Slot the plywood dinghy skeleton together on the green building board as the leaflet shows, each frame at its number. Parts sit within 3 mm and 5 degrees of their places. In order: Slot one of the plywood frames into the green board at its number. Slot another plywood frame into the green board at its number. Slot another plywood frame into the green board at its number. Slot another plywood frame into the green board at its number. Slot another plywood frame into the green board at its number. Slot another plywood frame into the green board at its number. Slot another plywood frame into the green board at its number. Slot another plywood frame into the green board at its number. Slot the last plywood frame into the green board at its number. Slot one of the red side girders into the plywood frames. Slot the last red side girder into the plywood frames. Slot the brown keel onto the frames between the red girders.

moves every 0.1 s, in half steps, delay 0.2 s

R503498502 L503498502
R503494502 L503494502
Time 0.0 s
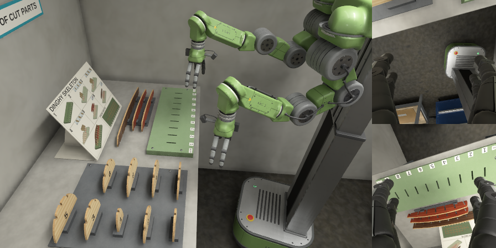C538 R517645522500600500469500405126t518426647i518574647m482574647r482426647e591602533 L540668426500600500531500595126t518574647i518426647m482426647r482574647e610632445

R503482502e497484501 L502482501e498484499
R502466501e497468501 L502466501e498470499
R502452501e497456501 L502452501e496458500
R504450500e498454499 L504448500e496456500
R504450500e498454499 L503450502e497456498
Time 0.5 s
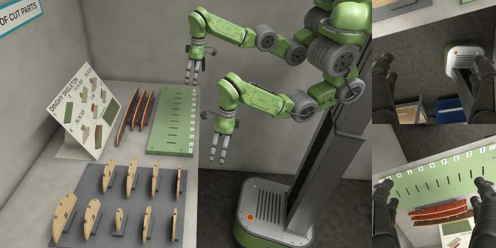C538 R517640522500600500469500405126t518426647i518574647m482574647r482426647e591598533 L540663426500600500531500595126t518574647i518426647m482426647r482574647e610628445

R503454502e497456501 L503454502e498458499
R503458502e499458502 L502458501e498458499
R503456502e499458502 L502456501e498458499
R503456502e498456499 L502454501e498458499
R503456502e498456499 L503456502e498458499
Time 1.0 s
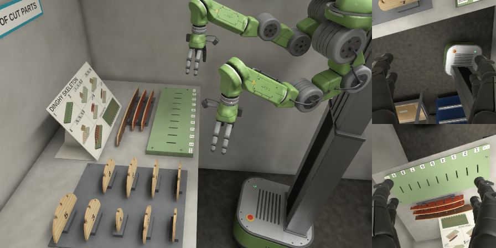C538 R517628522500600500469500405126t518426647i518574647m482574647r482426647e591586533 L540651426500600500531500595126t518574647i518426647m482426647r482574647e610617445

R504464500e500464500 L503464502e502460501
R504478500e500476500 L503478502e502474501
hold
hold
hold
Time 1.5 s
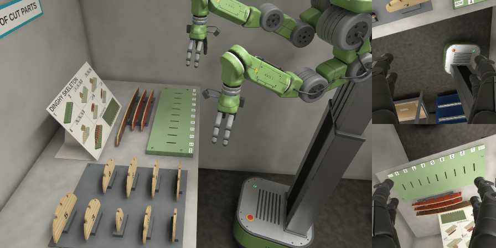C538 R517619521500600500469500405126t518426647i518574647m482574647r482426647e591576533 L540642426500600500531500595126t518574647i518426647m482426647r482574647e610606445

hold
hold
R503498502 B500502498
B498507493
B496515485
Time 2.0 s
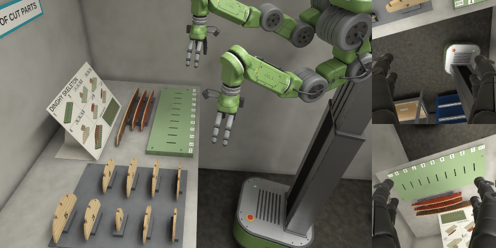C538 R517619521500600500469500405126t518426647i518574647m482574647r482426647e591576533 L540643426500600500531500595126t518574647i518426647m482426647r482574647e610607445

B494524477
B493532470
B492539463
B491546457
B490551451
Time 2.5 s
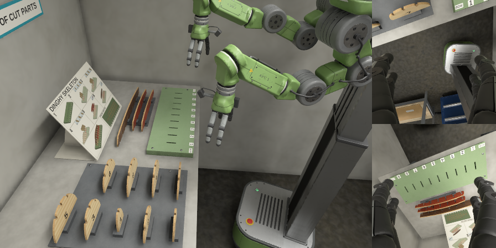C538 R519619521500600500460500408126t518426647i518574647m482574647r482426647e594576525 L534642424500600500540500592126t518574647i518426647m482426647r482574647e605606435

B490555447
B489558445
B489559443
B489560442
B489560443
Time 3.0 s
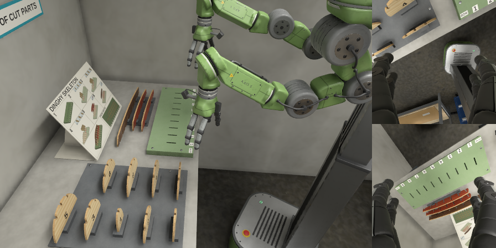C538 R522619518500600500445500416126t518426647i518574647m482574647r482426647e596576511 L519642419500600500555500583126t518574647i518426647m482426647r482574647e593606421

B489559444
B489555447
B490551450
B491546455
B492540461
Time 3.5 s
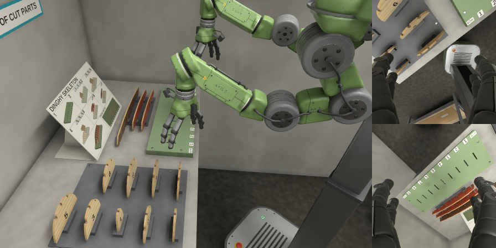C538 R525619513500600500429500429126t518426647i518574647m482574647r482426647e596576492 L502643418500600500571500570126t518574647i518426647m482426647r482574647e575606405

B493534468
B494526475
B496518483
B498509491
hold
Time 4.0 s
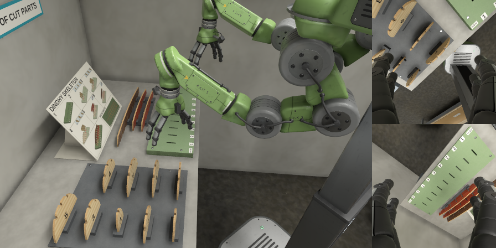C538 R526619511500600500421500439126t518426647i518574647m482574647r482426647e594576480 L492643419500600500579500561126t518574647i518426647m482426647r482574647e562606396

hold
hold
hold
hold
hold
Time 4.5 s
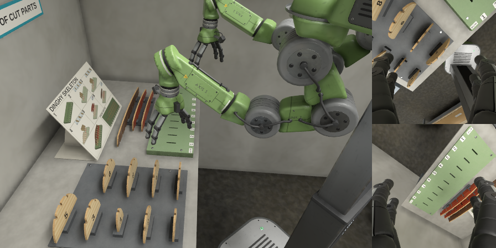C538 R527619512500600500420500440126t518426647i518574647m482574647r482426647e594576478 L492642420500600500580500560126t518574647i518426647m482426647r482574647e560606395

hold
hold
hold
hold
R519508495 L471498495500508500500t500494500i500506500m500506500r500494500
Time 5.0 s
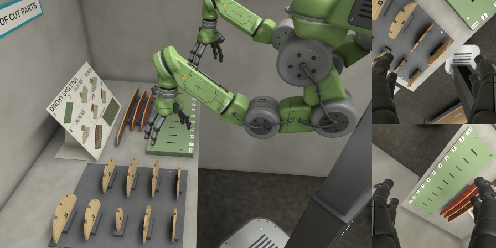C538 R526619511500600500420500439126t518426647i518574647m482574647r482426647e594576478 L491642419500600500580500560126t518574647i518426647m482426647r482574647e560606395

R537520489 L436498484500516500500t500489500i500511500m500511500r500489500
R548530484 L424498460500520500500t500489500i500512500m500512500r500488500
R556534484 L429498438500524500500t500491500i500511500m500511500r500489500
R560536484 L440498419501526503500t500493500i500511500m500511500r500489500
R563536483 L450498406501526503500t500495500i500511500m500511500r500489500
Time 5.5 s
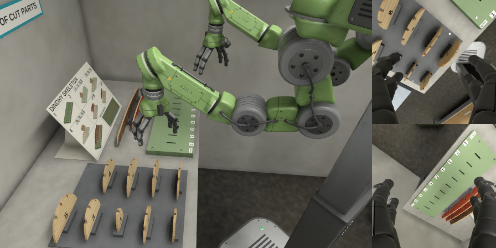C538 R534624509500600500420500439126t518426647i518574647m482574647r482426647e600581476 L479642414501600500586499551109t518563647i518438647m482438647r482562647e550606397

R563536483e548542481 L456496401499524502500t500495500i500511500m500511500r500489500e463496476
R563536483 L455496402499524502500t500494500i500511500m500511500r500489500e458488473
R562538485 L452498403499526502500t500492500i500511500m500511500r500489500e457486471
R560538484e527516490 L450500402499526502500t500491500i500511500m500511500r500489500e455484467
R560536484 L453504401499524502500t500491500i500512500m500512500r500488500e456482465
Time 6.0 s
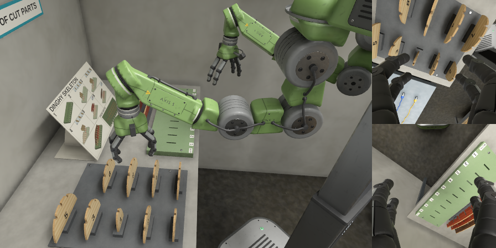C538 R549634505499600500420500440126t518426647i518574647m482574647r482426647e614592470 L465642390501600501595499530083t518553647i518454647m482454647r482546647e538605391

R561536482 L456514405499524502500t500491500i500512500m500512500r500488500e457488463
R561538482e529526487 L465540420499526502500t500492500i500512500m500512500r500488500e465512468
R561538482 L474566441498526503500t500490500i500513500m500513500r500487500
R562538485 L488582470498524503500t500488500i500513500m500513500r500487500
R564538486 L499582490498520503500t500488500i500507500m500507500r500493500
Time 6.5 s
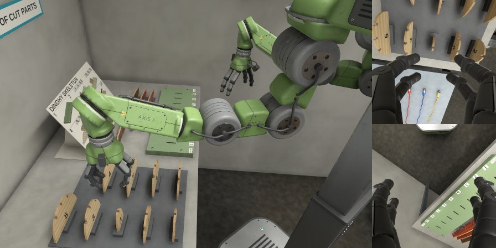C538 R566645500500600500420500439126t518426647i518574647m482574647r482426647e631602462 L452651366501600500600499505049t518538647i518473647m482473647r482527647e525604381

R560536484 L503552499499512502500t500487500i500506500m500506500r500494500
R560538484 Lt500487500
R560538484 Lt500494498i500511497m500511497r500489497
R561538482 Lt500498500i500502500m500502500r500498500
R561536482 Lt500498500
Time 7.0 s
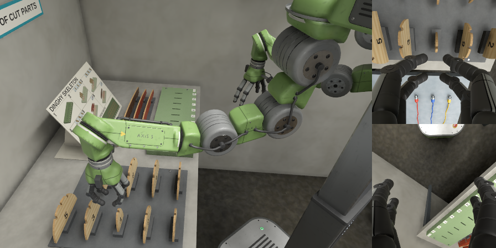C538 R580654496500600500420500439126t518426647i518574647m482574647r482426647e642608456 L451662365501600500600499496021t518520647i518482647m482482647r482518647e526610381

R560536484
R560536484 Li500498500m500498500r500502500
R557536485
R552532486
R542526487
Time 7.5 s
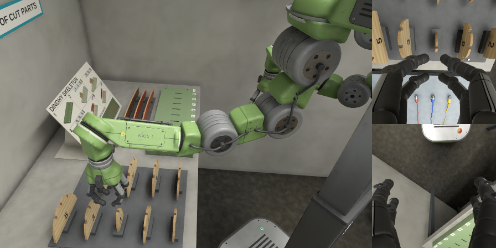C538 R597664492500600500420500439126t518426647i518574647m482574647r482426647e657613445 L451662365501600500600499496017t518517647i518484647m482484647r482516647e526610381

R525514493
Re501548498
R503500499
hold
hold
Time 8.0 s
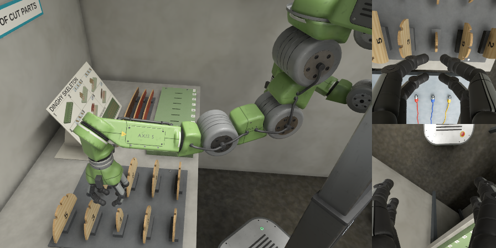C538 R602668490500600500420500439126t518426647i518574647m482574647r482426647e661614442 L451662364500600500600500496017t518517647i518484646m482484646r482516646e526610381

L504498500
R504498500
hold
R504500500
hold
hold
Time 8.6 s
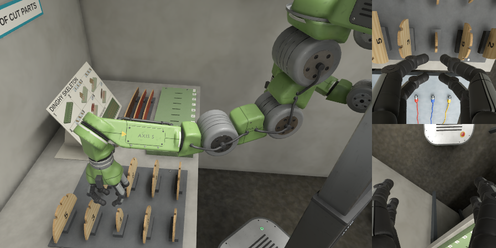C538 R602668490500600500420500440126t518426647i518574647m482574647r482426647e662614441 L452662365500600500600500496017t518517647i518484646m482484646r482516646e526610381

hold
L508526509
L514554520
L513570517
L508568509501502503500
L505558503
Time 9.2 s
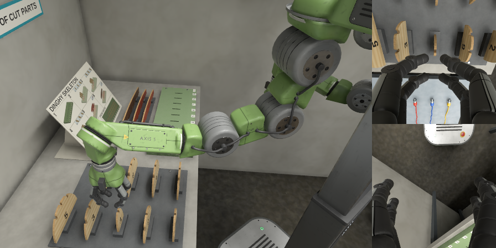C538 R602668490500600500420500440126t518426647i518574647m482574647r482426647e662614441 L453668367501600500600499496017t518517647i518484646m482484646r482516646e528613382

L504548500t500497500i500503500m500503500r500497500
L503554499t500495500i500505500m500505500r500495500
L503566499t500495500
L502554501t500495500i500505500m500505500r500495500
L502534501t500495500i500505500m500505500r500495500
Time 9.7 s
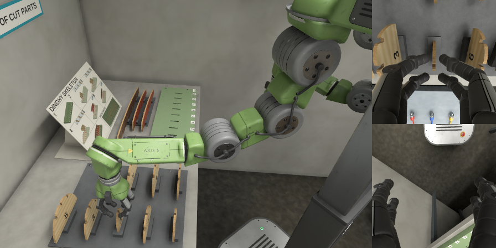C538 R602668490500600500420500440126t518426647i518574647m482574647r482426647e662614441 L453684368500600500600500495013t518514647i518486647m482486647r482514647e529619382

L502514501t500495500i500505500m500505500r500495500
Lt500499500i500501500m500502500r500498500
Lt500491496i500513494m500513494r500487494
L503494499t500482490i500526485m500525485r500475485
L503472499t500476486i500534478m500534478r500467478
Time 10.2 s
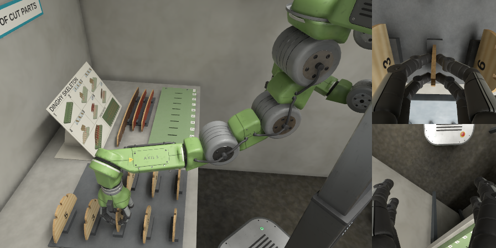C538 R602668490500600500420500440126t518426647i518574647m482574647r482426647e662614441 L453692368500600500600500495003t518509647i518490647m482490647r482510647e529621382

L502444501500502500500t500477486m500532479
L504420505500512500500
L507406511500522500500r500469480
L513404529500530500500
L520414546501534498500
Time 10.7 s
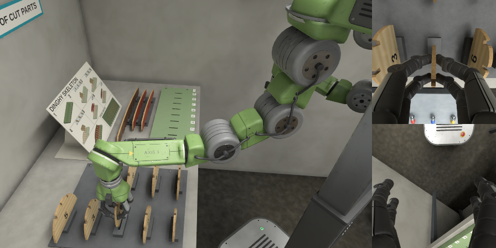C538 R602668490500600500420500440126t518426647i518574647m482574647r482426647e662614441 L454683368500600500600500492000t518507646i518492646m482492646r482508646e530619383

L527434564501538498500
L533452579501538498500e525496528
L536472590501538498500e529506530
L536486593501538498500
L538496594501538498500
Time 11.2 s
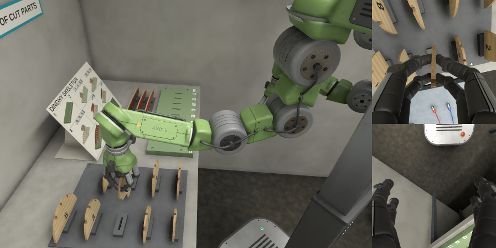C538 R602668490500600500420500440126t518426647i518574647m482574647r482426647e662614441 L459663381499600500593501462000t518507646i518492646m482492646r482508646e535615388

L540498595501538498500
L539498596500538500500
L538498594500538500500
L538498594503538499500
L539500592503538499500
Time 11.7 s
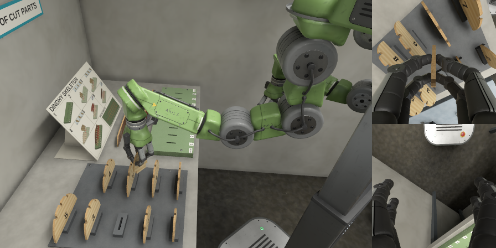C538 R602668490500600500420500440126t518426647i518574647m482574647r482426647e662614441 L468662406499600500574500433000t518507646i518492646m482492646r482508646e543616395

L538500594503538499500
L538500594501538498500
Re500498500 L536498593501538498500e503506527
L536498593503538499500
L539498592503536499500
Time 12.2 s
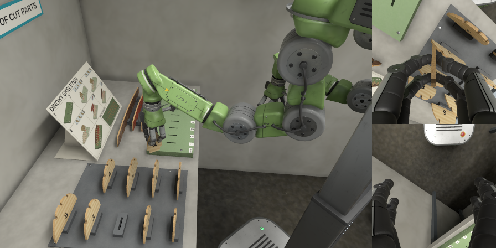C538 R602668490500600500420500440126t518426647i518574647m482574647r482426647e662613441 L479662434500600500543500410000t518507646i518492646m482492646r482508646e547617403

L537498591502536501500
L537506591502538501500
L534518585502538501500
L527548564503532499500
L518576541501526498500
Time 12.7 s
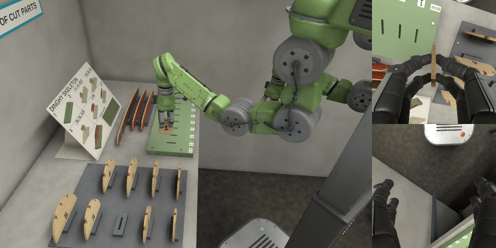C538 R602668490500600500420500440126t518426647i518574647m482574647r482426647e662613441 L487662456500600501514501401000t518507646i518492646m482492646r482508646e547617410

L509586517
L502578504502504501500
L500548496
L500516496
hold
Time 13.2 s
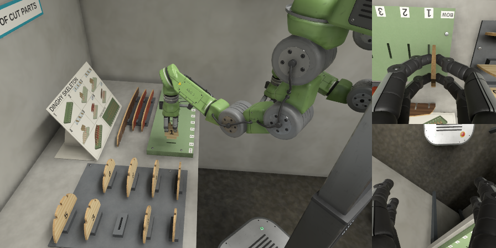C538 R602668490500600500420500440126t518426647i518574647m482574647r482426647e662613441 L492680466501600501495501400000t518507646i518492646m482492646r482508646e547624414

hold
hold
hold
hold
L502498497
L502498497
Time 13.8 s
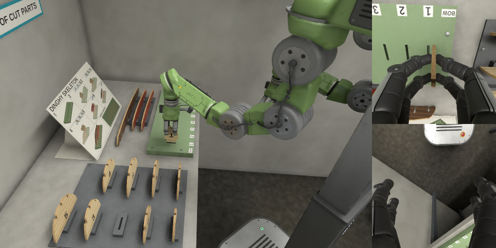C538 R603668490500600500420500440126t518426647i518574647m482574647r482426647e662613441 L491682466500600501495501400000t518507646i518492646m482492646r482508646e548625413

hold
hold
L501508514
L498518527498500499500
L499520522
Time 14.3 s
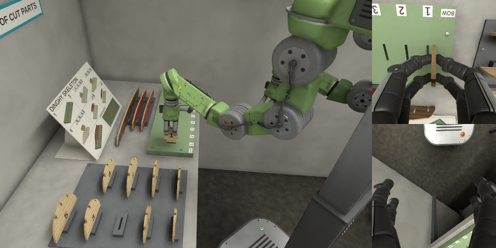C538 R603668490500600500420500440126t518426647i518574647m482574647r482426647e662613441 L491682466500600501495501400000t518507646i518492646m482492646r482508646e548625413

L502520508
L504518498
L502518497
L502522497
L501526498
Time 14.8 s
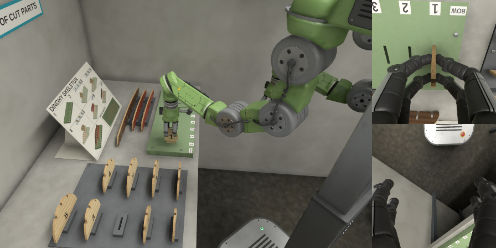C538 R602668490500600500420500440126t518426647i518574647m482574647r482426647e662613441 L491688470501600500495500400000t518507646i518492646m482492646r482508646e546625416

L501520498
hold
hold
hold
L502496497t500483491i500526485m500525486r500476487
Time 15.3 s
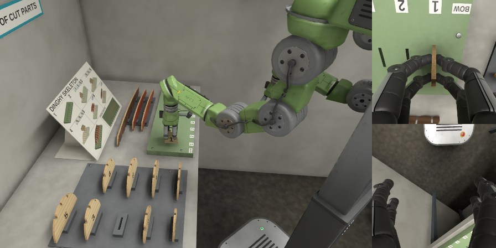C538 R602668490500600500420500440126t518426647i518574647m482574647r482426647e662613441 L491692470501600500495501400000t518507646i518492646m482492646r482507645e546626416

L501496498t500494497i500509496m500509496r500491496
L501496498t500501500i500499500m500499500r500501500
Lt500501500i500499500r500501500
Lt500501500i500499500m500499500r500501500
L501496498t500502500i500499500m500499500r500502500
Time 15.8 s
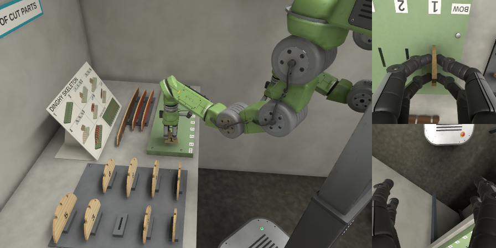C538 R603668490500600500420500440126t518426647i518574647m482574647r482426647e662613441 L491692470501600500495501400004t518510646i518489646m482489646r482510646e546626416

L501490498t500505500i500495500m500495500r500505500
L503480499t500506500i500494500m500494500r500506500
L502454501i500496500
L500426496500498500500i500498500m500498500
L496416475500484500500
L490422450500470500500
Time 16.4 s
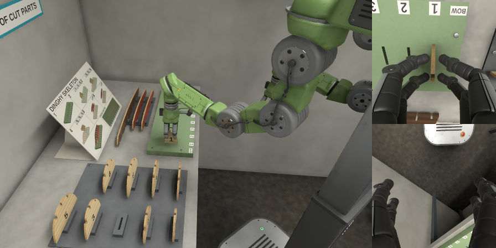C538 R602668490500600500420500440126t518426647i518574647m482574647r482426647e662613441 L491687470501600501495501400015t518516646i518484646m482484646r482515646e546625416

L483448421500462500500e506494466
L478476402498460499500e510502459
L476494394498460499500e511504458
L474498393498460499500e511504460
L475502391498460499500
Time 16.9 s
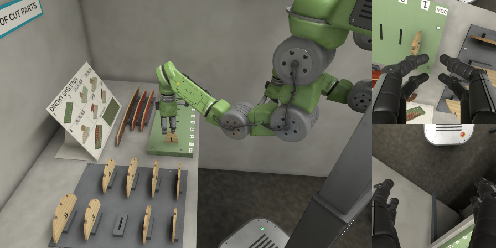C538 R603668490500600500420500440126t518426647i518574647m482574647r482426647e662613441 L487671452500600501524501403016t518516646i518484646m482483646r482516646e549622406

L477500392498460499500
L476500394499460502500
L476498394499460502500
L479500393498460499500
L479498393498460499500
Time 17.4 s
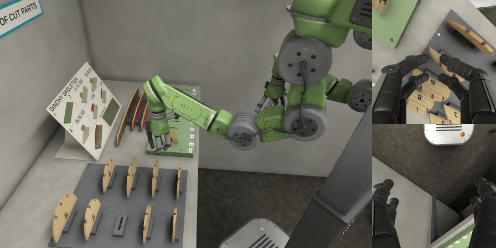C538 R602668490500600500420500440126t518426647i518574647m482574647r482426647e662613441 L480671427500600501554501416016t518516646i518484646m482483646r482516646e551622399

L483498393497462501500
L489498392497462501500
L496500391497460501500
L505498395497460501500
L526498404497462501500e520506481
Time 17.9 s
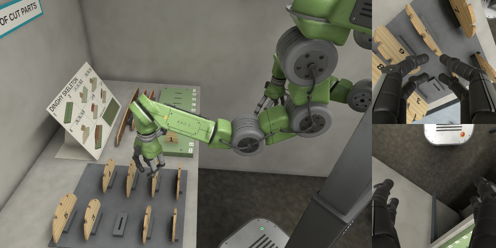C538 R602668490500600500420500440126t518426647i518574647m482574647r482426647e662613441 L475671398501600501580500440016t518516646i518484646m482483646r482516646e551622392

L547498414499462502500e538508487
L573500429499460502500e559508495
L589498443498460499500e571506504
L591498451498464499500
L580498458498468499500
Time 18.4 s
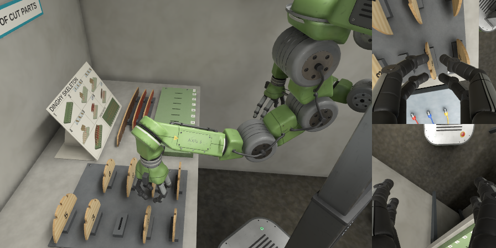C538 R602668490500600500420500440126t518426647i518574647m482574647r482426647e662613441 L484671374499600501596501473016t518516646i518484646m482483646r482516646e558623388

L549500475498480499500
L518500492
hold
hold
hold
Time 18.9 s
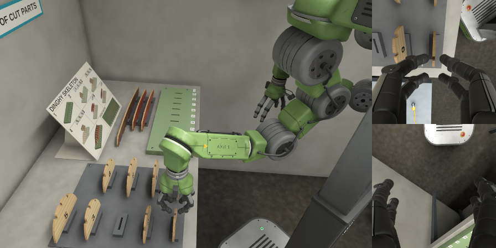C538 R603668490500600500420500440126t518426647i518574647m482574647r482426647e662613441 L500671365499600500600501495016t518516646i518484646m482483646r482516646e571623391

hold
L500532500
L498564499t500498500i500502500m500502500r500498500
L498574499t500495500i500505500m500505500r500496500
L500562500
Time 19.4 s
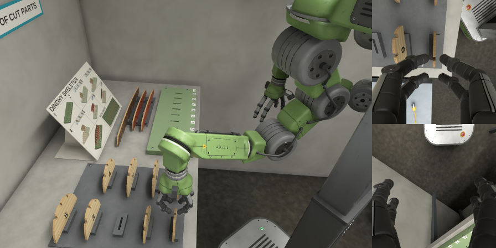C538 R603668490500600500420500440126t518426647i518574647m482574647r482426647e662613441 L499673366500600500600500495016t518516646i518484646m482483646r482516646e571624391

L502544501t500495500i500505500m500505500r500496500
L502526501t500496500i500505500m500505500r500496500
L502510501t500496500i500505500m500505500r500496500
L503502499t500501500i500501500m500505500r500496500
Lt500499499i500502499m500502499r500499499
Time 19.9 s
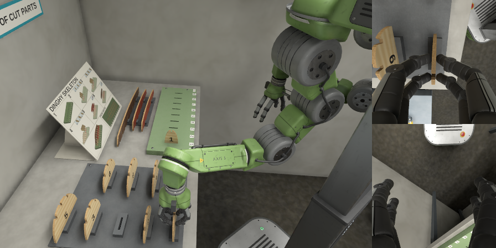C538 R602668490500600500420500440126t518426647i518574647m482574647r482426647e662613441 L499688366500600500600500495004t518510647i518490647m482489647r482511646e572628391

L502496501t500489495i500515493m500514493r500487494
L500472500t500480490i500527485m500525485r500474485
L500444500500502500500t500475486i500534478m500533479r500467479
L495416501500510500500
L489402507500520500500t500477487m500532480r500469481
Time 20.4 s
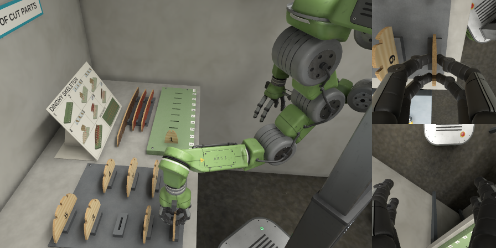C538 R602668490500600500420500440126t518426647i518574647m482574647r482426647e662613441 L499684366500600500600500495000t518508646i518492646m482492646r482509646e572627391

L468402519500528500500m500531480
L451414529501532498500
L429434540501534498500
L415458550501534498500
L420478562502534501500
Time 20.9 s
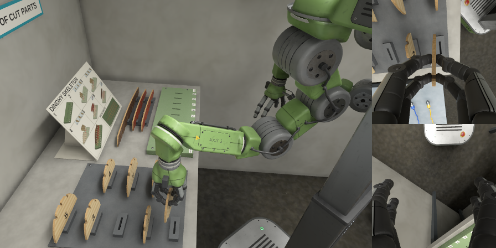C538 R603668490500600500420500440126t518426647i518574647m482574647r482426647e662613441 L493663369499600500597500476000t518508646i518492646m482493646r482508645e565619389

L435490573502536501500
L464496590502536501500
L490496605501534503500
L508498611501534503500
L515498610502534501500
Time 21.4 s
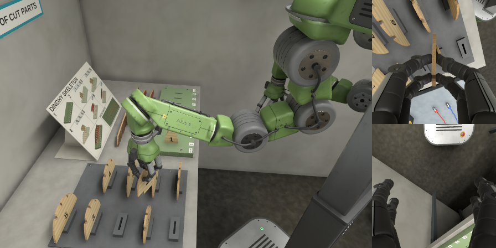C538 R602668490500600500420500440126t518426647i518574647m482574647r482426647e662613441 L475657387501600500585499447000t518507646i518492646m482493646r482508645e549614390

L519498608502534501500
L521498607502534501500
L523500608503534499500
L524500606503534499500
L526498607503534499500
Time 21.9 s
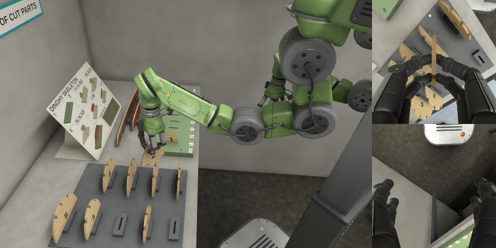C538 R603668490500600500420500440126t518426647i518574647m482574647r482426647e662613441 L478657416499600500564500423000t518507646i518492646m482493646r482508645e550614397

L526498607502534501500
Re500498500 L526498607502534501500e487504539
L526498607503534499500
L524498606503534499500
L524498606502534501500
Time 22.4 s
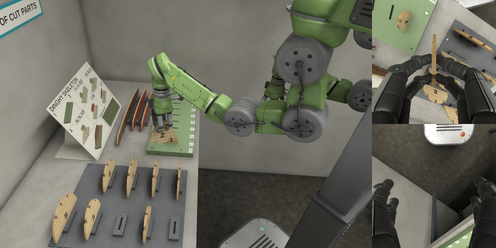C538 R602668490500600500420500440126t518426647i518574647m482574647r482426647e662613441 L484657445500600500537500407000t518507646i518492646m482493646r482508645e548614406

L525504605502534501500
L524514599502534501500
L519546576503530499500
L511576548503524499500
L507590520502514501500
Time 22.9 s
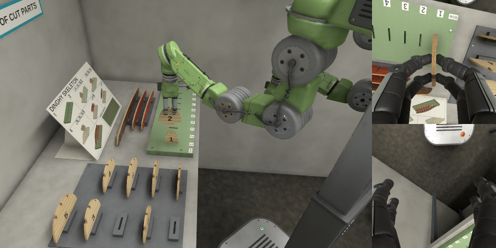C538 R603668490500600500420500440126t518426647i518574647m482574647r482426647e662613441 L491660475500600501503501400000t518507646i518492646m482493646r482508645e543613421

L502582504
L500550496
L499516495
hold
hold
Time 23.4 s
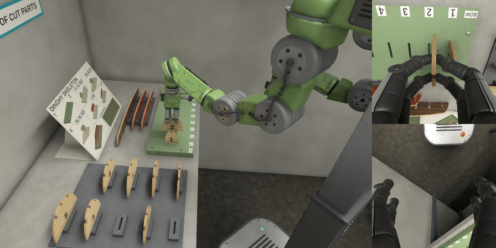C538 R602668490500600500420500440126t518426647i518574647m482574647r482426647e662613441 L492678480500600501495501400000t518507646i518492646m482493646r482508645e543619422

L502508513500502500500
L502518524
L502522520501502498500
L503520506
L503516499
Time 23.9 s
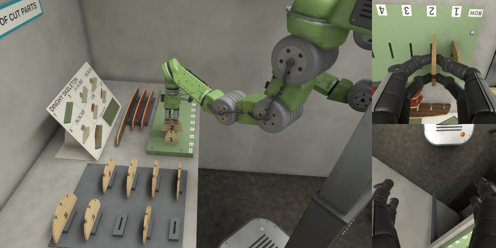C538 R603668490500600500420500440126t518426647i518574647m482574647r482426647e662613441 L492680483500600501494501400000t518507646i518492646m482493646r482508645e543619424

L502518497
L502522497
L501524498
L501516498
hold
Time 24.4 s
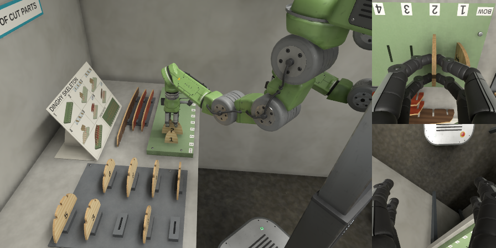C538 R603668490500600500420500440126t518426647i518574647m482574647r482426647e662613441 L492686483501600502493502400000t518507646i518492646m482493646r482508645e542620425

hold
L502500497t500483491i500526485m500524487r500476487
L501498498t500494497i500510496m500509496r500491496
L501498498t500501500i500499500m500499500r500501500
Lt500501500i500499500m500499500r500501500
Lt500501500i500498500m500499500r500501500
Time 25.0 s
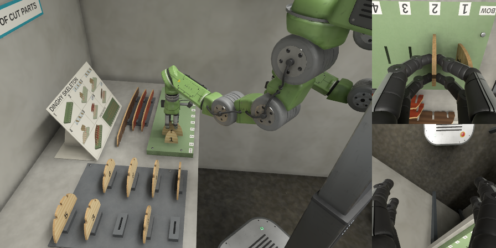C538 R603668490500600500420500440126t518426647i518574647m482574647r482426647e662613441 L492687484501600502493502400002t518509646i518491646m482491646r482509646e542620425

L501498498t500502500i500498500m500498500r500502500
L501492498t500505500i500494500m500495500r500505500
L501480498t500506500m500493500r500506500
L501452498m500495500r500504500
L500428493500496500500
L483428465500482500500e496486486
L466446432498468499500r500501501e494496471
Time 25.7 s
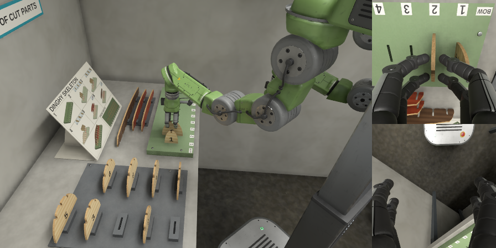C538 R602668490500600500420500440126t518426647i518574647m482574647r482426647e662613441 L492683483501600502493502400015t518516646i518484647m482484646r482516646e542619424

Re499506502 L452472407498462499500
L447490400498460499500
L446500397498460499500
L446500397499460502500
L448500398499460502500
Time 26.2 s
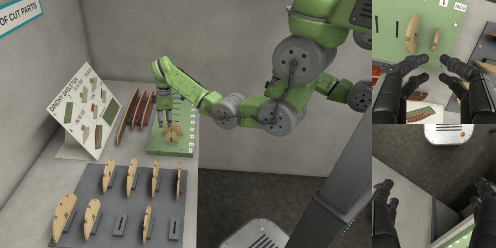C538 R603668490500600500420500439126t518426647i518574647m482574647r482426647e662613441 L483671466501600502520501402017t518516646i518484647m482484646r482517647e541618416

L448498398498460499500
L449498397498460499500
L448498398499460502500
L448500398499462502500
L448498398497462501500
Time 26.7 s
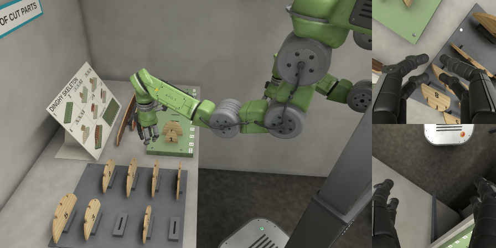C538 R603668490500600500420500440126t518426647i518574647m482574647r482426647e662613441 L467671437501600502557501418017t518516646i518484647m482484646r482517647e536618405

L448498398497460501500
L448498398497460501500
L448498398499460502500
L448496398499460502500
L450498399499460502500
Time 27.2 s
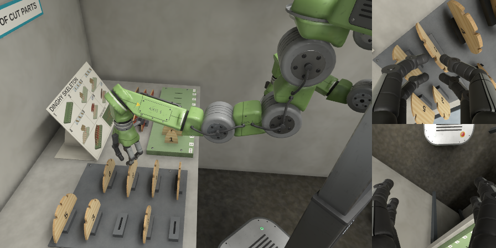C538 R602668490500600500420500440126t518426647i518574647m482574647r482426647e662613441 L454672412501600501580500441017t518516646i518484647m482484646r482517647e529615398

L450496399499462502500
L448498398497462501500
L449496401497462501500
L452496407499464502500
L458496420498468503500
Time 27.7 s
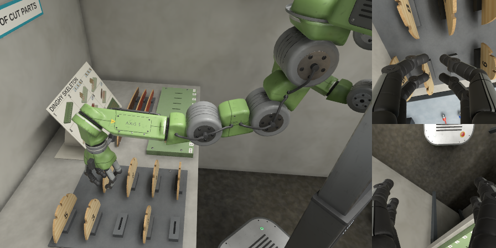C538 R602668490500600500420500440126t518426647i518574647m482574647r482426647e662613441 L439672385501600501596499473017t518516646i518484647m482484646r482517647e516609388

Re500498500 L477496452498480503500e474486478
Le493500492
hold
L502496504
hold
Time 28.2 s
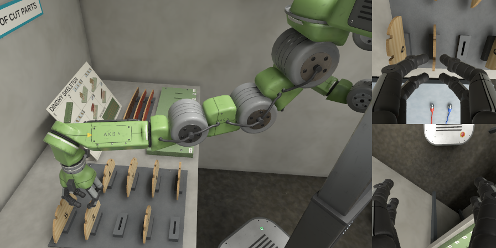C538 R602668490500600500420500440126t518426647i518574647m482574647r482426647e662613441 L430672369500600500600500495017t518516646i518484647m482484646r482517647e507602381

L502502501
L502526501
L503550502t500498500i500503500m500502500r500496500
L504560500t500496500i500505500m500504500r500494500
L502554501500500500500t500496500i500505500m500504500
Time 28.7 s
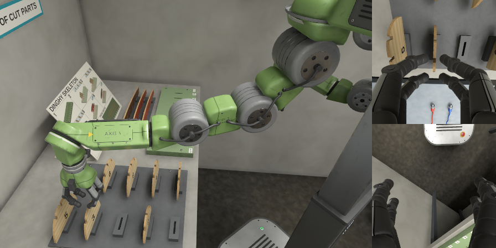C538 R602668490500600500420500440126t518426647i518574647m482574647r482426647e662613441 L430674369500600500600500495017t518516646i518484647m482484646r482517647e506603381

L503540499t500496500i500505500m500504500r500494500
L504524500t500496500i500505500m500504500r500494500
L504510500t500496500i500505499m500504500r500494499
Lt500496500i500503499m500504500r500498499
Lt500496498i500508497m500506497r500492496
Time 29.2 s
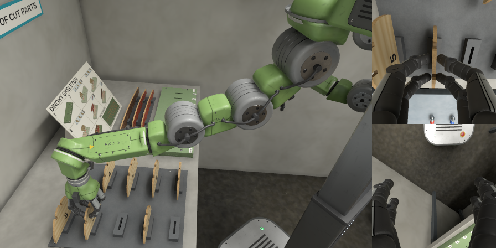C538 R602668490500600500420500440126t518426647i518574647m482574647r482426647e662613441 L430687369500600500600500495004t518510646i518490647m482489646r482509647e504604381

L503494499t500488493i500521489m500519490r500479489
L503470499t500479488i500532480m500530481r500468480
L502440501500502500500t500477487i500534478m500532480r500466478
L507410508500510500500i500533479
L513392517500522500500e520492509
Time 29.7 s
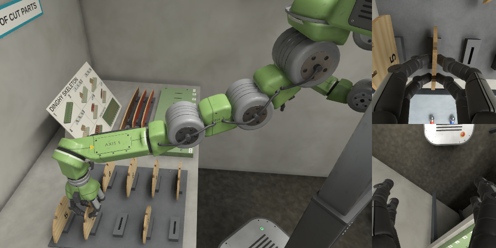C538 R602668490500600500420500440126t518426647i518574647m482574647r482426647e662613441 L430683369500600500600500495000t518508646i518492646m482491645r482507646e506604381

L524396539500530500500e524500518
Re500508500 L534412561500532500500e530500529
L544440583501534498500
L551462596501534498500
L554482603501534498500
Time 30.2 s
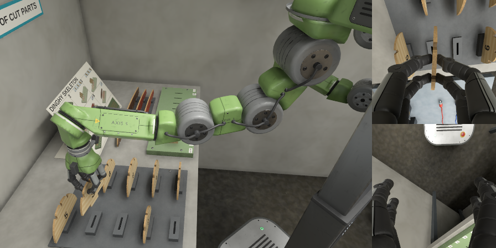C538 R603668490500600500420500440126t518426647i518574647m482574647r482426647e662613441 L434661377499600500597501476000t518508645i518492646m482491645r482507646e512604385

L555492605501536498500
L555498605501536498500
L555500605501534498500
L556500604501534498500
L555498605501534498500
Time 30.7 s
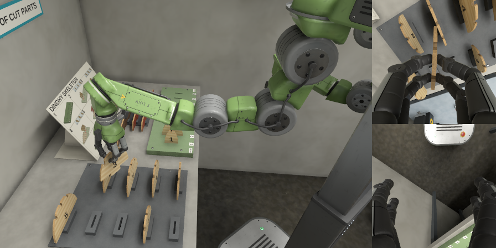C538 R602668490500600500420500440126t518426647i518574647m482574647r482426647e662614441 L447656404499600500585501447000t518508645i518492646m482491645r482507646e524607396

L555498605501534498500
L555498605503534499500e526510536
L556500604503534499500
L554500603501534498500
L553498604501534498500
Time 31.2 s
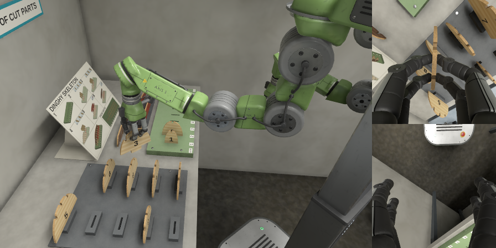C538 R602668490500600500420500440126t518426647i518574647m482574647r482426647e662614441 L461656431499600500564501424000t518508645i518492646m482491645r482507646e533610405

L554498603502534501500
L556498604502534501500
L556498604501534498500
L554498603501534498500
Re500498500 L552498602502534501500e504500549
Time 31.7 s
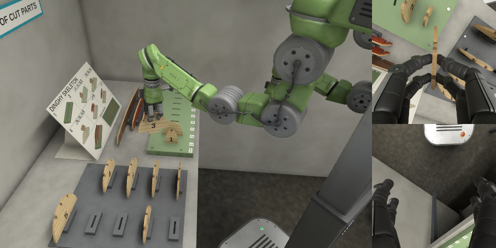C538 R602668490500600500420500440126t518426647i518574647m482574647r482426647e662614441 L475656459499600501538501407000t518508645i518492646m482491645r482507646e537610415

L552502602502534501500
L551510596503534499500
L541542577503530499500
L530576552502524501500
L516592525502516501500
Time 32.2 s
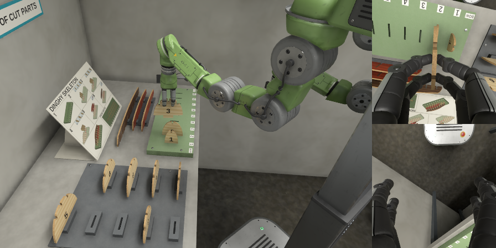C538 R603668490500600500420500440126t518426647i518574647m482574647r482426647e662614441 L490658489500600501504501400000t518508645i518492646m482491645r482507646e539609431

L504584505
L500552496
L499520495
hold
Lr500468480
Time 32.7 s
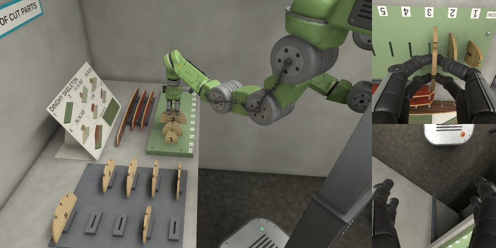C538 R603668490500600500420500440126t518426647i518574647m482574647r482426647e662614441 L493676494500600501495501400000t518508645i518492646m482491645r482507646e540615432

L502500501
L502506513498496499500
L503516523
L503518518500496500500
L503520506500498500500
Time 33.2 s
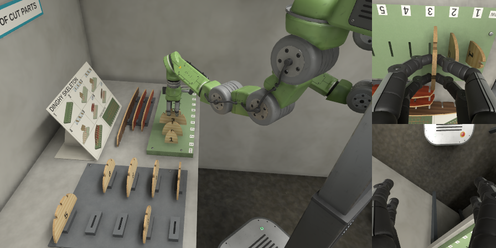C538 R603668490500600500420500440126t518426647i518574647m482574647r482426647e662614441 L493678495500600501496501400000t518508645i518492646m482491645r482507646e539614433

L501518498
L502518497
L502522497
L501524498
L501514498
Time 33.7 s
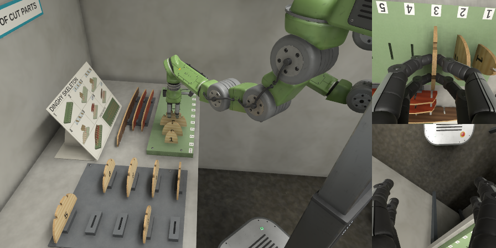C538 R603668490500600500420500440126t518426647i518574647m482574647r482426647e662614441 L493683497501600500497500400000t518508645i518492646m482491645r482507646e539614435

L501504498
L501502498
hold
Lt500483491i500526485m500525486r500475486
L501500498t500494497i500509496m500509496r500491496
L501498498t500501500i500499500m500499500r500501500
Lt500501500i500499500m500499500r500501500
L501498498t500502500i500499500m500499500r500501500
Lt500502500i500498500m500498500r500502500
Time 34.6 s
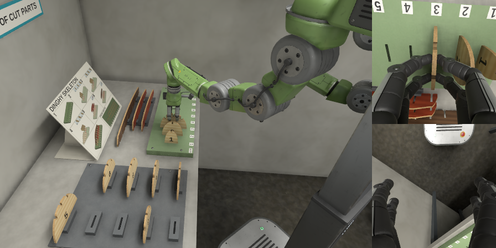C538 R603668490500600500420500440126t518426647i518574647m482574647r482426647e662614441 L493686497500600500497500400004t518510646i518490646m482489646r482509647e538615436

L501496498t500505500i500494500m500495500r500506500
L501490498t500505500i500494500m500494500r500508500
L501480498m500496500r500506500
L501454498r500503500
L501432494500498500500t500501501m500500501
L499436474500484500500
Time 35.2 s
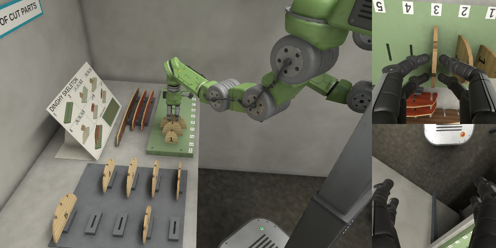C538 R603668490500600500420500440126t518426647i518574647m482574647r482426647e662614441 L493683497500600500497500400016t518516646i518484646m482484646r482516647e539614435

L493456452500470500500
L490478437498462499500
L490490429498462499500
L488498428498462499500
L486500427498462499500
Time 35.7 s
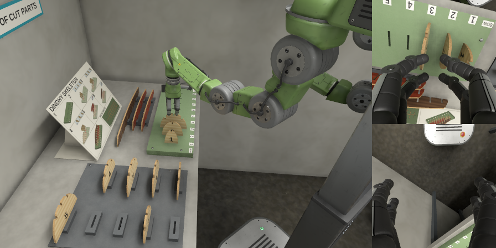C538 R603668490500600500420500440126t518426647i518574647m482574647r482426647e662614441 L491671489500600501515501401017t518516647i518484647m482484647r482516647e540613429

L488500428500462500500
L491498428500462500500
L491498428498462499500
L490498429498462499500
L488500428500462500500
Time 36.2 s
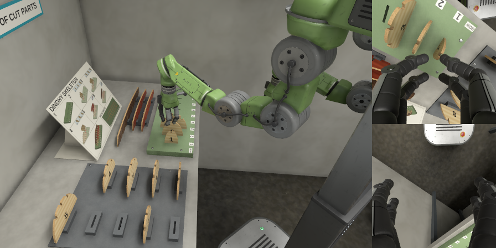C538 R602668490500600500420500440126t518426647i518574647m482574647r482426647e662614441 L488671470500600501549501413017t518516647i518484647m482484647r482516647e544616417

L488500428499462502500
L490500429497462501500
L490498429498462499500
L488498428500462500500
L488500428500462500500
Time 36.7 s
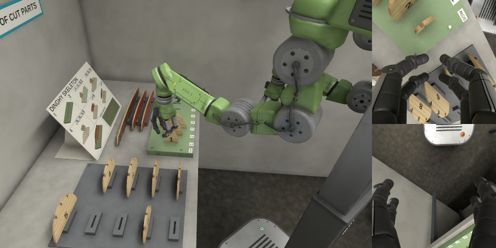C538 R603668490500600500420500440126t518426647i518574647m482574647r482426647e662614441 L485671452500600500576500435017t518516647i518484647m482484647r482516647e548617408

L490500429497462501500
L490500429497462501500
L491498428500462500500
L491498428500462500500
L493498429500462500500
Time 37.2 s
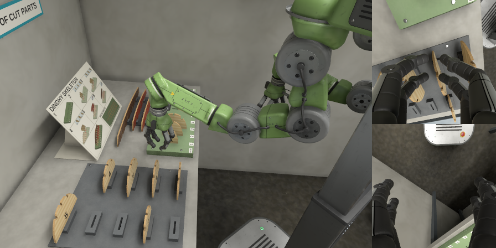C538 R602668490500600500420500440126t518426647i518574647m482574647r482426647e662614441 L481671433500600500594500465017t518516647i518484647m482484647r482516647e551617401

L494500434497464501500
L496498459497478501500
hold
L501498498
hold
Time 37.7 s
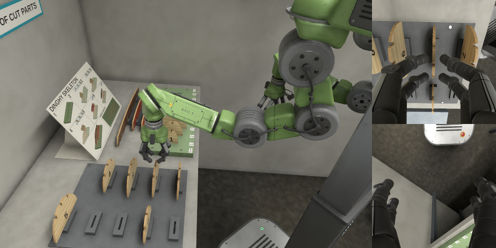C538 R603668490500600500420500440126t518426647i518574647m482574647r482426647e662614441 L479671417500600500600500495017t518516647i518484647m482484647r482516647e553617396

L503502499500500500500
L501522498
L501546498t500496500i500503500m500503500r500497500
L503558499t500494500i500505500m500506500r500495500
L503556499t500494500
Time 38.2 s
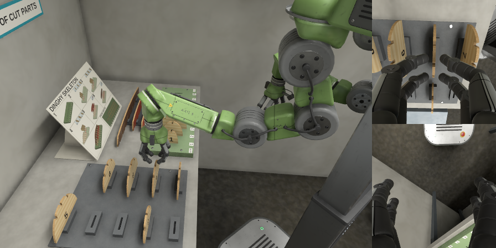C538 R603668490500600500420500440126t518426647i518574647m482574647r482426647e662614441 L479673416500600500600500495017t518516647i518484647m482484647r482516647e553617396

L501542498t500494500i500505500m500506500r500495500
L503526499t500494500i500505500m500506500r500495500
Lt500494500i500505500m500506500r500495500
L503502499t500500499i500501500m500501499r500495500
Lt500493496i500509496m500510495r500492496
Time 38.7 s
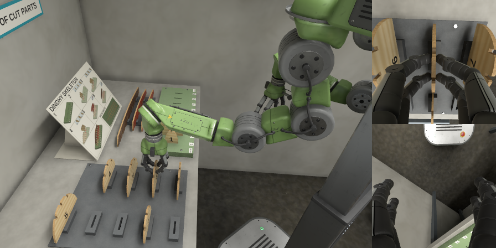C538 R602668490500600500420500440126t518426647i518574647m482574647r482426647e662614441 L479686416500600500600500495004t518509647i518489647m482490647r482510647e553622396

L503498499t500484491i500522488m500523487r500480489
L502474501t500476486i500532480m500534479r500469480
L500444500500502500500t500475485i500534478m500535477r500468479
L500422504500510500500i500533479
L501412510500522500500t500476486m500534478
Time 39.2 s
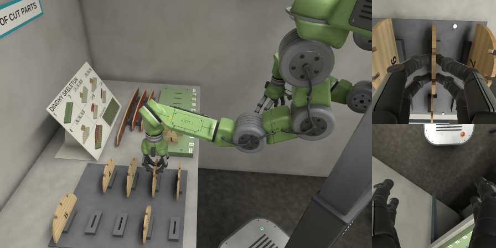C538 R602668490500600500420500440126t518426647i518574647m482574647r482426647e662614441 L479684416500600500600500495000t518507646i518491646m482492646r482508646e553621396

L503412523500530500500
L506420538500536500500
L511436557500538500500
L513452570501538498500
L517466579501536498500
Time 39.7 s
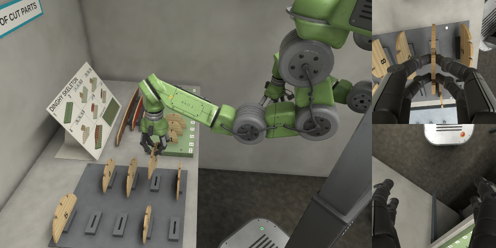C538 R603668490500600500420500440126t518426647i518574647m482574647r482426647e662614441 L479663421499600500597501475000t518507646i518491646m482492646r482508646e552613397

L518480584500536500500
L517490586500538500500
L517496586503538499500
L519498587503536499500
L519498587502536501500
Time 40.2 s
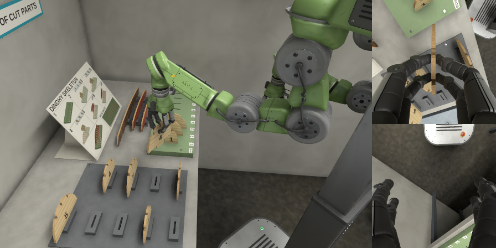C538 R602668490500600500420500440126t518426647i518574647m482574647r482426647e662614441 L483655442500600499582500443000t518507646i518491646m482492646r482508646e548609405

L517498586502538501500
L517498586502538501500
L519498587502538501500
L519498587502538501500
L518498584503536499500
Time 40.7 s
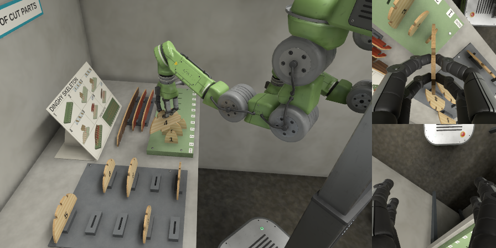C538 R602668490500600500420500440126t518426647i518574647m482574647r482426647e662614441 L487655465500600500558500419000t518507646i518491646m482492646r482508646e544608415

L518496584503536499500
L517498586502538501500
L517500586502538501500
L518508584502536501500
L518520577502536501500
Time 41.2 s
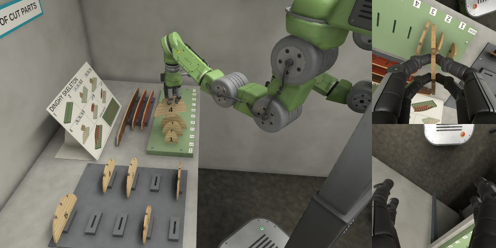C538 R603668490500600500420500440126t518426647i518574647m482574647r482426647e662614441 L492655489500600501527501404000t518507646i518491646m482492646r482508646e540604430

L512546555502532501500
L508572535502526501500
L504584514502514501500
L502578501
L500550496
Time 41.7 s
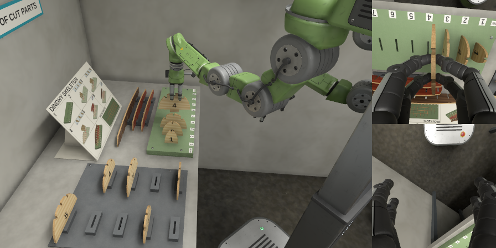C538 R603668490500600500420500440126t518426647i518574647m482574647r482426647e662614441 L495665507501600500497500400000t518506646i518491646m482492646r482508646e538603442

L500518496502500501500
hold
L500498496502500501500
hold
hold
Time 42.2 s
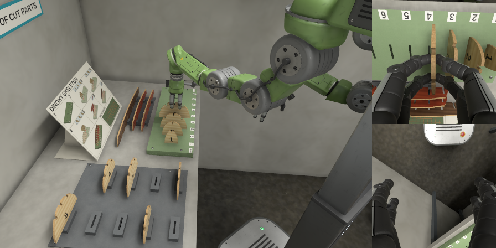C538 R603668490500600500420500440126t518426647i518574647m482574647r482426647e662614441 L495676507500600501495501400000t518506646i518491646m482492646r482508646e538607442

L500508512500504500500
L499516525501506498500
L501520522
L500518507500502500500
L502518497
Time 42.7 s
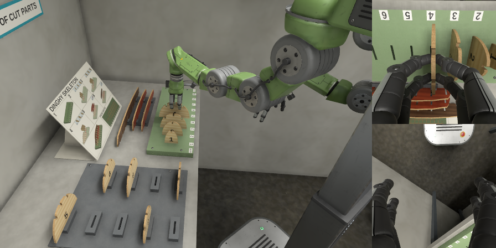C538 R603668490500600500420500440126t518426647i518574647m482574647r482426647e662614441 L495678510501600501493501400000t518506646i518491646m482492646r482508646e537606445

L502516497
L502522497t500477487i500534478r500468479
L501524498
L501516498
hold
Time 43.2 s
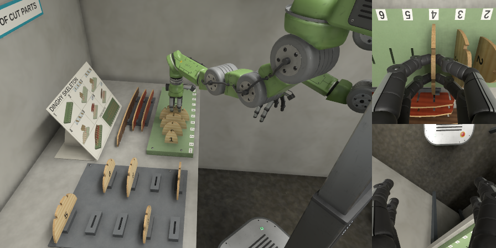C538 R603668490500600500420500440126t518426647i518574647m482574647r482426647e662614441 L495684511501600501492501400000t518507646i518491646m482492646r482508646e536606447

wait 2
L499500497t500482491i500527485m500527485r500475485
L499498497t500494497i500510496m500510496r500491496
Lt500501500i500499500m500499500r500501500
Lt500501500i500499500m500499500
L500498496t500501500i500498500m500498500r500501500
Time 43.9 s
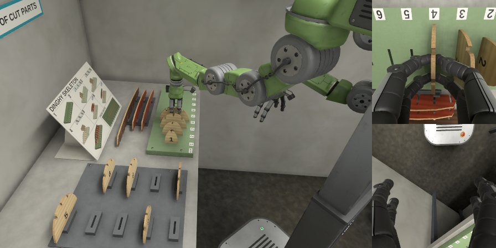C538 R603668490500600500420500440126t518426647i518574647m482574647r482426647e662614441 L495685511501600501492501400000t519507646i518491646m482492646r482508646e536606447

Lt500502500i500498500m500498500r500501500
L502492497t500506500i500495500m500495500r500505500
L501480498t500507500i500494500m500494500r500507500
L501454498i500496500r500505500
L499432495500496500500i500499500
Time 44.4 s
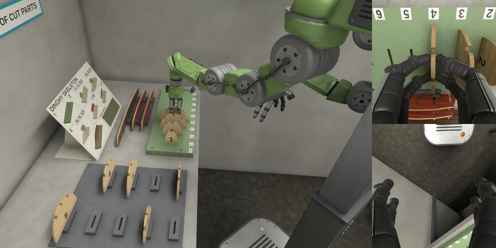C538 R603668490500600500420500440126t518426647i518574647m482574647r482426647e662614441 L495684511501600501492501400011t519513647i518486647m482487647r482512646e536606446

L481438466500484500500m500499500
L459460435498472499500
L442482416498464499500
L436494410498462499500
L436500410498462499500
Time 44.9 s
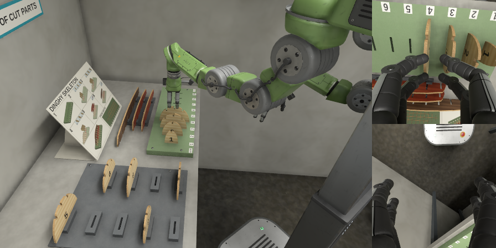C538 R603668490500600500420500439126t518426647i518574647m482574647r482426647e662614441 L491672505500600501502501400017t519516647i518484647m482483647r482516646e536605441

L438500411500464500500
L440498412499464502500
L441498410497464501500e478508462
L438498411497462501500e474504464
L438500411500462500500e474500464
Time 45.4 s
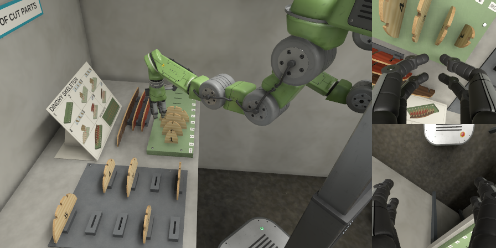C538 R602668490500600500420500440126t518426647i518574647m482574647r482426647e662614441 L474671481500600501536501407017t519516647i518484647m482483647r482516646e531608428

L440498412500464500500e473496466
L440498412499464502500e471496467
L438498411497462501500e467492469
L440498412497462501500e464490470
L440498412499464502500e462488469
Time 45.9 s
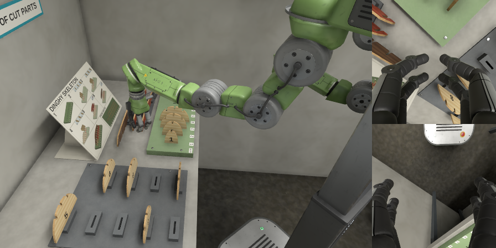C538 R602668490500600500420500440126t518426647i518574647m482574647r482426647e662614441 L457671458500600501565501424017t519516647i518484647m482483647r482516646e524608419

Re499498502 L440498412499464502500e461486468
L440498412499464502500
L442498413499464502500
L445496420499466502500
L454496432499470502500
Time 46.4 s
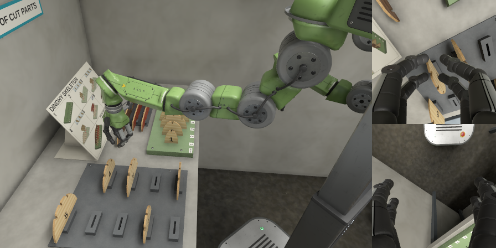C538 R602668490500600500420500440126t518426647i518574647m482574647r482426647e662614441 L440672435500600500587500450017t519516647i518484647m482483647r482516646e513604410

L473496459499482502500
hold
hold
hold
L504496500500500500500
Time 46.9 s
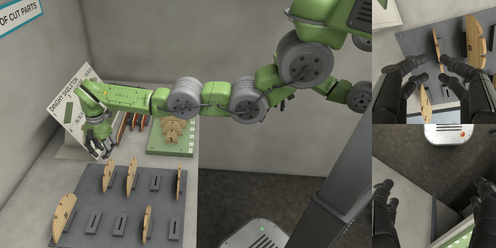C538 R602668490500600500420500440126t518426647i518574647m482574647r482426647e662614441 L430672421500600500595500470017t519516647i518484647m482483647r482516646e505599405

hold
B503502505
B510508518
B519516536
B527523552
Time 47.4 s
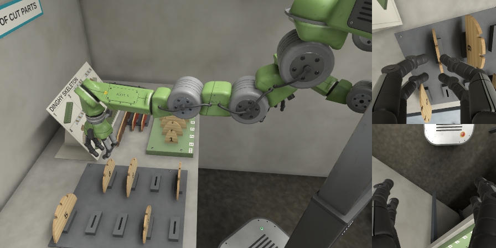C538 R602668490500600500421500439126t518426647i518574647m482574647r482426647e661614442 L430671420500600500595500470017t519516647i518484647m482483647r482516646e505599405

L489510498 B531527561
B532528561
B529524554
B521518541
B511510523
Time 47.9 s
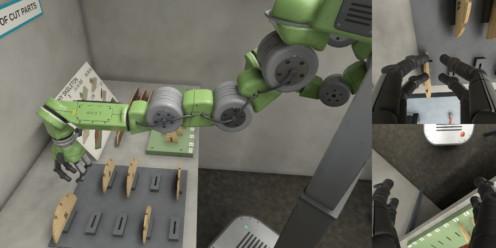C538 R569668488500600500433500426126t518426647i518574647m482574647r482426647e636614451 L413672388500600500599500488017t519516647i518484647m482483647r482516646e489599386

hold
hold
hold
hold
hold
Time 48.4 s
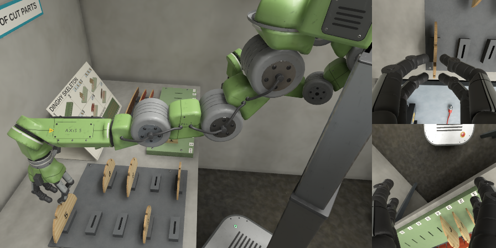C538 R556668485500600500439500421126t518426647i518574647m482574647r482426647e626614453 L408671373500600500600500495017t519516647i518484647m482483647r482516646e485600377

hold
hold
hold
hold
hold
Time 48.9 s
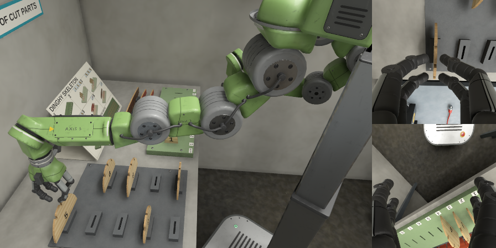C538 R555668485501600500439500421126t518426647i518574647m482574647r482426647e625614453 L407672373501600500600499495017t519516647i518484647m482483647r482516646e484599377

L507520504
L507546504t500497500i500503500m500504500r500498500
L505562503t500495500i500505500m500506500r500496500
L502560501t500495500i500505500r500496500
L503546502t500495500i500505500m500506499r500496500
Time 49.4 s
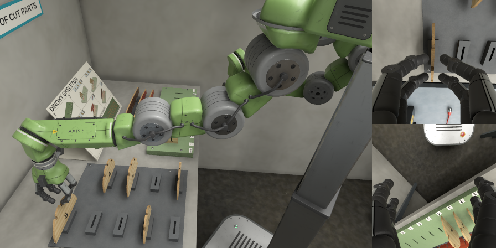C538 R556668485500600500439500421126t518426647i518574647m482574647r482426647e625614453 L408676374500600500600500495016t519516647i518484647m482484647r482516646e484601378

L504526500t500495500i500505500m500506499r500496500
L504508500t500495500i500505500m500506500r500496500
Lt500500499i500501500m500500499r500495500
Lt500497499i500503499m500502499r500499500
L502496501t500488494i500516492m500515492r500486493
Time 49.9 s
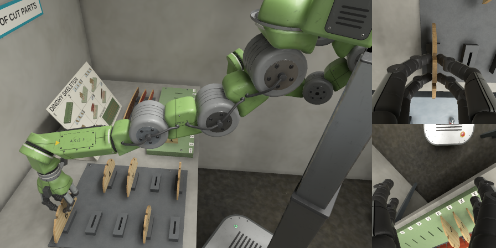C538 R555668485500600500439500421126t518426647i518574647m482574647r482426647e625614453 L408687374500600500600500495003t519509647i518490647m482491647r482510647e482603378

L500472500t500480490i500528484m500528485r500475485
L502444501500502500500t500475485i500535477m500535477r500467478
L506422501500510500500i500534478m500534479r500468480
L510412506500522500500t500476486m500533479
L516412516500530500500
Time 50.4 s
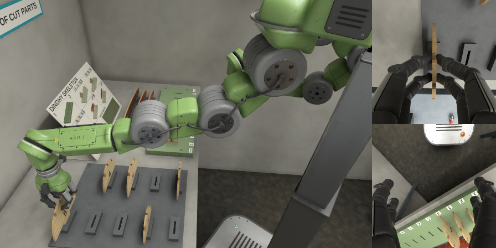C538 R555668485500600500439500421126t518426647i518574647m482574647r482426647e625614453 L408681374500600500600500495000t519508646i518492646m482492646r482508646e484602378

L522418526500534500500
L533430540501536498500
L542444552501538498500
L548460560501538498500e538510526
L553474568501538498500e540518527
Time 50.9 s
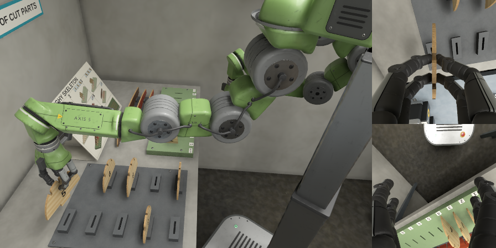C538 R555668485500600500439500421126t518426647i518574647m482574647r482426647e625614453 L412660379499600500595501469000t519507646i518492646m482493646r482508646e490599380

L556484571500538500500
L556492571500538500500
L557498570499538497500
L556500571499538497500
L556500571501538498500
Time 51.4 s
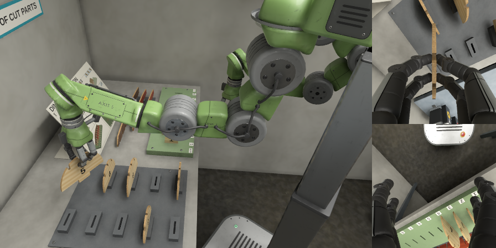C538 R555668485500600500439500421126t518426647i518574647m482574647r482426647e625614453 L425654396499600500579501439000t519507646i518492646m482493646r482508646e502603387

L556500571503536499500
L557500570501536498500
L555500569500536500500
L555498569500538500500
L555498569501538498500
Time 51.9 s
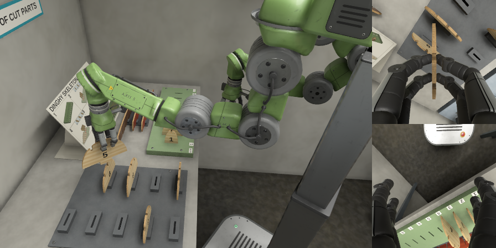C538 R555668485500600500439500421126t518426647i518574647m482574647r482426647e625614453 L439654414499600500555501416000t519507646i518492646m482493646r482508646e513606393

L553498568501536498500
L548500560501532498500e521510516
L532500537501520498500
hold
hold
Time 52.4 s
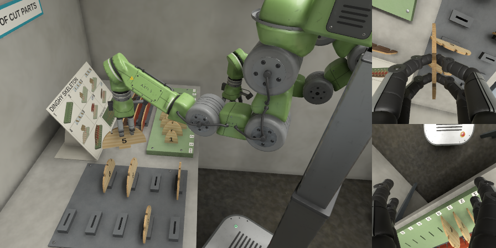C538 R555668485500600500439500421126t518426647i518574647m482574647r482426647e625614453 L453654432499600501525501403000t519507646i518492646m482493646r482508646e520608397

hold
L501498498
hold
B501497498
B503489493
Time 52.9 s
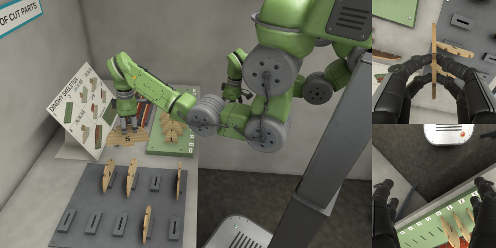C538 R555668485500600500439500421126t518426647i518574647m482574647r482426647e625614453 L454654434500600501521501402000t519507646i518492646m482493646r482508646e521609398

B505477485
L505498507499500502500 B507464476
B509453469
B511445465
B512441462
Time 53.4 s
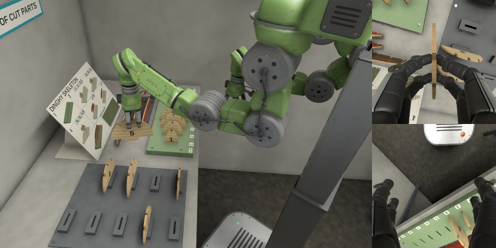C538 R564668496501600501435501424126t518426647i518574647m482574647r482426647e634614464 L460655450500600502516502401000t519507646i518492646m482493646r482508646e527609416

B511439461
B511441461
B510446464
B509453468
B507462475
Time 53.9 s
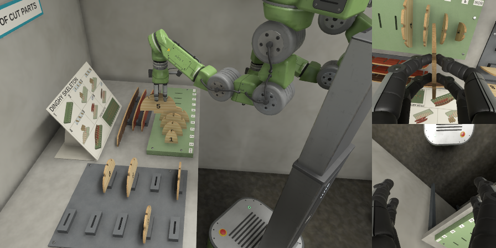C538 R590668527500600500426500433126t518426647i518574647m482574647r482426647e653614482 L481655495500600501504501400000t519507646i518492646m482493646r482508646e540609446

B506472482
B503485490
hold
Lt500477487i500534477r500468479
hold
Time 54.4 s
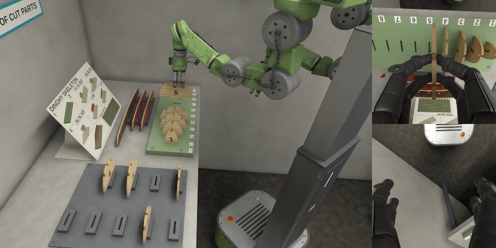C538 R609668544500600499420499439126t518426647i518574647m482574647r482426647e668614494 L498654521500600500495500400000t519507646i518492646m482493646r482508646e552609468

hold
hold
hold
hold
hold
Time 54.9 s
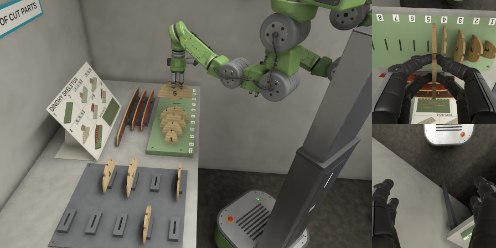C538 R608668542500600500420500439126t518426647i518574647m482574647r482426647e667614494 L497655519500600501495501400000t519507646i518492646m482493646r482508646e552609467

hold
hold
L502528501
L505556507
L505572507
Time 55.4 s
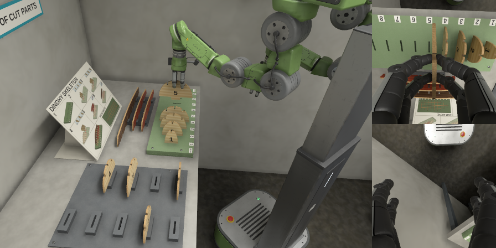C538 R608668542500600500420500439126t518426647i518574647m482574647r482426647e667614494 L497654520500600501495501400000t519507646i518492646m482493646r482508646e552609467

L502572504
L503570499
L502560497
L502534497
L502510497
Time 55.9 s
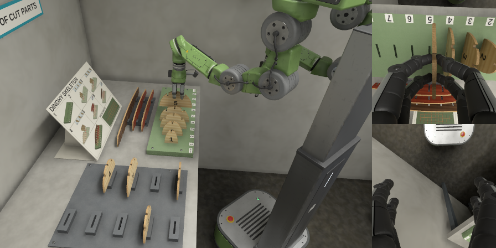C538 R608668543500600500420500439126t518426647i518574647m482574647r482426647e667614494 L498674521500600501495501400000t519507646i518492646m482493646r482508646e553618467

hold
hold
hold
hold
hold
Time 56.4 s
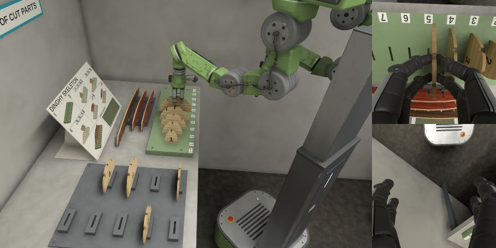C538 R608668542500600500420500439126t518426647i518574647m482574647r482426647e667614494 L498677521500600501495501400000t519507646i518492646m482493646r482508646e553619467

L502498501
hold
L503498499
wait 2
L501508514497502501500
L498516527496504500500
L500520521496504500500
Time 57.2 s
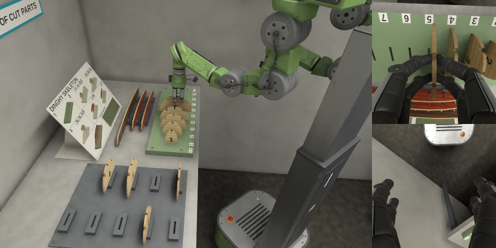C538 R608668542500600500420500439126t518426647i518574647m482574647r482426647e667614494 L498677521500600501495501400000t519507646i518492646m482493646r482508646e553619467

L500520507
L503518499
L502516497
L502522497
L501524498
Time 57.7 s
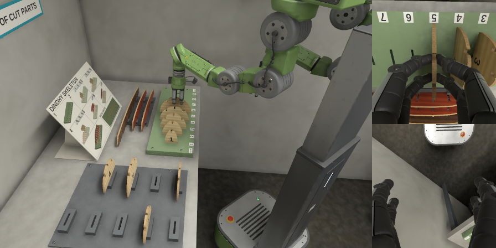C538 R608668543500600500420500439126t518426647i518574647m482574647r482426647e667614494 L497682525500600498493498400000t519507646i518492646m482493646r482508646e551619471

L503516499
hold
hold
hold
L501500498t500488495i500519491m500517492r500483492
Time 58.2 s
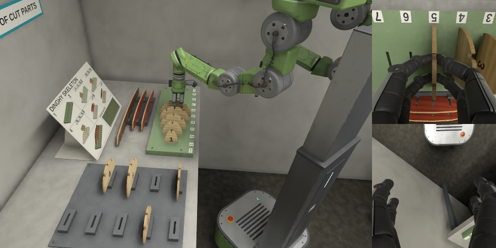C538 R608668542500600500420500439126t518426647i518574647m482574647r482426647e667614494 L497686525500600498493498400000t519508646i518492646m482492646r482508646e551620471

L501498498t500501500i500501500m500501500r500499500
Li500499500m500499500r500501500
L501498498t500501500i500499500m500499500r500501500
Lt500501499i500498499m500499499r500501499
Lt500502499i500498499m500498499r500502499
L503492499t500506500i500494500m500493500r500506500
L503480499r500506500
L501452498r500504501
L500430493500496500500
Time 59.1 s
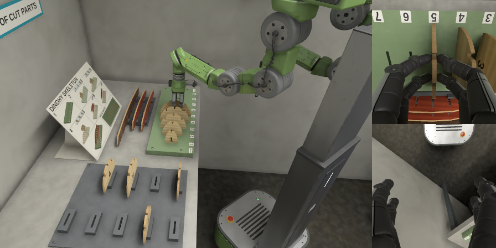C538 R608668543500600500420500439126t518426647i518574647m482574647r482426647e667614494 L498685525500600498493498400011t519514646i518486646m482487646r482514646e551620470

L488434465500484500500
L476456433500470500500
L468480415500462500500
L465494408500460500500
L465498406500460500500e500506463
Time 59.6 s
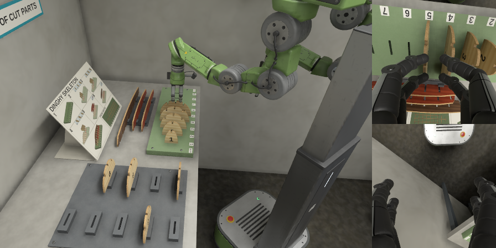C538 R608668543500600500420500439126t518426647i518574647m482574647r482426647e667614494 L495672518500600499504499400017t519516647i518484647m482483646r482517647e552616467

L466498407500460500500e500506468
L468500408498460499500e499504469
L467500409497462501500
L465498408499462502500
L466498407499460502500
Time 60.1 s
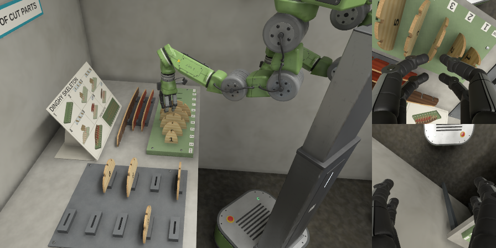C538 R608668542500600500420500439126t518426647i518574647m482574647r482426647e667614494 L485671494501600499540499408017t519516647i518484647m482483646r482517647e552617457

L468500408500460500500
L467498409499462502500
L465498408499462502500
L466498407499460502500
L466498407499460502500
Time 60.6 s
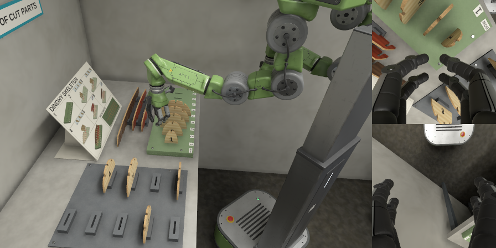C538 R608668542500600500420500439126t518426647i518574647m482574647r482426647e667614494 L476671470501600500570499428017t519516647i518484647m482483646r482517647e550616450

L467498409499462502500
L467498409500462500500
L467498409498462499500
L465498408499460502500
Re500498500 L467498409499460502500e465496468
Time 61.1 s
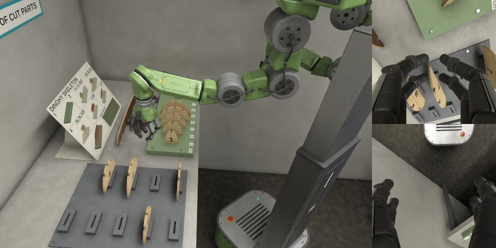C538 R608668542500600500420500439126t518426647i518574647m482574647r482426647e667614494 L466671445501600500591499458017t519516647i518484647m482483646r482517647e543614444

L469498410499462502500
L471496418499466502500
L483496449499478502500
hold
L503498499
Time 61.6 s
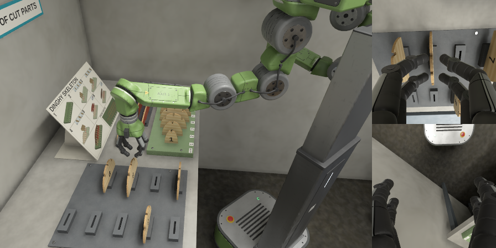C538 R608668542500600500420500439126t518426647i518574647m482574647r482426647e667614494 L456671420501600501600499494017t519516647i518484647m482483646r482517647e532610434

L503496502
hold
hold
L501524498
L501550498t500497500i500503500m500502500r500497500
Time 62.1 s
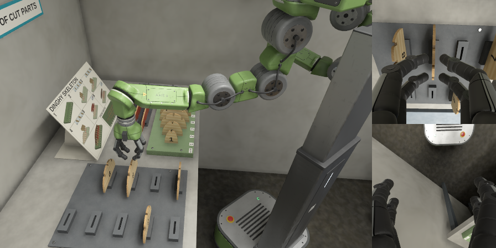C538 R608668542500600500420500439126t518426647i518574647m482574647r482426647e667614494 L456671420500600500600500495017t519516647i518484647m482483646r482517647e532611434

L502564501t500495500i500505500m500504500r500495500
L502560501499500502500t500495500i500505500m500504500r500495500
L504546500t500495500i500505500m500505500r500495500
L504528500t500495500i500505500m500505500r500495500
Lt500495500i500505500m500505500r500495500
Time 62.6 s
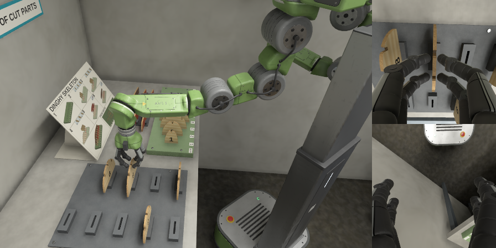C538 R608668542500600500420500439126t518426647i518574647m482574647r482426647e667614494 L456683419501600500600499495009t519512647i518487647m482486646r482513647e531615434

L503502499t499500500i500501500m500505500r500495500
Lt500495497i500508496m500506497r500494497
L503496499t500486493i500521489m500519490r500481490
L502472501t500477488i500532481m500530482r500470481
L502440501500502500500t500475486i500534478m500533479r500467478
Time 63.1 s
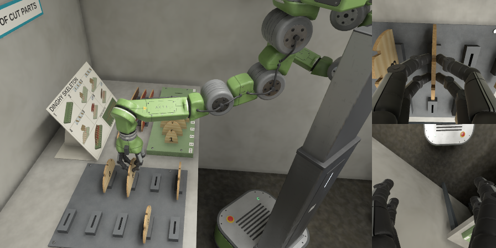C538 R608668542500600500420500439126t518426647i518574647m482574647r482426647e667614494 L456687419500600500600500495002t518509647i518491647m482490647r482509647e532616434

L505410507500512500500m500532480r500468479
L511398518500522500500t500477486
L516400540500530500500
L527412562501536498500
L534436582501538498500
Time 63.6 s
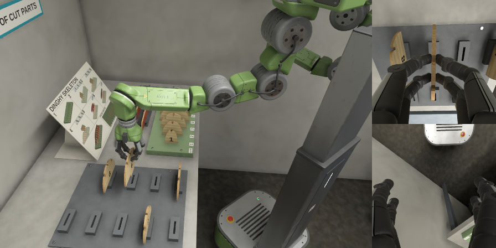C538 R608668542500600500420500439126t518426647i518574647m482574647r482426647e667614494 L457671421499600500599501487000t518507646i518491646m482492646r482507646e533611435

L536460597501538498500
Re500498500 L540482606501538498500e533506535
L542492607501538498500e533510535
L544498608501538498500e532508532
L544498608501538498500e529504530
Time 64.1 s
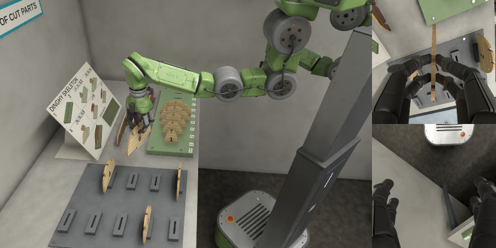C538 R608668542500600500420500439126t518426647i518574647m482574647r482426647e667614494 L466657445499600500588501452000t518507646i518491646m482492646r482507646e543609445

L544500608501538498500e524504530
L541498609503538499500e521502528
L542500607503538499500e516502528
L542500607503538499500e512502530
L542498607500538500500e507500532
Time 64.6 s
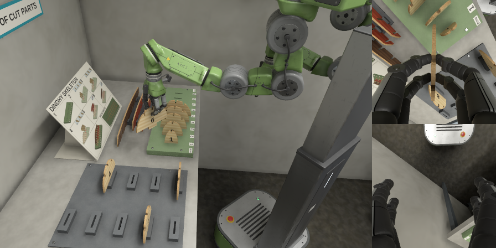C538 R608668542500600500420500439126t518426647i518574647m482574647r482426647e667614494 L475656471499600500569500428000t518507646i518491646m482492646r482507646e548609451

Re500498500 L540498606500536500500e503500534
L541498605503536499500
L541498605503536499500
L543498606503538499500
L541500605502538501500
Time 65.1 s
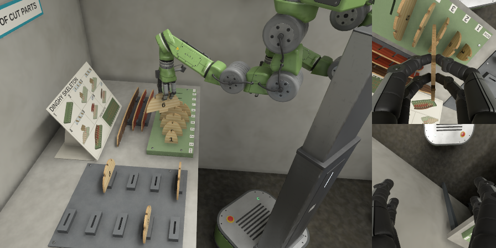C538 R608668543500600500420500439126t518426647i518574647m482574647r482426647e667613494 L487657502500600500538500407000t518507646i518491646m482492646r482507646e550609462

L541502605502538501500
L540512599503536499500
L531544578503532499500
L521576551502526501500
L509590524502516501500
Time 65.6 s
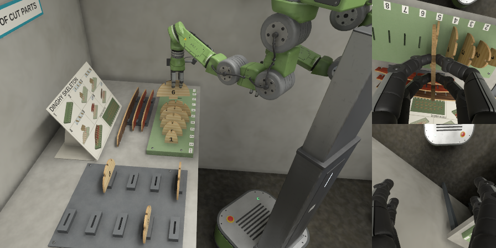C538 R608668543500600500420500439126t518426647i518574647m482574647r482426647e667613494 L496658527500600500508500400000t518507646i518491646m482492646r482507646e549608473

L501582505
L500552496
hold
hold
hold
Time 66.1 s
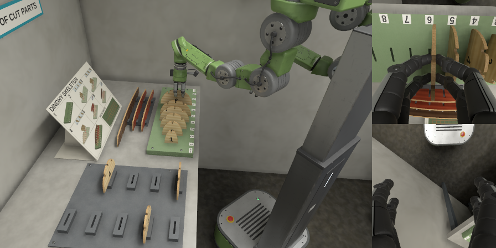C538 R608668543500600500420500439126t518426647i518574647m482574647r482426647e668613494 L499677535500600501494501400000t518507646i518491646m482492646r482507646e549616476

L502508513500500500500
L501518522
L502522517498502499500
L501520505
L501518498
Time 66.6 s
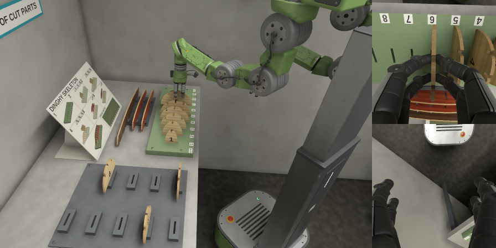C538 R608668542500600500420500439126t518426647i518574647m482574647r482426647e667613494 L499680538500600501495501400000t518507646i518491646m482492646r482507646e548616478

L502518497
L502520497
L501524498
L501518498
hold
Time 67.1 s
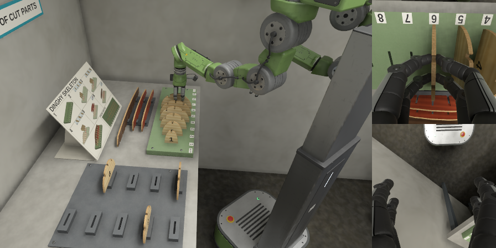C538 R608668542500600500420500439126t518426647i518574647m482574647r482426647e668613494 L499685538500600500494500400000t518507646i518491646m482492646r482507646e548617479

hold
L502500497t500488494i500519491m500517491r500483491
L502498497t500501500i500501500m500501500r500499500
Li500499500m500499500r500501500
L501498498t500501500i500499500m500499500r500501500
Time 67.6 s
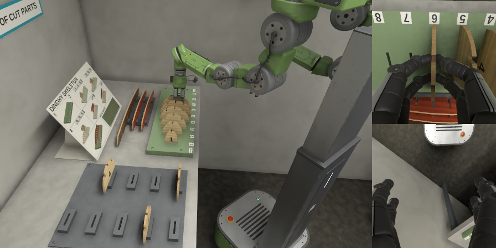C538 R608668543500600500420500439126t518426647i518574647m482574647r482426647e667613494 L499687538500600501494501400000t518507646i518491646m482491646r482508646e548618479

Lt500501500i500498500m500498500r500501500
Lt500502500i500498500m500498500r500502500
L501492498t500507500i500494500m500494500r500507500
L501480498r500506500
L501454498i500497500m500496500
L501432494500496500500i500499500
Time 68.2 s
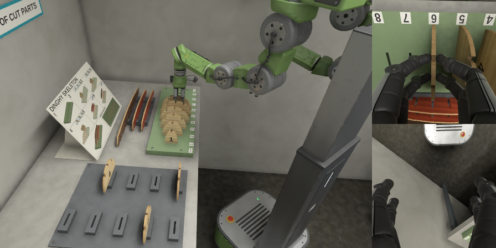C538 R608668543500600500420500439126t518426647i518574647m482574647r482426647e667613494 L499686538500600500494500400009t518512646i518487647m482487646r482512646e548618479

L494432462500484500500e503488479
Re499506502 L488450428500472500500e508498458
L482474404498466499500e512508447
L479490393498464499500
L478500390498464499500
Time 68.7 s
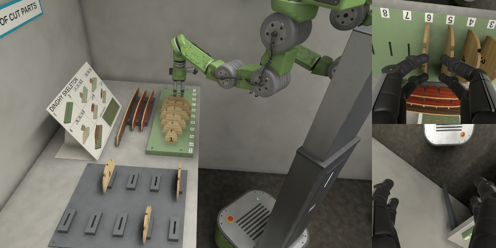C538 R608668543500600500420500439126t518426647i518574647m482574647r482426647e667614494 L497672529500600501508501400017t518516646i518484647m482483646r482516646e550616471

L477502392498462499500
L479500393498462499500
L479500393500464500500
L480500391499464502500
L480500391497464501500
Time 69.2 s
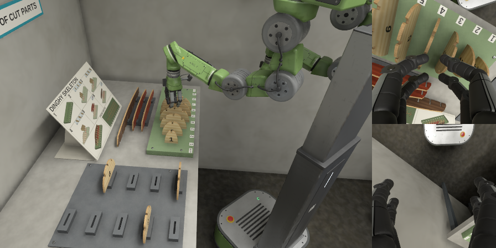C538 R608668542500600500420500439126t518426647i518574647m482574647r482426647e667614494 L491671500500600501540501408017t518516646i518484647m482483646r482516646e555618457

L479498393498464499500
L479498393498464499500
L480500391497464501500
L479500393497464501500
L483498393497464501500
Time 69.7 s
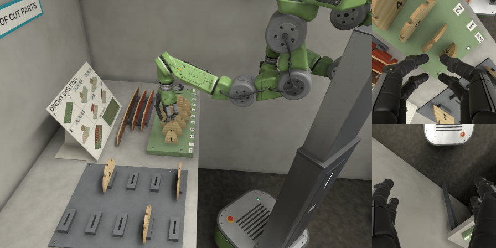C538 R608668542500600500420500439126t518426647i518574647m482574647r482426647e667614494 L485671475501600501566501424017t518516646i518484647m482483646r482516646e557618450

L489498392497464501500
L496500391497464501500
L502498393500464500500e501504478
L519498400500464500500e514506480
L540498407497464501500e530504485
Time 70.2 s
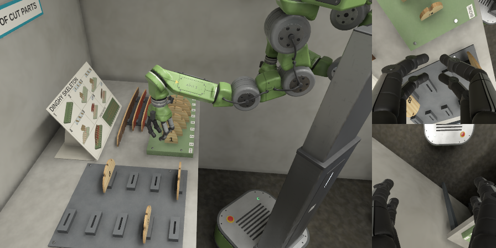C538 R608668542500600500420500439126t518426647i518574647m482574647r482426647e667614494 L481671443500600500588500453017t518516646i518484647m482483646r482516646e557617443

L564498421497464501500e551504492
L578498432497464501500
L582500441498466499500
L573498450498470499500
L545500470
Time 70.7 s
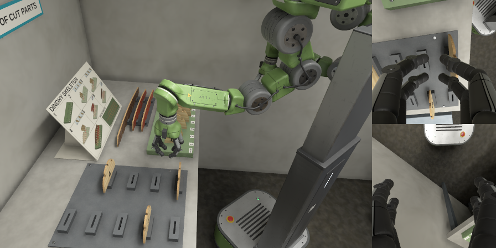C538 R608668542500600500420500439126t518426647i518574647m482574647r482426647e667614494 L492671423500600500598500481017t518516646i518484647m482483646r482516646e567618441

L515500490498494499500
hold
hold
hold
hold
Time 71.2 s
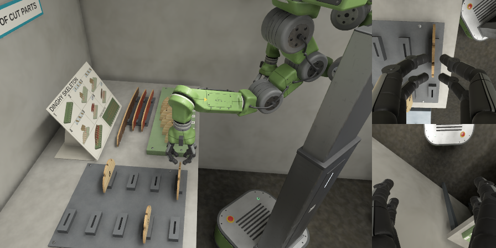C538 R608668542500600500420500439126t518426647i518574647m482574647r482426647e667614494 L502671416500600500600500495017t518516646i518484647m482483646r482516646e574618442

L501528498
L498558499t500497500i500503500m500502500r500498500
L498568499t500495500i500506500m500504500r500495500
L500558500m500504500
L502542501t500495500i500506500m500504500r500495500
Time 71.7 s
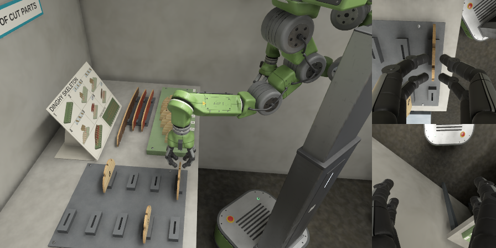C538 R608668542500600500420500439126t518426647i518574647m482574647r482426647e667614494 L502679416500600500600500495014t518515646i518485647m482484646r482515646e574622442

L502524501t500495500i500506500m500504500r500495500
L502510501t500495500i500506500m500504500r500495500
Lt500501500i500501499m500504500r500495500
Lt500499500i500504499m500501500r500499500
L502496501t500489495i500517492m500513494r500487493
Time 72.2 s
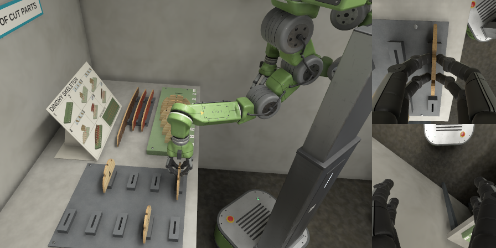C538 R608668542500600500420500439126t518426647i518574647m482574647r482426647e667614494 L502687416500600500600500495003t518509647i518490648m482489646r482509647e574624442

L500472500t500480490i500529484m500525486r500474485
L500444500500502500500t500474485i500536476m500533479r500466477
L496414502500510500500r500467479
L488398509500520500500t500476486r500468479
L470400524500528500500
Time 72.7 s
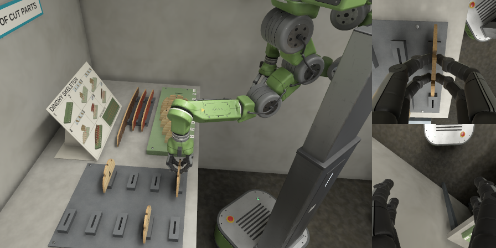C538 R608668542500600500420500439126t518426647i518574647m482574647r482426647e667614494 L502682416500600500600500495000t518508646i518492647m482491646r482507646e574622442

L452414539501530498500e450472490
L432436551501532498500e434484490
L421458561502532501500e429486496
L431480576502532501500e441488505
L451492589502532501500e459492515
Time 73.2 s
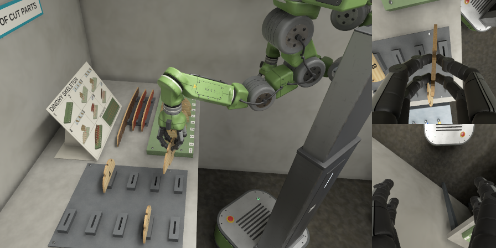C538 R608668542500600500420500439126t518426647i518574647m482574647r482426647e667614494 L492659424500600499596500471000t518508646i518492647m482491646r482507646e565614440

L478498603500532500500e481498521
L499498610502532501500e495500525
L511498613502530501500e502502524
L517496611502530501500
L519498610502532501500
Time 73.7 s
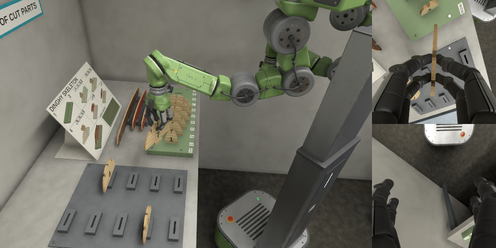C538 R608668542500600500420500439126t518426647i518574647m482574647r482426647e667614494 L481657448500600500583500445000t518508646i518492647m482491646r482507646e555612444

L520500609502532501500
L520500609502532501500
L521498607503532499500
L523498608503532499500
L522498610502532501500
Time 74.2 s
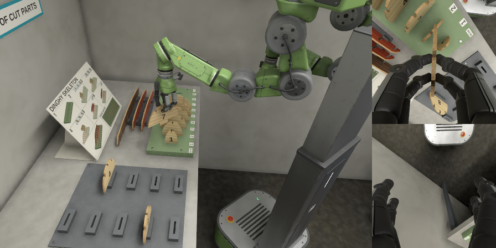C538 R608668542500600500420500439126t518426647i518574647m482574647r482426647e667614494 L486656480499600500562500421000t518508646i518492647m482491646r482507646e555612453

L522498610502532501500
L522498610503530499500
L521498607503530499500
L521498607502532501500
L523498608502532501500
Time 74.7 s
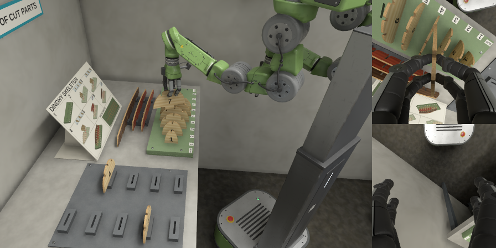C538 R608668542500600500420500439126t518426647i518574647m482574647r482426647e667614494 L491656507500600500539500408000t518508646i518492647m482491646r482507646e551610462

L523498608502532501500
L521502607503532499500
L520512602503530499500
L515544578503526502500
L509576552503522502500
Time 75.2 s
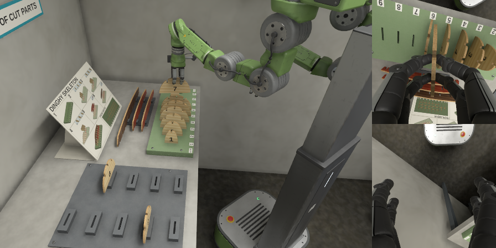C538 R608668542500600500420500439126t518426647i518574647m482574647r482426647e667614494 L496657536500600500511500401000t518508646i518492647m482491646r482507646e546607479

L504590521502514501500
L500582504
L499552495
L499518495
hold
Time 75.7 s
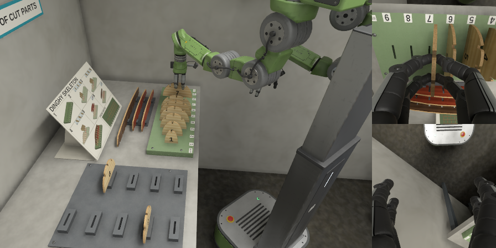C538 R608668543500600500420500439126t518426647i518574647m482574647r482426647e668614494 L498676549501600500494500400000t518508646i518492647m482491646r482507646e545612487

hold
L502508513502498501500
L502516524503496499500
L502520517
L501520505r500469480
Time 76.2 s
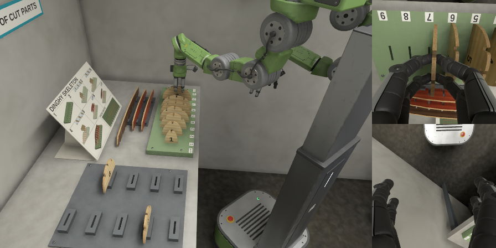C538 R608668542500600500420500439126t518426647i518574647m482574647r482426647e667614494 L498678549500600501495501400000t518508646i518492647m482491646r482507646e545612487

L501518498500500500500
L502518497
L502522497
L501524498
L501516498
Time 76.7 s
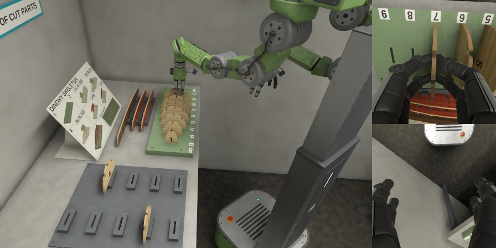C538 R608668543500600500420500439126t518426647i518574647m482574647r482426647e667614494 L498683552501600502497502400000t518508646i518492647m482491646r482507646e544613489

hold
hold
L502500497t500487494i500519491m500517492r500483492
L502498497t500501500i500501500m500501500r500499500
Li500499500m500499500r500501500
L501498498t500501500i500499500m500499500r500501500
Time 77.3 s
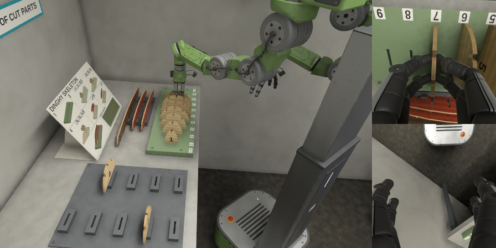C538 R608668543500600500420500439126t518426647i518574647m482574647r482426647e667614494 L498686552501600502497502400001t518508647i518491647m482491646r482508646e544613489

Lt500501499i500499499m500499499r500501499
Lt500502499i500498499m500498499r500502499
L501492498t500507500i500492499m500493500r500507500
L501480498
L501452498i500495500m500496501
L500430493500498500500t500501500i500499500
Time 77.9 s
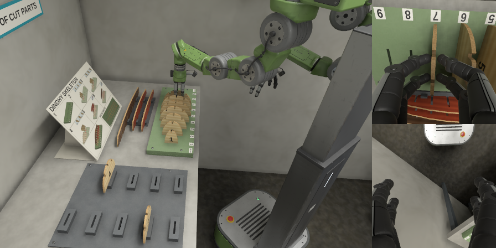C538 R608668543500600500420500439126t518426647i518574647m482574647r482426647e667614494 L498685552501600502497502400012t518514646i518486646m482485646r482513646e544613489

L484434463500486500500e499492478
L468452431498474499500m500501500e495504460
L459476407498468499500
L452492399498466499500
L452500396498466499500
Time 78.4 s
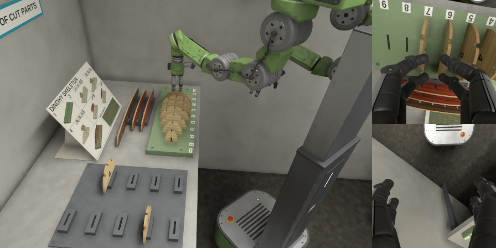C538 R608668543500600500420500439126t518426647i518574647m482574647r482426647e667614494 L494671543500600502509502400018t518517647i518483646m482483646r482516646e544612484

L452498399500468500500
L454500400500468500500
L454500400498466499500
L454498400497466501500
L452498399497468501500
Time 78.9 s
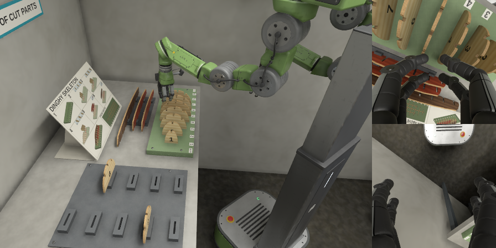C538 R608668542500600500420500439126t518426647i518574647m482574647r482426647e667614494 L481671516500600502538502408018t518517647i518483646m482484646r482516646e543615470

L452500399497468501500
L453498401499468502500
L454498400499466502500
Re500498500 L454498400498466499500e476502470
L454498400498468499500
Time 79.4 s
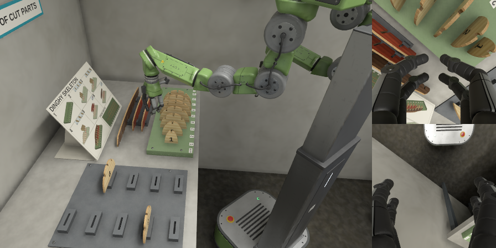C538 R608668542500600500420500439126t518426647i518574647m482574647r482426647e667614494 L467671487500600501567501426018t518517647i518483646m482484646r482516646e539615458

L453498401499468502500
L454498400499468502500
L454498400499468502500
L454498400497466501500
L454496400497466501500
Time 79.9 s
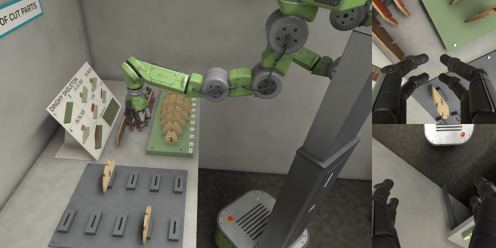C538 R608668542500600500420500439126t518426647i518574647m482574647r482426647e667614494 L455672463500600501584500446018t518517647i518483646m482484646r482516646e532614451

L454496400499468502500
L453498401499468502500
L455498402499468502500
L457496403499468502500
L458496409499470502500
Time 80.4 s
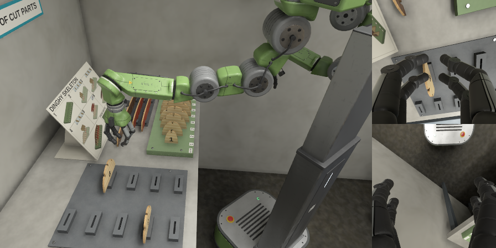C538 R608668542500600500420500439126t518426647i518574647m482574647r482426647e667614494 L441672434500600501597500477018t518517647i518483646m482484646r482516646e518606439

L463496421497474501500
L479496453497484501500
L495496485
hold
hold
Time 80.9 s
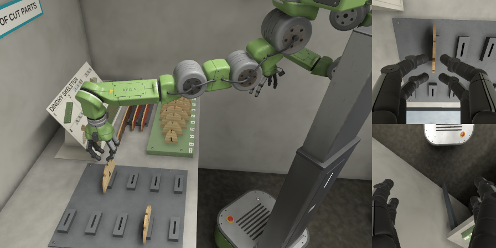C538 R608668542500600500420500439126t518426647i518574647m482574647r482426647e667614494 L433672417501600500600499495018t518517647i518483646m482484646r482516646e508598431

hold
hold
L503534499
L504566500t500497500i500502500m500502500r500497500
L504572500t500495500i500505500m500504500r500495500
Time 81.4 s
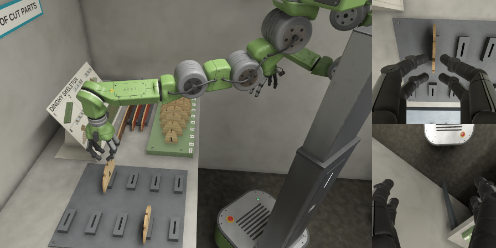C538 R608668542500600500420500439126t518426647i518574647m482574647r482426647e667614494 L433672418500600499600500495018t518517647i518483646m482484646r482516646e508598431

L502556501501500503500t500495500m500504500
L502536501t500495500i500505500m500505500r500495500
L504520500t500495500i500505500m500505500r500495500
L504506500t500495500i500505500m500505500r500495500
Lt500499500i500502500m500505500r500495500
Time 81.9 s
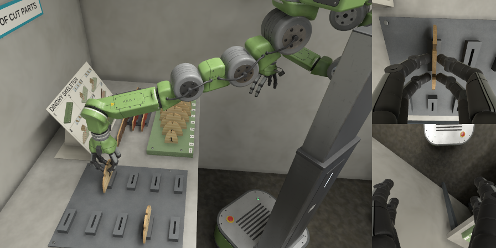C538 R608668542500600500420500439126t518426647i518574647m482574647r482426647e667614494 L433687418500600500600500495006t518510647i518488647m482488646r482511647e506600431

Lt500495498i500508497m500507497r500493497
L503496499t500486492i500521489m500520489r500480489
L503472499t500478487i500532480m500531480r500469480
L502440501500502500500t500477486i500533479m500532479r500467478
L508412507500510500500r500468479
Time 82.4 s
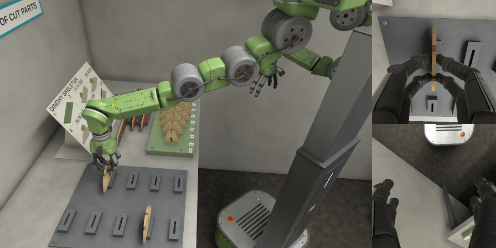C538 R608668542500600500420500439126t518426647i518574647m482574647r482426647e667614494 L433687418500600500600500495001t518508646i518491646m482491646r482508646e506601431

L512396516500518500500e522492510
Re500500500 L522398538500524500500e527498520
L529412561500528500500
L538438582501530498500
L544460595501530498500
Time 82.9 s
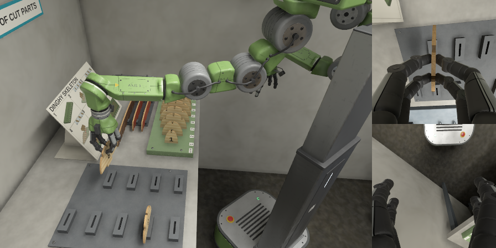C538 R608668542500600500420500439126t518426647i518574647m482574647r482426647e667614494 L436664423499600500598501481000t518507646i518491646m482492646r482507646e512600433

L548480601501530498500
L548492604501530498500
L547498606501530498500
L548500604501530498500
L550500605501530498500
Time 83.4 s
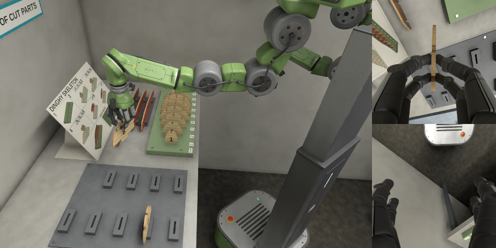C538 R608668542500600500420500439126t518426647i518574647m482574647r482426647e667614494 L447657448499600500590501455000t518507646i518491646m482492646r482507646e523604444

L550498605501530498500
L548498604501530498500
L548498604501530498500
L548498604501530498500e520510537
L548498604502530501500
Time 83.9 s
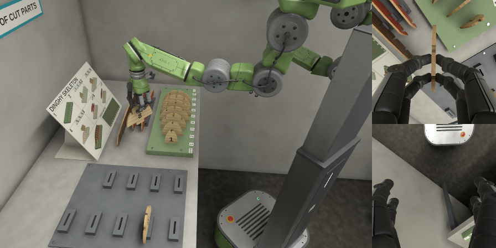C538 R608668542500600500420500439126t518426647i518574647m482574647r482426647e667614494 L460657479499600500572501431000t518507646i518491646m482492646r482507646e534606457

L548500601502528501500
L548498601501528498500
L548498601501530498500
L548498601502530501500
L548498601502530501500
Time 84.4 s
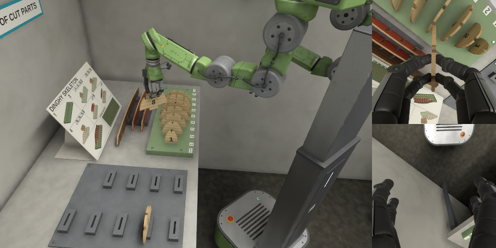C538 R608668542500600500420500439126t518426647i518574647m482574647r482426647e667614494 L472657506500600500551501414000t518507646i518491646m482492646r482507646e538607467

L548498601501528498500
L547496603501528498500
L547498603502530501500
L548498601502530501500
L549498600503530499500
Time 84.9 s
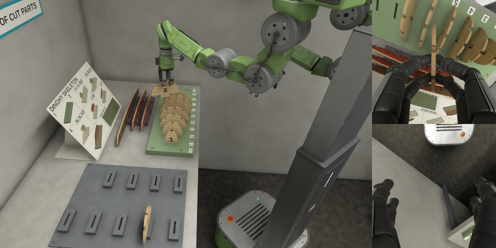C538 R608668542500600500420500439126t518426647i518574647m482574647r482426647e667614494 L483657531500600500529500404000t518507646i518491646m482492646r482507646e539605477

L548502601503530499500
L544512595502528501500
L535544576502526501500
L524576551502522501500
L512590523
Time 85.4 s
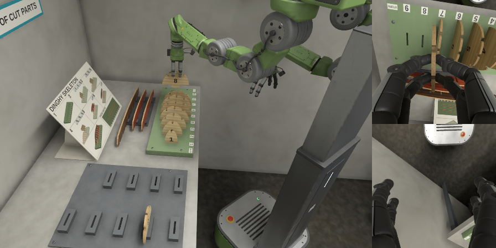C538 R608668543500600500420500439126t518426647i518574647m482574647r482426647e667614494 L496661559500600501500501400000t518507646i518491646m482492646r482507646e540600496

L502582504
L500552496
hold
L500500496502500501500
hold
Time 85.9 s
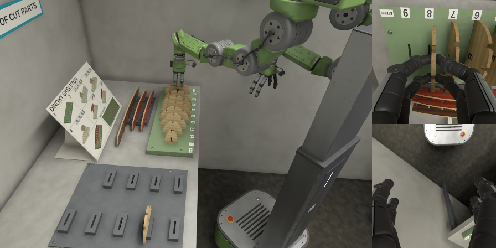C538 R608668543500600500420500439126t518426647i518574647m482574647r482426647e668614494 L497678563500600501495501400000t518507646i518491646m482492646r482507646e540604499

L501500498
L503508511501502498500
L504518521
L502518517
L501518505
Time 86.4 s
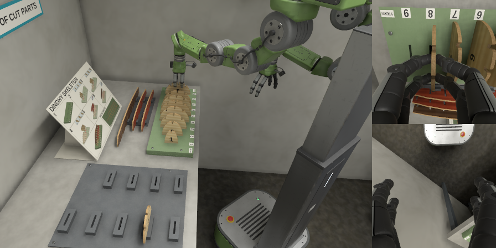C538 R608668542500600500420500439126t518426647i518574647m482574647r482426647e667614494 L497680565501600502494502400000t518507646i518491646m482492646r482507646e539603501

L501518498
L502518497t500479488i500533479
L502520497
L502524497
L501516498
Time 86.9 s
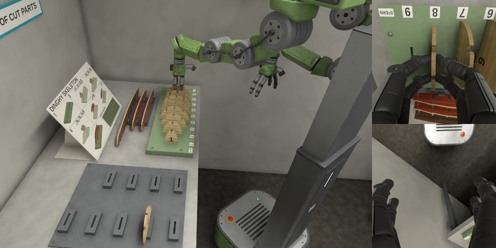C538 R608668542500600500420500439126t518426647i518574647m482574647r482426647e668614494 L497686566501600502494502400000t518507646i518491646m482492646r482507646e538602503

hold
hold
hold
L500500496t500489494i500518491m500517491r500483491
L500498496t499500500i500501500m500501500r500499500
Lt500501500i500499500m500499500r500501500
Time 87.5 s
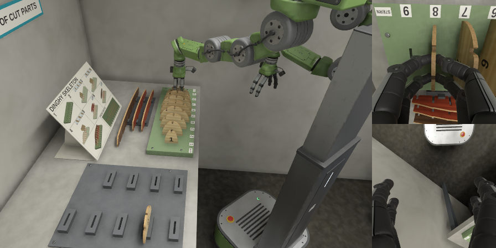C538 R608668542500600500420500439126t518426647i518574647m482574647r482426647e667614494 L497687566501600502494502400000t519507646i518491646m482492646r482507646e538602503

Lt500501500i500499500m500499500r500501500
Lt500501499i500499499m500499499r500501499
L502498497t500502500i500498500m500498500r500502500
L502492497t500506500i500494500m500494500r500507500
L502480497t500506500
L501452498t500505500i500496500
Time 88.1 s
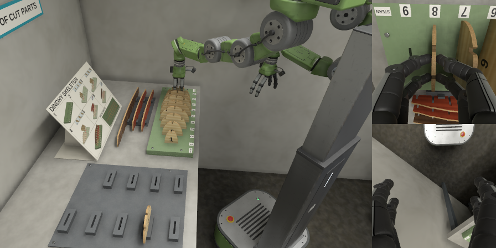C538 R608668543500600500420500439126t518426647i518574647m482574647r482426647e667614494 L497687566501600502494502400006t518511646i518488646m482488646r482511646e538602503

L501428494e504502489
L497430461500490500500
L491448423498482499500
L488472396498476499500
L486488388498476499500
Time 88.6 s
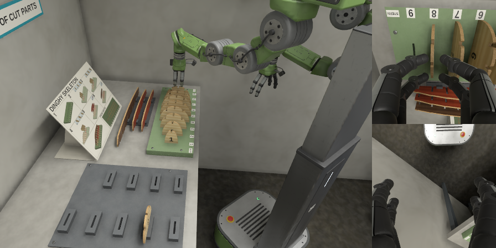C538 R608668543500600500420500439126t518426647i518574647m482574647r482426647e668614494 L497675563500600502497502400017t518516646i518483646m482483646r482517646e540604498

L485500385498476499500
L484500387498476499500
L484502387498474499500
L485500385498474499500
L485500385498474499500
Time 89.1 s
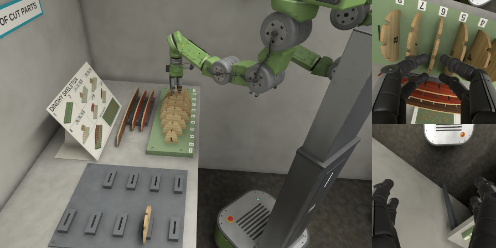C538 R608668542500600500420500439126t518426647i518574647m482574647r482426647e667614494 L493671535500600502518502402017t518517646i518483646m482483646r482517646e546614478

L484500387498476499500
L484502387498476499500
L487500386498476499500
L486500388498476499500
L486500388497476501500
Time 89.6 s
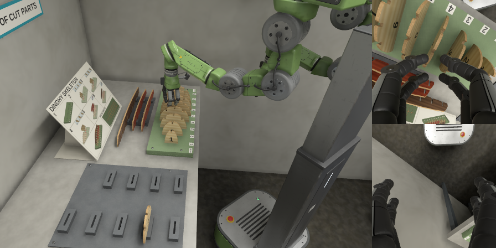C538 R608668542500600500420500439126t518426647i518574647m482574647r482426647e667614494 L488671503500600502542502409017t518517646i518483646m482483646r482517646e553618458

L486500388497476501500
L486498388498474499500e511508469
L485498390498474499500e507508472
L485500390497476501500e505506475
L486500388497476501500e502502476
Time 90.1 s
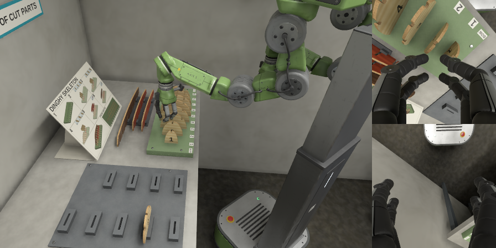C538 R608668542500600500420500439126t518426647i518574647m482574647r482426647e667614494 L484671476500600502559501419017t518517646i518483646m482483646r482517646e557619450

L489500387497476501500e500502477
L493498388497476501500e500500477
Re500498500 L500498389498476499500e500504477
L510498390500476500500
L519498391499476502500
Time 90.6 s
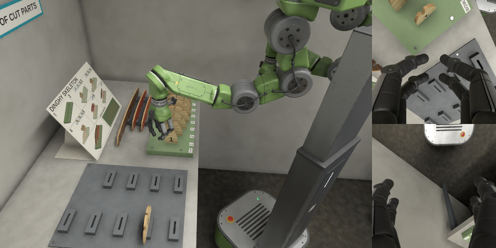C538 R608668542500600500420500439126t518426647i518574647m482574647r482426647e667615494 L481672447500600501575501434017t518517646i518483646m482483646r482517646e557620444

L525498392497476501500
L530498392497476501500
L532500393498476499500
L533500394498476499500
L534498393498476499500
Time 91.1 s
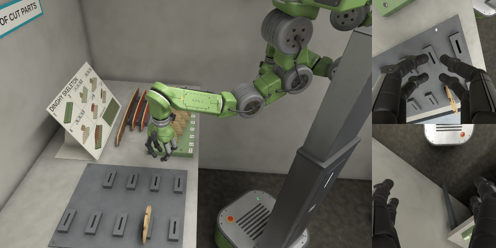C538 R608668542500600500420500439126t518426647i518574647m482574647r482426647e667614494 L485671418499600501588501453017t518517646i518483646m482483646r482517646e559621438

L536498394497476501500
L539498396497476501500
L538498397498476499500
L534498404498478499500
L529498418497482501500
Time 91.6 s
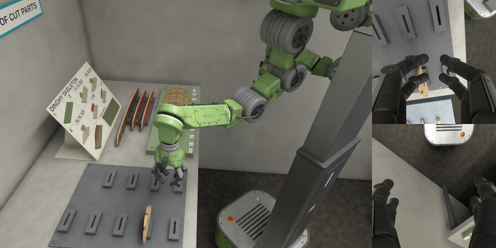C538 R608668542500600500420500439126t518426647i518574647m482574647r482426647e667614494 L494671389499600501596501473017t518517646i518483646m482483646r482517646e559620431

L519500451497488501500
L507498483
L502498501498500499500
hold
B501501500
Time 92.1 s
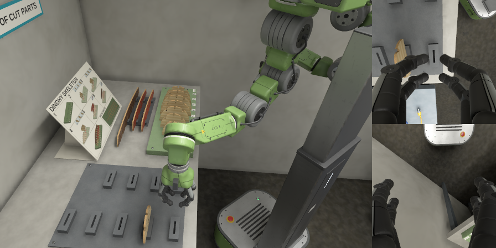C538 R608668542500600500420500439126t518426647i518574647m482574647r482426647e667614494 L500671372499600500599501487017t518517646i518483646m482483646r482517646e557619424

L502498501 B507506503
B517516509
B528527515
B536534519
B540537520
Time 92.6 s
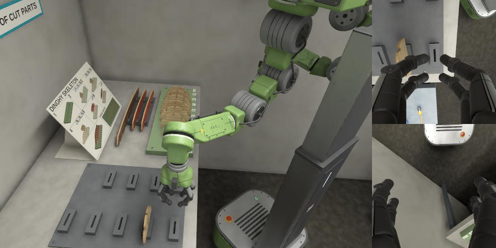C538 R605668542499600500421500439126t518426647i518574647m482574647r482426647e663614495 L499671372499600500599501487017t518517646i518483646m482483646r482517646e553619424

B537534519
B529527516
B517516510
hold
hold
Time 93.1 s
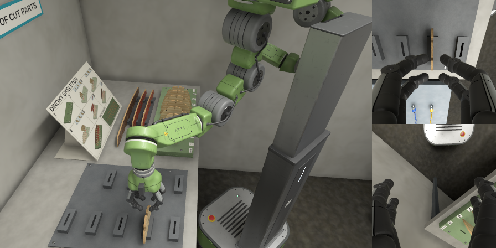C538 R570668545501600500425501433126t518426647i518574647m482574647r482426647e635614501 L476673367501600500600499494017t518517646i518483646m482483646r482517646e530619423

hold
hold
hold
hold
hold
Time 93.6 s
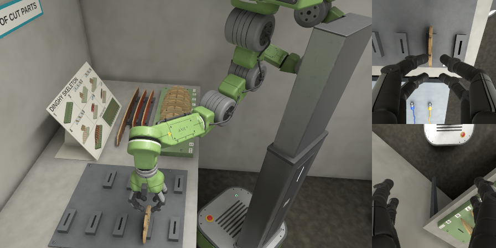C538 R572668544499600500426500433126t518426647i518574647m482574647r482426647e633614501 L479671366499600500600501495017t518517646i518483646m482483646r482517646e529619423

hold
hold
hold
L504540505
L499580506t500499500i500502500m500502500r500498500
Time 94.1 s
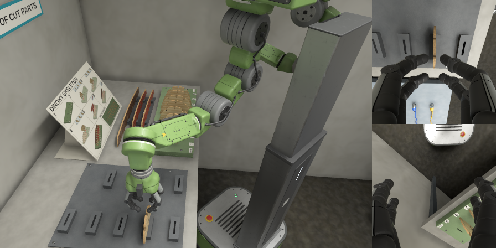C538 R569668545500600500426500433126t518426647i518574647m482574647r482426647e633614501 L476672366500600500600500495017t518517646i518483646m482483646r482517646e529619423

L497584505t500496500i500504500m500504500r500496500
L499560502
L502536501t500496500i500504500m500504500r500496500
L503520502t500497500i500504500m500504500r500496500
L503508502t500497500i500504500m500504500r500496500
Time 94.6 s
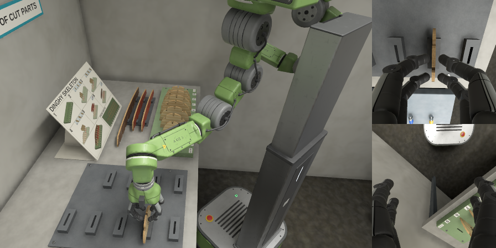C538 R570668545500600500426500433126t518426647i518574647m482574647r482426647e633614501 L477686367500600500600500495011t518514646i518486646m482486646r482514646e529625423

Lt500497500i500504500m500504500r500496500
Lt500496500i500505500m500504500r500496500
Lt500497499i500506498m500505498r500494498
Lt500489494i500519490m500518490r500481490
Lt500480488i500530481m500530481r500470481
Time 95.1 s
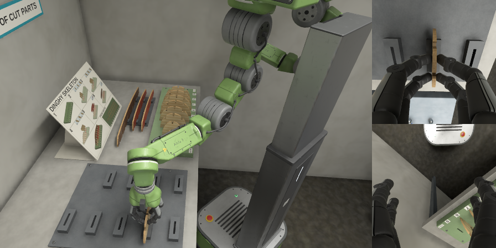C538 R570668545500600500426500433126t518426647i518574647m482574647r482426647e633614501 L477689367500600500600500495004t518510646i518490647m482490647r482510647e529626423

Lt500478487i500532479m500532479r500468479
L502498501m500531481
hold
hold
L502470501
L501438503500502500500
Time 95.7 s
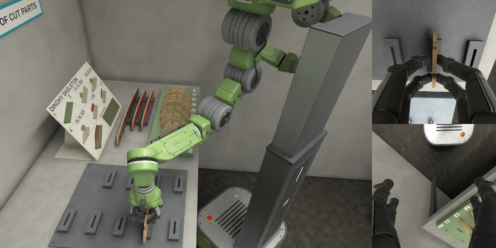C538 R570668545500600500426500433126t518426647i518574647m482574647r482426647e633614502 L477689367500600500600500495000t518508645i518492646m482492645r482508645e529626424

L498410508500508500500
L493396519500514500500
L485400542500518500500
L475416567501520498500
L466440587501522498500
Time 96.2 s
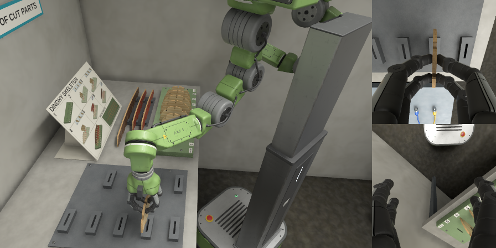C538 R570668545500600500426500433126t518426647i518574647m482574647r482426647e633614502 L475670370499600499599501488000t518508645i518492646m482492645r482508645e529618425

L459462599503522499500
L457482607503522499500
L456494608503522499500e499500530
L456500608502524501500
L456500608502522501500
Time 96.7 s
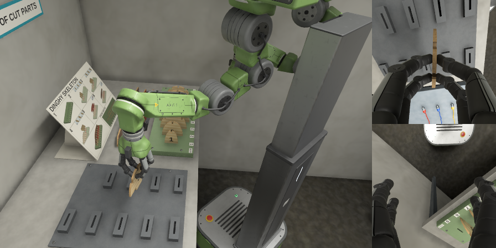C538 R570668545500600500426500433126t518426647i518574647m482574647r482426647e633614502 L467659391500600500596500471000t518508645i518492646m482492645r482508645e530614432

L458498609502522501500
L460500609502522501500
L466500610502522501500
L474500612503522499500
L485498614503522499500
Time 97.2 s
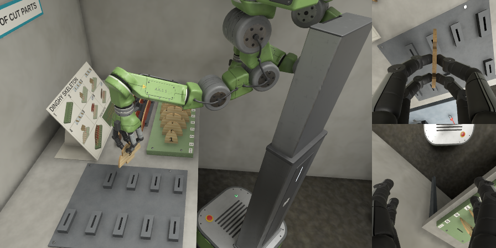C538 R570668545500600500426500433126t518426647i518574647m482574647r482426647e633615502 L454659422500600500587500450000t518508645i518492646m482492645r482508645e527613439

L493498616502522501500
L503498615502522501500
L510498614502522501500
L517498614502522501500
L523500612502522501500
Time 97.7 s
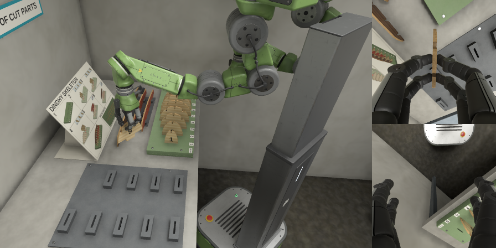C538 R570668545500600500426500433126t518426647i518574647m482574647r482426647e633615502 L451659449500600500576500435000t518508645i518492646m482492645r482508645e527612445

L531500610503522499500
L537498607503522499500
L541498605503522499500
L546498605503522499500
L545498607502522501500
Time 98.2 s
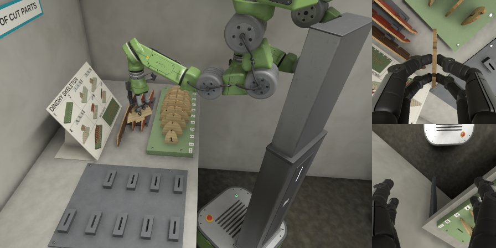C538 R570668545500600500426500433126t518426647i518574647m482574647r482426647e633615502 L457659479500600500562500421000t518508645i518492646m482492645r482508645e528611451

L545498607502522501500
L546500605503522499500
L544498604503522499500
L544498604503522499500
L546498605501522498500
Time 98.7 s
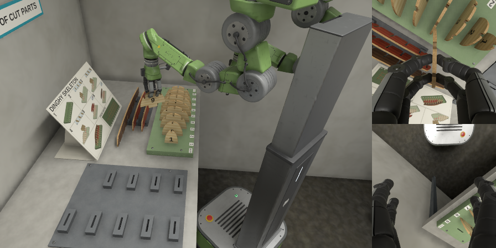C538 R570668545500600500426500433126t518426647i518574647m482574647r482426647e633615502 L470659510500600501543501410000t518508645i518492646m482492645r482508645e528609462

L544498604500520500500
L543498606502520501500
L546498605503522499500
L546498605503522499500
L544498604502522501500
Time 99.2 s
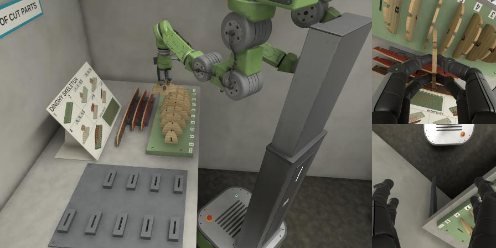C538 R570668545500600500426500433126t518426647i518574647m482574647r482426647e633615501 L480659536500600500527500404000t518508645i518492646m482492645r482508645e526607474

L544498604503522502500
L542500603504522500500
L540510599503522499500
L531542578503520499500
L521576551502516501500
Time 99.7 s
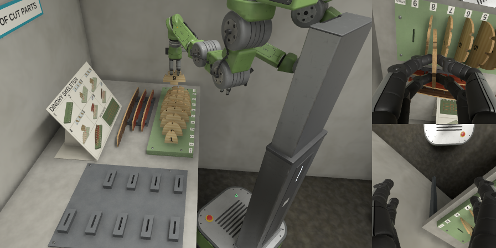C538 R570668545500600500426500433126t518426647i518574647m482574647r482426647e633615501 L492659564500600501506501400000t518508645i518492646m482492645r482508645e525601493

L509592524502510501500
L501584505
L498552496
L496518495
hold
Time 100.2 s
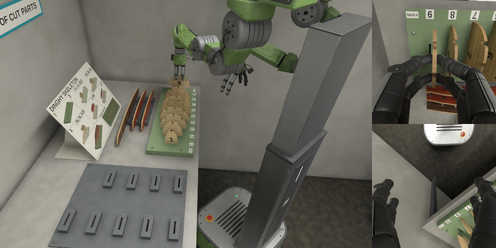C538 R570668545500600500426500433126t518426647i518574647m482574647r482426647e633615501 L498679577501600500494500400000t518508645i518492646m482492645r482508645e525603505

L500500496
Le501518494
hold
L500504504
L499510518498500499500
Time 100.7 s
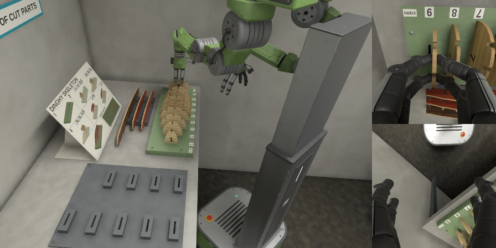C538 R570668545500600500426500433126t518426647i518574647m482574647r482426647e633615501 L497680577500600501494501400000t518508645i518492646m482492645r482508645e525604505

L501516519
L501516510
L500520500
L500518496
L500520496500498500500
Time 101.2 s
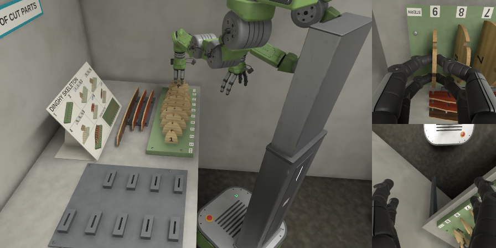C538 R570668545500600500426500433126t518426647i518574647m482574647r482426647e633615501 L497684580501600500494500400000t518508645i518492646m482492645r482508645e523602510

L501526494
L501532494r500470481
L501532491
hold
hold
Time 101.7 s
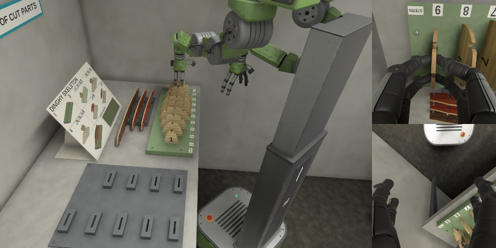C538 R571668544500600500426500433126t518426647i518574647m482574647r482426647e633615502 L497685581500600501495501400000t518507644i518492645m482492645r482507645e522600512

L501516487
L502502485
L500482488
L500458493e505506484
L502460480
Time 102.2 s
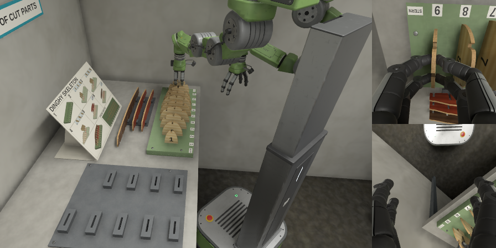C538 R570668545500600500426500433126t518426647i518574647m482574647r482426647e633615502 L498686580501600500495500400000t518508645i518492645m482492645r482507645e523601511

L504478470
L501492475
hold
hold
L500500500
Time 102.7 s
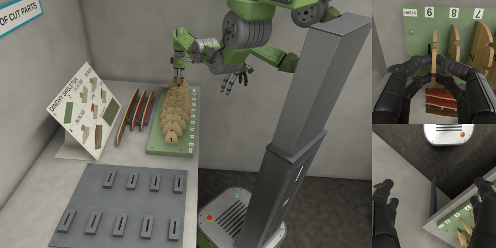C538 R570668545500600500426500433126t518426647i518574647m482574647r482426647e633615501 L497679576501600500495500400000t518508645i518492645m482492645r482507645e524605505

L502500501
L501506510503500499500
L500516521506500497500
L500520516
L500518504
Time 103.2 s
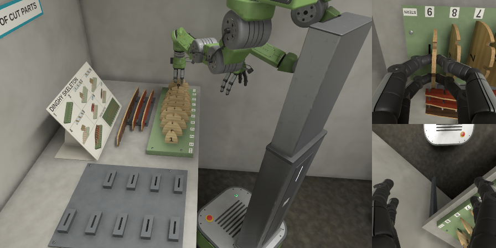C538 R570668545500600500426500433126t518426647i518574647m482574647r482426647e633615501 L497680578501600501495501400000t518508645i518492645m482492645r482507645e523604507

L500514500502500501500
L501512498
L502512497
L502514497
L500520496
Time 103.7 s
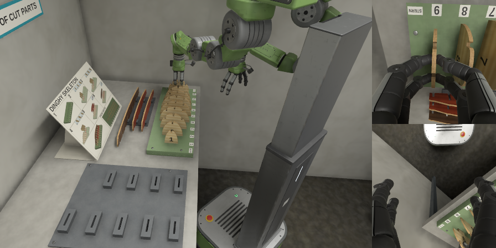C538 R570668545500600500426500433126t518426647i518574647m482574647r482426647e633615501 L497685580502600503495503400000t518508645i518492645m482492645r482507645e523604508

L499522497
hold
L499506497
hold
hold
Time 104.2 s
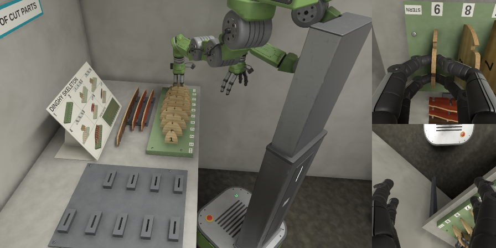C538 R570668545500600500426500433126t518426647i518574647m482574647r482426647e633615501 L497689580502600503495503400000t518508645i518492645m482492645r482508645e523604509

L499502495t500484492i500524487m500524487r500476487
L499500495t500495497i500509496m500509496r500491496
L499498497t500501500i500499500m500499500r500501500
Lt500501500
Lt500501500i500499500m500499500r500501500
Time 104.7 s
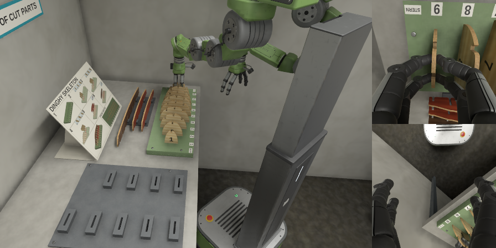C538 R570668545500600500426500433126t518426647i518574647m482574647r482426647e633615501 L497689580502600503495503400000t518508645i518492646m482492645r482508645e523604509

Lt500502500i500498500m500498500r500501500
L500492496t500503500i500497500m500497500r500503500
L500480496
L501452498i500497500m500497500r500503500
L500430496500502500500t500502500i500497500m500497500r500503500
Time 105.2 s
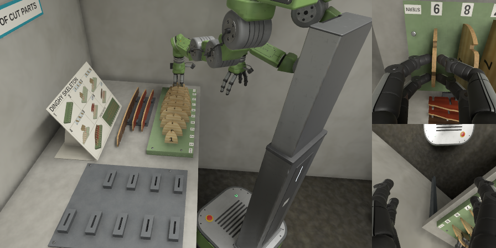C538 R570668545500600500426500433126t518426647i518574647m482574647r482426647e633615501 L497687580502600503495503400009t518513645i518488646m482488646r482512645e523604508

L495432488500516500500t500503501r500503501
L487448479500530500500i500498501m500498501r500503501
L479466469500538500500t500502501
L471478462500540500500i500499500
L469490457497540501500
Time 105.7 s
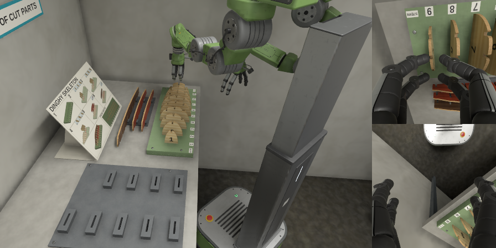C538 R570668545500600500426500433126t518426647i518574647m482574647r482426647e633615501 L494673577502600503477504403015t518516646i518484647m482484647r482516646e523604503

L469494457499538502500
L469498457499538502500i500499500
Re499498502 L469498457499538502500e489524475
L468498456499540502500
L468500456500538500500
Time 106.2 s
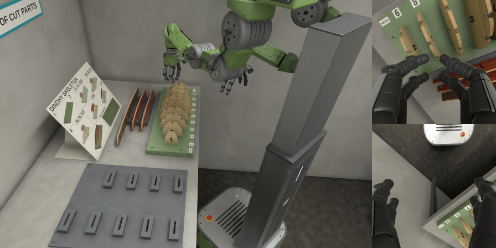C538 R570668545500600500426500433126t518426647i518574647m482574647r482426647e633615501 L487671567502600502447503415016t518516646i518484646m482484647r482516646e521607497

L469498457500538500500
L470500455499538502500
L469498457499538502500
L469500457499538502500
L469502457499540502500
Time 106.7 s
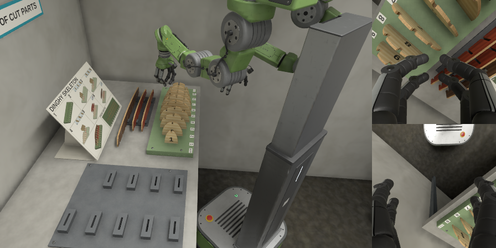C538 R570668545500600500426500433126t518426647i518574647m482574647r482426647e633614501 L478671556501600501421502439017t518516646i518484646m482484647r482516646e519613490

L469504457499540502500
L471510458500538500500
L472516461500538500500
L476528465499538502500
L481538473499538502500
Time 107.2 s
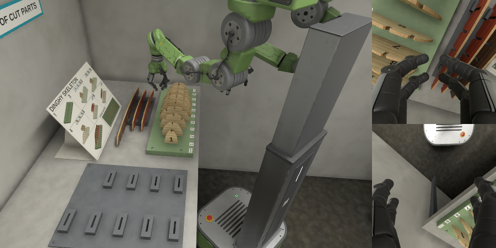C538 R570668545500600500426500433126t518426647i518574647m482574647r482426647e633614501 L469674544501600501403502474017t518516646i518484646m482484647r482516646e516617483

L490544485499538502500
L495544493499536502500
L502528497501524503500
hold
L503498499
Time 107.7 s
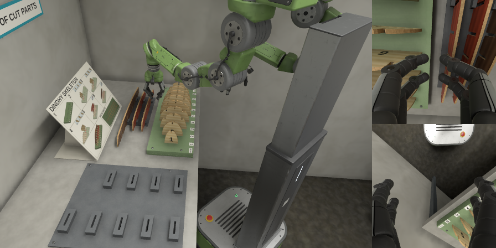C538 R570668545500600500426500433126t518426647i518574647m482574647r482426647e633614501 L466684540500600500400501505017t518516646i518483646m482484647r482516646e516622481

hold
L501500498
hold
L485504498
L458510501
L448520502
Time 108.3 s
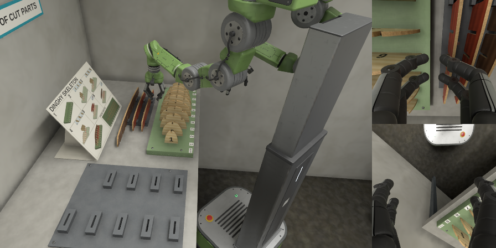C538 R570668545500600500426500433126t518426647i518574647m482574647r482426647e633614501 L466684540500600500400500505017t518516646i518483646m482484647r482516646e516622481

L458530501500500500500
L477536500t500496500i500504500m500505500r500495500
L491536499
L501530498t500495500i500505500m500506500
L504520498t500496500i500505500m500506500r500495500
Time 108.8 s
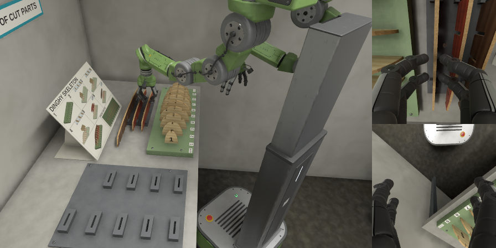C538 R570668545500600500426500433126t518426647i518574647m482574647r482426647e633614501 L456691541501600500400501505015t518515646i518484646m482485647r482516646e509619485

L504512498t500496500i500505500m500506500r500495500
L501504498t500495500i500505500m500503500r500495500
Lt500501500i500502500m500501499r500500499
Lt500492496i500513494m500515493r500487494
Lt500483491i500525486m500528484r500475486
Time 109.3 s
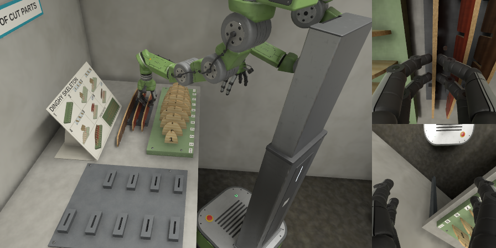C538 R570668545500600500426500433126t518426647i518574647m482574647r482426647e633614501 L456696541500600500400500505003t518509647i518490647m482490648r482509647e508619485

L501488498t500476486i500533478m500536477r500466478
L501466498i500532480r500467479
L501438498i500531480m500534478
L503416499
L505404499
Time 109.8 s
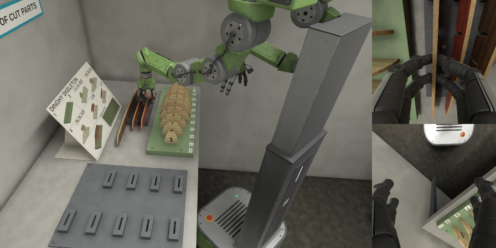C538 R570668545500600500426500433126t518426647i518574647m482574647r482426647e633614501 L456692541500600500400500505000t518508646i518492646m482493646r482508646e509619485

L513398498
L533408498
L562428497498500496500
L586454494
L598478494
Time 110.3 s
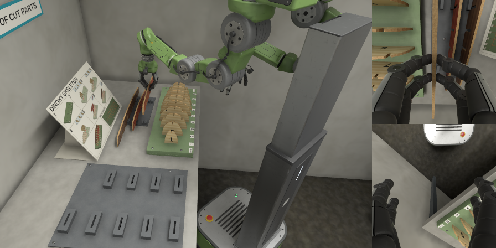C538 R570668545500600500426500433126t518426647i518574647m482574647r482426647e633614501 L461668541500600501400500505000t518508646i518492646m482493646r482508646e511615483

L605494494498500499500
L606500492
L605500494
L602500495
L591508495
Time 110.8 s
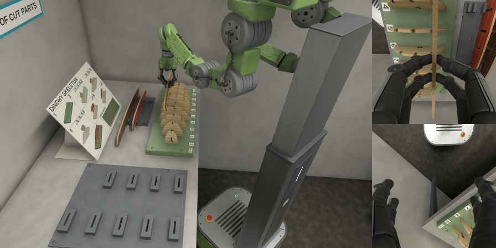C538 R570668545500600500426500433126t518426647i518574647m482574647r482426647e633614501 L486664539500600500400500505000t518508646i518492646m482493646r482508646e526617477

L573522494
L549524496
L522512499499500497500
L505502499
L501500498
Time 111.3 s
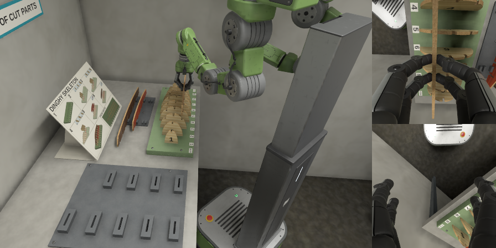C538 R570668545500600500426500433126t518426647i518574647m482574647r482426647e633614501 L505667538500600499400500505000t518508646i518492646m482493646r482508646e536620470

hold
hold
L502498497
L503498495
hold
hold
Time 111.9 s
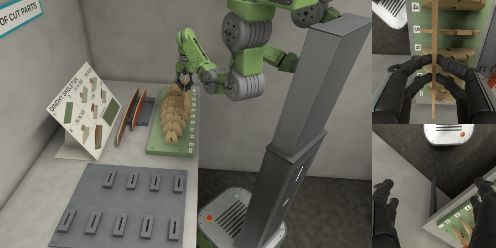C538 R570668545500600500426500433126t518426647i518574647m482574647r482426647e633614501 L505668538501600499400501505000t518508646i518492646m482493646r482508646e536620470

hold
L501504498500502500500
L501512498502502501500
L501524498
L501532498
L501534498
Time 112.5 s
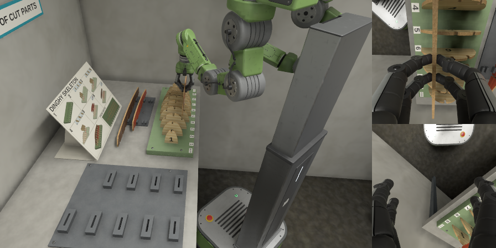C538 R570668545500600500426500433126t518426647i518574647m482574647r482426647e633614501 L505670538501600499400501506000t518508646i518492646m482493646r482508646e536622469

L501534498
L501538498
L501542494
L500540496
L500540493
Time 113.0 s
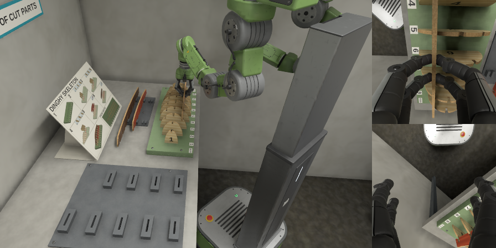C538 R570668545500600500426500433126t518426647i518574647m482574647r482426647e633614501 L505678538501600499400501506000t518508645i518492646m482493646r482508646e536624469

L501528491
hold
hold
hold
hold
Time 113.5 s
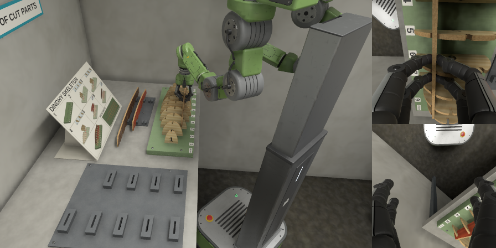C538 R570668545500600500426500433126t518426647i518574647m482574647r482426647e633614501 L505684538501600500400501506000t518508645i518492646m482493646r482508646e537627468

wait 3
L500500496t500487493i500520489m500522488r500479489
L500496496t500498499i500504499m500504499r500496499
Lt500501500i500499500m500499500r500501500
Lt500501500i500499500m500499500r500501500
Lt500501499i500499499m500499499r500501499
L502498497t500502499i500498499m500498499r500502499
L501492498t500506500i500495500m500493499r500506500
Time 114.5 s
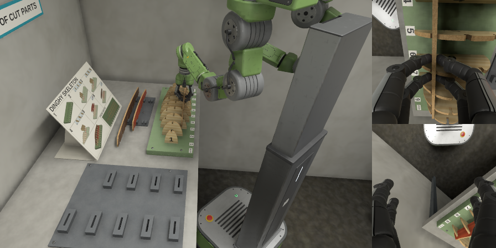C538 R570668545500600500426500433126t518426647i518574647m482574647r482426647e633614501 L505684538501600500400501506004t518510646i518490646m482490647r482510646e537627468

L501480498t500506501i500494501m500493500
L501452498t500504501i500496501m500495500
L494432499
L455440502i500499500
L415466504
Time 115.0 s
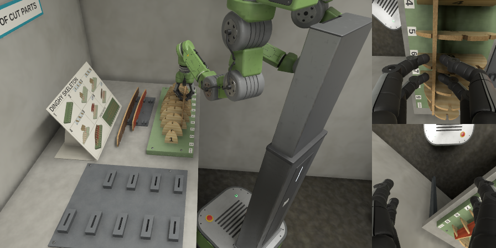C538 R570668545500600500426500433126t518426647i518574647m482574647r482426647e633614501 L505677538501600500400501506016t518516646i518484646m482483646r482516646e536623469

L391486504
L386496506
L384500505
L387502504
L392512502
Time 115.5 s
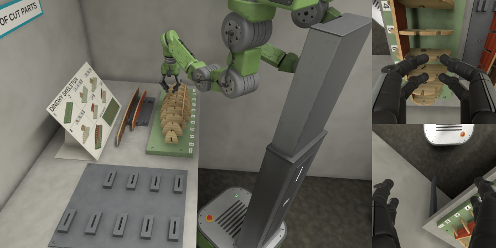C538 R570668545500600500426500433126t518426647i518574647m482574647r482426647e633614501 L484671539502600499400502506017t518516646i518484646m482483646r482516646e526619476

L400526502502498504500
L427552502
L461568500
L487550499
L498518499
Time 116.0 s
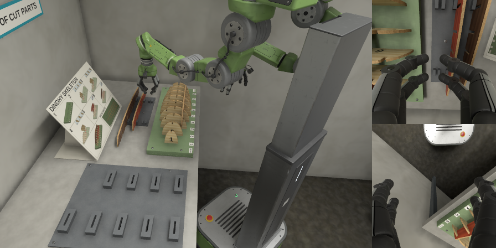C538 R570668545500600500426500433126t518426647i518574647m482574647r482426647e633614501 L458677540502600500400502505017t518516646i518484646m482483646r482516646e510615484

L503502499
hold
L498502499
L471508502
L446518506
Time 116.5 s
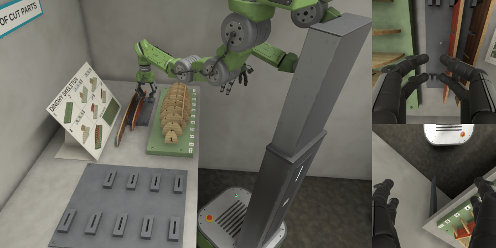C538 R570668545500600500426500433126t518426647i518574647m482574647r482426647e633614501 L456684540500600500400500505017t518516646i518484646m482483646r482516646e508616485

L449526505
L467536502t500498500i500502500m500502500r500498500
L487538499t500496500i500505500m500504500r500496500
L498534499501500503500
L504524498t500496500i500505500m500504500r500496500
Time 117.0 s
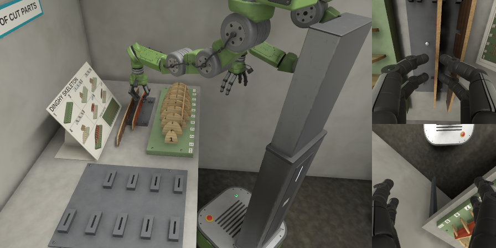C538 R570668545500600500426500433126t518426647i518574647m482574647r482426647e633614501 L446690541501600500400501505016t518516646i518484646m482484646r482516646e500610489

L504516498t500496500i500505500m500504500r500496500
Lt500496500i500505500m500504500r500496500
Lt500496500i500505500m500504500r500496500
Lt500501500i500500499m500504500r500495500
Lt500496498i500507497m500506498r500494498
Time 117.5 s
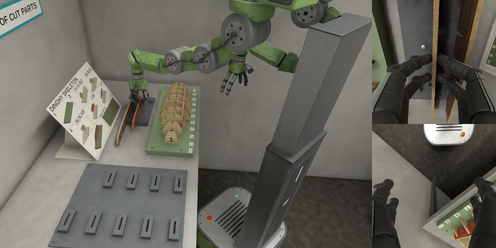C538 R570668545500600500426500433126t518426647i518574647m482574647r482426647e633614501 L445696542500600500400500505004t518510646i518490647m482489646r482510646e498610491

L504496498t500487493i500521489m500518490r500482490
L501478498t500478488i500532481m500529482r500471481
L501454498t500477486i500534478m500532479r500468478
L501428498m500531481r500468480
L505412499t500478488e508498493
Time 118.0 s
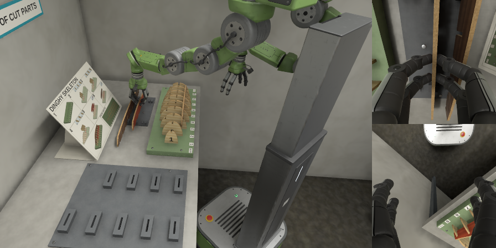C538 R570668545500600500426500433126t518426647i518574647m482574647r482426647e633614501 L445692542500600500400500505000t518508645i518492646m482492645r482508645e500610489

L514402499m500531481e510494494
L527404497498500499500e515494497
L553424496
L579450495
L596474493498500496500
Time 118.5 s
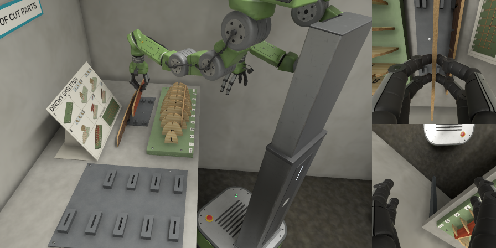C538 R570668545500600500426500433126t518426647i518574647m482574647r482426647e633613501 L449670541499600500400499505000t518508646i518492646m482492645r482508645e503610487

L602490495
L602498495
L598502494
L586508494
L569512496
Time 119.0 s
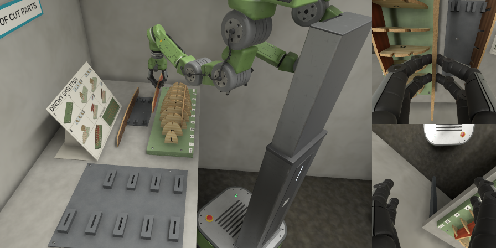C538 R570668545500600500426500433126t518426647i518574647m482574647r482426647e633613501 L474666540500600500400500505000t518508646i518492646m482492645r482508645e518616481

L540508498
hold
hold
hold
L501500498
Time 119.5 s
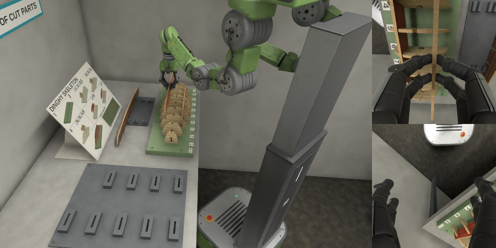C538 R570668545500600500426500433126t518426647i518574647m482574647r482426647e633613501 L485667539501600499400501505000t518508646i518492646m482492645r482508645e526619477

hold
L502502497498500499500
L501510498497500501500
L501520498497500501500
L501528498
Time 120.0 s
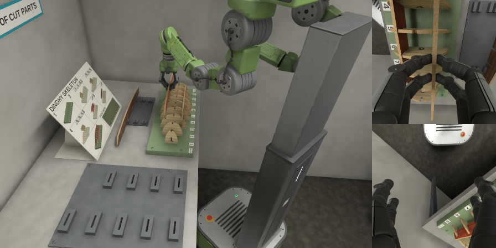C538 R570668545500600500426500433126t518426647i518574647m482574647r482426647e633613501 L485668539501600498400501505000t518508646i518492646m482492645r482508645e526619477

L501532498
L501534498
L502538497
L500540496
L501544494
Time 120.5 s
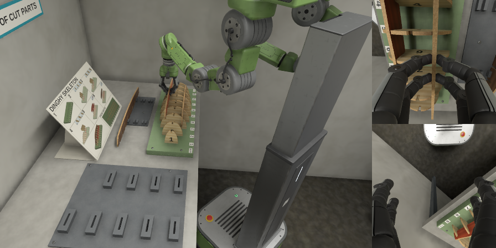C538 R570668545500600500426500433126t518426647i518574647m482574647r482426647e633613501 L485676539501600497400501505000t518508645i518492646m482492645r482508646e526622477

L501544494
L500532496
L500518496
hold
hold
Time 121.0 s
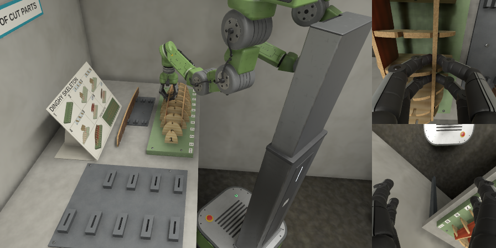C538 R570668545500600500426500433126t518426647i518574647m482574647r482426647e633613501 L485685539501600497400501505000t518508646i518492646m482492645r482507645e526625476

hold
L502502497t500488494i500518491m500517492r500483492
L502498497t500501500i500501500m500501500r500499500
Li500499500m500499500r500501500
Lt500501500i500499500m500499500r500501500
Lt500501499i500499499m500499499r500501499
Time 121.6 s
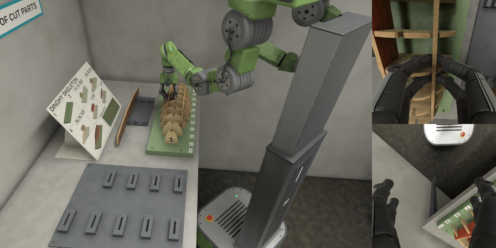C538 R570668545500600500426500433126t518426647i518574647m482574647r482426647e633613501 L485684539501600498400501505002t518509646i518491647m482491646r482509646e526625476

L501498498t500502500i500498500m500498500r500502500
L501492498t500506500i500493500m500494500r500506500
L501480498t500506501r500506501
L501456498t500504500i500496500
L497436498t500501500m500498501
L467442490
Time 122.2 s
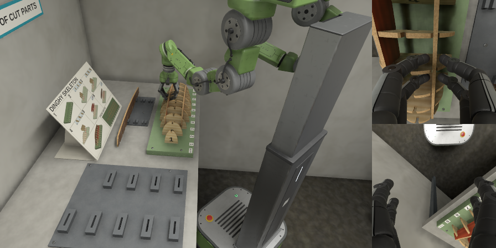C538 R570668545500600500426500433126t518426647i518574647m482574647r482426647e633613501 L485680539501600497400501505016t518516646i518484646m482484646r482516647e527624476

L433462480
L411480474502500501500
L403492472
L401498471502500501500
L403500472
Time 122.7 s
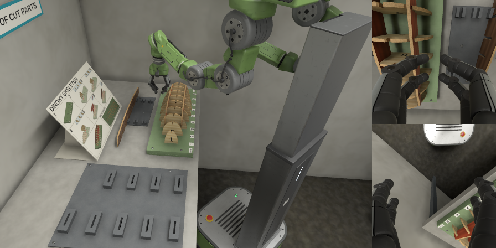C538 R570668545500600500426500433126t518426647i518574647m482574647r482426647e633613501 L468671535501600498400501505016t518516646i518484646m482483647r482516647e518619478

L407512469
L415526472502500504500
L439550481
L467562490
L489544496
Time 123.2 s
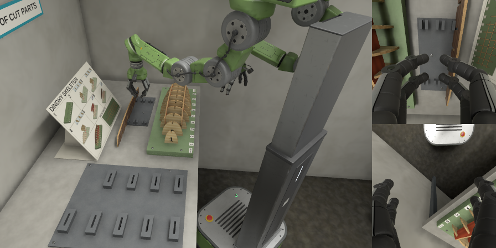C538 R570668545500600500426500433126t518426647i518574647m482574647r482426647e633613501 L446675528501600499400501505016t518516646i518484646m482484647r482516647e506615479

L498516499
L503500499
hold
hold
hold
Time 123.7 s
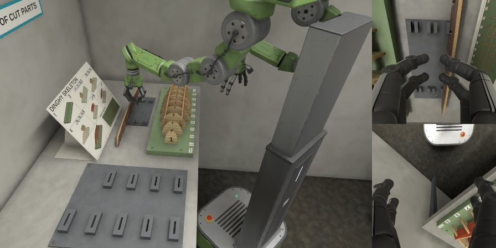C538 R570668545500600500426500433126t518426647i518574647m482574647r482426647e633613501 L443683527500600500400500505016t518516646i518484646m482484647r482516647e503616479

L502500501
L503500502
hold
L503498499
hold
hold
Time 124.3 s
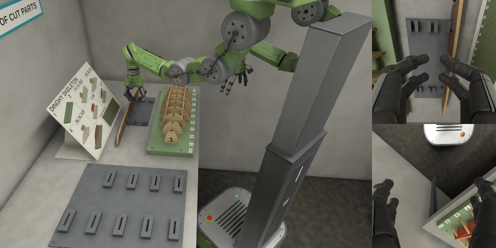C538 R570668545500600500426500433126t518426647i518574647m482574647r482426647e633613501 L443683528500600500400500505016t518516646i518484646m482484647r482516647e503616479

L472506500
L448516502
L448524502
L466534499t500498500i500502500m500503500r500497500
L485536498502500501500t500496500i500505500m500505500r500495500e479490509
L498534499m500505500r500495500e490496506
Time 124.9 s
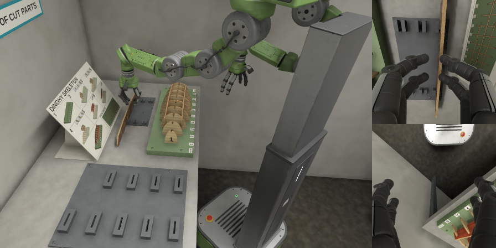C538 R570668545500600500426500433126t518426647i518574647m482574647r482426647e633613501 L435687528500600499400500505016t518516646i518484646m482484647r482516647e496611483

L504524498t500496501i500505500m500505500r500494500e493498505
L504514498t500496501i500505500m500505500r500495500e495494504
L503506499t500496500i500505500m500505500r500494500e496496502
Lt500494500i500505500m500503500r500499500e498498503
Lt500494497i500507496m500508496r500492496
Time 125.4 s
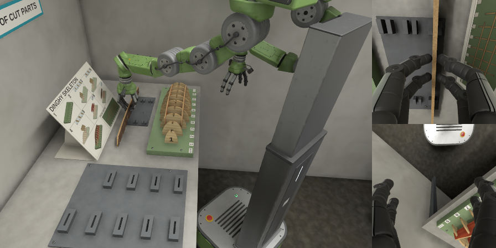C538 R570668545500600500426500433126t518426647i518574647m482574647r482426647e633614501 L433695528500600500400500505004t518510647i518490647m482490647r482510647e492608484

Lt500486493i500520489m500521489r500479489
L504496498t500478487i500531480m500532480r500468480
L503474499t500477486i500533478m500534478r500466478
L501446498i500533479
L503414499e512502491
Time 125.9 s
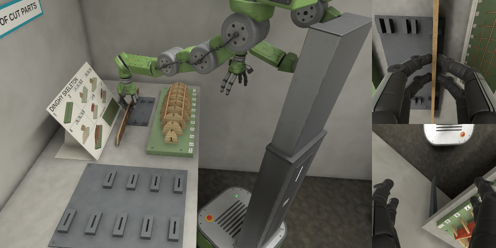C538 R570668545500600500426500433126t518426647i518574647m482574647r482426647e633614501 L433694528500600500400500505000t518508646i518492646m482492646r482508646e493609484

L508392498e510500494
L522386499
L540396498
L574428496
L600460495498500496500
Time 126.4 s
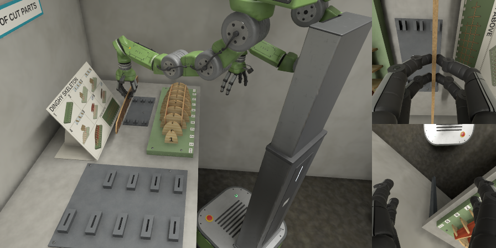C538 R570668545500600500426500433126t518426647i518574647m482574647r482426647e633614501 L435673528499600501400499505000t518507646i518492646m482492646r482508646e497610481

L617486494
L621494494
L621498494
L619500495
L619500495
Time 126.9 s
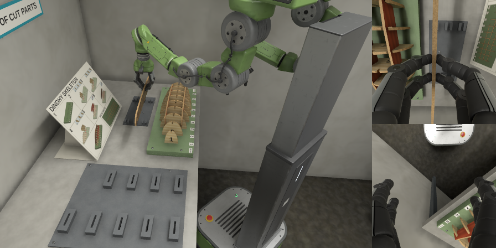C538 R570668545500600500426500433126t518426647i518574647m482574647r482426647e633614501 L459663527500600500400500505000t518507646i518492646m482492646r482508646e515616475

L617502494
L601508494
L578514492
L545510494
hold
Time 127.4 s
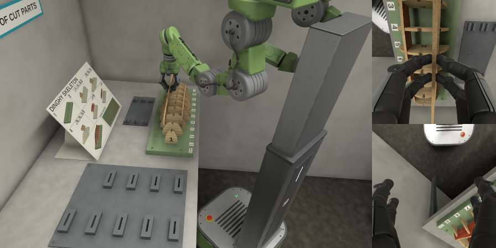C538 R570668545500600500426500433126t518426647i518574647m482574647r482426647e633614501 L489663526500600500400500505000t518507646i518492646m482492646r482508646e532620465

hold
L500500500
L503500499501500498500
L503506499
L503512499503502499500
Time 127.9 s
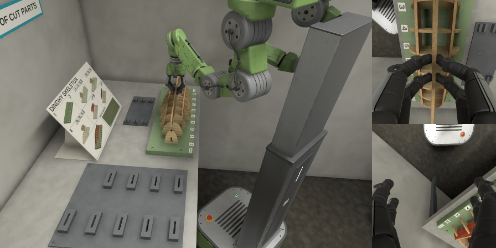C538 R570668545500600500426500433126t518426647i518574647m482574647r482426647e633614501 L494665525501600500400501505000t518507646i518492646m482492646r482508646e535620463

L503522499
L501528498
L501532498
L503534499
L504538498
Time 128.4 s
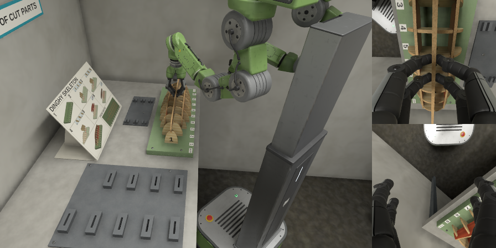C538 R570668545500600500426500433126t518426647i518574647m482574647r482426647e633614501 L494669525501600501400501506000t518507646i518492646m482492646r482508646e535623462

L502538497
L502534501
L502530501
L503520502
hold
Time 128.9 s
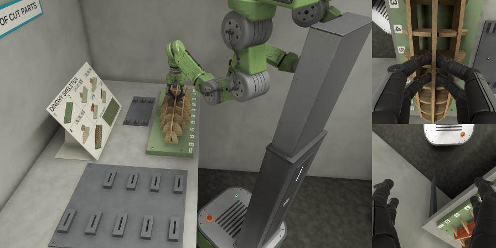C538 R570668545500600500426500433126t518426647i518574647m482574647r482426647e633614501 L494678525501600501400501506000t518507646i518492646m482492646r482507646e536626462

L503504499
hold
Lt500484492i500526486m500526485r500474486
L503502499t500494498i500509496m500510496r500491496
L503498499t500501500i500499500m500499500r500501500
Lt500501500m500499500
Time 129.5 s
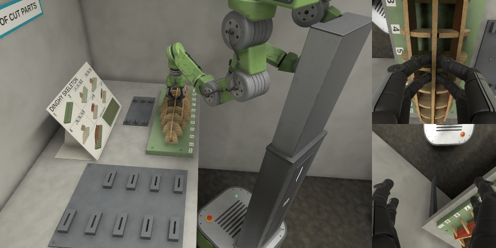C538 R570668545500600500426500433126t518426647i518574647m482574647r482426647e633614501 L494680525501600501400501506000t518508646i518492646m482492646r482508646e536627461

L502500501t500501500i500499500m500498500r500501500
Lt500502500i500498500m500498500r500501500
L503498499t500506500i500495500m500494500r500506500
L503492499t500507500i500494500r500507500
L501480498t500502500i500498500m500498500r500503500
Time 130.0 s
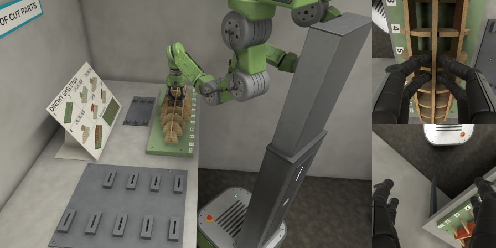C538 R570668545500600500426500433126t518426647i518574647m482574647r482426647e633614501 L494680525502600501400501506006t518511646i518489646m482489647r482511647e536627461

L501456498t500505500i500495500m500495500r500506500
L508432502t500509500i500490500m500490500r500510500
L532424521t500513500i500487500m500487500r500513500
L558432540
L578452557
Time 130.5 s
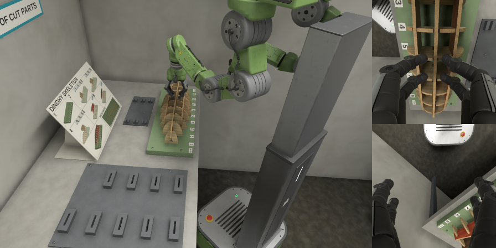C538 R570668545500600500426500433126t518426647i518574647m482574647r482426647e633614501 L496669526501600501400501506026t518522647i518480646m482479647r482521647e536623462

L589472565
L592482569
L591486566e517486542
L582488559e516488540
L565490547e514488536
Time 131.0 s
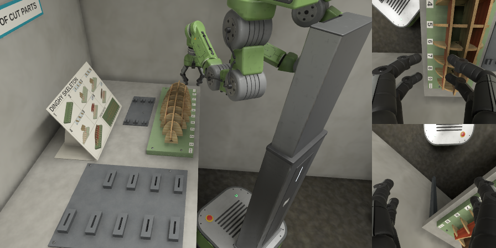C538 R570668545500600500426500433126t518426647i518574647m482574647r482426647e633614501 L519659544501600500400501506041t518529646i518472646m482472647r482529647e540615472

L538492526e509492521
L515496506e503498506
Le501502498
hold
L499500497500500500500
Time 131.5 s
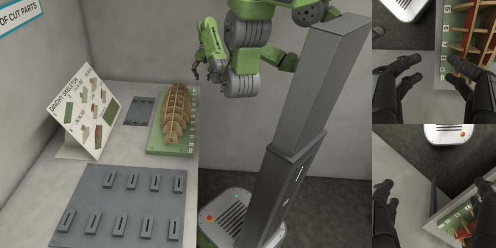C538 R570668545500600500426500433126t518426647i518574647m482574647r482426647e633614501 L529658551501600500400501506041t518529646i518472646m482472647r482529647e542613477

hold
hold
hold
hold
hold
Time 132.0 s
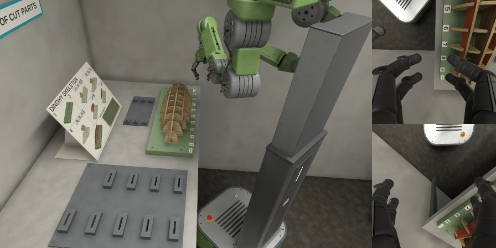C538 R570668545500600500426500433126t518426647i518574647m482574647r482426647e633614501 L529658551501600500400501506041t518529646i518472646m482472647r482529647e542613477

hold
hold
hold
hold
hold
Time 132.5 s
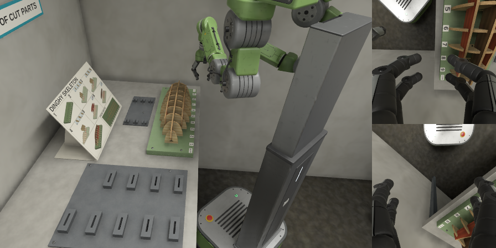C538 R570668545500600500426500433126t518426647i518574647m482574647r482426647e633614501 L529658551501600500400501506041t518529646i518472646m482472647r482529647e542613477

hold
hold
hold
hold
hold
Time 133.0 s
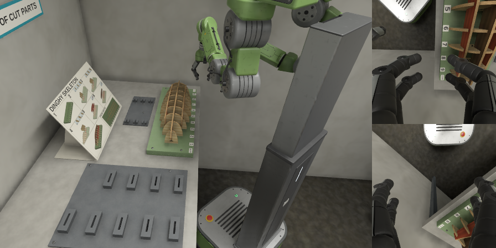C538 R570668545500600500426500433126t518426647i518574647m482574647r482426647e633614501 L529658551501600500400501506041t518529646i518472646m482472647r482529647e542613477

done
